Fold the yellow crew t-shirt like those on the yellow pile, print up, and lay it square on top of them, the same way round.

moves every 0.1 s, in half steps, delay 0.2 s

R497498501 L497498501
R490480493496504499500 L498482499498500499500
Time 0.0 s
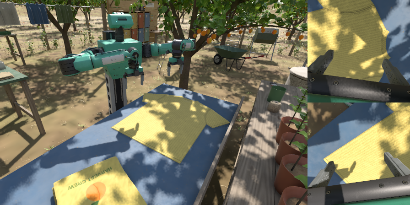C530 R470616508501600500584500554110e383573476 L544608554501600499584500554110e583568637

R476450476491508495500 L497456497493502496500
R464430466487510494500 L494438498490504493500
R461426465485512495500 L494434498490504493500
R464428466485514495500e462460509 L497436497491502495500
R465428464487514494500e457446516 L497436495491502495500
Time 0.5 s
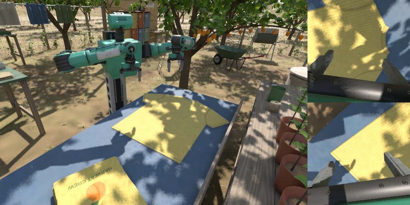C530 R464605503503600493587501549110e377569477 L543599553504600494585500553110e582565638

R465426464487512494500e452442519 L497436495489502495500
R463426464485512495500e459456517 L495434496489502495500
R463426464485512495500e460454521 L497434497492502493500
R463426464487512496500e459450525 L497436495492504493500
R464426466487512494500e460450527 L497436495489504495500
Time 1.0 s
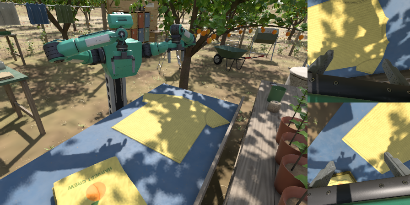C530 R455585493507598479592502538110e366556481 L543582552508599485586501551110e581558638

R464426466485514493500e461452530 L497434497489502495500
R464426466485512495500e466460527 L497436497490502493500
R463426464485512495500e468460530 L497436497490502493500
R463428464485514495500e470464529 L497436497491502495500e488470498
R464426466485512493500e473470525 L497436497491504495500e483458507
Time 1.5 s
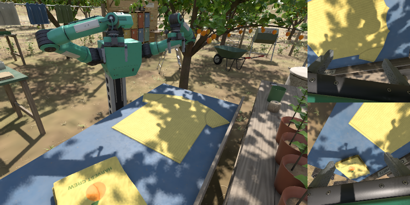C530 R446565483508594466596501527110e354543488 L542564550514596476587500549110e578551637

R472444477489508495500e481476519 L499452497491502495500e484464510
R486476491 L497478501e492484504
hold
R503500499
hold
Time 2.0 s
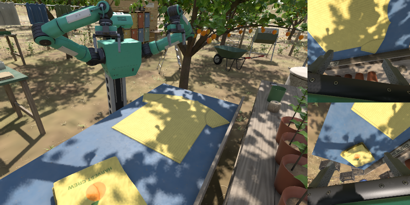C530 R439553477509590457598499520110e347536495 L542553550516594469588500547110e575543638

B500496504
B501486514
R495500503500502500500 B502472527
R492502498 B503460540
B503450549
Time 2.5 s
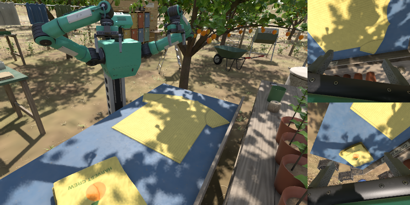C530 R441552475510590457597500522110e348536492 L542553552517594470587501550110e573543640

B504442556
L497498501 B505439560
B506439562
B505443558
B504449551
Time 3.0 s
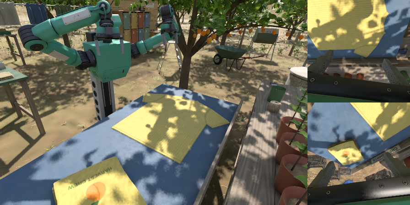C530 R447553462518590460591500541110e353536462 L530553557523594474575500566110e546543650

B503457542
B502469530
B501483517
hold
hold
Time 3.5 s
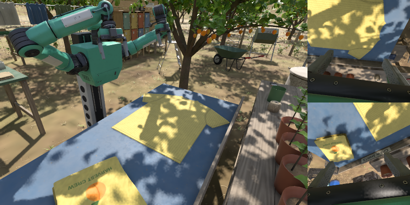C530 R454553452524590464584499555110e363536436 L522553559527594478564500577110e520544655

hold
R496498499
hold
hold
hold
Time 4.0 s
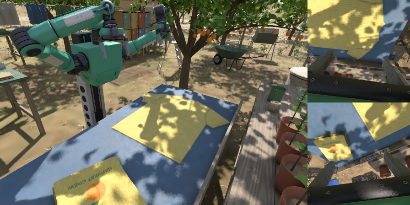C530 R456553453524590463584500555110e364536435 L522553561527594478563500577110e519544655

hold
hold
hold
R497500501e503498499 Le503498499
Re501494496 L497500501e504494501
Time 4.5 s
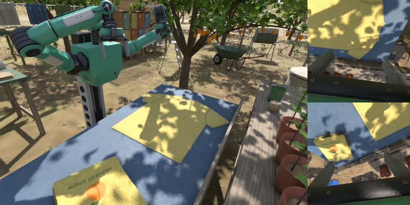C530 R455553453524590463584500555110e364536435 L522553560527594478563500577110e519543655

Re500490494 Le503490503
R497500501e500488494 Le503488503
Re500486494 Le505486504
Re500482494 Le505486504
Re498480493 L497500501e505482506
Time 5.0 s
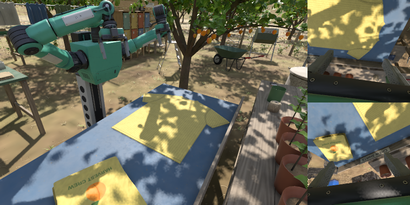C530 R455553453524590463584500555110e363534434 L522553560527594478563500577110e519541656

Re499478491 Le505480506
Re499478491 Le506478506
Re500476492 Le506478506
Re500476492 L497500501e505478506
Re500478492 Le505478506
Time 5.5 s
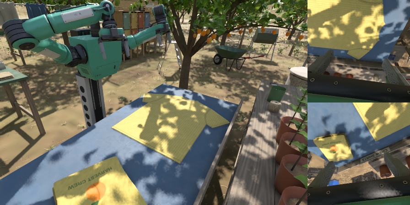C530 R455553453524590463584500555110e362528432 L522553560527594478563500577110e520536658

Re500478492 Le505478506
Re500476492 Le505478504
Re500474492 Le505476504
R497498503e500474492 Le505474506
Re502474494 Le503474505
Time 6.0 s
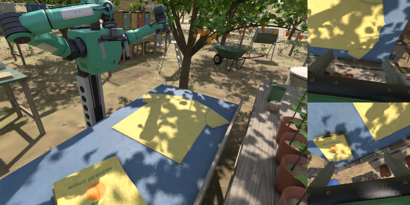C530 R456553453524590463584500555110e362521430 L522553560527594478563500577110e521530660

Re502476494 L497498503e503478503
Re502480494 Le504480501
Re502482494 L497496501e504484501
Re503486497 Le503486499
R497496501e503488497 Le503488499
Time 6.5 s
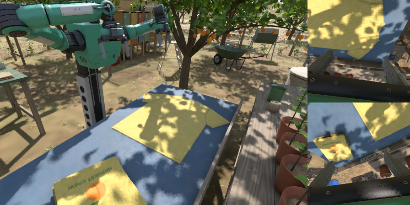C530 R455553453524590464584500555110e361515428 L522553560527594478563500577110e522523662

Re503490499
hold
hold
hold
hold
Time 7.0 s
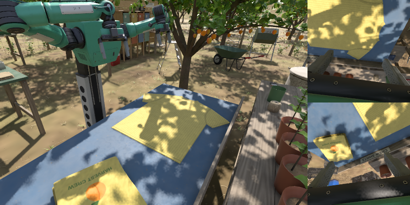C530 R455553453524590464584500555110e361512428 L522553560527594478563500577110e522521663

R494536506503496503460 L482536509503500503460
R488576513506492506460 L469574518505498506460
R487594515508490509460 L464592522506496508460e503530509
R487590515510490509470 L464590520506498508463e503528509
R485592516510488509500 L464592522506498508500e504532508
R485590516508488507500 L464590522506498508500e505534506
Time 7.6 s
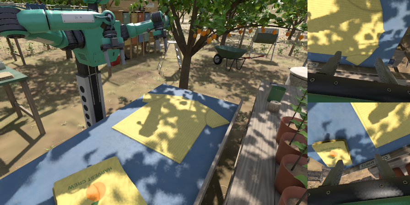C530 R454566455522592468581501559062e361517426 L518566563524595481562500578069e523525664

R487588515508490507500 L464588522504498508500e503534503
R487590515508490509500 L464588520504498508500e504534499
R487590515510490509500 L464588520506498508500
R485590514510490509500 L466588521506498508500
R485590514508490509500e513534493 L466588521506498508500
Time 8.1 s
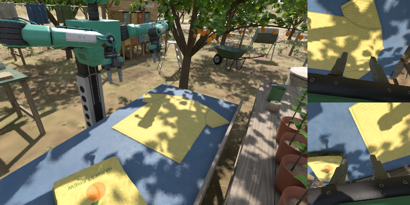C530 R451592459517596478574502567050e362527423 L508592568517598486561501580050e524534666

R485588514508490507500e519530500 L464588522506498506500
R487586515508490507500 L464588522506498506500e508538488
R487588515508490509500 L464588520504496508500
R487588515508490509500 L466586521504496508500
R485592514510490509500 L466590523506498508500
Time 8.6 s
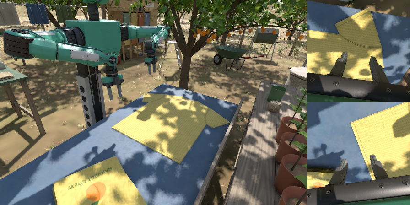C530 R448617462511599487567502574050e366536422 L499617574510599492559500581050e525545664

R486588512508490507500 L466588521506498508500e504540480
R485588514508490507500 L464590520506498508500
R485588514508490507500e528540504 L464588520505498506500
R488582513508490507500e528534504 L467580519505498506500
R491550510505494506500 L479550514
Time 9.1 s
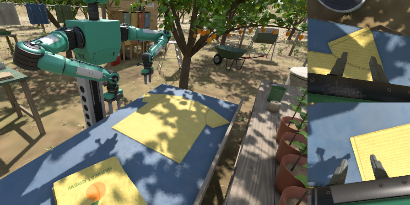C530 R444642466504600496560501580050e372548422 L491642579503600498557500582050e526557660

R495516503501498503500
R497498501 L497498501500500500500
hold
hold
hold
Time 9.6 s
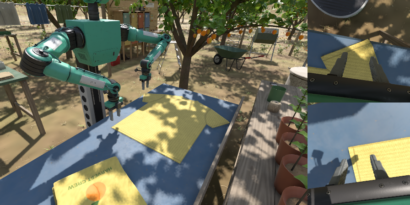C530 R443654468500600500556500583050e376553423 L486653582500600500556500583050e526563658

hold
R499496502 L499496502
hold
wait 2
R498518499500500500496 L499518502500500500496
R498538499 L503538505
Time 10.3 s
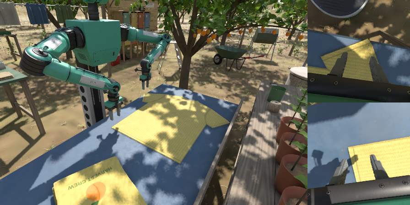C530 R443653468500600500556500583050e376553423 L486653582500600500556500583050e526563659

R497546501 L504548508
R497546501 L504548508
R497546501 L504546508e499518491
R497542501 L504542508e499516491
R497524501 L501524504e500508494
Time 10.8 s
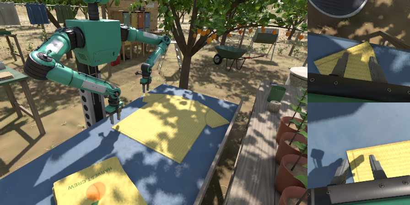C530 R443663467500600500556500583046e378558424 L487663583500600500556500583046e525568658

R499506502 L499506502
hold
hold
hold
R498500499 L498500499
R498504499 L498502499
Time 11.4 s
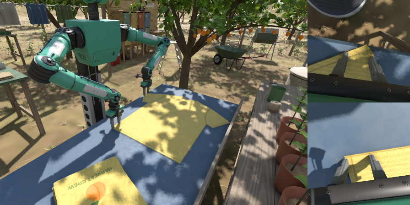C530 R443669468500600500556500583046e380561424 L488669584500600500556500583046e525569657

R497506501 L497504501
R499504502 L499504502
R499504502 L499504502
R497504501 L497504501
L498504499
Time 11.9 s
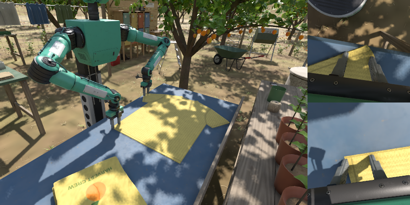C530 R443670468500600500556500583046e380562425 L488670584500600500556500583046e525570657

L498504499
hold
L499504502
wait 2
R499504502500500500490 L499504502500500500491
R499504504500500500490
R501504504500500500490 L499502502500500500496
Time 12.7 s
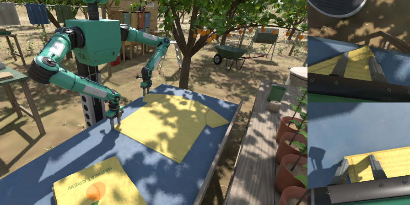C530 R443670468500600500556500583046e380562425 L488670583500600500556500583046e525570657

R501502504500500500497
R501504504500500500497 L499504502502500501493
R500504506
R498502506502500501491 L499504502500500500494
R500504506
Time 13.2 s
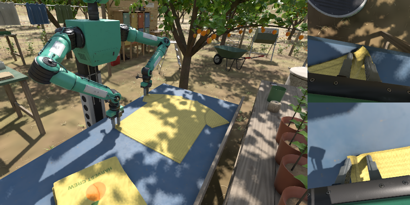C530 R444670468500600499556500583028e380562425 L488670583500600500556500583027e525570657

R501504504500500500496 L499504504501498498494
R500504506
R500504506500500500494 L499504504502500501495
hold
R500504506502500501496 L499504502500500500496
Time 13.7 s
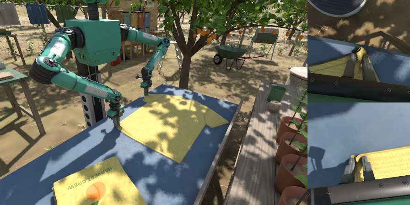C530 R444670469500600499556500583016e381563425 L488670583500600499556500583015e525570657

hold
R500504506
hold
R499504504
R499504504
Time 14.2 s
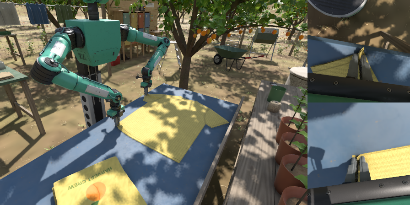C530 R445670470500600500556500583005e382563425 L488670583500600499556501583005e525570657

hold
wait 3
R499494502503500505500 L500478500505500504500
R500482500507500511500 L504452499510500509500
R503476499509500513500 L510440495509500511500
R505472497509500513500 L513440491507500513500
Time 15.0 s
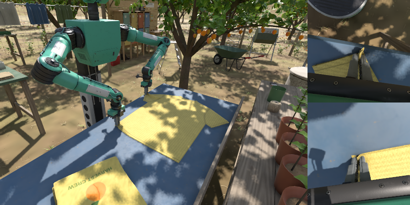C530 R445669470498600501556500583005e383563425 L488667583498600502556500583005e525569657

R508472496509500513500 L519440487509500513500
R511474493507500511500 L526442483509500513500
R513476491507500511500 L531444480509500511500e512466483
R516476490509500513500 L536448478509500511500e511470476
R518476489509500513500 L539450474507500513500e510472476
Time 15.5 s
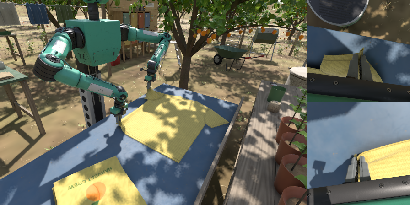C530 R447662469486599509556500583005e385560425 L494651580486599510556500583005e527561657

R518478489507500511500 L542454471507500513500
R521480488507500511500 L547458469507500511500
R521482486507500513500 L552462468509500511500
R524482484509500513500 L557464465509500511500
R524484484509500511500 L557470463509500511500
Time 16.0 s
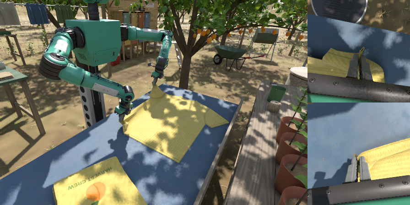C530 R453656465475595517556500583005e390558426 L506639572475595517556500583005e529553651

R524486484507500511500e534504513 L560474462507500511500
R524490482507500513500e543500515 L560478462507500511500
R526490483507500513500e543508517 L562484461507500511500e508500433
R526492485507500511500e536514518 L560488462507500511500e506500433
R515496492 L535492475
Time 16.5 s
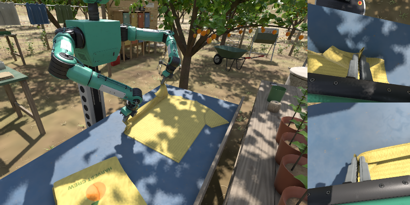C530 R460653461464590524556500583005e399558429 L523631561465590524556500583005e532552638

R503498497 L508498494
hold
hold
hold
hold
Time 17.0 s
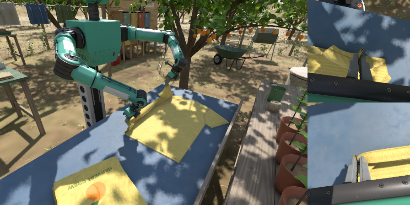C530 R463652459461588526556500583005e403560431 L529630557461588526556500583005e533552630

R498502499 L500502500
hold
hold
hold
hold
hold
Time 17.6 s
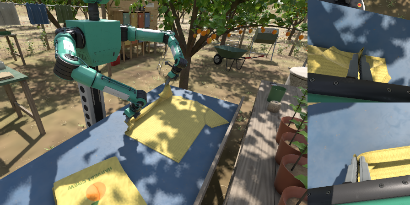C530 R463653459461588526556500583005e403560431 L529631557461588526556500583005e533552630

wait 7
R497500501 L496498501 B501500500
R495500503 L493498502 B502500500
R492498504 L492500504 B503500500
R492498506 L492500506 B504500500
R489498507 L491498508 B505500500
R487498509 L489498509 B506500500
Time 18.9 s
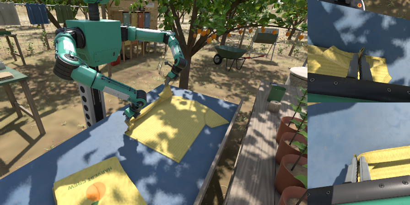C530 R463653459461588526556500583005e403560431 L529631557461588526556500583005e533552630

R487498509 L486498510 B507499500
R484498510 L484498510 B509499500
R482500509 L482498509 B510500500
R482500511 L482498511 B510500500
R481498515 L483498516 B510500500
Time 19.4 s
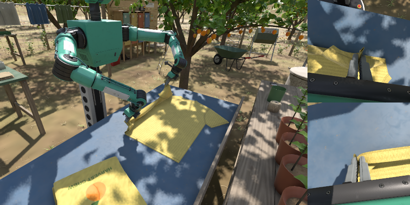C530 R463653459461588526556500583005e404560427 L529631557462589526556500583005e536552631

R478496516 L478498516 B512499500
R476498516 L476498516 B513499500
R479500514 L479498514 B513500500
R476500516e494498498 L477498514 B514500500
R476498518e494496498 L476498518 B514499500
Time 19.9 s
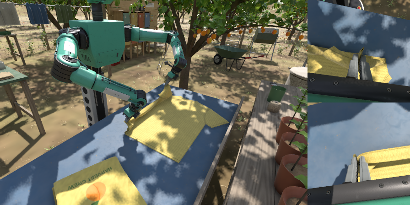C530 R463653459461588526556500583005e405559422 L529631557462588526556500583005e540552631

R473498519e492498498 L473498519 B515499500
R471498518e489498495 L471498518502502501500 B515500500
R473496519 L474498517e499500510 B516500500
R473498521 L473498519499500502500e498496514 B517499500
R471498518 L473496519 B517499500
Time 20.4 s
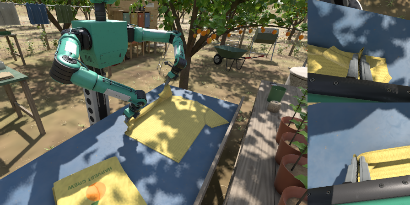C530 R463653459461589526556500583005e408558416 L529631557462588527557499582005e546552631

R469500520501500503500 L471500520 B517500500
R471498520 L469498520 B517500500
R470498522500500500500 L470498522 B517499501
R471498520 L473498521 B517499501
R469498520 L471498520 B517499500
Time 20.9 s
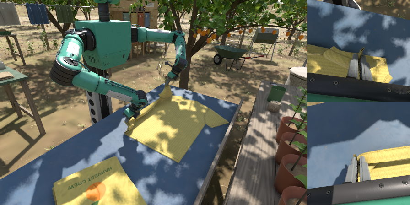C530 R463653458461588526556500583005e411558410 L529631556461588527556500583005e553551630

R471498520 L469498520 B517500500
R471498520 L471498520 B517500500
R473498521 L473498519 B517499500
R473500519 L473498519 B516499500
R471500518 L471498518 B516500500
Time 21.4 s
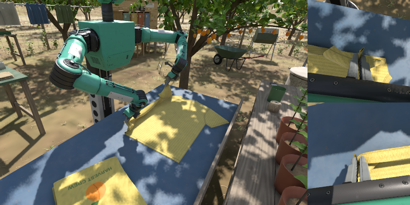C530 R463653458461588526556500583005e415558403 L529631556461588527556500583005e559552630

R471498518 L473498519e498494508 B516500500
R475498520500502500500 L475498520 B515499500
R476498518 L476498516 B514499500
R474498515 L474498515 B514500500
R476498516e496498499 L476498516 B513500500
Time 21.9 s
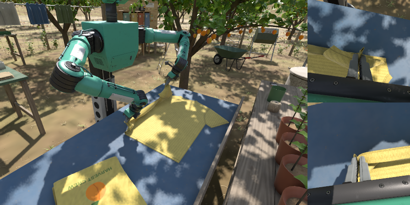C530 R463653458461588526557500582005e418558397 L530631556461588527556500583005e565551629

R478498516e500496500 L481498515 B512499500
R481498515 L481498515 B512499500
R479498512 L479498512 B512500500
R482500511 L482498511500502500500 B510500500
R484500512 L484498512 B509500500
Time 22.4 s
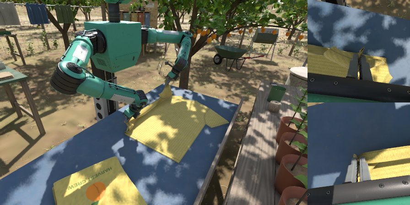C530 R463653458461588527557500582005e421558393 L530631556461588526556500583005e569552628

R484498512 L484498512 B508500500
R486498510 L486498510 B507500500
R489498507 L489500507 B506499500
R489498507 L489500507 B506499500
R490500505 L490498505 B505500500
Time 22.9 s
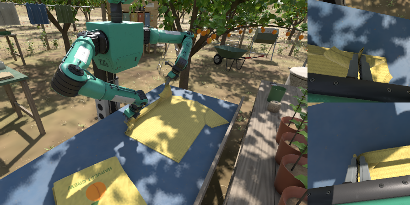C530 R463653458461588527557500582005e424559390 L530631556461588527557500582005e572552627

hold
R497498503 L497498503 B502500500
hold
R497498501
R498500499 L498500499
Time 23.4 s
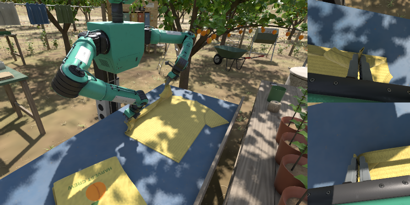C530 R463653458461588527557500582005e425559388 L530631556461588527557500582005e574552626

hold
hold
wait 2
R516494495503500505500 L528496485503498505500
R535490488506498508500 L557494472507496511500
R538494485509498511500 L568500464509498511500
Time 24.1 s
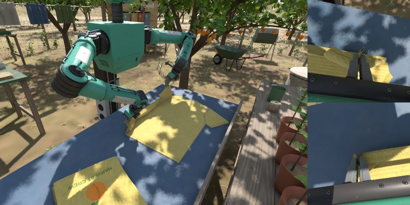C530 R463653458461588527557500582005e425559388 L530631556461588527557500582005e574552626

R531500482509500511500 L564508461507500511500
R524502484507500511500 L560514462507500511500
R523504486507500511500 L557518463507500511500e515512438
R523506486507500513500 L554522467507500511500e513514437
R523510486507500513500 L552528466507500511500e511518438
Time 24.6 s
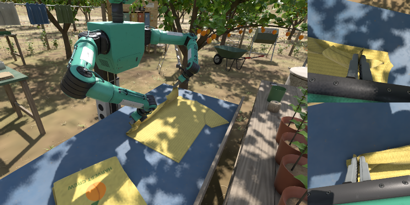C530 R472652453453582532556500583005e432560390 L547632546452581532556500583005e577554616

R521512486509500511500 L549534469507500511500
R519514487509500511500 L546538472507500511500
R516514488507500511500 L542540473507500511500
R513516491507500513500 L537544476507502511500
R513518491507500513500 L531548480507502511500
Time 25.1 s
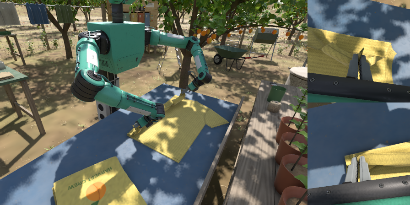C530 R478655449444573539556499583005e439565392 L561640537443573538555500583005e580560600

R511518493507500511500e533516516 L526546485508500509500
R505510497e522510511 L513528491505500506500
L503508499
hold
hold
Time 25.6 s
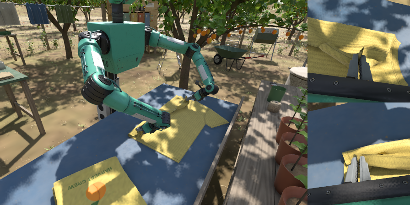C530 R482659447437565543556500583005e446570396 L569652531436564543556500583005e578570586

hold
L500500500
hold
R495496503 L492490504
R486488506499500497500 L479468508499500497500
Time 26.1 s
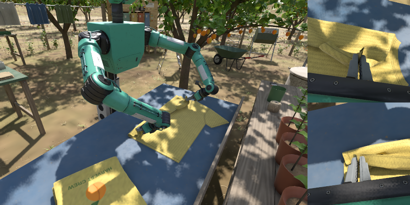C530 R482659447437565543556500583005e445570396 L569652532437564543556500583005e578570586

R478480510497500497500 L467452513497500495500
R476478511497500495500 L460448515495500494500e508462536
R476482511497500495500 L459452517497500495500
R476486511497500495500 L459458519497500495500
R476486511497500497500 L457464522497500497500
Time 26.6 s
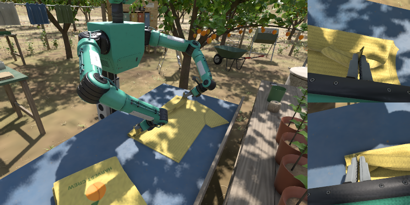C530 R478656449439567542556500583005e442567394 L563644534439567541556500583005e579564593

R475488513495500496500 L457468524497498497500
R474490515495500494500 L454470526497498495500
R474492515497500495500 L449474528497500495500
R472492515497500495500 L447476530497500495500
R472494515497500495500e489490496 L446480532497500497500
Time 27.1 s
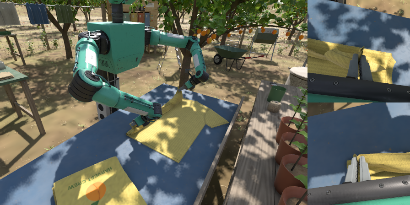C530 R472653452442571539556500583005e436564391 L552635540442571539556500583005e579558604

R477496512497500495500 L454486528497500497500
R487496507 L476494518
R495498503
L498498499
hold
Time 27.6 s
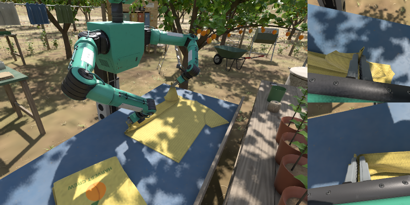C530 R466652455445574538556500583005e431562390 L540631547445575537556500583005e578555613

hold
hold
R497498503 L497496503
R497496503
hold
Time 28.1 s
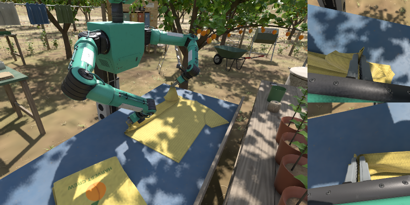C530 R466652455445574538556500583005e431562390 L540631547444574537556500583005e578555613

hold
R497500501
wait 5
R489486507 L479480514
R480476511 L461464526
R477476512 L456460528e495480524
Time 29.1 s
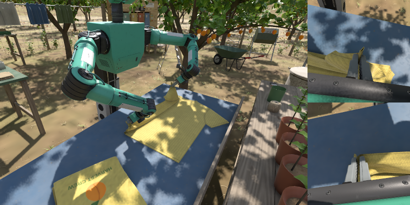C530 R466652456445574538556500583005e431562390 L540630547444574537556500583005e578555613

R482480509 L464466522
R490484505 L476474516
R493490502 L484482512
R495494503 L489486507
R497496501 L492490504
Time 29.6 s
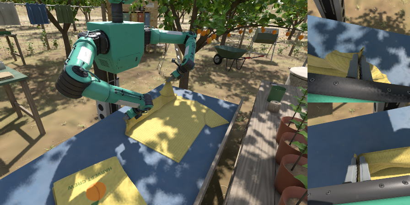C530 R462647458445574538556500583005e428560389 L531622553445574537556500583005e576551620

R501500498501500503500 L501498498503500505500
R508504494504500508500 L509504492504500508500
R516512490507500511500 L519510485507500511500
R519516487509500513500 L525514480509500513500
R511510491 L517510486
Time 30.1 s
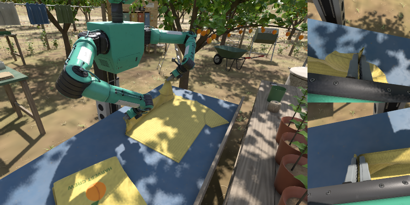C530 R462646457443572539556500583005e428560389 L531621553442572539556500583005e576552619

R503502499501500503500
R497498503 L497498501
hold
hold
R501502498502500501500 L505508497502500501500
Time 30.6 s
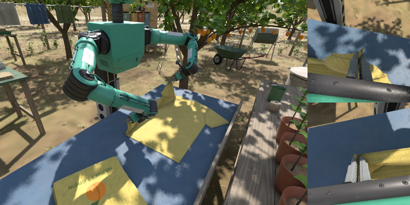C530 R465649456439567542556500583005e432563390 L535623550438567541556500583005e577554615

R503508499503500503500 L511522491503500503500
R503512497503500505500 L516530488505500506500
R503512497503500505500 L517532486505500506500
R503512497505500506500 L519534487503500505500
R503510499505500506500 L517534486503500505500e504516466
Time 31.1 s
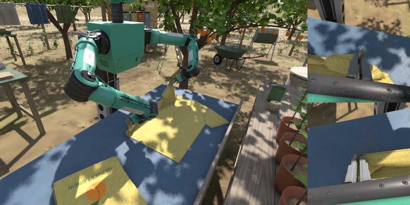C530 R466650455437565543556500583005e433564391 L537627548437565543556500583005e578556611

R505510497504500508500 L519534487505500506500
R505512497504500508500 L519534487505500506500
R505512497505500506500 L519536487505500506500
R503512497503500505500 L519536487505500506500
R503512497505500506500 L521536486505500506500
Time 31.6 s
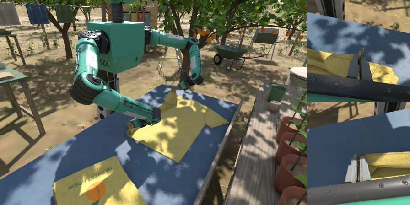C530 R467654454433559545556500583005e437568393 L543636544433559545556500583005e579562603

R503512497504500508500 L521536486503500505500
R506510495504500508500e524512511 L521536486502500507500
R508510496504500508500e524512511 L521536488504500508500
R506512495504500508500e522514511 L521538486506500506500
R505512497506498508500 L521538486505502506500
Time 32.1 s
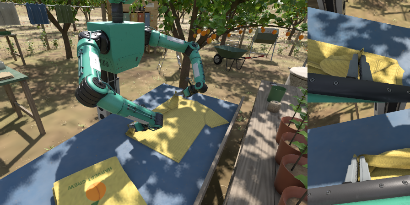C530 R469657453430553548556500583005e441572395 L549647540429553547556500583005e578569594

R506510495506500508500 L521538486504502508500
R506510495504500508500 L523540486504500508500e486532443
R505508497503500505500 L516530488505500506500e487522454
L506512495502500501500e493514477
hold
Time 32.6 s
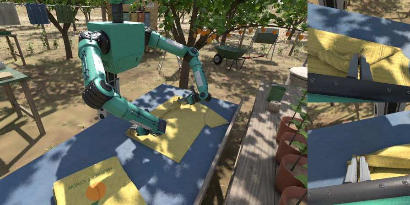C530 R471661451426545550556500583005e445576398 L555658536426545550556500583005e575578582

hold
L499498502
hold
hold
L497498501
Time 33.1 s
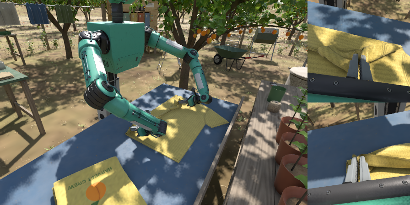C530 R471661451426544550556500583005e446577398 L556659535425544550556500583005e575579580

hold
R500498500 L502492501
R501498496502500501500 L512476495501500503500
R504498495503500503500 L518466491
R504500495 L519468491501500503500
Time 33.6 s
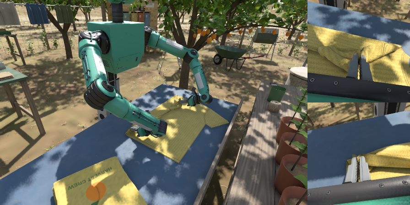C530 R472661451426544550556500583005e446577398 L557658535425544550556500583005e575579580

R504500495501500503500 L517474493501500503500
R504498495501500503500 L517482493501500503500
R503498497 L516490490501500503500
R501498496501500503500 L515498492
R502500494 L514504494501500503500
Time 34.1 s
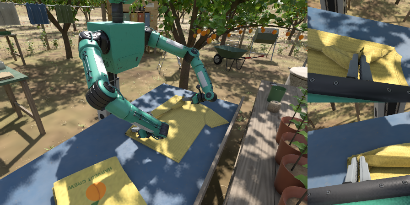C530 R473661449424541551556500583005e448578399 L562652532424541551556500583005e575577578

R503500497501500503500 L514508494
R503500497 L513514491502500501500
R503500497 L513520491502502501500e485516454
R503502497501500503500 L513528493e483514447
R501502498 L513534493502500501500e477518440
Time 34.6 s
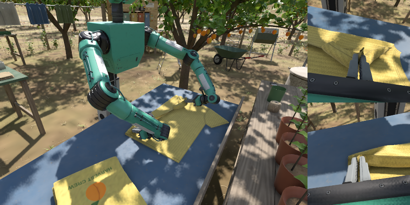C530 R474662448424539552556500583005e449579400 L567654529423539551556500583005e573580572

R501502498 L509528497e479518447
L503514499500500500500e485512468
hold
hold
hold
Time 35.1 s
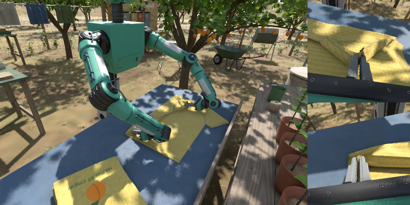C530 R475662447423538552556500583005e450580401 L569661528423537552556500583005e569583561

hold
hold
R508500496 L501500503
R515504492500500500519 L504502501500500500520
R513504493 L502504501e490506478
R506502495500500500537 L502502501500500500531e493502477
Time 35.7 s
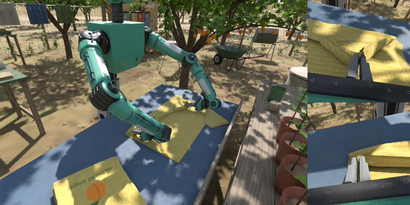C530 R476663447423538552556500583005e450580401 L570661528423537552556500583006e569583560

R503500497 L503498497e491502476
R506498495 L505498497e488502471
R513496491 L510498495e482500457
R521496488499500497500 L518496489499500497500e475500444
R526494483497500497500 L524492482497500495500e472500441
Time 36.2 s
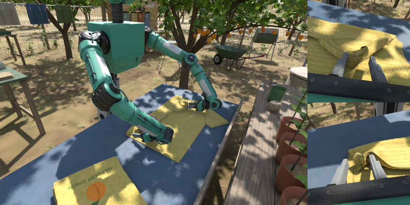C530 R479663445423537552556500583046e452581402 L571662527423537552556500583046e568582556

R529492482495498494500 L527488481494500492500e479502454
R529486482494498492500 L527484481493502489500
R531478480491500487500 L528480484493500489500
R531470480488500484500 L526474485490500486500
R531460480487500481500 L526464485488500479500e531442520
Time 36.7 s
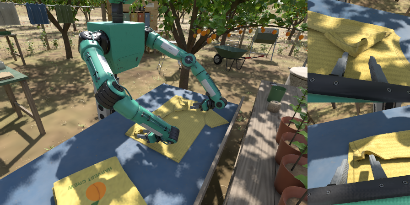C530 R486661440425543550556500583046e455579403 L579660522426544550556500583046e564580545

R534450479484500476500 L526454483485500474500e541424538
R529450480483500474500e488442477 L521454486482500476500e537432543
R519466487488500484500 L513468491488500484500
hold
L498500499
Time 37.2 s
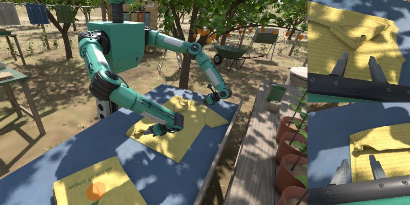C530 R495650434436564543556500583046e453566398 L586650517436563543556500583046e572563553

hold
hold
hold
hold
L499498504
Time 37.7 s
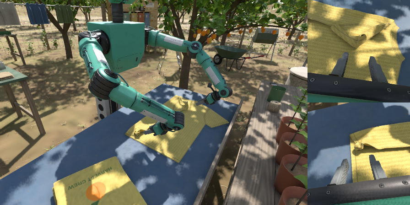C530 R495650433436564543556500583046e452564397 L586650516436564543556500583046e573561554

L499498504
hold
hold
R491498508496500492496 L489490509496500492496e511482526
R483498514492500485492 L478482516490500486492e526462558
R478496518489500482500 L471478518488500484500e525462568
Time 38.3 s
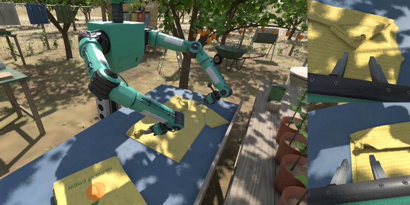C530 R495650433436564543556500583046e452564397 L586650517436564543556500583046e573561554

R480498519489500482497 L471482518488500484497e519474567
R480500517489500482500 L472488515488500484500e514482563
R480502517488500484496 L472490515488500484496e511486560
R482500517488500484500 L472492516489500482500e508492561
R482500517489500482497 L472494516487498481497e506496562
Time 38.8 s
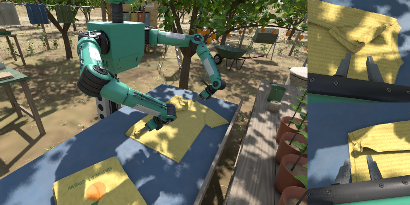C530 R491650438447577536556500583035e444560393 L580646521447577536556500583035e580551573

R480500519487500481500 L470494516487500481500e504492556
R479500521487500481497e475490492 L470494516487500481497e503482545
R480502519487500481500e477486493 L470496516489500482500
R480502519488500479496e477484493 L470498516487500481496
R479506521486500479500 L464506520485500481500
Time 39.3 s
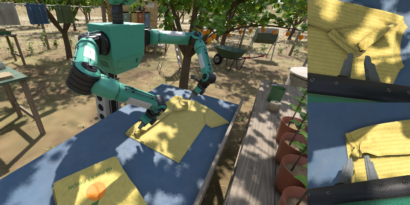C530 R486650442461588526556500583025e435556390 L572645525462589526556500583025e581547590

R478504525484500476496 L462504520484500478496e497496545
R477508526483500474500e487498500 L458510521485500474500e495512549
R477510528483500474497e480506496 L456516520483500474497e495524549
R479512527483500474500e490510499 L459522519482500476500e495520538
R478516525484500476500e491522501 L462524515484500476500
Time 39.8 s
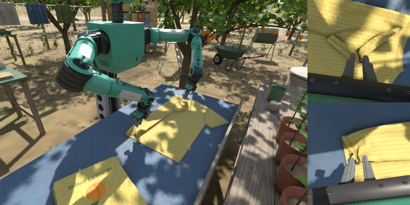C530 R480652448481597512556500583017e429553388 L563646530481597513556499583017e580544602

R483516520489500482500 L471524514489500482500
R487520515493500489500 L476530511493500489500e496532511
R492522512 L484536510495500494500e494548513
R495524509 L489542507
R496528505 L494550506
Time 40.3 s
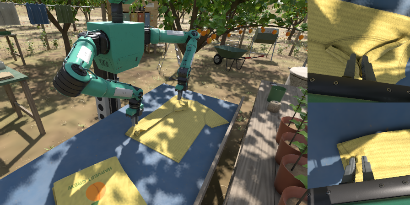C530 R475657454499600500556500583014e427558388 L554653533499600501556500583014e579550609

R497530503 L494552505
R497520503501500498500 L495532503
L497510501
hold
hold
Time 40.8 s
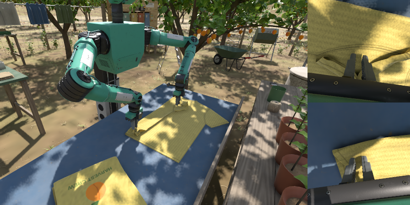C530 R475664456500600500556500583014e428564389 L553665535500600500556500583014e578559609

hold
hold
R500498500 L500498500
R500498500 L501498498
hold
hold
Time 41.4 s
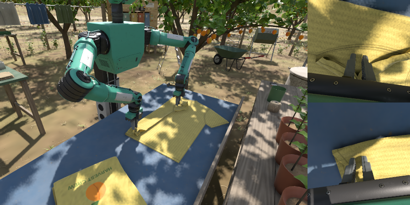C530 R475664456500600500556500583014e428564389 L553665535500600500556500583014e578559609

hold
R502506492 L503510499
R507512485500500500511 L507518498500500500519
R510510480 L514512494
R515506478500500500512 L524502489500500500525
R516502476e506488500 L531498487
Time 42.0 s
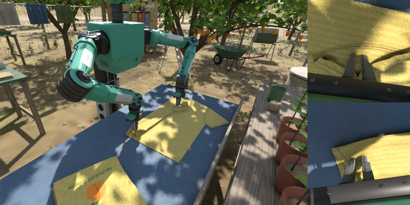C530 R476665454500600500556500583022e428564389 L554667534500600500556500583025e578561608

R515500478500500500505 L534498485500500500505
R513500479 L532498485
R510500482500500500503 L527498487500500500503e503496484
R509498486 L524498489e503494484
R508498488 L523498488e502498486
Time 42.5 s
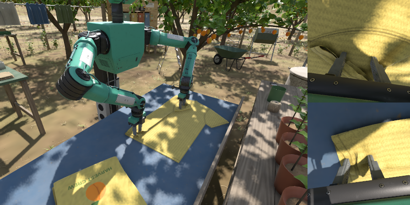C530 R480666447500600501556500583039e428561389 L562668530500600500556500583055e579560605

R509498486 L523500488e502502488
R510498486498500499503 L524500489e502502488
R510498488 L524498489e502498486
R510498488 L525498487499500497503
R512498487 L526498485
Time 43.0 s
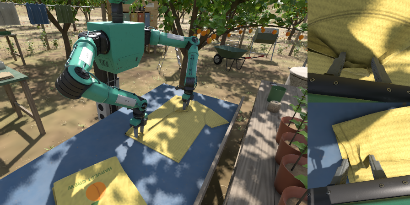C530 R483666443500600500556500583045e428560389 L569668527499600500556500583058e579559602

R514496488 L528498485500500500500
R516494488 L530498484500500500497
R517494486 L530498484
R515492486 L530498484
R515490486 L528496484
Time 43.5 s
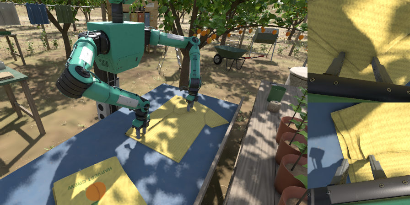C530 R487666440500600500556500583045e429559389 L577668522500600500556500583058e580559599

R517488486 L526496483
R519488487e512488502 L526496485500500500497e502500480
R519486487e514486502 L523494486e502496480
R518486489 L521488486
R516482488 L521482488
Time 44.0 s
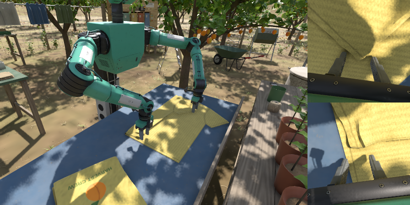C530 R492663436500600500556500583045e430557389 L585667518500600500556500583055e580560595

R516478488 L521476488500500500495
R518474489 L519470487
R518474489 L516466488500500500496
R518472489 L516462490
R516472488 L513464491
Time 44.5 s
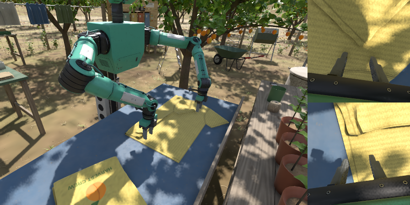C530 R497659432500600500556500583045e431554389 L591663514499600500556500583050e580558593

R508480494 L508476494
R503492499
L497498501
hold
hold
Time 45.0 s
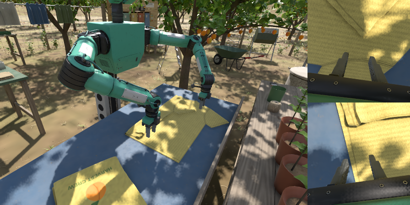C530 R501653430500600500556500583045e432551389 L594656512499600500556500583046e581555592

hold
R497498501
L497498503
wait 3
R521498486501500503497 L521494486495500494500e501498484
R542496471503500503496 L542490471493500489496e501498471
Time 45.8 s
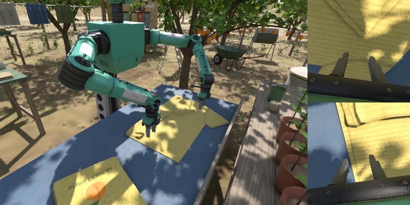C530 R501653430500600500556500583045e432551389 L593656512499600500556500583046e581555593

R550496465505500506500 L551490463495500490500
R551498463505500506500 L550494465494500492500
R550498465503500505500 L548496467494500492500
R549498465501500503500 L547494469493498489500
R550498467503500503500e541510515 L545494468493500489500
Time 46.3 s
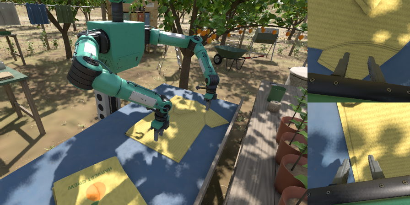C530 R512653421496600503556500583041e438551390 L605655504507600495556500583042e580555587

R550498465503500505500e547508517 L545498470494500492500e497510461
R551502463e550514520 L545502470496500492500
R550508465501500503500e545522522 L543506469496500492500
R549516465503500503500e552532527 L540512471495500494500
R550524465503500503500e559538533 L540520471495500494500
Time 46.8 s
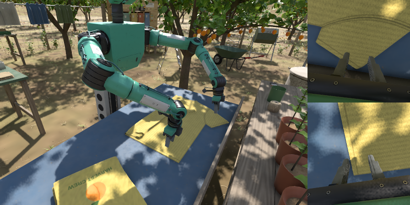C530 R526654412492600505556500583041e449554394 L618655495514599490556500583042e580558579

R550532465501500503500e562544538 L540528473497500495500
R548530467499500502500 L537526474497500495500
R527518481499500502500 L519516485497500495500
R506504495 L503504497
R497496501
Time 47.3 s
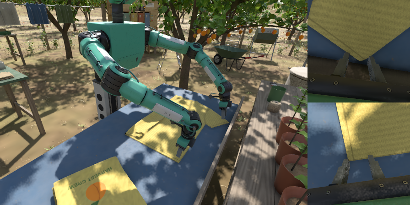C530 R540661402488599508556500583041e462563402 L629661487518598488556500583042e577565568

hold
hold
hold
L500498500
hold
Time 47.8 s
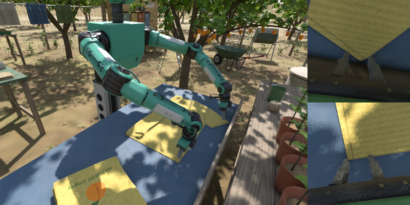C530 R540661402488599508556500583041e464564404 L629661487519597487556500583042e576566567

hold
L497498501
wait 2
R496510501 L504510501
R491522501 L509524499
R489530503 L509530497
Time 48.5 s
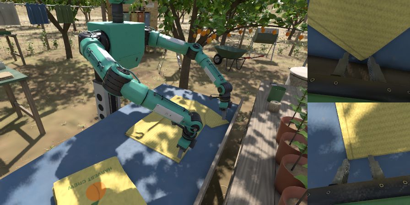C530 R540662402488599508556500583041e464564404 L629662487519597487556500583042e576566567

R491526501 L508526496
R495514503 L504514501
L499502502
L497496501500500500497
L497496501500500500496
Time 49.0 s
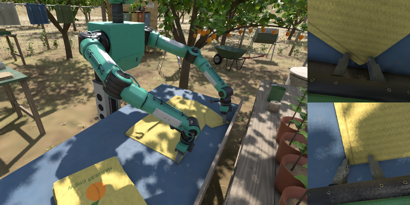C530 R539668402488599508556500583041e463568404 L632668486518597487556500583042e573573562

L497498501
L497498501500500500503
R497498501
hold
hold
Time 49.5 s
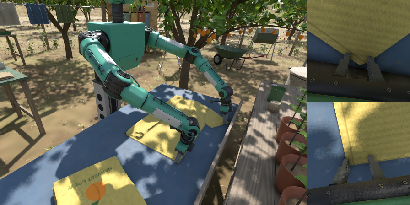C530 R539668402488599508556500583041e463568404 L632668486518598487556500583041e573573562

hold
hold
L497496503
R497496501 L497494503
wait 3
R497500503 L497500501
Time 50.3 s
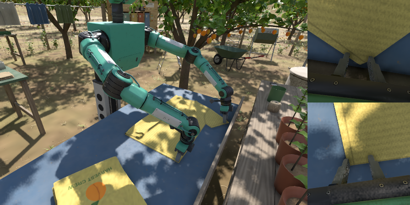C530 R539668402488599508556500583041e463568404 L632668486518598487556500583041e573572562

R497502503
R497504501 L497502501
R497504501 L497502501
R497504501 L497504501
R497504501500500500497 L499504502
R497506503500500500508
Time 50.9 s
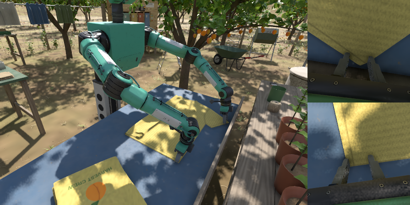C530 R538669402488599508556500583041e463568405 L632669486518598487556500583041e573573562

R497506501 L497504501
R497506501
hold
hold
hold
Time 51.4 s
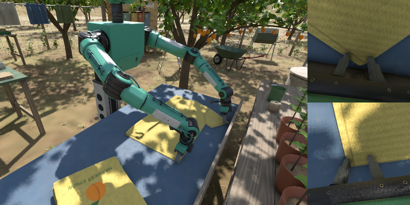C530 R538669402489599508556500583039e464569405 L632669486518597487556500583041e573574561

R497506501500500500493 L497504501500500500490
L497504501500500500490
R497504503
L499504502500500500504
hold
hold
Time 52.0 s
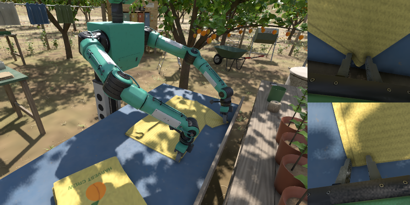C530 R539669403489599508556500583032e464569405 L632669485518598487556500583031e572574561

R497504501500500500496 L497504503501500498493
hold
R497504503 L497504503500500500500
hold
R497504501502500501494 L499504504500500500495
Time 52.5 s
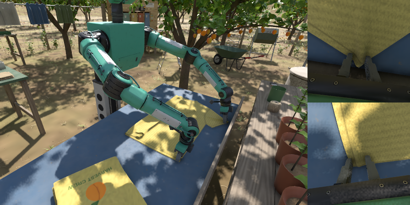C530 R539669403489599508556500583029e463569405 L632669485519597487556500583028e573574561

R499504504
R499504504500500500495 L499504504500500500495
R499504504
hold
hold
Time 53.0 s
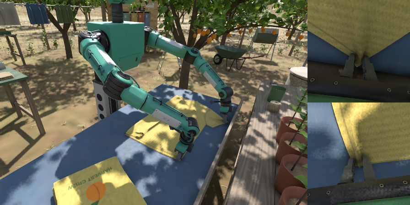C530 R539669403489599508556500583018e464569405 L632669485519597487556500583019e573574561

R499504504500500500495 L497506501500500500495
hold
L497504503
hold
R499504504502500501496 L499504504502500501496
hold
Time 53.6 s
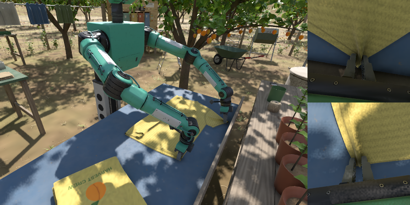C530 R539669403489599507556500583013e464569405 L632669485518597487556501583014e573574561

hold
hold
R499504504500500500497 L497506503501500498497
hold
R499504504 L499504504
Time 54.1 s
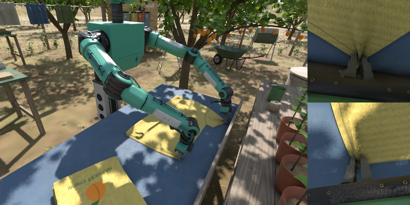C530 R539669403489599508556500583005e464569405 L632669485518598488556500583004e572574561

R499506504
hold
R499504504
hold
L499506504
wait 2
R499506504 L497504503
hold
L499506502
R497504503
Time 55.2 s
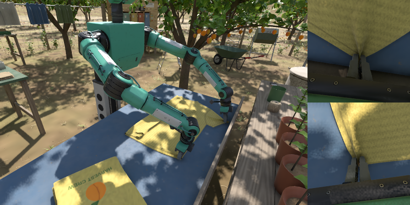C530 R539669404489599508556500583005e464569405 L632669485519597488556500583004e573574561

hold
L499504504
hold
R497506503
hold
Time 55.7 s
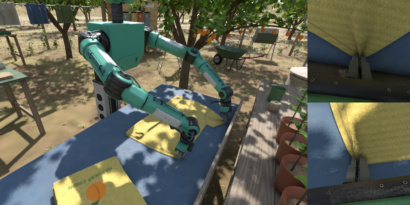C530 R540669404489599508556500583005e464569405 L632669485519597488556500583004e572574561

R497504503
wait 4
R497506501
hold
hold
R497504503 L499506504500500500500
hold
hold
R497506501 L499504504
hold
hold
R497504501
hold
L499506504
R497506501
L499504504
hold
hold
R497504501
hold
L499506504
R497506501
L499504504
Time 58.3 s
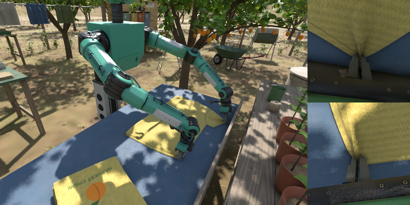C530 R540669404489599508556500583005e464569405 L632669485519597487556500583004e573574561

hold
R497504501
hold
hold
R497506501 L499506504
hold
L499504504
R497504501
hold
R497506501
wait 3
R497496503498500499500 L494484506
R495486503497500497500 L488464511
R492478504496500492500 L486452512
R490474505494500492500 L481448513499500497500
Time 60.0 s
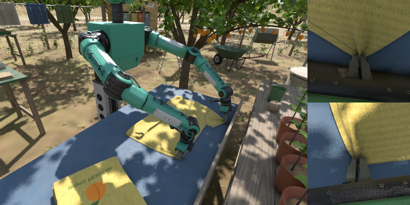C530 R540669404489599507556500583005e464569405 L631667486519597488556500583004e573573562

R490476505494500492500 L477450514
R492478506494500492500 L477454514e511468526
R492480506494500492500 L476456516499502497500e510462528
R489482507495500490500 L473456519497502497500
R487480509493500489500 L471456520497500497500
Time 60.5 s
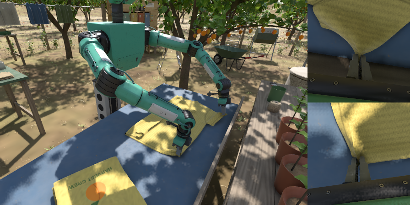C530 R538663405497600502556500583005e458563400 L626655489520597487556500583004e578563573

R484480512493500489500 L466456523497500495500
R482480511493500489500 L463456524495500494500
R482484511493500487500 L463460524495500494500
R482486511491500487500e478484489 L461464526495500494500
R482488511491500487500e482482490 L458470527495500494500
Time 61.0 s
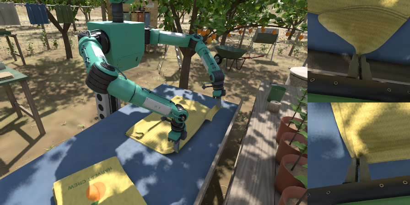C530 R534658408507600495556500583005e451558396 L618643495525595483556500583004e581552586

R481486513491500487500 L458472529496500492500e500480535
R479488514491500487500 L457474531496500492500e499480537
R479488512490500486500 L455472530494500492500
R476492516490500484500 L450478533494500492500
R478490516490500484500 L450478533494500492500
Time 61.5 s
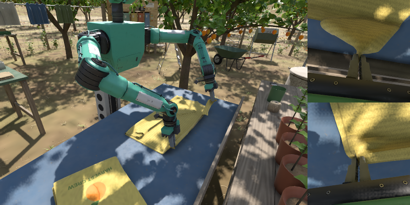C530 R529655411519597487556500583005e444553392 L607635503532592479556500583004e581546598

R476494516490500484500 L448482534495500490500
R476494516488500484500 L448486534493500489500e494500540
R477496514488500484500 L450492535493500489500e493504536
R479498514490500484500 L447500536493500489500e494510534
R479502514490500484500 L445508535493500489500
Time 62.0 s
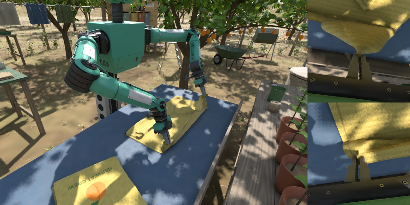C530 R524653415534591477556500583005e436554390 L594630512540587473556500583004e579545611

R479502514488500484500 L445512535491500487500
R479506514488500484500e484520499 L445518537491500487500
R479508512490500484500 L449522537491500487500
R481508513491500487500 L453524531493500487500
R484508512491500487500 L458526527493500489500
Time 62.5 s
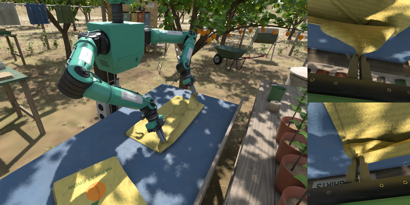C530 R518655418547583468556500583005e429560389 L580634521550580466556500583004e576550621

R487506509491500487500 L461526524494500492500e493530508
R485506508491500489500 L463528524494500492500e494528505
R487506509493500489500 L468528522494500492500e494530500
R489508507495500490500 L471532520496500492500e494534500
R491508508494500492500 L474532517496500492500e496530499
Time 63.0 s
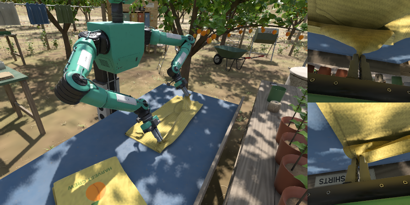C530 R514657421555574462556500583005e425566390 L569641528557573462556500583004e574559625

R494504505495500494500 L484520510
hold
hold
hold
hold
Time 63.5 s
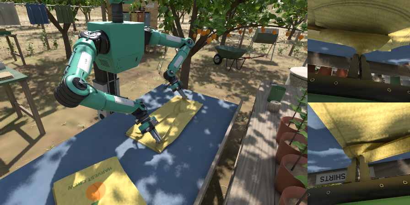C530 R513658422559570460556500583005e423570390 L565647531560569460556500583004e572565625

hold
L500500500
hold
hold
hold
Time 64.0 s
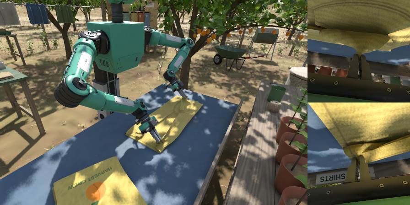C530 R513658422559570460556500583005e423570390 L565647531560569460556500583004e572565625

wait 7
R492504504499500497500 L487514507499500497500
R486510506495500494500 L477530514495500494500
R482512509495500494500 L474536517495500494500
R484510510497500495500 L477534514497500495500
R487512509497500495500 L477536512497500495500
R485512508 L477540514e484542505
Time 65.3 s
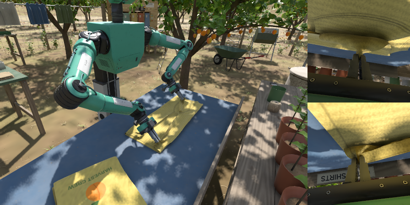C530 R511660423561567458556500583005e422573391 L562652533562567458556500583004e571571625

R485510508499500497500 L481536513499500497500e483538507
R487508507499500497517 L486526510499500497518
R492506504 L490516505
R495502503500500500537 L495506503500500500527
L495502503
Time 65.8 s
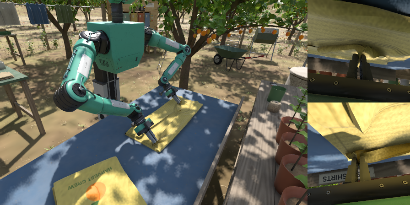C530 R508663425563565457556500583007e421577392 L557662536564564457556500583017e568580625

R494498505 L494498505501500503500
R484494510504500508500 L485492508504500508500
R474490517509500513500e499476491 L479486514509500513500
R476486516510500516500 L479482512510500516500
R484484510512500516500 L487480509512500516500
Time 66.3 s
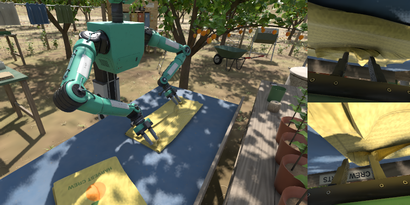C530 R506664426562566458556500583044e420576392 L555663537562566458556500583044e568580626

R489480507513500519500 L492478506513500519500
R489478507513500519500 L494476505513500519500e513462500
R492474506512500521500 L494474505513500519500
R492472504514500521500 L495474503512500521500
R495468503514500521500 L496470501514500521500
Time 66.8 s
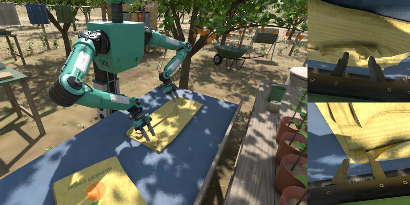C530 R502659429550580466556500583044e420568389 L552657539550580467556500583044e570572628

R495468503514500521500e513452493 L496470501514500521500
R497478501509500513500 L497482501509500513500
R500490500503500505500 L499492502
R497498501
hold
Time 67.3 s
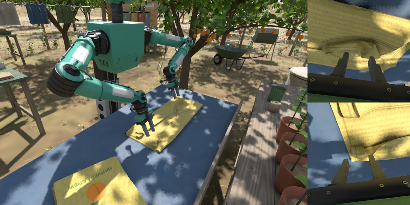C530 R501652430535591477556500583044e421557388 L552651540535591476556500583044e572564628

R500500500501500503500 L501500498501500503500
R511500493505500510500 L512500489507500511500
R521498486511500518500 L524500478511500518497
R526498485514500521500 L528500471514500521500e519474458
R527500487515500519497 L528502471514500521500e519476458
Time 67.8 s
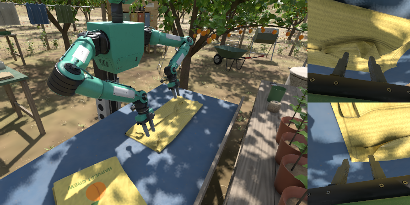C530 R501652429532592478556500583044e423556388 L553651539532592479556500583044e572562627

R523500488513500519500 L525500474511500518500e515482459
R521498488511500518500 L522500477510500516500
R522498490510500516500 L521500479510500514500
R522500490509500513500 L519504479509500513500
R523504488507500511500 L520508477507500513500
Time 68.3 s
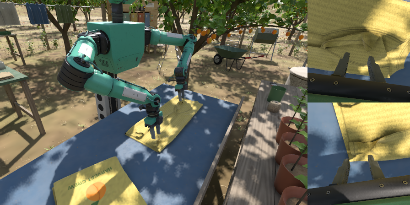C530 R509652425514599490556500583041e432552389 L560652531515598490556500583041e577557617

R521510486507502511496 L521510479507500511500
R519516487507500511500e532508510 L520516481508500509500
R518520489506500508500e531508509 L518522483506500508500
R515524492503500505500 L512526487504500508500e504512468
R510526495501500504500 L507528492
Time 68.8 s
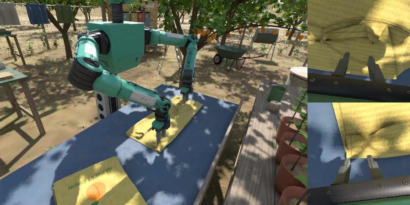C530 R515655422503600498556500583037e439553391 L566654525504600498556500583041e579557608

R503532499501500503500 L503532497
R496538501 L497540503500500500503
R495534503 L494536505
R494526505 L490528505500500500506
R489516509 L487516509
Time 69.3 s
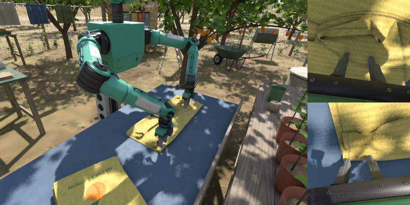C530 R517663420499600500556500583037e445557393 L568663523500600500556500583044e579562603

R484506510 L481506513500500500508
R477500512 L473500519
R472500515500500500503 L466498521500500500504e499498510
R472500516 L464498522e500496508
R472500515500500500505 L463500524
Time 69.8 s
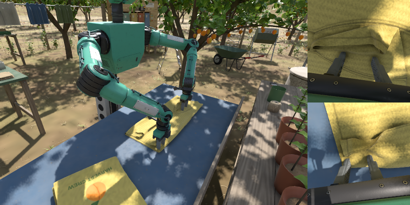C530 R514668422499600500556500583037e444560393 L564668526500600500556500583058e578564604

R472500515 L465500525
R474500517 L467498525
R474500515 L468498528
R474500515 L467498532
R474498517 L465498531
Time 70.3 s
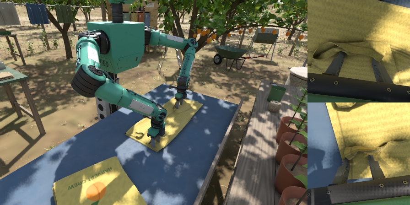C530 R507668426499600500556500583042e440560392 L555668532500600500556500583062e577565609

R471498518500500500503e492498498 L465498533500500500492
R469498520e490498497 L465496533
R469496520500500500497e489498496 L463494532500500500490
R468494522e487498496 L463492531500500500494
R469490520e487496496 L470492529
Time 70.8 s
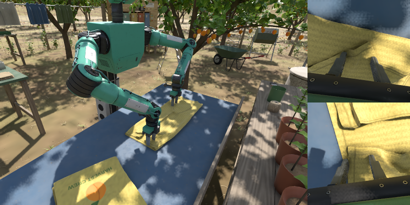C530 R500668431499600500556500583045e436559391 L546668541500600500556500583054e576565616

R471488518 L481490519
R474486517 L490486514
R476482516 L495482511e500486506
R476476516500500500503 L495478511
R477472514 L495472511500500500497
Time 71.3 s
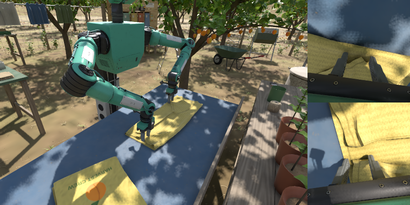C530 R492666436499600500556500583042e432558389 L540665547500600500556500583048e574565621

R479470514 L495470509
R481466515 L496466507
R481462513 L498464506
R484458510e485478495 L500460506
R487458509e489476496 L498462506
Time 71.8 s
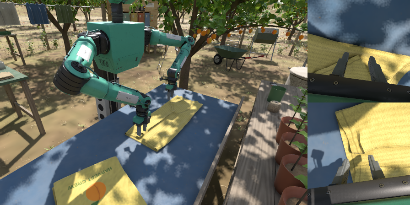C530 R487658439499600500556500583044e427555388 L539658549500600500556500583045e573561625

R492474506e494486498 L499474504
Re500498500
hold
R500498500
hold
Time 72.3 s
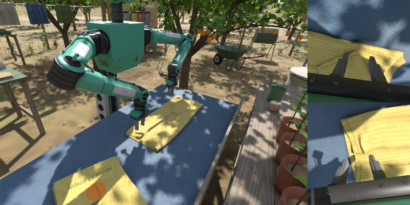C530 R484651441499600500556500583045e424551387 L539651550500600500556500583045e573557628

R497498501
B500504500
B499516500
B498531501
B497544501
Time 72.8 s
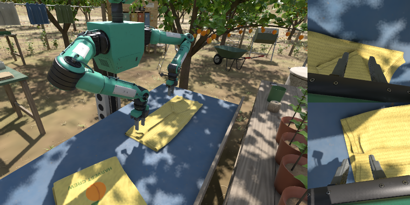C530 R485651442499600500556500583045e424551388 L540651551500600500556500583045e573557629

B496552502
B496553502
B496548502
B497537501
B499521500
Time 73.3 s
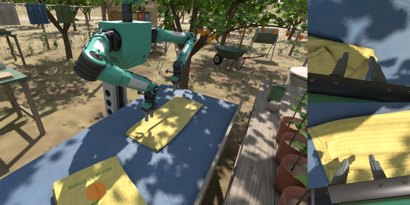C530 R499650465499600500555501583045e437551408 L553651575500600500556500583045e584557650

hold
hold
hold
hold
hold
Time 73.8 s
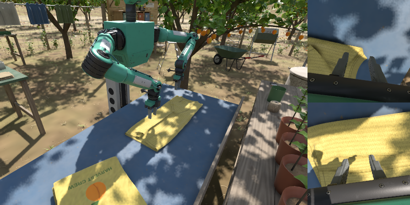C530 R502651470499600500556500583045e441551417 L556651580500600500556500583045e589557658

hold
hold
hold
R514496529 L529496473
R531492562501500498497 L561496452
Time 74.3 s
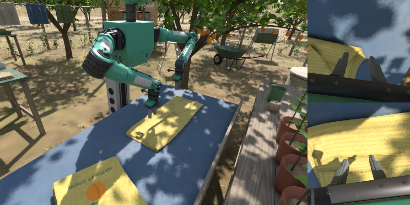C530 R502651471499600500556500583045e442551417 L557651581500600500556500583045e589557659

R540494575 L574496443
R538494574e585512524 L569496446e516490455
R536494574e585510528 L562496448e516488455
R536494574e584514534 L560496449501500498497
R536494574 L554496454
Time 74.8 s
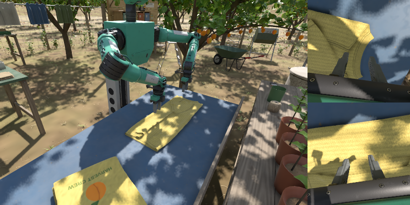C530 R511649487500600500556500583042e457554420 L573650567500600500556500583045e592555650

R536496572 L548498458
R538496573 L541498462
R539498571e573514548 L535498469
R536498572 L529498473
R536500572 L524500476498500499500
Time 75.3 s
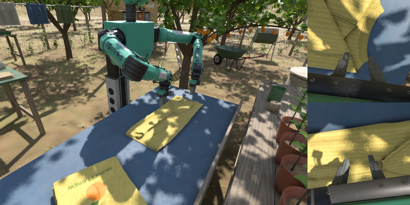C530 R522649507499600500556500583042e478559430 L586650556500600501556500583042e595555640

R538500573 L522500477
R538500573e561514559 L519500479
R536500572499500497500 L519502479
R539500571 L517504480e504500474
R537502570 L514504483
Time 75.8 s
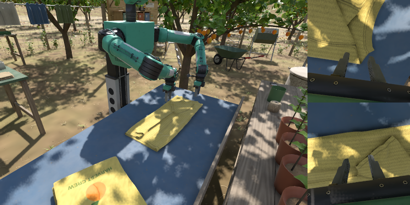C530 R533649527499600500556500583042e496563445 L593650549500600500556500583042e596555635

R537504570 L514504483
R538504568e541512563 L511504485
R538504566 L509506486
R536504566 L506506487
R534506565 L505508489
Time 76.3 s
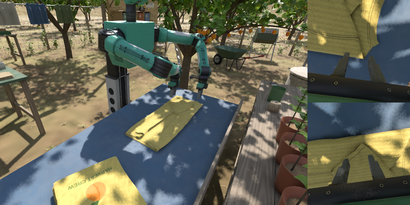C530 R544650546500600500556500583042e510567462 L597652545500600500556500583042e597556629

R535512563 L504510489
R536520561e525516568 L503516490
R535530557 L500520492
R530534551 L500522494
R517524533 L497514495
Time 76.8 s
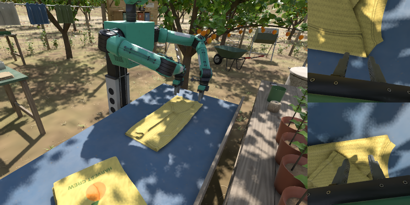C530 R554654563500600500556500583042e518571480 L599656542500600500556500583042e597558626

hold
hold
hold
hold
hold
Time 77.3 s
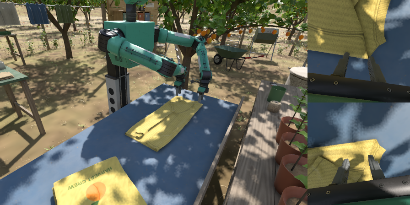C530 R558659569500600500556500583042e520575489 L599659541500600500556500583042e597560624

R500510494 L497508497
R502522488 L496520492
R503526484 L495526490
R505524485 L492526491
R505526485 L492526491
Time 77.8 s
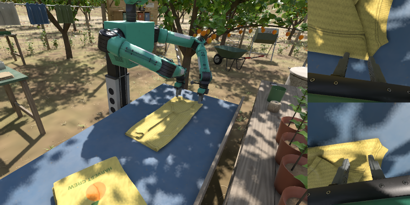C530 R558662567500600500556500583042e519577489 L599662540500600500556500583042e596562623

R502524486 L494524492
R500514492 L495514494
hold
hold
hold
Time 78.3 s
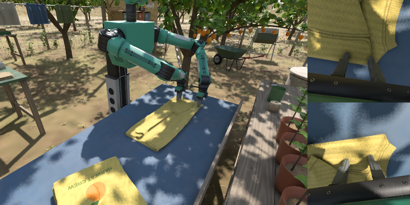C530 R560668564500600500556500583042e518580488 L598668538500600500556500583042e596566619

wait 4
L496498499
R496500499
R496502499
R498502499 L497500501
R498500499
R498500499 L498502499
hold
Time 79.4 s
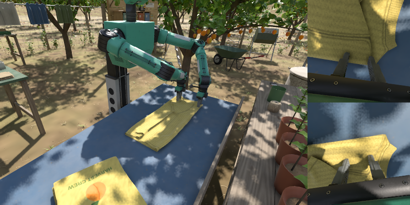C530 R560668564500600500556500583042e517581488 L598668538500600500556500583042e596566619

R498502499
L497500501
hold
R498500499
hold
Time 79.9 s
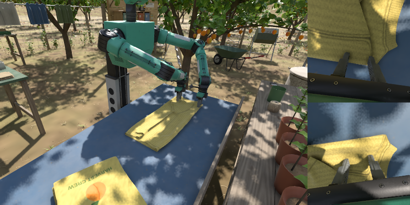C530 R560669564500600500556500583042e517581488 L598668538500600500556500583042e596567619

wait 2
R496500501
R491500503
R487500507
R485500508 L496500499
R485500508
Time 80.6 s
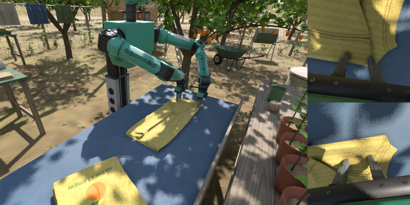C530 R559669564500600500556500583042e517581488 L598668538500600500556500583042e596567619

R485500508
R487500509
R487500509
R485500508 L498500499
R485500508
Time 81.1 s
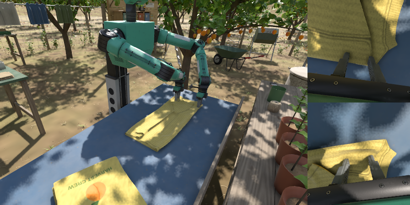C530 R556669566500600500556500583042e517582489 L598669538500600500556500583042e596567619

R485500508
R485502508
R485500508
R485500508
R485502508
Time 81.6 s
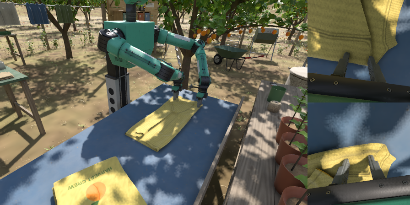C530 R553669568500600500556500583042e517582489 L598669538500600500556500583042e596567619

R486500506 L497500501
R488500505
hold
R496500501
hold
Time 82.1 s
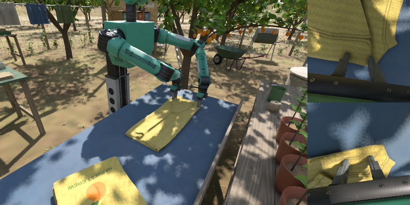C530 R551669570500600500556500583042e517583489 L598669538500600500556500583042e596567619

hold
L498500499
R497502501 L498502499
R498504499
L498502499
L498504499
R498504499
hold
hold
R496504499500500500492 L498504499500500500492
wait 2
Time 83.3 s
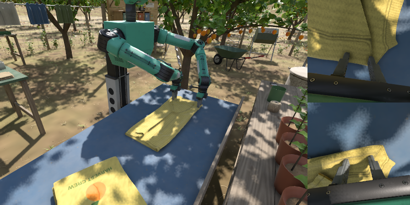C530 R551669570500600500556500583042e517583490 L598669538500600500556500583042e595567619

L498504499501500498503
R497506497499500502496 L498504499501500498496
hold
R497504497500500500492 L496504499502500501492
R497504495
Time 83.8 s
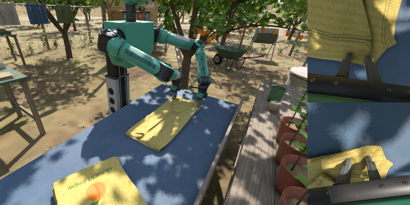C530 R550669570500600500556500583031e517583490 L598669538501600500556500583031e596567619

R497504495500500500496 L496506499500500500496
R497504495
R497504495500500500492 L496504499500500500492
R498506493 L494504498
R498504493500500500496 L494504498502500501496
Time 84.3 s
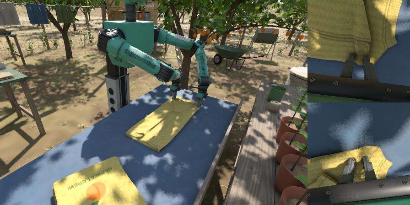C530 R550669570500600500556500583014e517583489 L598669538501600500556500583014e595567618

hold
R497504495500500500496 L494504498500500500496
R497504495 L495504496
R497506495 L495504496500500500495
R497504495
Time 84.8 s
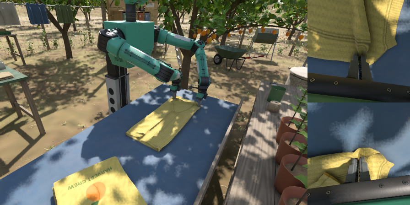C530 R550669569500600501556500583004e516583488 L598669537501600500556500583004e595567618

R498504493 L494506498
hold
L494504498
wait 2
L496506499
hold
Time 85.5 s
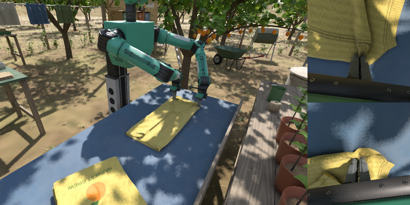C530 R550669569500600501556499583004e516583488 L597669537501600500556499583002e595567617

L496504499
R497506497
hold
hold
R497504495
hold
hold
L496506499
hold
L496504499
R499506497
hold
hold
R497504497
L496506499
hold
hold
L496504499
R499506497
hold
R497504497
L496506499
hold
L496504499
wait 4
L496506499
hold
R499506497 L496504499
hold
hold
R497504497
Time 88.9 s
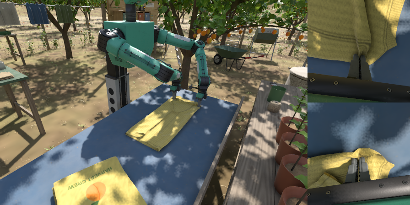C530 R550669569500600501556500583004e516583488 L597669537501600500556499583002e595568617

L496506499
hold
L496504499
hold
R499506497
hold
hold
R499504497 L496506499
hold
hold
L496504499
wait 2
R499504497498500499510 L497502501499500502512
R500502500498502499524 L499502502499500502526
R501500503 L501502504
R503502505500500500515 L500500506500500500514
R503502505 L502500507
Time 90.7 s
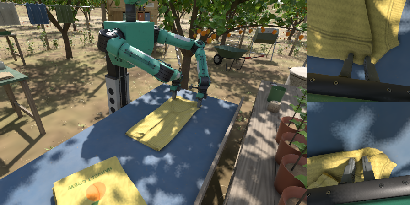C530 R550669569500600500556500583027e516583488 L597669537500600500556500583028e595568618

R503500505500500500505 L502500507500500500505
hold
R500498500 L497496501
R498484499 L498484499
R498468499 L498468499
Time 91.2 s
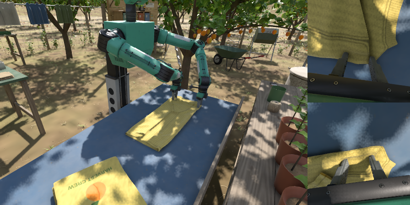C530 R551669570500600500556500583045e517583490 L598669538500600500556500583046e595568619

R499456497 L494456498
R495452494 L491450495
R492450491e505470483 L488448492
R486448490 L484448491
R486446485 L480446490e504472499
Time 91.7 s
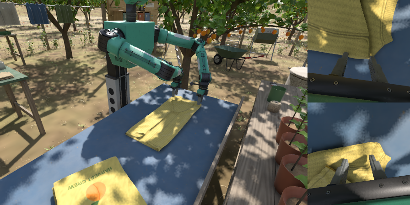C530 R551661569500600500556500583046e518580487 L598661538500600500556500583046e596564621

R484446485 L478446489e504472499
R489464488 L486464491e503482499
L493486496
hold
hold
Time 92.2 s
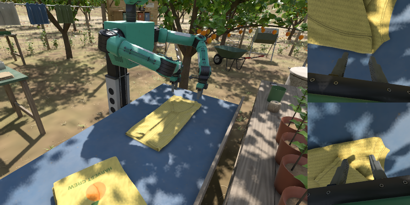C530 R548648566500600500556500583046e518572481 L594648536500600500556500583046e597557622

hold
hold
hold
R496500499
hold
R496498499
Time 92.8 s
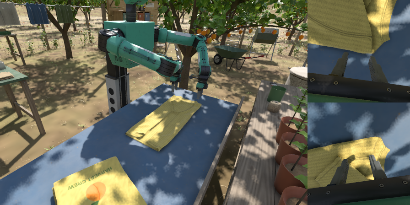C530 R548648566500600500556500583046e518572481 L594648535500600500556500583046e597557622

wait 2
B500497500
B500488500
B500475501
L494496494500500500500 B500462501
L492496493 B500451500
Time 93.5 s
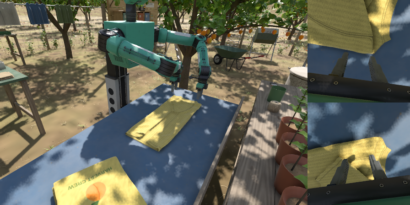C530 R547648565500600499556501583046e517572479 L593648534499600500556501583046e596557620

B500444500
B500439500
B500439500
B500439500
B500443501
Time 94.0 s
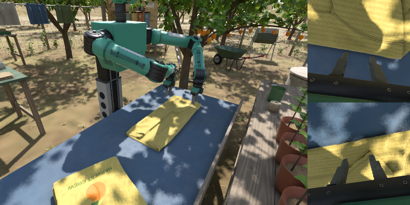C530 R531648542500600500556500583046e502572457 L577648512499600500556501583046e581557598

B500450500
B500460500
R499500502 B500472500
B500485500
hold
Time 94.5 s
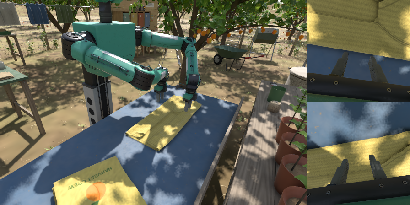C530 R515648518500600500556500583046e486572434 L561648488500600500556500583046e565557575

hold
R482500478500500500500 L482498478500500500500 B500500500
R462498448503500499497 L462498446503500499497
R452496431 L450498430503500497500
R454498433503500499500e469492436 L452496433e494506431
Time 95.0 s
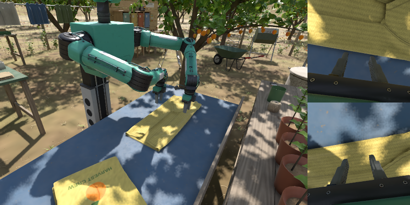C530 R512649514500600499556501583046e483572428 L559648484499600499556501583046e563557570

R458500441e468490440 L455498442501500498500e492504433
R459500443500500500500e464492439 L458498445501500498500e488508431
R456500440e459492437 L455500442e486512431
R454500438503500499500e454494438 L454500438503500499500
R455500436e452488437 L452500437
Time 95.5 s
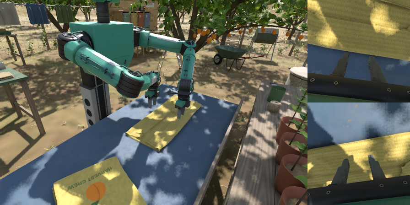C530 R501648497501600502556498583043e474570410 L546648466501600502556498583043e561559551

R456500438 L454500440
R458500441 L456500440501500498500
R456502440502500501500 L456500440
R456502438 L454500440501500498500e469506432
R454502438501500498500 L454502440
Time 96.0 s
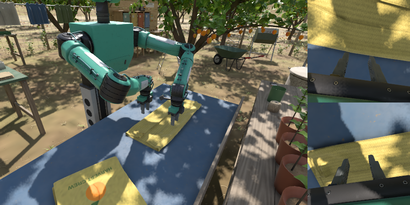C530 R489649480502600503556496583043e461568394 L534649450502600503555496583043e556562533

R456506438501500498500e434486450 L454506440501500498500
R456512438e433486454 L453512442
R458520439e429492457 L453520442501500498500
R456530438502500501500e424500462 L453530442
R456534438e423500466 L454534440
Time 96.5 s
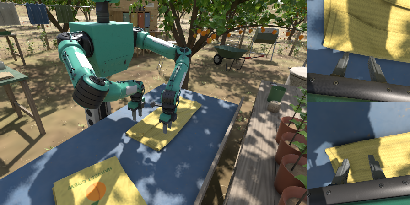C530 R478651462503600505556494583043e443565380 L522651433503600504555495583043e546565515

R459534443e426500469 L456532445500502500500
R475520467e455500482 L472518468
R490506491e487498494 L490506493
hold
hold
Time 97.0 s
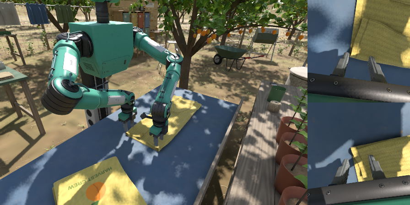C530 R467659447504600506556493583043e424565371 L510659418503600506556493583043e532572500

hold
R497498501501500498500
R501506503 L499504502
R510518503 L500516506
R514524502497500501500 L501524509
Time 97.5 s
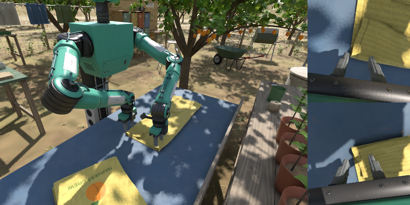C530 R467659447504600506556493583043e424565371 L510659418503600505556494583043e532572500

R515526500 L501526511
R515526500 L499526510
R513526500 L498526508
R510520501 L498520506498500499500
L498510506498500499497
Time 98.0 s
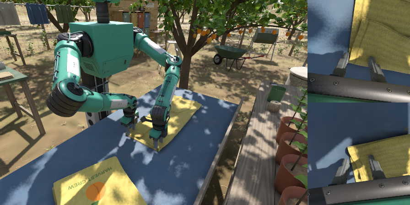C530 R471665447503600505556494583043e427569373 L511665420503600505556494583043e531576501

R501500503 L501500504500500500508
L499496502
hold
hold
hold
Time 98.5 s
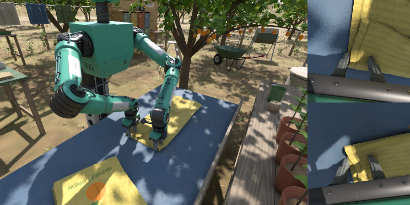C530 R472668447503600505556494583043e428570374 L511668420503600505556494583041e530578501

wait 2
R501498504 L501498504
hold
R501498504 L501498504
R499498504500500500497
R499498502
hold
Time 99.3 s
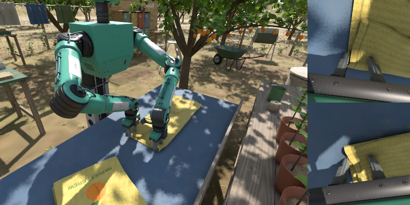C530 R472668447503600505556494583043e428570374 L511668420503600505556494583041e531577502

hold
hold
R499500504
R499502504500500500503 L499502504
R499504502 L499504504
R499504502 L499504502
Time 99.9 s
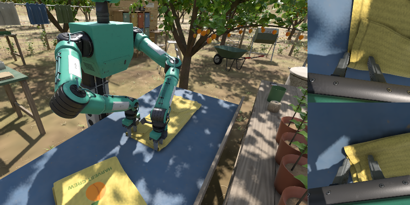C530 R472668447503600505556494583040e428571374 L511668420503600505556494583041e531577502

R499504502498500499497 L501502503
R499504502 L501504504
R499504504
R501504504
L499504502
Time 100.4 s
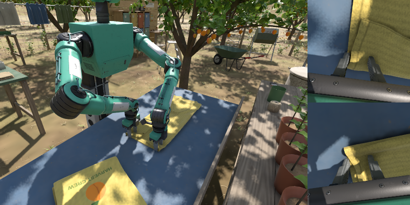C530 R472669447504600505556494583040e428571374 L511669420503600505556494583041e530578502

R499504502
R499504502502500501503
hold
hold
R499504502500500500497
hold
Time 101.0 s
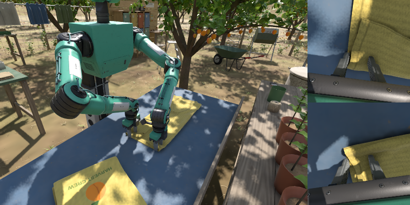C530 R473669447503600505556494583043e429572375 L511669420503600505556494583041e530578502

hold
hold
hold
R499502502500500500493 L501504504500500500491
R501504504 L502504507
R502504507500500500496 L504504508500498500497
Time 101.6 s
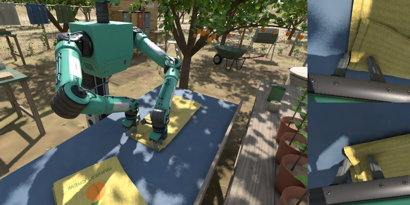C530 R473669447503600505556494583034e429572375 L511669420503600505556494583041e530578502

R504504508 L503504509
R504504508500500500493 L503504509500500500493
hold
R503504505500500500496 L502504507500500500495
R502504507 L503504509
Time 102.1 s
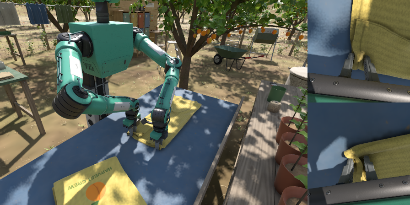C530 R473669448503600505556494583023e430572375 L512669422503600505556494583023e531578503

R502504507500500500493 L503506509500500500495
R504504508 L504504508
R503504505500500500496 L504504508500500500495
R502504507 L503504509
R502504507500500500495 L503504509500500500497
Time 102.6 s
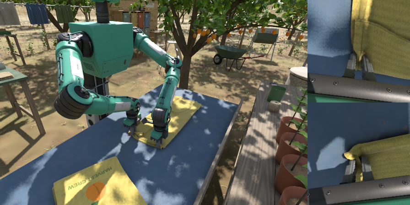C530 R474669450503600505556494583010e431573376 L512669423503600505556494583010e532578504

R504504508
R504504508 L504506508
L503506509
R503506505 L503504509
R503504505
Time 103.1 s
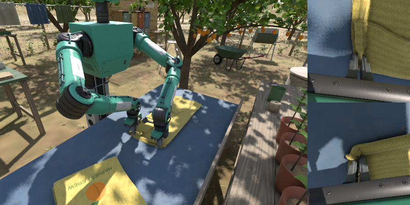C530 R475669451503600505556494583004e432573376 L513669424503600504556495583006e533578505

R501504504
hold
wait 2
R501486504503500499500 L503488505503500499500
R502468507505500497500 L506470508505500497500
R505458510505500497500 L505458510506500495500
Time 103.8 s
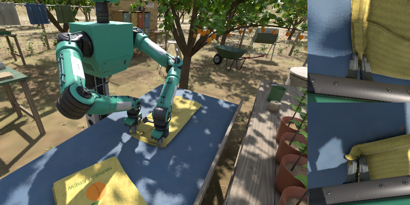C530 R475669451503600505556494583004e432573377 L513669424503600504556494583006e534578505

R507452513505500497500 L505452512506500495490
R508450515503500497500e506472495 L507448517505500497500
R511446520503500497500 L511448520504498499500
R515444526 L516446524503498499500e523464513
R518444529503500499500 L518444529503500499500
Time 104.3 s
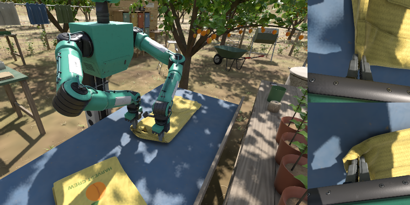C530 R477659453506599509555489582004e431568374 L515659427506599509556489582005e537572506

R520446531 L519444533503500499500
R520448536503500499500 L519446533503500499500
R520452536500500500500 L520450536
R522454536e544476520 L522452536499500502500
R524456539495500503500e555470525 L522456538497500503500
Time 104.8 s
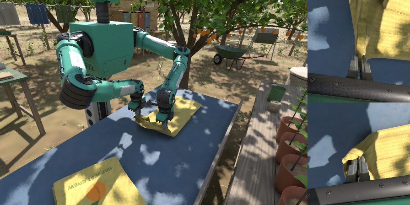C530 R481644461507599511555486582004e437562376 L520644434508599511555486582005e545562512

R527456542494500505500 L525456541494500505500
R526458544492500504500 L526458544492500506500
R528460544490500505500 L528460544490500505500e532476564
R530462547489500507500 L528462546489500507500
R528466544489500507500 L526466546489500507500
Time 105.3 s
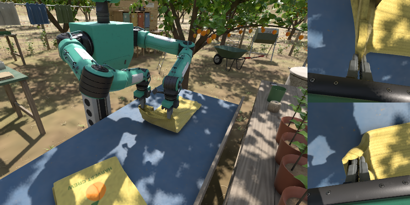C530 R488632470505600507556491583004e452555384 L527632444505600507555491583005e554555526

R516480528492500504500 L516478528
R503492511 L503492509499500502500
hold
L495500496500500500500
hold
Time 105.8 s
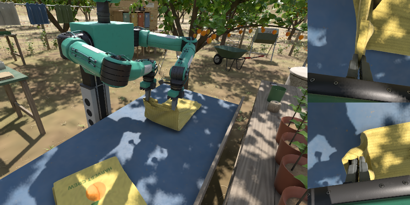C530 R494625480500600500556500583004e464551394 L532626453500600500556500583005e559552539

hold
hold
hold
hold
hold
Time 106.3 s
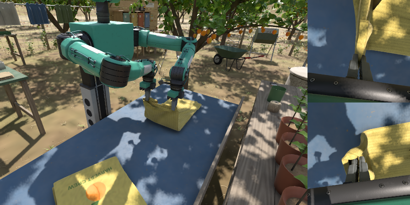C530 R494625479500600500556500583004e464551394 L532626452500600500556500583005e559552539

hold
R513486525497500503500 L515484526495500503500
R530472547492500504500 L531470549492500504500
R537468562490500505500e558478568 L537466562490500505500
R536472561492500506500e551478564 L534472559492500506500
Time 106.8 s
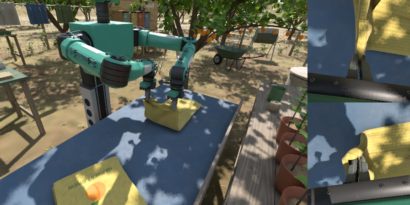C530 R495625480499600499556501583004e466551396 L533625454500600499556501583005e560551543

R532480554492500504500 L532478554492500506500
R530488547492500504500 L531486549492500506500e505498571
R530492547494500505500 L530490547492500504500e503494566
R529496549495500503500 L530496547494500505500
R528498546493500502500 L529498549494500505500
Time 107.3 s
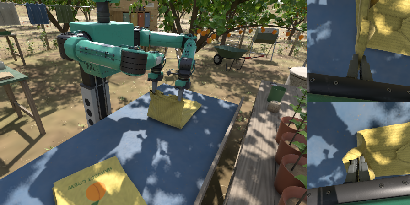C530 R505618495494599491555511583004e480546414 L543618469494599491555511583005e563549565

R526498544495500503500 L528498546494500505500
R524500543495500503500 L526498544494500505500
R527498542495500503500 L527498542495500503500
R525498541495500503500 L525498541495498503500
R522498536495500503500e515500553 L522498538495498503500
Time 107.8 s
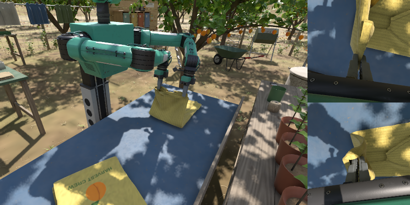C530 R513618508490599486555517582004e488547430 L552618482490598486555517582005e563550582

R512498523e509494532 L512498523
R502498507 L502498507e499498504
hold
hold
hold
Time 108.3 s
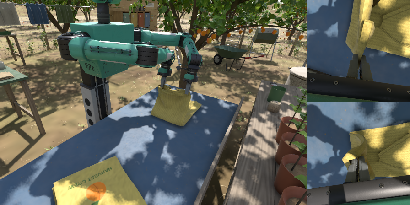C530 R518618516488598482555521581004e491547440 L557618490489598482554521581005e561551591

hold
hold
R497498497 L496498499
hold
hold
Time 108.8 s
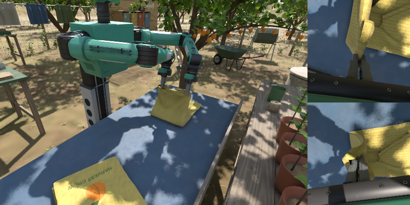C530 R518618516488598483555521581004e491546440 L557618490489598483554521582005e561550591

hold
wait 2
R494498498 L495498496
R493498496 L494498494500502500500 B500502501
R492498491 L492498491 B500503502
R492498491 L490498491 B501504502
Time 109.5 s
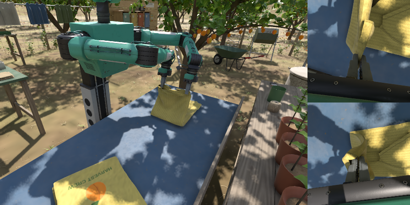C530 R518618516488598483555521581004e491546440 L557618489489598483554521582005e561550591

R491498489 L490498486 B501505503
R490498484500502500500 L487498481 B501506503
R487498481 L485498481500502500500 B500507504
R485498481500502500500 L484498478 B500508504
R483498480 L482496476498502499500 B501510505
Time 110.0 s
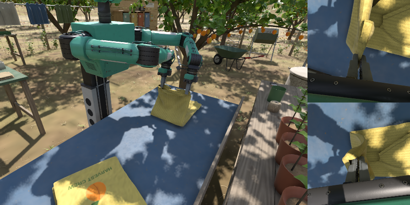C530 R518618515488598483554521581004e493546439 L557618489489598483554521582005e563550591

R484498478500502500500 L482496476 B501510505
R485500474 L484498472499502502500 B501511505
R482500471499502502500 L478498468500504500500 B501512506
R478498468500504500500 L475498465 B502513507
R478498470500504500500 L477498466500502500500e505498464 B501513507
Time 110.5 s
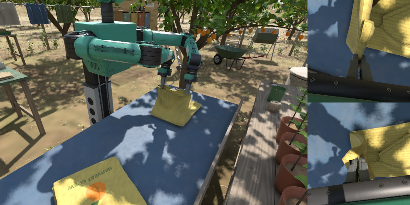C530 R518618516488598483554521582004e495546438 L557618489488598482554521581005e566551591

R478498468 L475498465499502502500e504498459 B501514507
R477498466498502499500 L474496463500504500500 B501514507
R475498465498504499500 L473498460 B502515508
R476498463 L473498458498504499500 B502515508
R476498463499504502500 L473498458 B502516508
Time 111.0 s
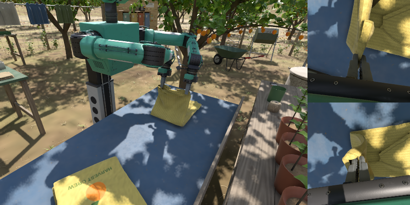C530 R518618515489598483554521581004e499545438 L557618489488598483554521581005e570551591

R474498463 L473498458500502500500 B501516508
R472498462500504500500 L471498458500504500500 B501517509
R474498463 L469498457e499500449 B502517509
R474498461500504500500 L471496458498504499500e498498451 B502517509
R475498459 L472498456e497500449 B501517509
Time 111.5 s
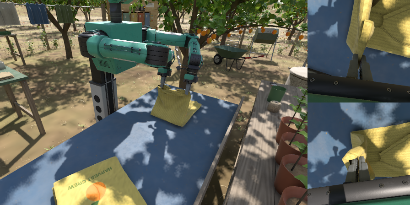C530 R517618515488598482554521581004e503545437 L557618489488598483554521581005e574552591

R474498461500504500500 L472498456500504500500 B501517509
R474498463500504500500 L469496457500504500500 B502517508
R474498461500504500500 L469498457 B502517509
R474498461 L474500456500502500500 B502517509
R474498463500502500500e474492463 L473498458500504500500 B502516508
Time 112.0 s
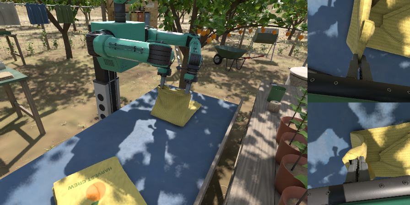C530 R517618515488598483554521581004e506544436 L557618489488598483554521581005e577552590

R475498465500504500500e475490465 L473498458498504499500 B501516508
R475498465 L473498460498504499500 B501516508
R475500465499504502500 L472498462 B501515508
R478500468 L476498463500502500500 B502514508
R481498467498504499500 L478498464500504500500 B502514508
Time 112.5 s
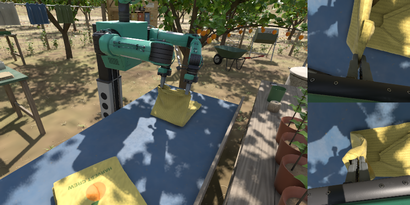C530 R517618515489598483554520582004e507542436 L557618489488598482554521581005e579553590

R480498469 L477498466 B501514507
R481498473500502500500 L478498468498502499500 B501513506
R479498475500502500500 L479498473498502499500e490498464 B501512506
R480498475 L479498473 B501511506
R484500476500502500500 L483498474500502500500 B501511505
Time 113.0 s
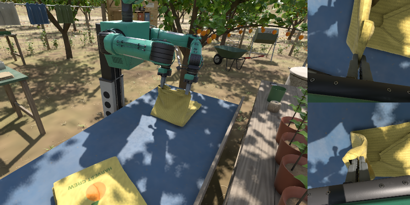C530 R518618515488598483554521581004e508542436 L557618489489598482554521581005e579554590

R488498479 L484496476 B501510505
R486498483499502502500 L486498479500502500500 B501509505
R488498486 L486498483 B501507504
R490498486500502500500 L488498486 B501506503
R491498487 L490498486498502499500 B500506503
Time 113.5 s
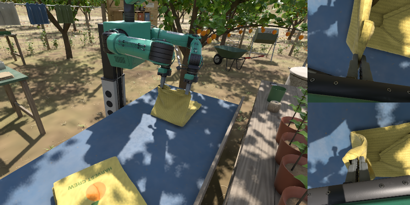C530 R517618515488598483554521582004e508542437 L557618489489598483554521582005e579554590

R492498491 L493498489 B500505502
R493498496 L494498494 B500503502
L495498496 B501502501
R497500497
R498500499
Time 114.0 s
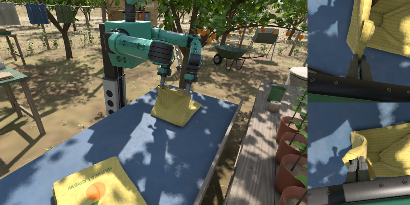C530 R517618515488598483554521582004e507542436 L557618489489598482554521581005e579554590

L497498501
hold
hold
hold
hold
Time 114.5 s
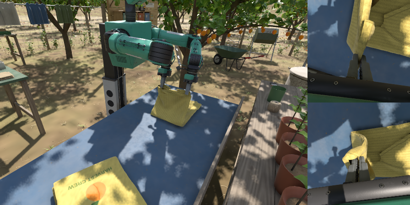C530 R517618515488598483554521582004e507542436 L557618489489598482554521581005e579554590

hold
R510500522497500501500 L510500522497500501500
R522502543495500503500 L523502541495500503500
R530504553492500504500 L530504551494500505500
R530508553493500502500 L530508551494500505500
R527510548495500503500 L526510546494500505500
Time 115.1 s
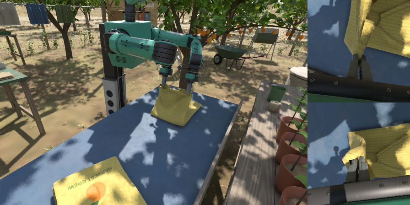C530 R521619520487597481553523581004e512543441 L560619494488597480554523581005e581555595

R524512543495500503500 L523510541494500505500
R523514541495500503500 L524512539494500505500e507512550
R523514541492500504500 L525514541494500505500e506510548
R523516541492500504500 L525516541492500504500
R522520543494500505500 L523520541492500504500
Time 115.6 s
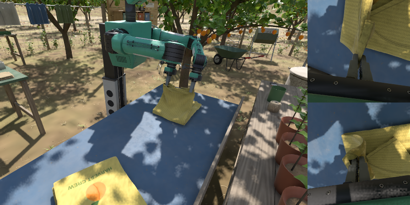C530 R528622532483595475553530580004e524546456 L568622505484595475553530579005e584559610

R523526541495500503500 L522526538492500504500
R522530538493500502500e525516556 L522530536494500505500
R520534536492500504500 L522534536494500505500
R520534536494500505500 L522534536492500504500
R519536535494500505500 L520536536492500504500
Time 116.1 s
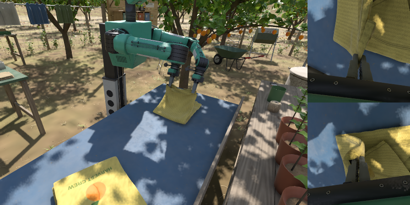C530 R535629543480593469552537577004e532551471 L575629516479593470552537577005e584564624

R517536533493500502500 L520536531492500504500
R516536530493500502500 L518536529492500504500
R515536528494500505500 L517536526492500504500
R515538526494500505500 L515538526494500505500e491524522
R513540525495498503500 L513540525494498505500e492522520
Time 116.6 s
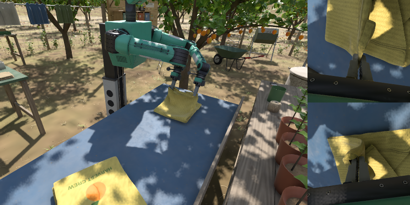C530 R541640552475590463550544575004e536558486 L581640525476590463550544575005e582572635

R512542523493498502500 L514540523492498504500
R510540522495500503500 L512540521493500502500
R507522513497500501500 L507522513
R501506503 L499506502
L497498497500500500500
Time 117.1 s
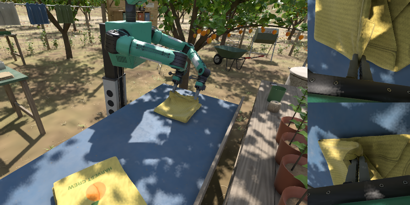C530 R545651559472587458548550572004e537566499 L585651531473587458548550572005e579578642

hold
hold
hold
hold
R496498499
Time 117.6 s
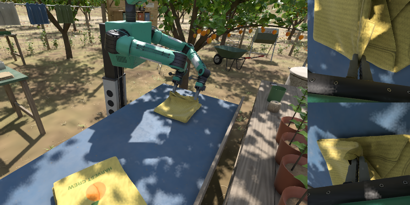C530 R545651559472587458548550572004e537567499 L586651531473587458548550572005e579579642

R497502501 L500500500
R502510507497500501500 L504508508497500501500
R506514514 L507514513
R507516517497500501500e499510529 L508518515497500501500
R506518514497500501500e499510531 L509518513497500501500
R507518513497500501500 L509518513497500501500
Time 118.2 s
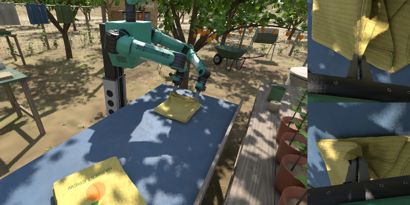C530 R546653560472586457547551572004e537569503 L587653533472586457548551571005e578580643

R507518513497500501500 L509516513497500501500
R506518514 L509518513497500501500
R506520514497500501500 L509518513
R506520514 L508520515497500501500
R505516512 L507516513
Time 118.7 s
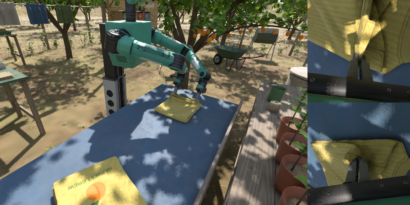C530 R549658565470584455546554571004e536572510 L590659537470585456547553570005e577583645

hold
hold
R496498499 L497498497
hold
hold
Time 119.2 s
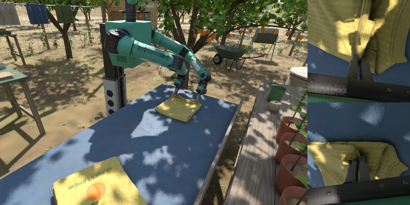C530 R550662567470584455546555570004e535575515 L591662539470584455547555570005e576585646

hold
L499498497
hold
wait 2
R499498502501500498510 L499498502501500498510
R501498504503500497526 L502498507503500497525
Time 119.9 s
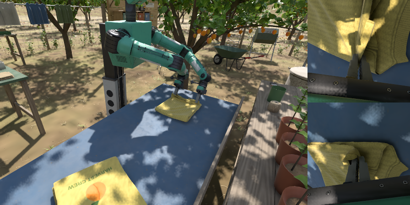C530 R550662567470584455546554570004e535575515 L591662539470584455547554570005e576585646

R502498507508500494500 L503496509508500494500
R504496508513500491500 L505492510513500491500
R506492508516500490500 L505490510516500490500
R507488511516500490500 L505488512518500491500e514470488
R505484510516500490500 L505486512516500490500
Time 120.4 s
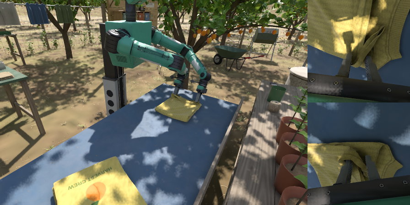C530 R551662569474588461549547574030e535574512 L593661541474588461549547573030e577583646

R503480509516500488500 L504480508516500488500
R501468504516500488500e505474462 L501468504516500488500
R496456499516500490500e505468456 L498456499516500490500
R494456494516500490500e502472453 L495454496516500490500
R494460492516500490497e498480451 L492458493516500490497
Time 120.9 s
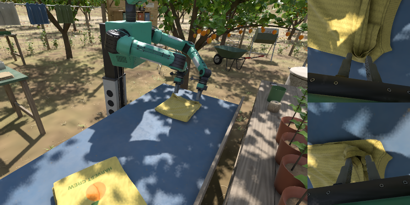C530 R553656571484595474552530580030e536570504 L594656543483595474553531579030e580575643

R491474487516500490500e495486448 L490472486516500490500
R487488481516500490495e492492445 L487488481516500490494
R479494473516500490500e488496438 L481494473516500490500
R474496463516500490493e483496428 L473494465516500490493
R468496455515502492500e477498424 L467496456516500490500
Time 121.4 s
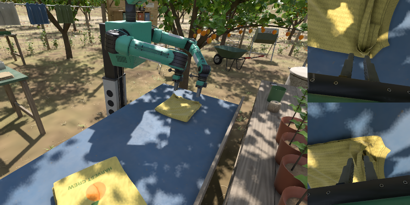C530 R551648568493599489555513583022e536564490 L592649540493599488555514583023e583567636

R466496454515500492500e474496423 L466496454516500490500
R478498470510500495500e481502452 L476498470511500493500
L491498489
hold
hold
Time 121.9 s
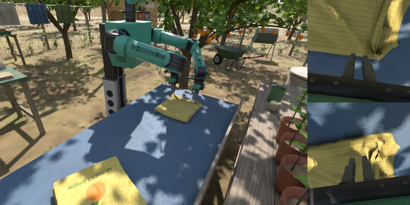C530 R544648558500600501555499583015e530563472 L585648530500600500555499584016e584565620

hold
hold
R497500497
R497500497 L496498499
hold
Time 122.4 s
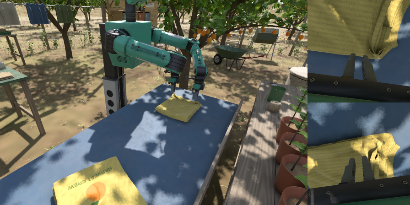C530 R544648559500600500555500583015e530563472 L586648531500600500555500583016e584565620

R498498499
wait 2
R496512492 L492512498500502500500
R493524487 L485526493
R493530487498500499500 L485532493
R495530490 L489530496
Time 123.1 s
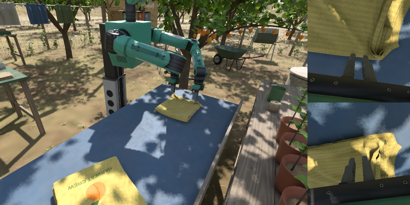C530 R544650557500600500555500583015e530564471 L585650530500600500556500583016e584566620

R497532495 L492530500
R499532497 L494530500
R497534501 L497534503e495516490
R501534504 L502536507
R503532509e502516515 L505532510
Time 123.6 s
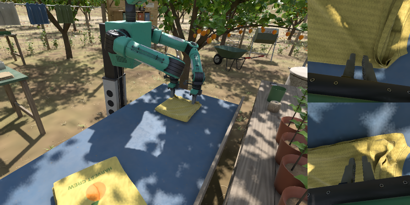C530 R544659556500600499555501583015e529569471 L583659530500600500556500583016e582571617

R507526513 L505526512
R509514518 L509514518
R512506521 L512506523
R515502526 L515500526
R518500531 L516500530
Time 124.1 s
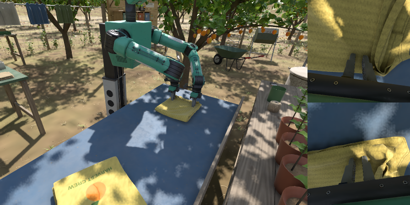C530 R546666559500600499555501583015e529574476 L585666533500600500556500583016e581575619

R519500533 L519500533
R517500533 L519500533
R518500531e509502532 L520500531e502492521
R520498531 L520498531
R521498534 L520498531
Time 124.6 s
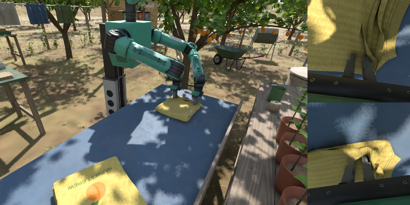C530 R551667567500600499555501583015e531576484 L591667542500600500556500583016e582574626

R519500533 L519500533
R518500531 L518500531
R518498529 L518498531
R518498531 L518496531500500500500
R518496531 L518496531
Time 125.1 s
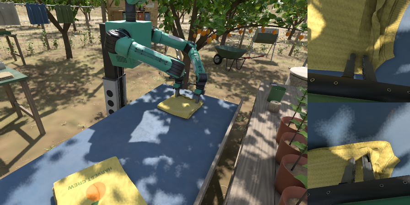C530 R557667576500600499555501583015e533577493 L596667550500600500556500583016e582573633

R517494526e505498531 L515496526
R514492523e505494525 L514492523
R510486516501500498500 L510484516e503484509
R505478510 L505476510e502486507
R503470505 L503470505e502486507
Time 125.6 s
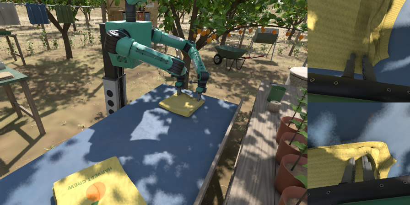C530 R562666583500600499555501583015e534577501 L601666558500600500556500583016e582572640

R499466504 L499468504
R496468499 L496466499
R496470492 L495468494
R491470489 L493470489
R488470486 L488470484
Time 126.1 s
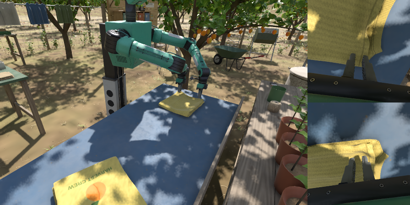C530 R563658584500600499555500583015e535574501 L602658559500600500556500583016e583567642

R485470481 L484470478
R480472475 L480472475
R478472470 L478472470
R475472465e497478461 L475470465e506488473
R472470462e496476457 L473470460e506486466
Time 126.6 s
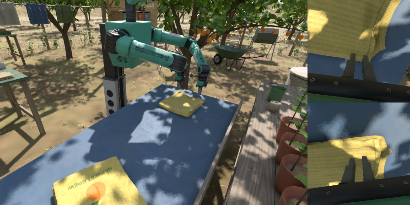C530 R559651580500600500555500583015e536569495 L599651554500600500556500583016e583564641

R470474461e495480456 L473474460
R480484475 L480484475
R490494491 L492492491
hold
hold
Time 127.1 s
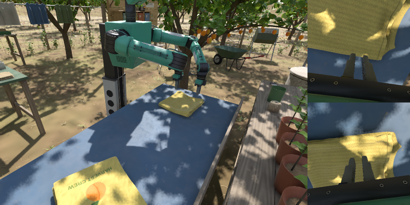C530 R553645571501600500555500583015e535564485 L593645545500600500556500583016e585561634

R498498499
hold
R490498486503500499511 L488498484503500499510
R473498466505502497500 L471496460505502497500
R459498450505504497511 L457496443505504497510
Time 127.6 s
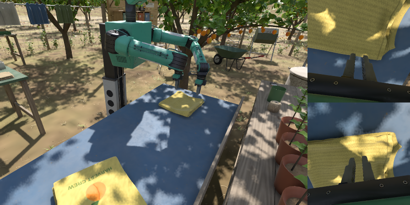C530 R553645571500600500555500583015e535564485 L593645545500600500556500583017e585561634

R454498444506504495500 L454498438506504495500
R457498449508504496507e474496435 L457498443506504495506e497500430
R458498452507504498500 L458498445506504495500
R460498452505504497500 L460498446506502495503
R458500452506502495500 L458500447506502495500
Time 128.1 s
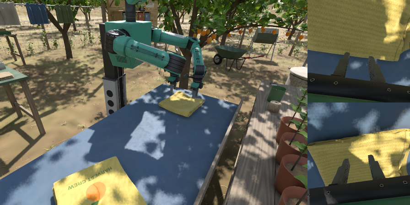C530 R543645558504600505558493581042e529564470 L583645530503600505558494581041e585562619

R460502452506502495500 L460500448506502495500
R462504453505502497500e463502445 L462502448506502495500
R462510455505502497503e462500446 L463510449506502495500
R463518457506502495500 L465518451506502495500
R465526458506502495500 L465524456506502495500e474514435
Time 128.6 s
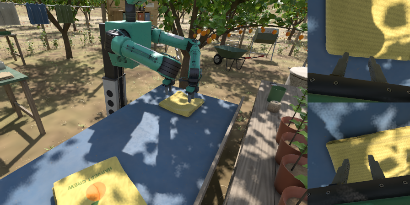C530 R533645545507599510559487579042e520564453 L572645516507599510559487579044e581563600

R465530458505502497500 L465528456504502495500e471516437
R465532458505502497500 L467532456504502495500e467522437
R466536460504502495500 L469536459505502497500
R473530471503500497500 L476528470503502497500
R488514486 L488514486
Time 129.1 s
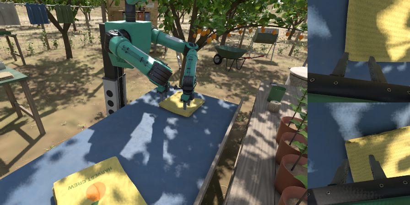C530 R524653533511598516560481577045e507568440 L563653503512598516560481578044e574568583

L498500499
R501498504
hold
hold
hold
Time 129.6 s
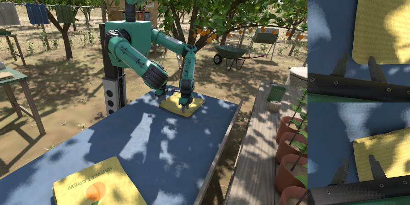C530 R522656530512598517560479577045e502570436 L561656500513598516560479577044e570571577

R499498504 L499498504
hold
hold
hold
hold
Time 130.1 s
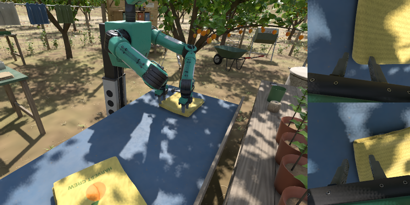C530 R522656530512598517560479577045e502570436 L561656500513598516560479577044e570571578

R499514502 L499512502
R501526503 L500526500
R501532503e503514509 L500532500499500502500
R501530503497500501500 L502528501497500501500
R501530503 L501530503
R501528503 L499528502
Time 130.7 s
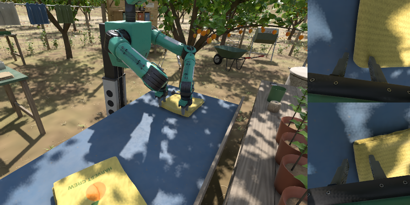C530 R522661530512598517560479577045e502573437 L561661500512598516561480577044e569573577

R499518502 L499516502
hold
R499498502
hold
L499498502
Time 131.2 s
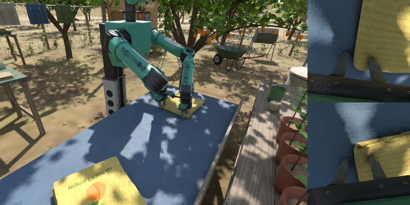C530 R522667531512598516560480577045e502576439 L561667500512598516560480577044e567577577

hold
L497498501499500502500
hold
R501498504
hold
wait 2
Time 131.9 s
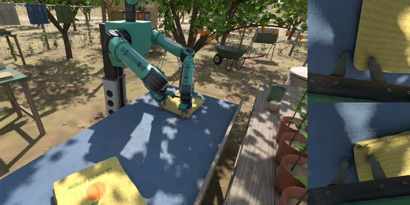C530 R523667531512598516560480577045e502576439 L561667500511598515561481577044e567577577

R497500501 L499500502
R499502502
R499504502 L499502504
L501504504
R499502504
R499504504 L499502502
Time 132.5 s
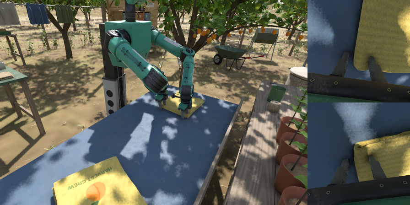C530 R523667531512598516560480577045e502577439 L561667500511598515561481577044e567578577

R499504502 L499502502
R499504502 L499502504
L499502504
R499502504
R499504504 L499500502
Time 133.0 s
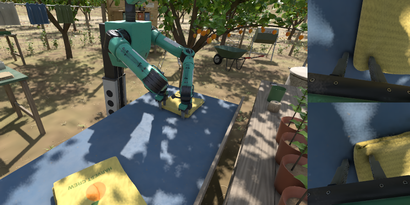C530 R523669531512598516560480577045e502577439 L562668500511598516561481577044e567578577

L499502502
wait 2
R501502504500500500494 L501502504501500498495
R502502507503502499500 L503502505501500496500
R504502508506502495490 L503502505503500497495
R502502507506500495500 L504502508504500495500
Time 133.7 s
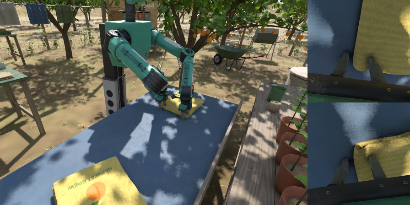C530 R523669531512598515560481577044e503578440 L562669500512598516560480577039e567578577

R502502507505500497492 L504500508506500495492
R503502509505500497500 L505502510506500495500
R502500507506500495497 L502500507505500497496
R502502507 L504500508505500497500
R502502507503500497492 L504500508504500495493
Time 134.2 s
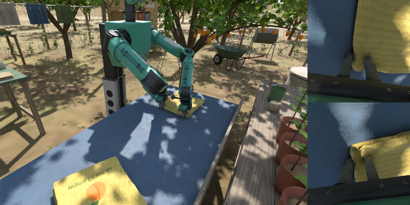C530 R524669532515597519560476576026e501579438 L563669501516597519560475576027e566578575

R503502509506500495500 L503502509504500495500
R502502507505500497496 L503502509505500497494
R503502505505500497500 L504502508505500497500
R502504507505500497492 L504502508506500495495
R502502507503500497492 L504500508506500495500
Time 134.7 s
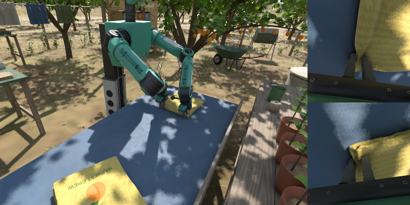C530 R525669534519595524559470575015e498580437 L564668502519595523559470575014e565578574

R500504506503500497500 L502502507503500497496
hold
R496504505499500502497
R496504505499500502500
R497504503
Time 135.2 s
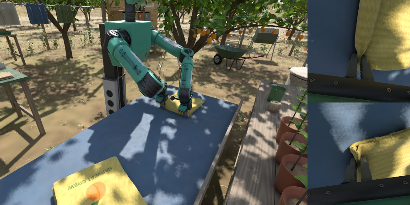C530 R526668534522594527558465574009e496581436 L564668503522594527558466574008e564577572

hold
hold
R497504503
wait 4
R497486503503502499500 L501484504504500499500
R498468506508502496500 L502464507508502496500
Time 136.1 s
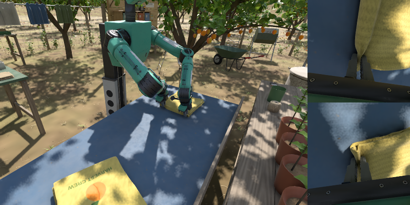C530 R526668534522594527558465574008e496581436 L564668503522594527558466574008e564577572

R500458506508502496500 L502454507508502494500
R500456506506502495500 L502452507506502495500
R501454509e504476493 L502450507
R504454508e514468496 L503450509
R503452509499500502500e515468498 L503450509
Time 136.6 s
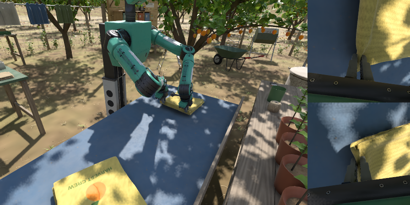C530 R526659535525592531558460571008e493579433 L565659504525592531558460571008e566573572

R503450509e513468498 L504450508
R503450509e515468500 L504448508
R501450509e515466500 L503448509499500502500
R503448509497500501500e518466503 L503450509
R505448510e517468505 L503448509
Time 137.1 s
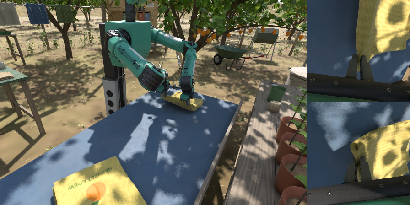C530 R527646537525592531558460571008e497571433 L566645506525592531558460571008e570565575

R505448512e516464503 L503448509498500499500
R503448509499500502500e515464507 L503448509497500501500
R503448509e513466506 L503450509
R503450509497500501500 L504448508497500501500e509470511
R503450509497500503500 L501448509497500503500e511468518
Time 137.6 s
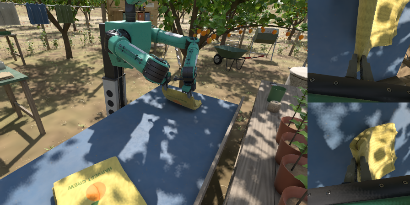C530 R529632539523593530559462572008e502562433 L567632508524593530558462572008e574557579

R503448511497500503500 L503448509497500503500
R503448511495500503500 L503450511497500503500
R503446511494500505500 L503446509495500503500
R503448511494500506500 L503446511492500504500
R503448511492500506500 L501448511492500506500
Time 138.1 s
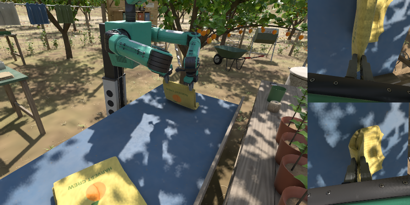C530 R530618541521594526559466573008e506551436 L569618510521594527559466573008e577549584

R501448511492500506500e519450520 L503448509491500508500
R501448511492500506500 L501450511491500508500
R501450511491500508500 L501448511492500506500
R501450511491500508500 L500450508492500506500e506478521
R501450509491500508500 L500452508491500508500e506480521
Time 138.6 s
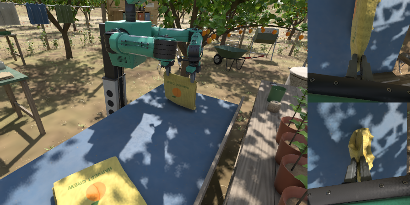C530 R530604543515597520561475575008e512539441 L569604512515597519561475575008e580543592

R500452508492500506500 L500452508491500508500e507486525
R500454508492500506500 L500452508491500508500e506484523
R498458508491500508500 L498456508491500508500e505490518
R498456508489500507500 L498456506492500506500e504488520
R498456508489500507500 L498456508492500506500
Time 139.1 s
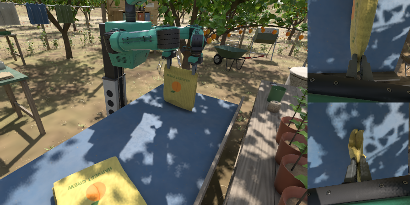C530 R531591545509599512562485577008e515528447 L570591514509599511563486577008e582537599

R498456508491500508500 L496456507492500506500
R496458505494500506500 L494456505492500506500
R494458505494500505500 L495458503492500506500
R493456502494500505500 L495456503494500505500
R493454502495500503500 L494454500497500503500
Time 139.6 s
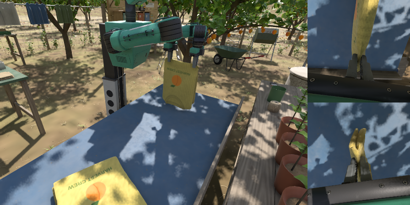C530 R530580546502600504563495578007e517520452 L569580515503600504563495577008e583534604

R492456500495500503500 L494454500497500503500
R492456498497500503500 L492456500497500503500
R492458498 L492458498
R494472500497500501500 L492472498497500501500
R496490501
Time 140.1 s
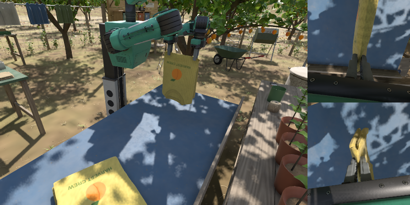C530 R529568546500600500563500578007e516513455 L568568515500600501563500578008e583530606

hold
hold
hold
hold
R496498501 L497498501
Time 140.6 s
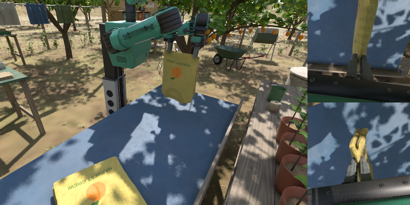C530 R529566546499600500563501578007e515511455 L568566515499600500563501577007e583529606

R496498501
hold
hold
hold
hold
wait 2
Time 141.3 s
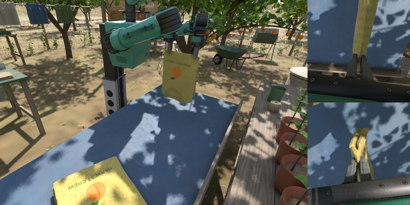C530 R529566546499600500563501578007e515511455 L568566515499600500563501578007e583529606

hold
B500499499
B500494496
B501486492
B501477487
B501469482
B501462478
B501456474
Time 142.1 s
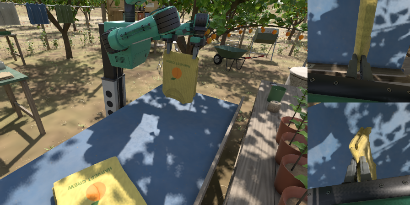C530 R527566540499600499565501576007e511511448 L565566508499600499565501576007e581529597

B501450470
B501444467
B501440465
B501436462
B501432460
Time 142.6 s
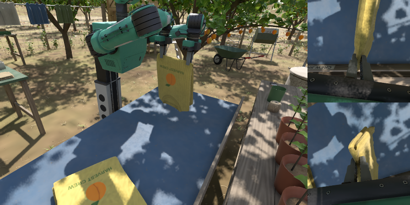C530 R513566508499600499572501569007e488511419 L548566472499600500572501569007e574529560

B501431459
B500430458
B500429458
B501429458
B501430459
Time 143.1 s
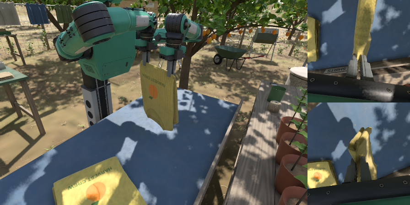C530 R487566464499600500582501557007e449511381 L516566424499600500582501557007e555528507

B501434461
R499498504500502500500 B501437463
B501441465
B501446468
B501452472
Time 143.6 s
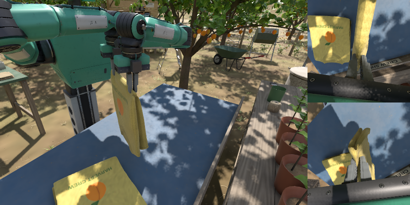C530 R455566425499600500590501544007e405511349 L477566381499600500590501544007e529528458

B501458475
B501464479
B501472483
B500480488
B500488493
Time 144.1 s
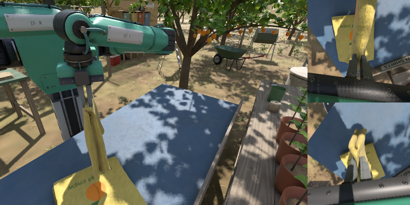C530 R430566402499600500594501534007e373511331 L448566356499600500594501535007e507529427

hold
hold
hold
hold
hold
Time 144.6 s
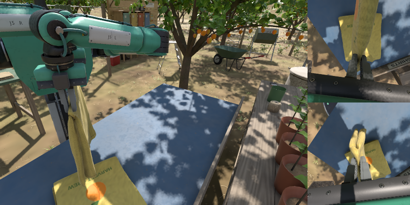C530 R424566398499600500595501532007e365511328 L441566351499600500595501532007e502529420

hold
hold
hold
hold
R495498488500490500500 L513498500500490500500
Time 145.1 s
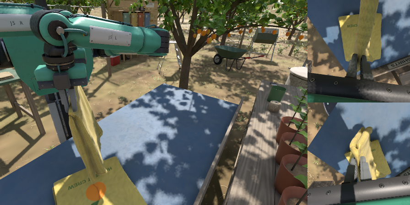C530 R424566397499600500595501532007e365511327 L441566351499600500595501532007e501529420

R491498474500478500500 L525498495500478500500
R490498470500474500500 L529498494500474500500
R490498470500474500500 L531498495500474500500
R493496469500476500500 L531496495501476498500
R493496469500476500500 L530496497499476497500
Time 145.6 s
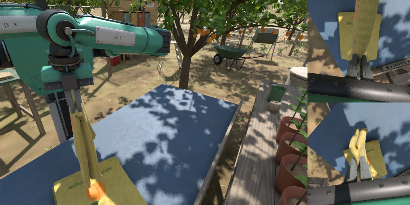C530 R423566393499600500590501544007e361513325 L445566350499600500590501545007e503529421

R495498469501476498500 L526496496498476499500
R495498469499474497500 L526496496500476500500
R496498465498476499500 L527498494500476500500
R498498466500476500500 L527498494500476500500
R500498466500476500500 L527498494500476500500
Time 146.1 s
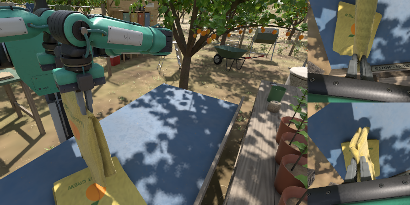C530 R421566384500600500577500564007e354518321 L453566348500600500577500564007e505528424

R498498466500476500500 L525498493501476498500
R498498466500476500500 L523496494501476498500
R500498466500476500500 L523496494498476499500e501494503
R500498465498478499500 L523498493498476499500e501496503
R500498465498478499500 L524498491500478500500e497496497
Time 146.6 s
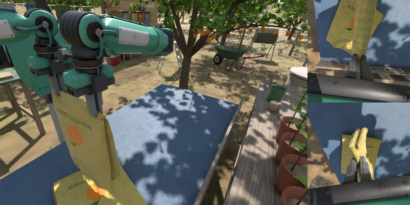C530 R421566374500600500560500580007e348523319 L461566345500600500561500580007e506528425

R502498465500478500500 L520498489500478500500
R503498463500478500500 L520496489500478500500
R504498461500476500500 L519498491500478500500
R506498460500476500500 L519498491501476498500
R508498461500478500500 L518498491499476497500
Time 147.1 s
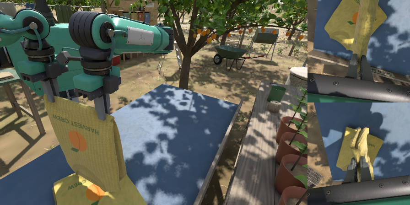C530 R422566363500600500543500591007e343526317 L467566342500600500542500591007e506527426

R509498459500478500500 L518498491498478499500
R510498459498478499500 L517498493500478500500
R513498458498478499500e498502499 L517498493500478500500
R514498456500478500500 L517496493500478500500
R514498456500478500500 L517496493500478500500
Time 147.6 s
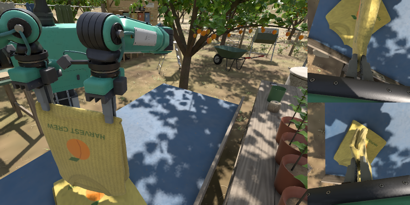C530 R424566351500600500522500598007e341530316 L472566339500600500522500598007e506527425

R514498456500478500500 L517498493498478499500
R515498457498480499500 L517498493499478497500
R517498457498480499500 L517498493500480500500
R517498457500480500500 L515498492500482500500
R516498455500480500500 L517498493500480500500
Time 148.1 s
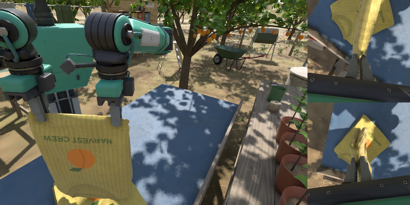C530 R429566338500600500502500600007e341531316 L477566336500600500501500600007e505527424

R517498457498482499500 L517498493500480500500
R517498457498482499500 L518498491500482500500
R517498457500482500500 L518498491500484500500
R517498459500484500500e518496503 L517496493498484499500
R518498462498486499500 L517498493499484497500
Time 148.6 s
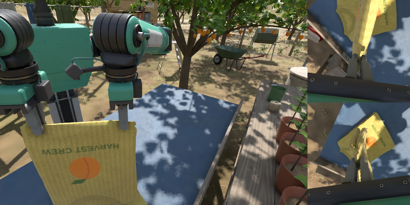C530 R434566326500600500484500599007e343532316 L482566333500600500484500599007e504527423

R518496464498486499500 L518498491501486498500e486494490
R518498462498486499500 L518498489500486500500
R516498461498486499500 L517496486498486499500
R518498462496486499500 L515498486496486499500
R518498464496488499500 L515498486496488499500
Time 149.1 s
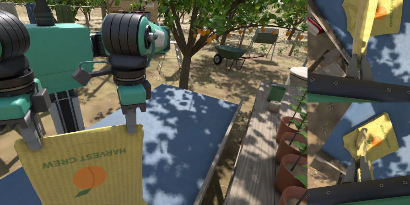C530 R439566314500600500470500596007e348532317 L487566329500600500470500595007e502526421

R518498464496488499500 L515500486496488499500
R518498464494488498500 L515500484497488497500
R518500464494488498500 L514498481495488496500
R519500464494488498500 L513498479495488496500
R519498464494490498500 L513498479495488496500
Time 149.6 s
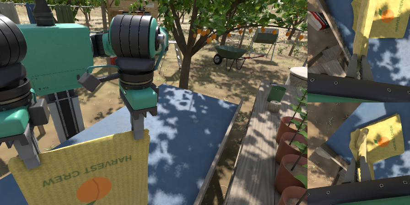C530 R444566303501600497459503591007e353532318 L491566324501600497459503591007e499527418

R520498462492490498500 L513500479495490496500
R521498465493490496500e529496509 L512500481495492496500
R521498465493492496500e528492511 L511498478493490496500
R521498465493492496500 L511498476493490496500
R521498465493492496500 L511498478495492496500
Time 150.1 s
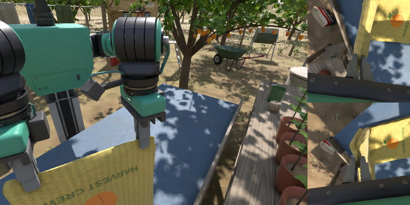C530 R450566293504600493450508586007e359531320 L494566317504600493451508587007e495527414

R520500469495492496500 L510500480495494496500
R512500483496496499500 L506500487495496496500
L503498499
hold
hold
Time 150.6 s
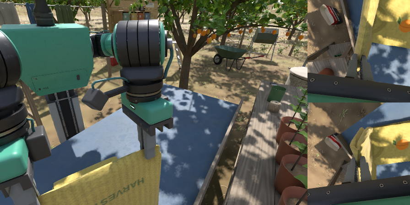C530 R456567284508599489445513583007e365531322 L497567311508599489446514583007e491527411

hold
R499498502
hold
hold
hold
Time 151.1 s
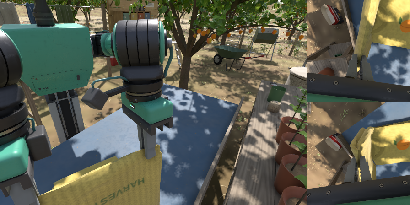C530 R456567284508599489446514583007e365531322 L497567311508599488446514583007e491527411

hold
hold
hold
hold
hold
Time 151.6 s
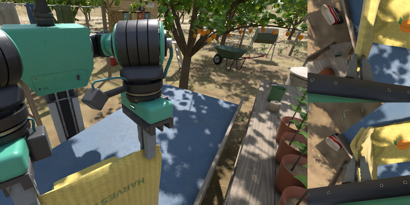C530 R456567284508599489446514583007e365531322 L497567311508599488446514583007e491527411

hold
hold
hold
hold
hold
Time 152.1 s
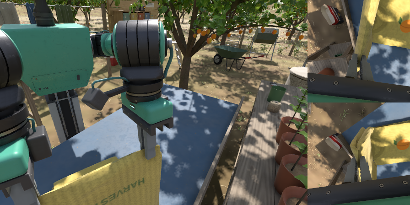C530 R456567284508599489446514583007e365531322 L497567311508599488446514583007e491527411

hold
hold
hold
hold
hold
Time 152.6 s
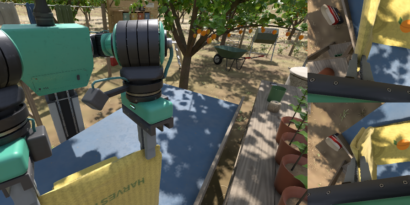C530 R456567284508599489446514583007e365531322 L497567311508599488446514583007e491527411

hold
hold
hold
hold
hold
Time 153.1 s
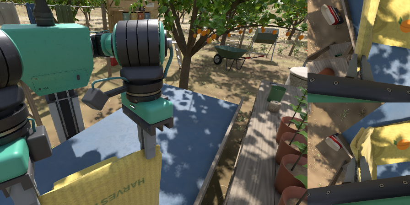C530 R456567284508599489446514583007e365531322 L497567311508599488446514583007e491527411

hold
R516500496498498499500 L515500498498498499500
R533506489497496497500 L530506492497496497500
R533512489495496496500 L531514495
R523518493494498498500 L522520496497498497500
R509528497494500498500 L511528499495500496500
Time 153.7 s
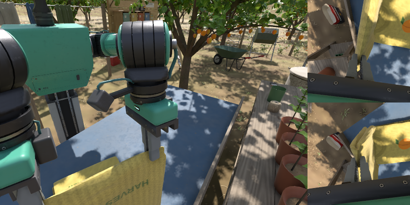C530 R459567282509599488445515582007e369531324 L500567310509599487445516582007e490528410

R502538501497500497500 L501536503495500496500e509518505
R498542499497500497500 L499540504e505520504
R497540501495500496500 L499540504494498498500e510522501
R493532508493500496500 L493534508495500496500
R488522517493498496500 L488522519493500496500
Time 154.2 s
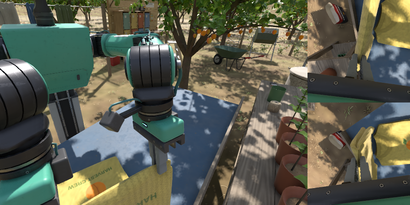C530 R463576280511598484445519581007e371536324 L504576309511598484445519581007e493532411

R480512530493498496500 L480512530493500496500
R473510540493500496500 L475510540491500495500
R469510545491500495500e450506485 L471510547491500495500
R466510548492500493500e450506485 L468510549491498495500
R469510547494500494500e455508488 L469510547494498494500
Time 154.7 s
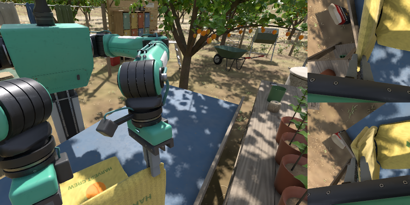C530 R459583285515596478445527579007e360540319 L500583313515596478446527580007e502534419

R470512543493500496500e461508492 L469512545494500494500
R474512538493500496500e468508494 L473514540493500496500e521506527
R477512535493500496500e475510494 L479514535493500496500e516502522
R477514533493500496500e476508495 L479512533495500496500e514500521
R477516535495500496500 L477516535495500496500
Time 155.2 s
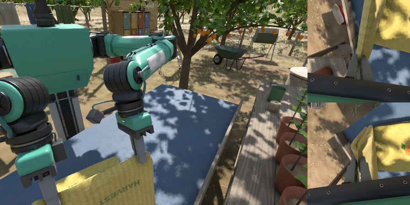C530 R451587297520594471447535577007e347541316 L492587325521593471447536577007e511535430

R479514533495500496500 L477514533493500496500
R477514533493500496500 L477514533493500496500
R479514533493498496500 L479514533495500496500
R480514531495498496500 L479514533495500496500
R479514529495500496500 L480516531495500496500
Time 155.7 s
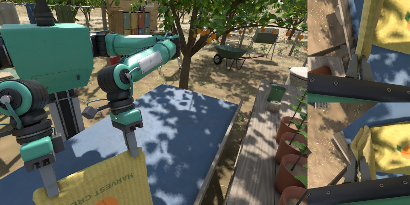C530 R446591305524591465449542575007e340543315 L486591333524590465449543575007e515535436

R478516531493500496500 L480516531495500496500e509506513
R480518531493500496500 L480516531493500496500e504504508
R480518531493500496500 L478518531493500496500
R478518531493500496500 L480520531493500496500
R480516530493500496500 L480518530495500494500e508540509
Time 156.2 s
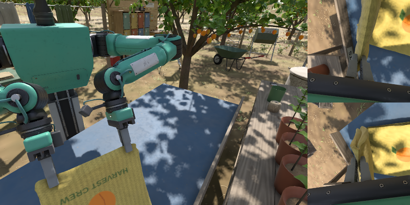C530 R440596313528587460450548572007e335546314 L481596341527587460451549572007e518537441

R480520530495500496500 L480520530495500494500
R480522530495500496500e494510500 L480522530493500496500e506588514
R480522530493500496500 L480522530493500496500e506608521
R480520530493500496500 L482524532493498496500e500596519
R480520530493500496500 L482520530494500494500e495576515
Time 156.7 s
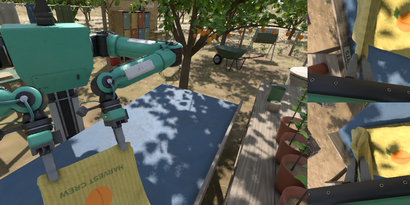C530 R435602321531584455452554569007e331549314 L476601349531584455453555569007e520548444

R479524529493500496500 L480522530494500494500e493576517
R481526528493500496500 L479524527493500496500e491568516
R481524528493500496500 L481526528493500496500e489560515
R480526530495500496500 L483528528493500496500e488560519
R484524526495500496500 L484524526493500496500e486554517
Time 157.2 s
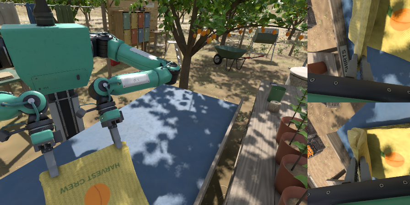C530 R430609328534580450455561565007e329553315 L471608357534580450455561566007e519570449

R490514518 L488514517497500497500e491532510
R496504507498500499500
hold
hold
hold
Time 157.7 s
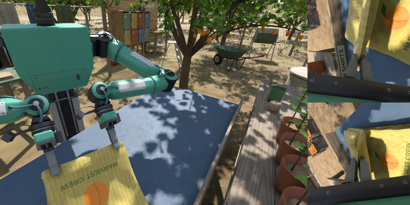C530 R427614333536577447456564563007e329557315 L468613361536577447457564563007e517581452

hold
hold
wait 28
R492510512497500497500 L492510512497500497500e496522507
R485522522495500496500 L485524522495500496500e490542518
R484528526493500496500 L483528528495500496500e487546521
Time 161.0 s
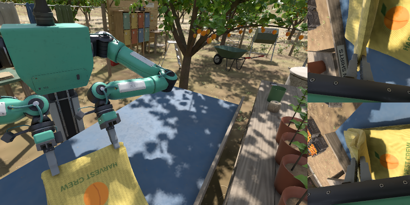C530 R427614333537577447457564563007e329557315 L468614361537576447457565563007e517581452

R485528527493500496500 L484526526493500496500e487544523
R484528526495500496500 L484528526493500496500e485544522
R484528524495500496500 L484530524495500496500e484542524
R484528524495500496500 L484528524495500496500e484540524
R484528526495500496500 L484528526495500496500e484538524
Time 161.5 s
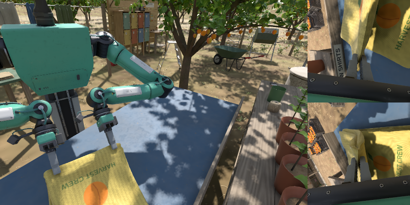C530 R423622340539572443459569560007e329564316 L464622368539572443459569560007e514592458

R484528524495500496500 L484528524495500496500e484536524
R484528524495500496500 L484528524493500496500e484536526
R484528524495500496500 L484528524493500496500e483534528
R484528524493500496500 L484528524495500496500e481534528
R484528524 L484528524495500496500e477538533
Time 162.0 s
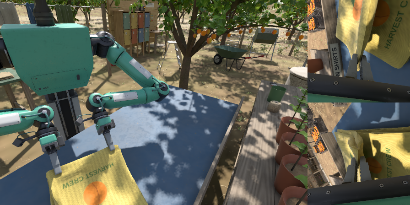C530 R419630346542568440461573556007e330571318 L460630374542568439462573556007e509603465

R484528524495500496500 L484530524495500496500e472544537
R484528524495500496500 L485528522495500496500e469544541
R484528524495500496500 L485528522495500496500e468542542
R485528522495500496500 L485528522495500496500e466540544
R485528521494500498500 L485526522495500496500e468536542
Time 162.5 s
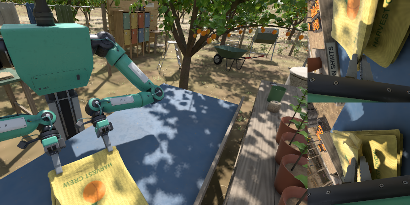C530 R415638352544564437464577553007e331579320 L456638380544564437464577553007e502614474

R492516512 L490514514e480520525
L496506507
R499498502
hold
hold
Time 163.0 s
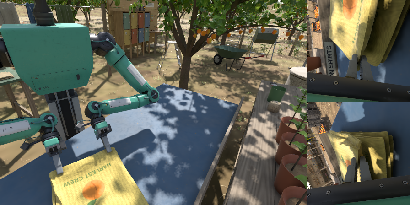C530 R413643355544562435465579551007e332584322 L453643383545561435465579551007e496621483

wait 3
R497500501499500497500 L497502501
R497504503 L497504503498500499500e494508506
R494508506 L496506507e490510512
R494510506498500499500 L496508507e490510514
R496508507 L496508505499500497500e488510513
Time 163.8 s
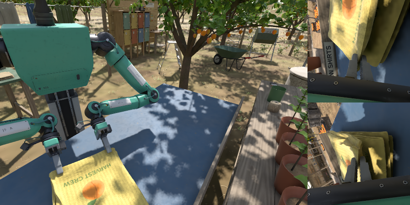C530 R413644355545561435466579550007e332585322 L453644383545561435465579550007e496621483

R496508505498500499500 L494508505497500497500e488510513
R496508505 L496508505e490508512
R496510505499500497500 L496510505e490508514
R496508505 L496508505498500499500e490508514
R496508505496500499500 L496508505e490508514
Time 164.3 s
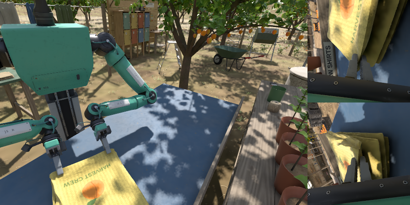C530 R412647356545560434466580550007e332587323 L452646385546560434466580549007e492624487

R496508505 L496508505498500499500e490510514
R496510505 L497508503e488510511
R497510503499500497500 L496510505499500497500e488508513
R497508503 L499510504497500497500e488508513
R497508503 L499510504e488508513
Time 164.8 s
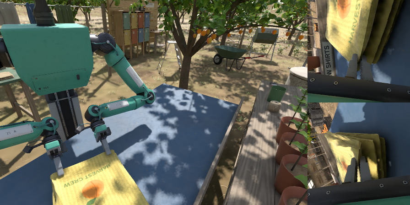C530 R411649357546559433467581548007e332589324 L452649385546559433466581548007e489627490

R497508503498500499500 L499508504e488508511
hold
hold
hold
R501494498500500500513 L499494497500500500513e494504500
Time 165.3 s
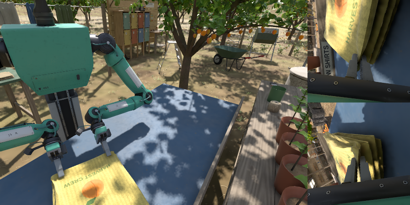C530 R411652358547557432468582547007e332591325 L452652386547557433468582547007e486629494

R502490494500500500529 L499490496500500500529e489508503
R504486493 L502486494e487508502
R504484495 L502484492e487508502
R499488502 L497488501e484508510
R492496512 L492496512e481510519
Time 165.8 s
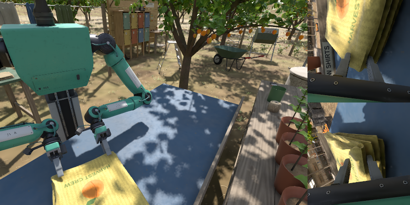C530 R411650357546557433467582547036e332589325 L452650385546558433468582548036e484630494

R487498521 L488498519498500499500e472514529
R484498524 L484498524e464518535
R484498524 L484496524e467514534
R484498524 L485496522e473510527
R485496522 L485498522e475508526
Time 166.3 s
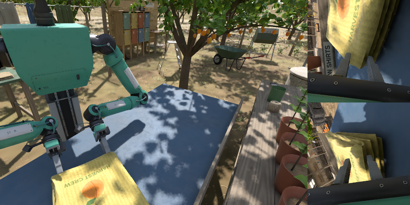C530 R409649360547557433468582547036e332591325 L450649388546557432467582547036e477633500

R485496522 L485496522e473508525
R487494523 L485494522e474506523
R488494519 L488494519e477506520
R489492515 L489492515
R491488514501500503504 L491488514502500501504
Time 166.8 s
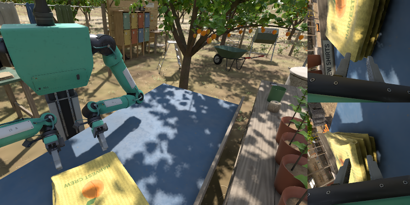C530 R405648366547557433468582547036e333594327 L446648394546557432468582547036e470635508

R492482512503500503500 L491484514503500503500
R492478512504500501505 L492480512503500503505
R493476510505500504500 L493474510503500503500
R495472511505500504505 L493470508505500504505
R496468507505500504500 L494466506507500504500
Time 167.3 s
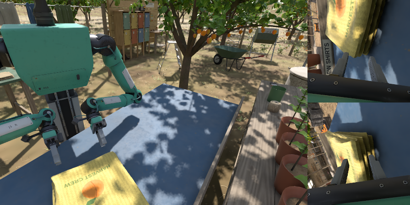C530 R403645369546559434466580549045e333594327 L444645397545559433466581549045e467636510

R496466505507500504500 L496466505507500504500e499506475
R497478503 L499478504
hold
hold
R502486494508500507514 L508486496511500505514
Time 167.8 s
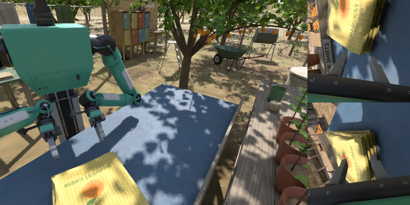C530 R402637370544565437464576553050e332592326 L443637399543564437464577553050e466637506

R504474487519502514528e489462482 L513476491519500512528
R505470483522504515500e486454477 L516470488522502515500
R505470483522504515515 L516470490522502515513
R505470485522504515500 L515470492522504515500
R504472489519504512510 L513472493521504513510
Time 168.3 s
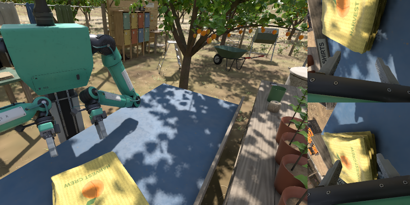C530 R403633368537574444459567562078e330586323 L445633397538574444459567561078e466639497

R502476492515504511500 L510476495516504509500
R502482494510502507500 L508482496510502507500e510494459
R501486496509502505500 L501480490505504506500e579462453
R501486496507502504500 L500484492506504506500e659410440
R504482493508504507507 L514486502513502506507e653400447
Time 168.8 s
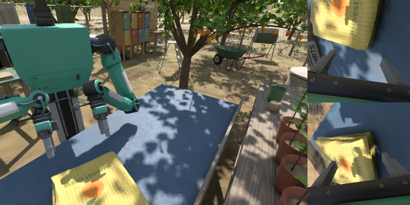C530 R404627365527586457454551573101e327578320 L448627395527586457454551573101e466639483

R507476492514506509500 L522482505517502507500e600418455
R504470493516506509500 L515474500518504510500e567434460
R502468492514506509500 L512468495516506509500e554440462
R504470493512508508500 L510468495514508509500e544448467
R506470494513510506500 L512470495512510508500e535454473
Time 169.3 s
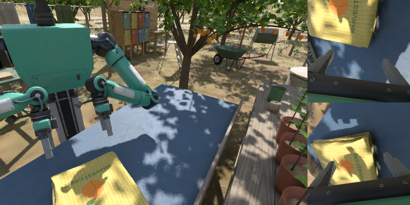C530 R405621362519592466454539580108e327573318 L451622393520592466454540579108e497618469

R508468494513510506500 L514470496512512508500e531458480
R506468495511510505500 L513468498513514506500e526460483
R506468495511512505500 L513468498511516505500e527458487
R506468495511514505500 L515468498511518505500e535448490
R506470495511516505500 L515470500511520504500e538442493
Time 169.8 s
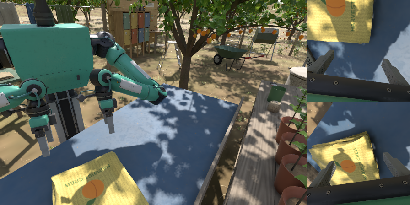C530 R407613360511596476459527587108e328568317 L455613391511596476461526588108e506606462

R506470494511516504500e506478495 L514468502511522504500e535438494
R506468495510516503500e504462493 L514468502511524504500e535436496
R505468497510518503500e504460493 L514468502510526503500e532436497
R505470497508518502500e503474497 L513470504510526503500e530438499
R503470497508518502500 L513470504508524500500e525440499
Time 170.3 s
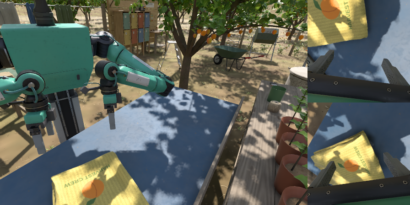C530 R408605358504599485471515595108e330562316 L459605391504599485478515596108e516590460

R503470497508518502500 L511470504506524500500e521442500
R503472499506518500500 L508472502506526500500e519442500
R502474501504518499500 L505472504506524502500e517442499
R500474500504518499500e501480498 L505472506504524501500e516444503
R500474500504518501500e501470498 L503474505504524499500e513450500
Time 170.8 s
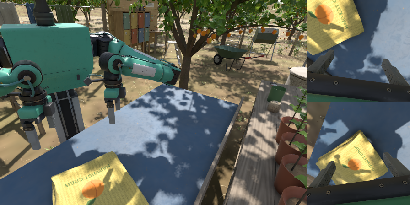C530 R410597357500600492488508599108e331557315 L462598391500600492502508600108e522573460

R499474502502516501500e501468498 L503476505503522499500e510450501
R499476502502516501500e501474498 L501476504502522501500e511450505
R499478502502516501500 L501476504502522501500e509450505
R499476502503516499500 L501476504502522501500e504460501
R499476502503516499500 L501476504503522499500e503476499
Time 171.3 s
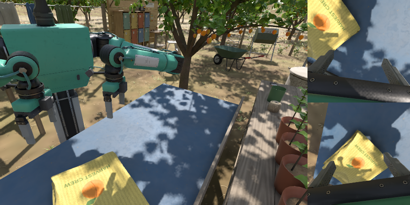C530 R410591357499600495504505600108e331550314 L463591392499600496524504597108e526559461

R499476502502516501500 L501478504501522498500
R501478504500516500500 L499478504502522501500e499482496
R501478504501518498500 L501476504502522501500e503466503
R501480504503518499500e500478500 L501478504501522498500e502466501
R501478504502516501500e502468501 L499478504501522498500e503478499
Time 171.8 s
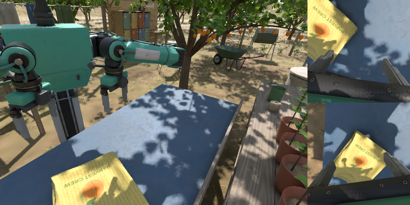C530 R410585357499600497519503598108e331546314 L464585393499600498544502590108e526551461

R501478504500516500500e500470500 L499480504502522501500
R501480504500516500500e500478500 L501480504500522500500
R501482504500518500500e502484501 L501480504500524500500e500486500
R501480504502518501500 L499480504501524498500e501472503
R501480504503518499500 L499480504501522498500e499468502
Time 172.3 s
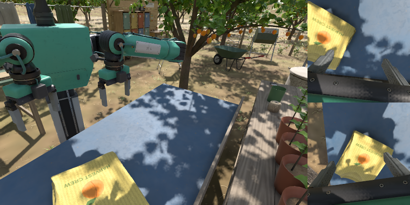C530 R411580358499600499535502594108e331539315 L464580394499600499562501579108e527545461

R500482506501516498500 L499482504500522500500e499482502
R500482506500516500500 L499484504500524500500e497490497
R502482507500518500500 L499482502500524500500e497492495
R502484507500518500500 L499484502500524500500e499500496
R502484507500518500500 L499484502500524500500e501500498
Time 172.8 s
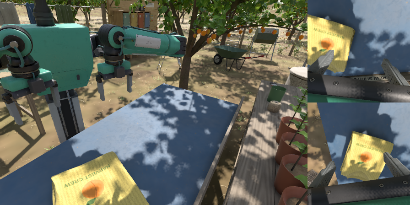C530 R411575359499600500550500587108e332536315 L464575394500600499578500563108e527539461

R503484505500518500500 L499484504500522500500e497490497
R501488504500514500500 L497488503500516500500e498486499
L497492501500508500500e498488499
hold
hold
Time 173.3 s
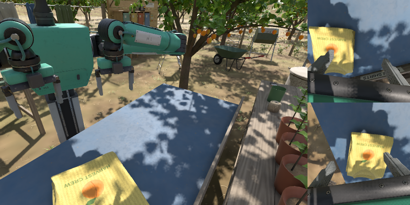C530 R413571360499600500563500577108e333533315 L465571394500600500589500546108e526536461

hold
hold
hold
hold
hold
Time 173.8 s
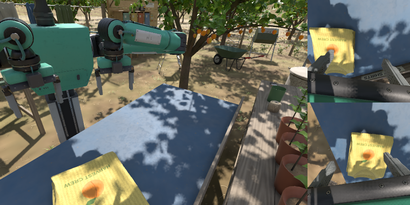C530 R412571360499600500564500577108e333533315 L465571394500600500589500545108e526536461

hold
hold
hold
hold
hold
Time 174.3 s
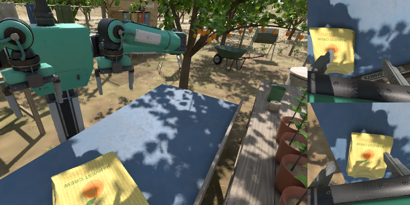C530 R412571360499600500563500577108e333533315 L464571394500600500589500545108e526536461

done
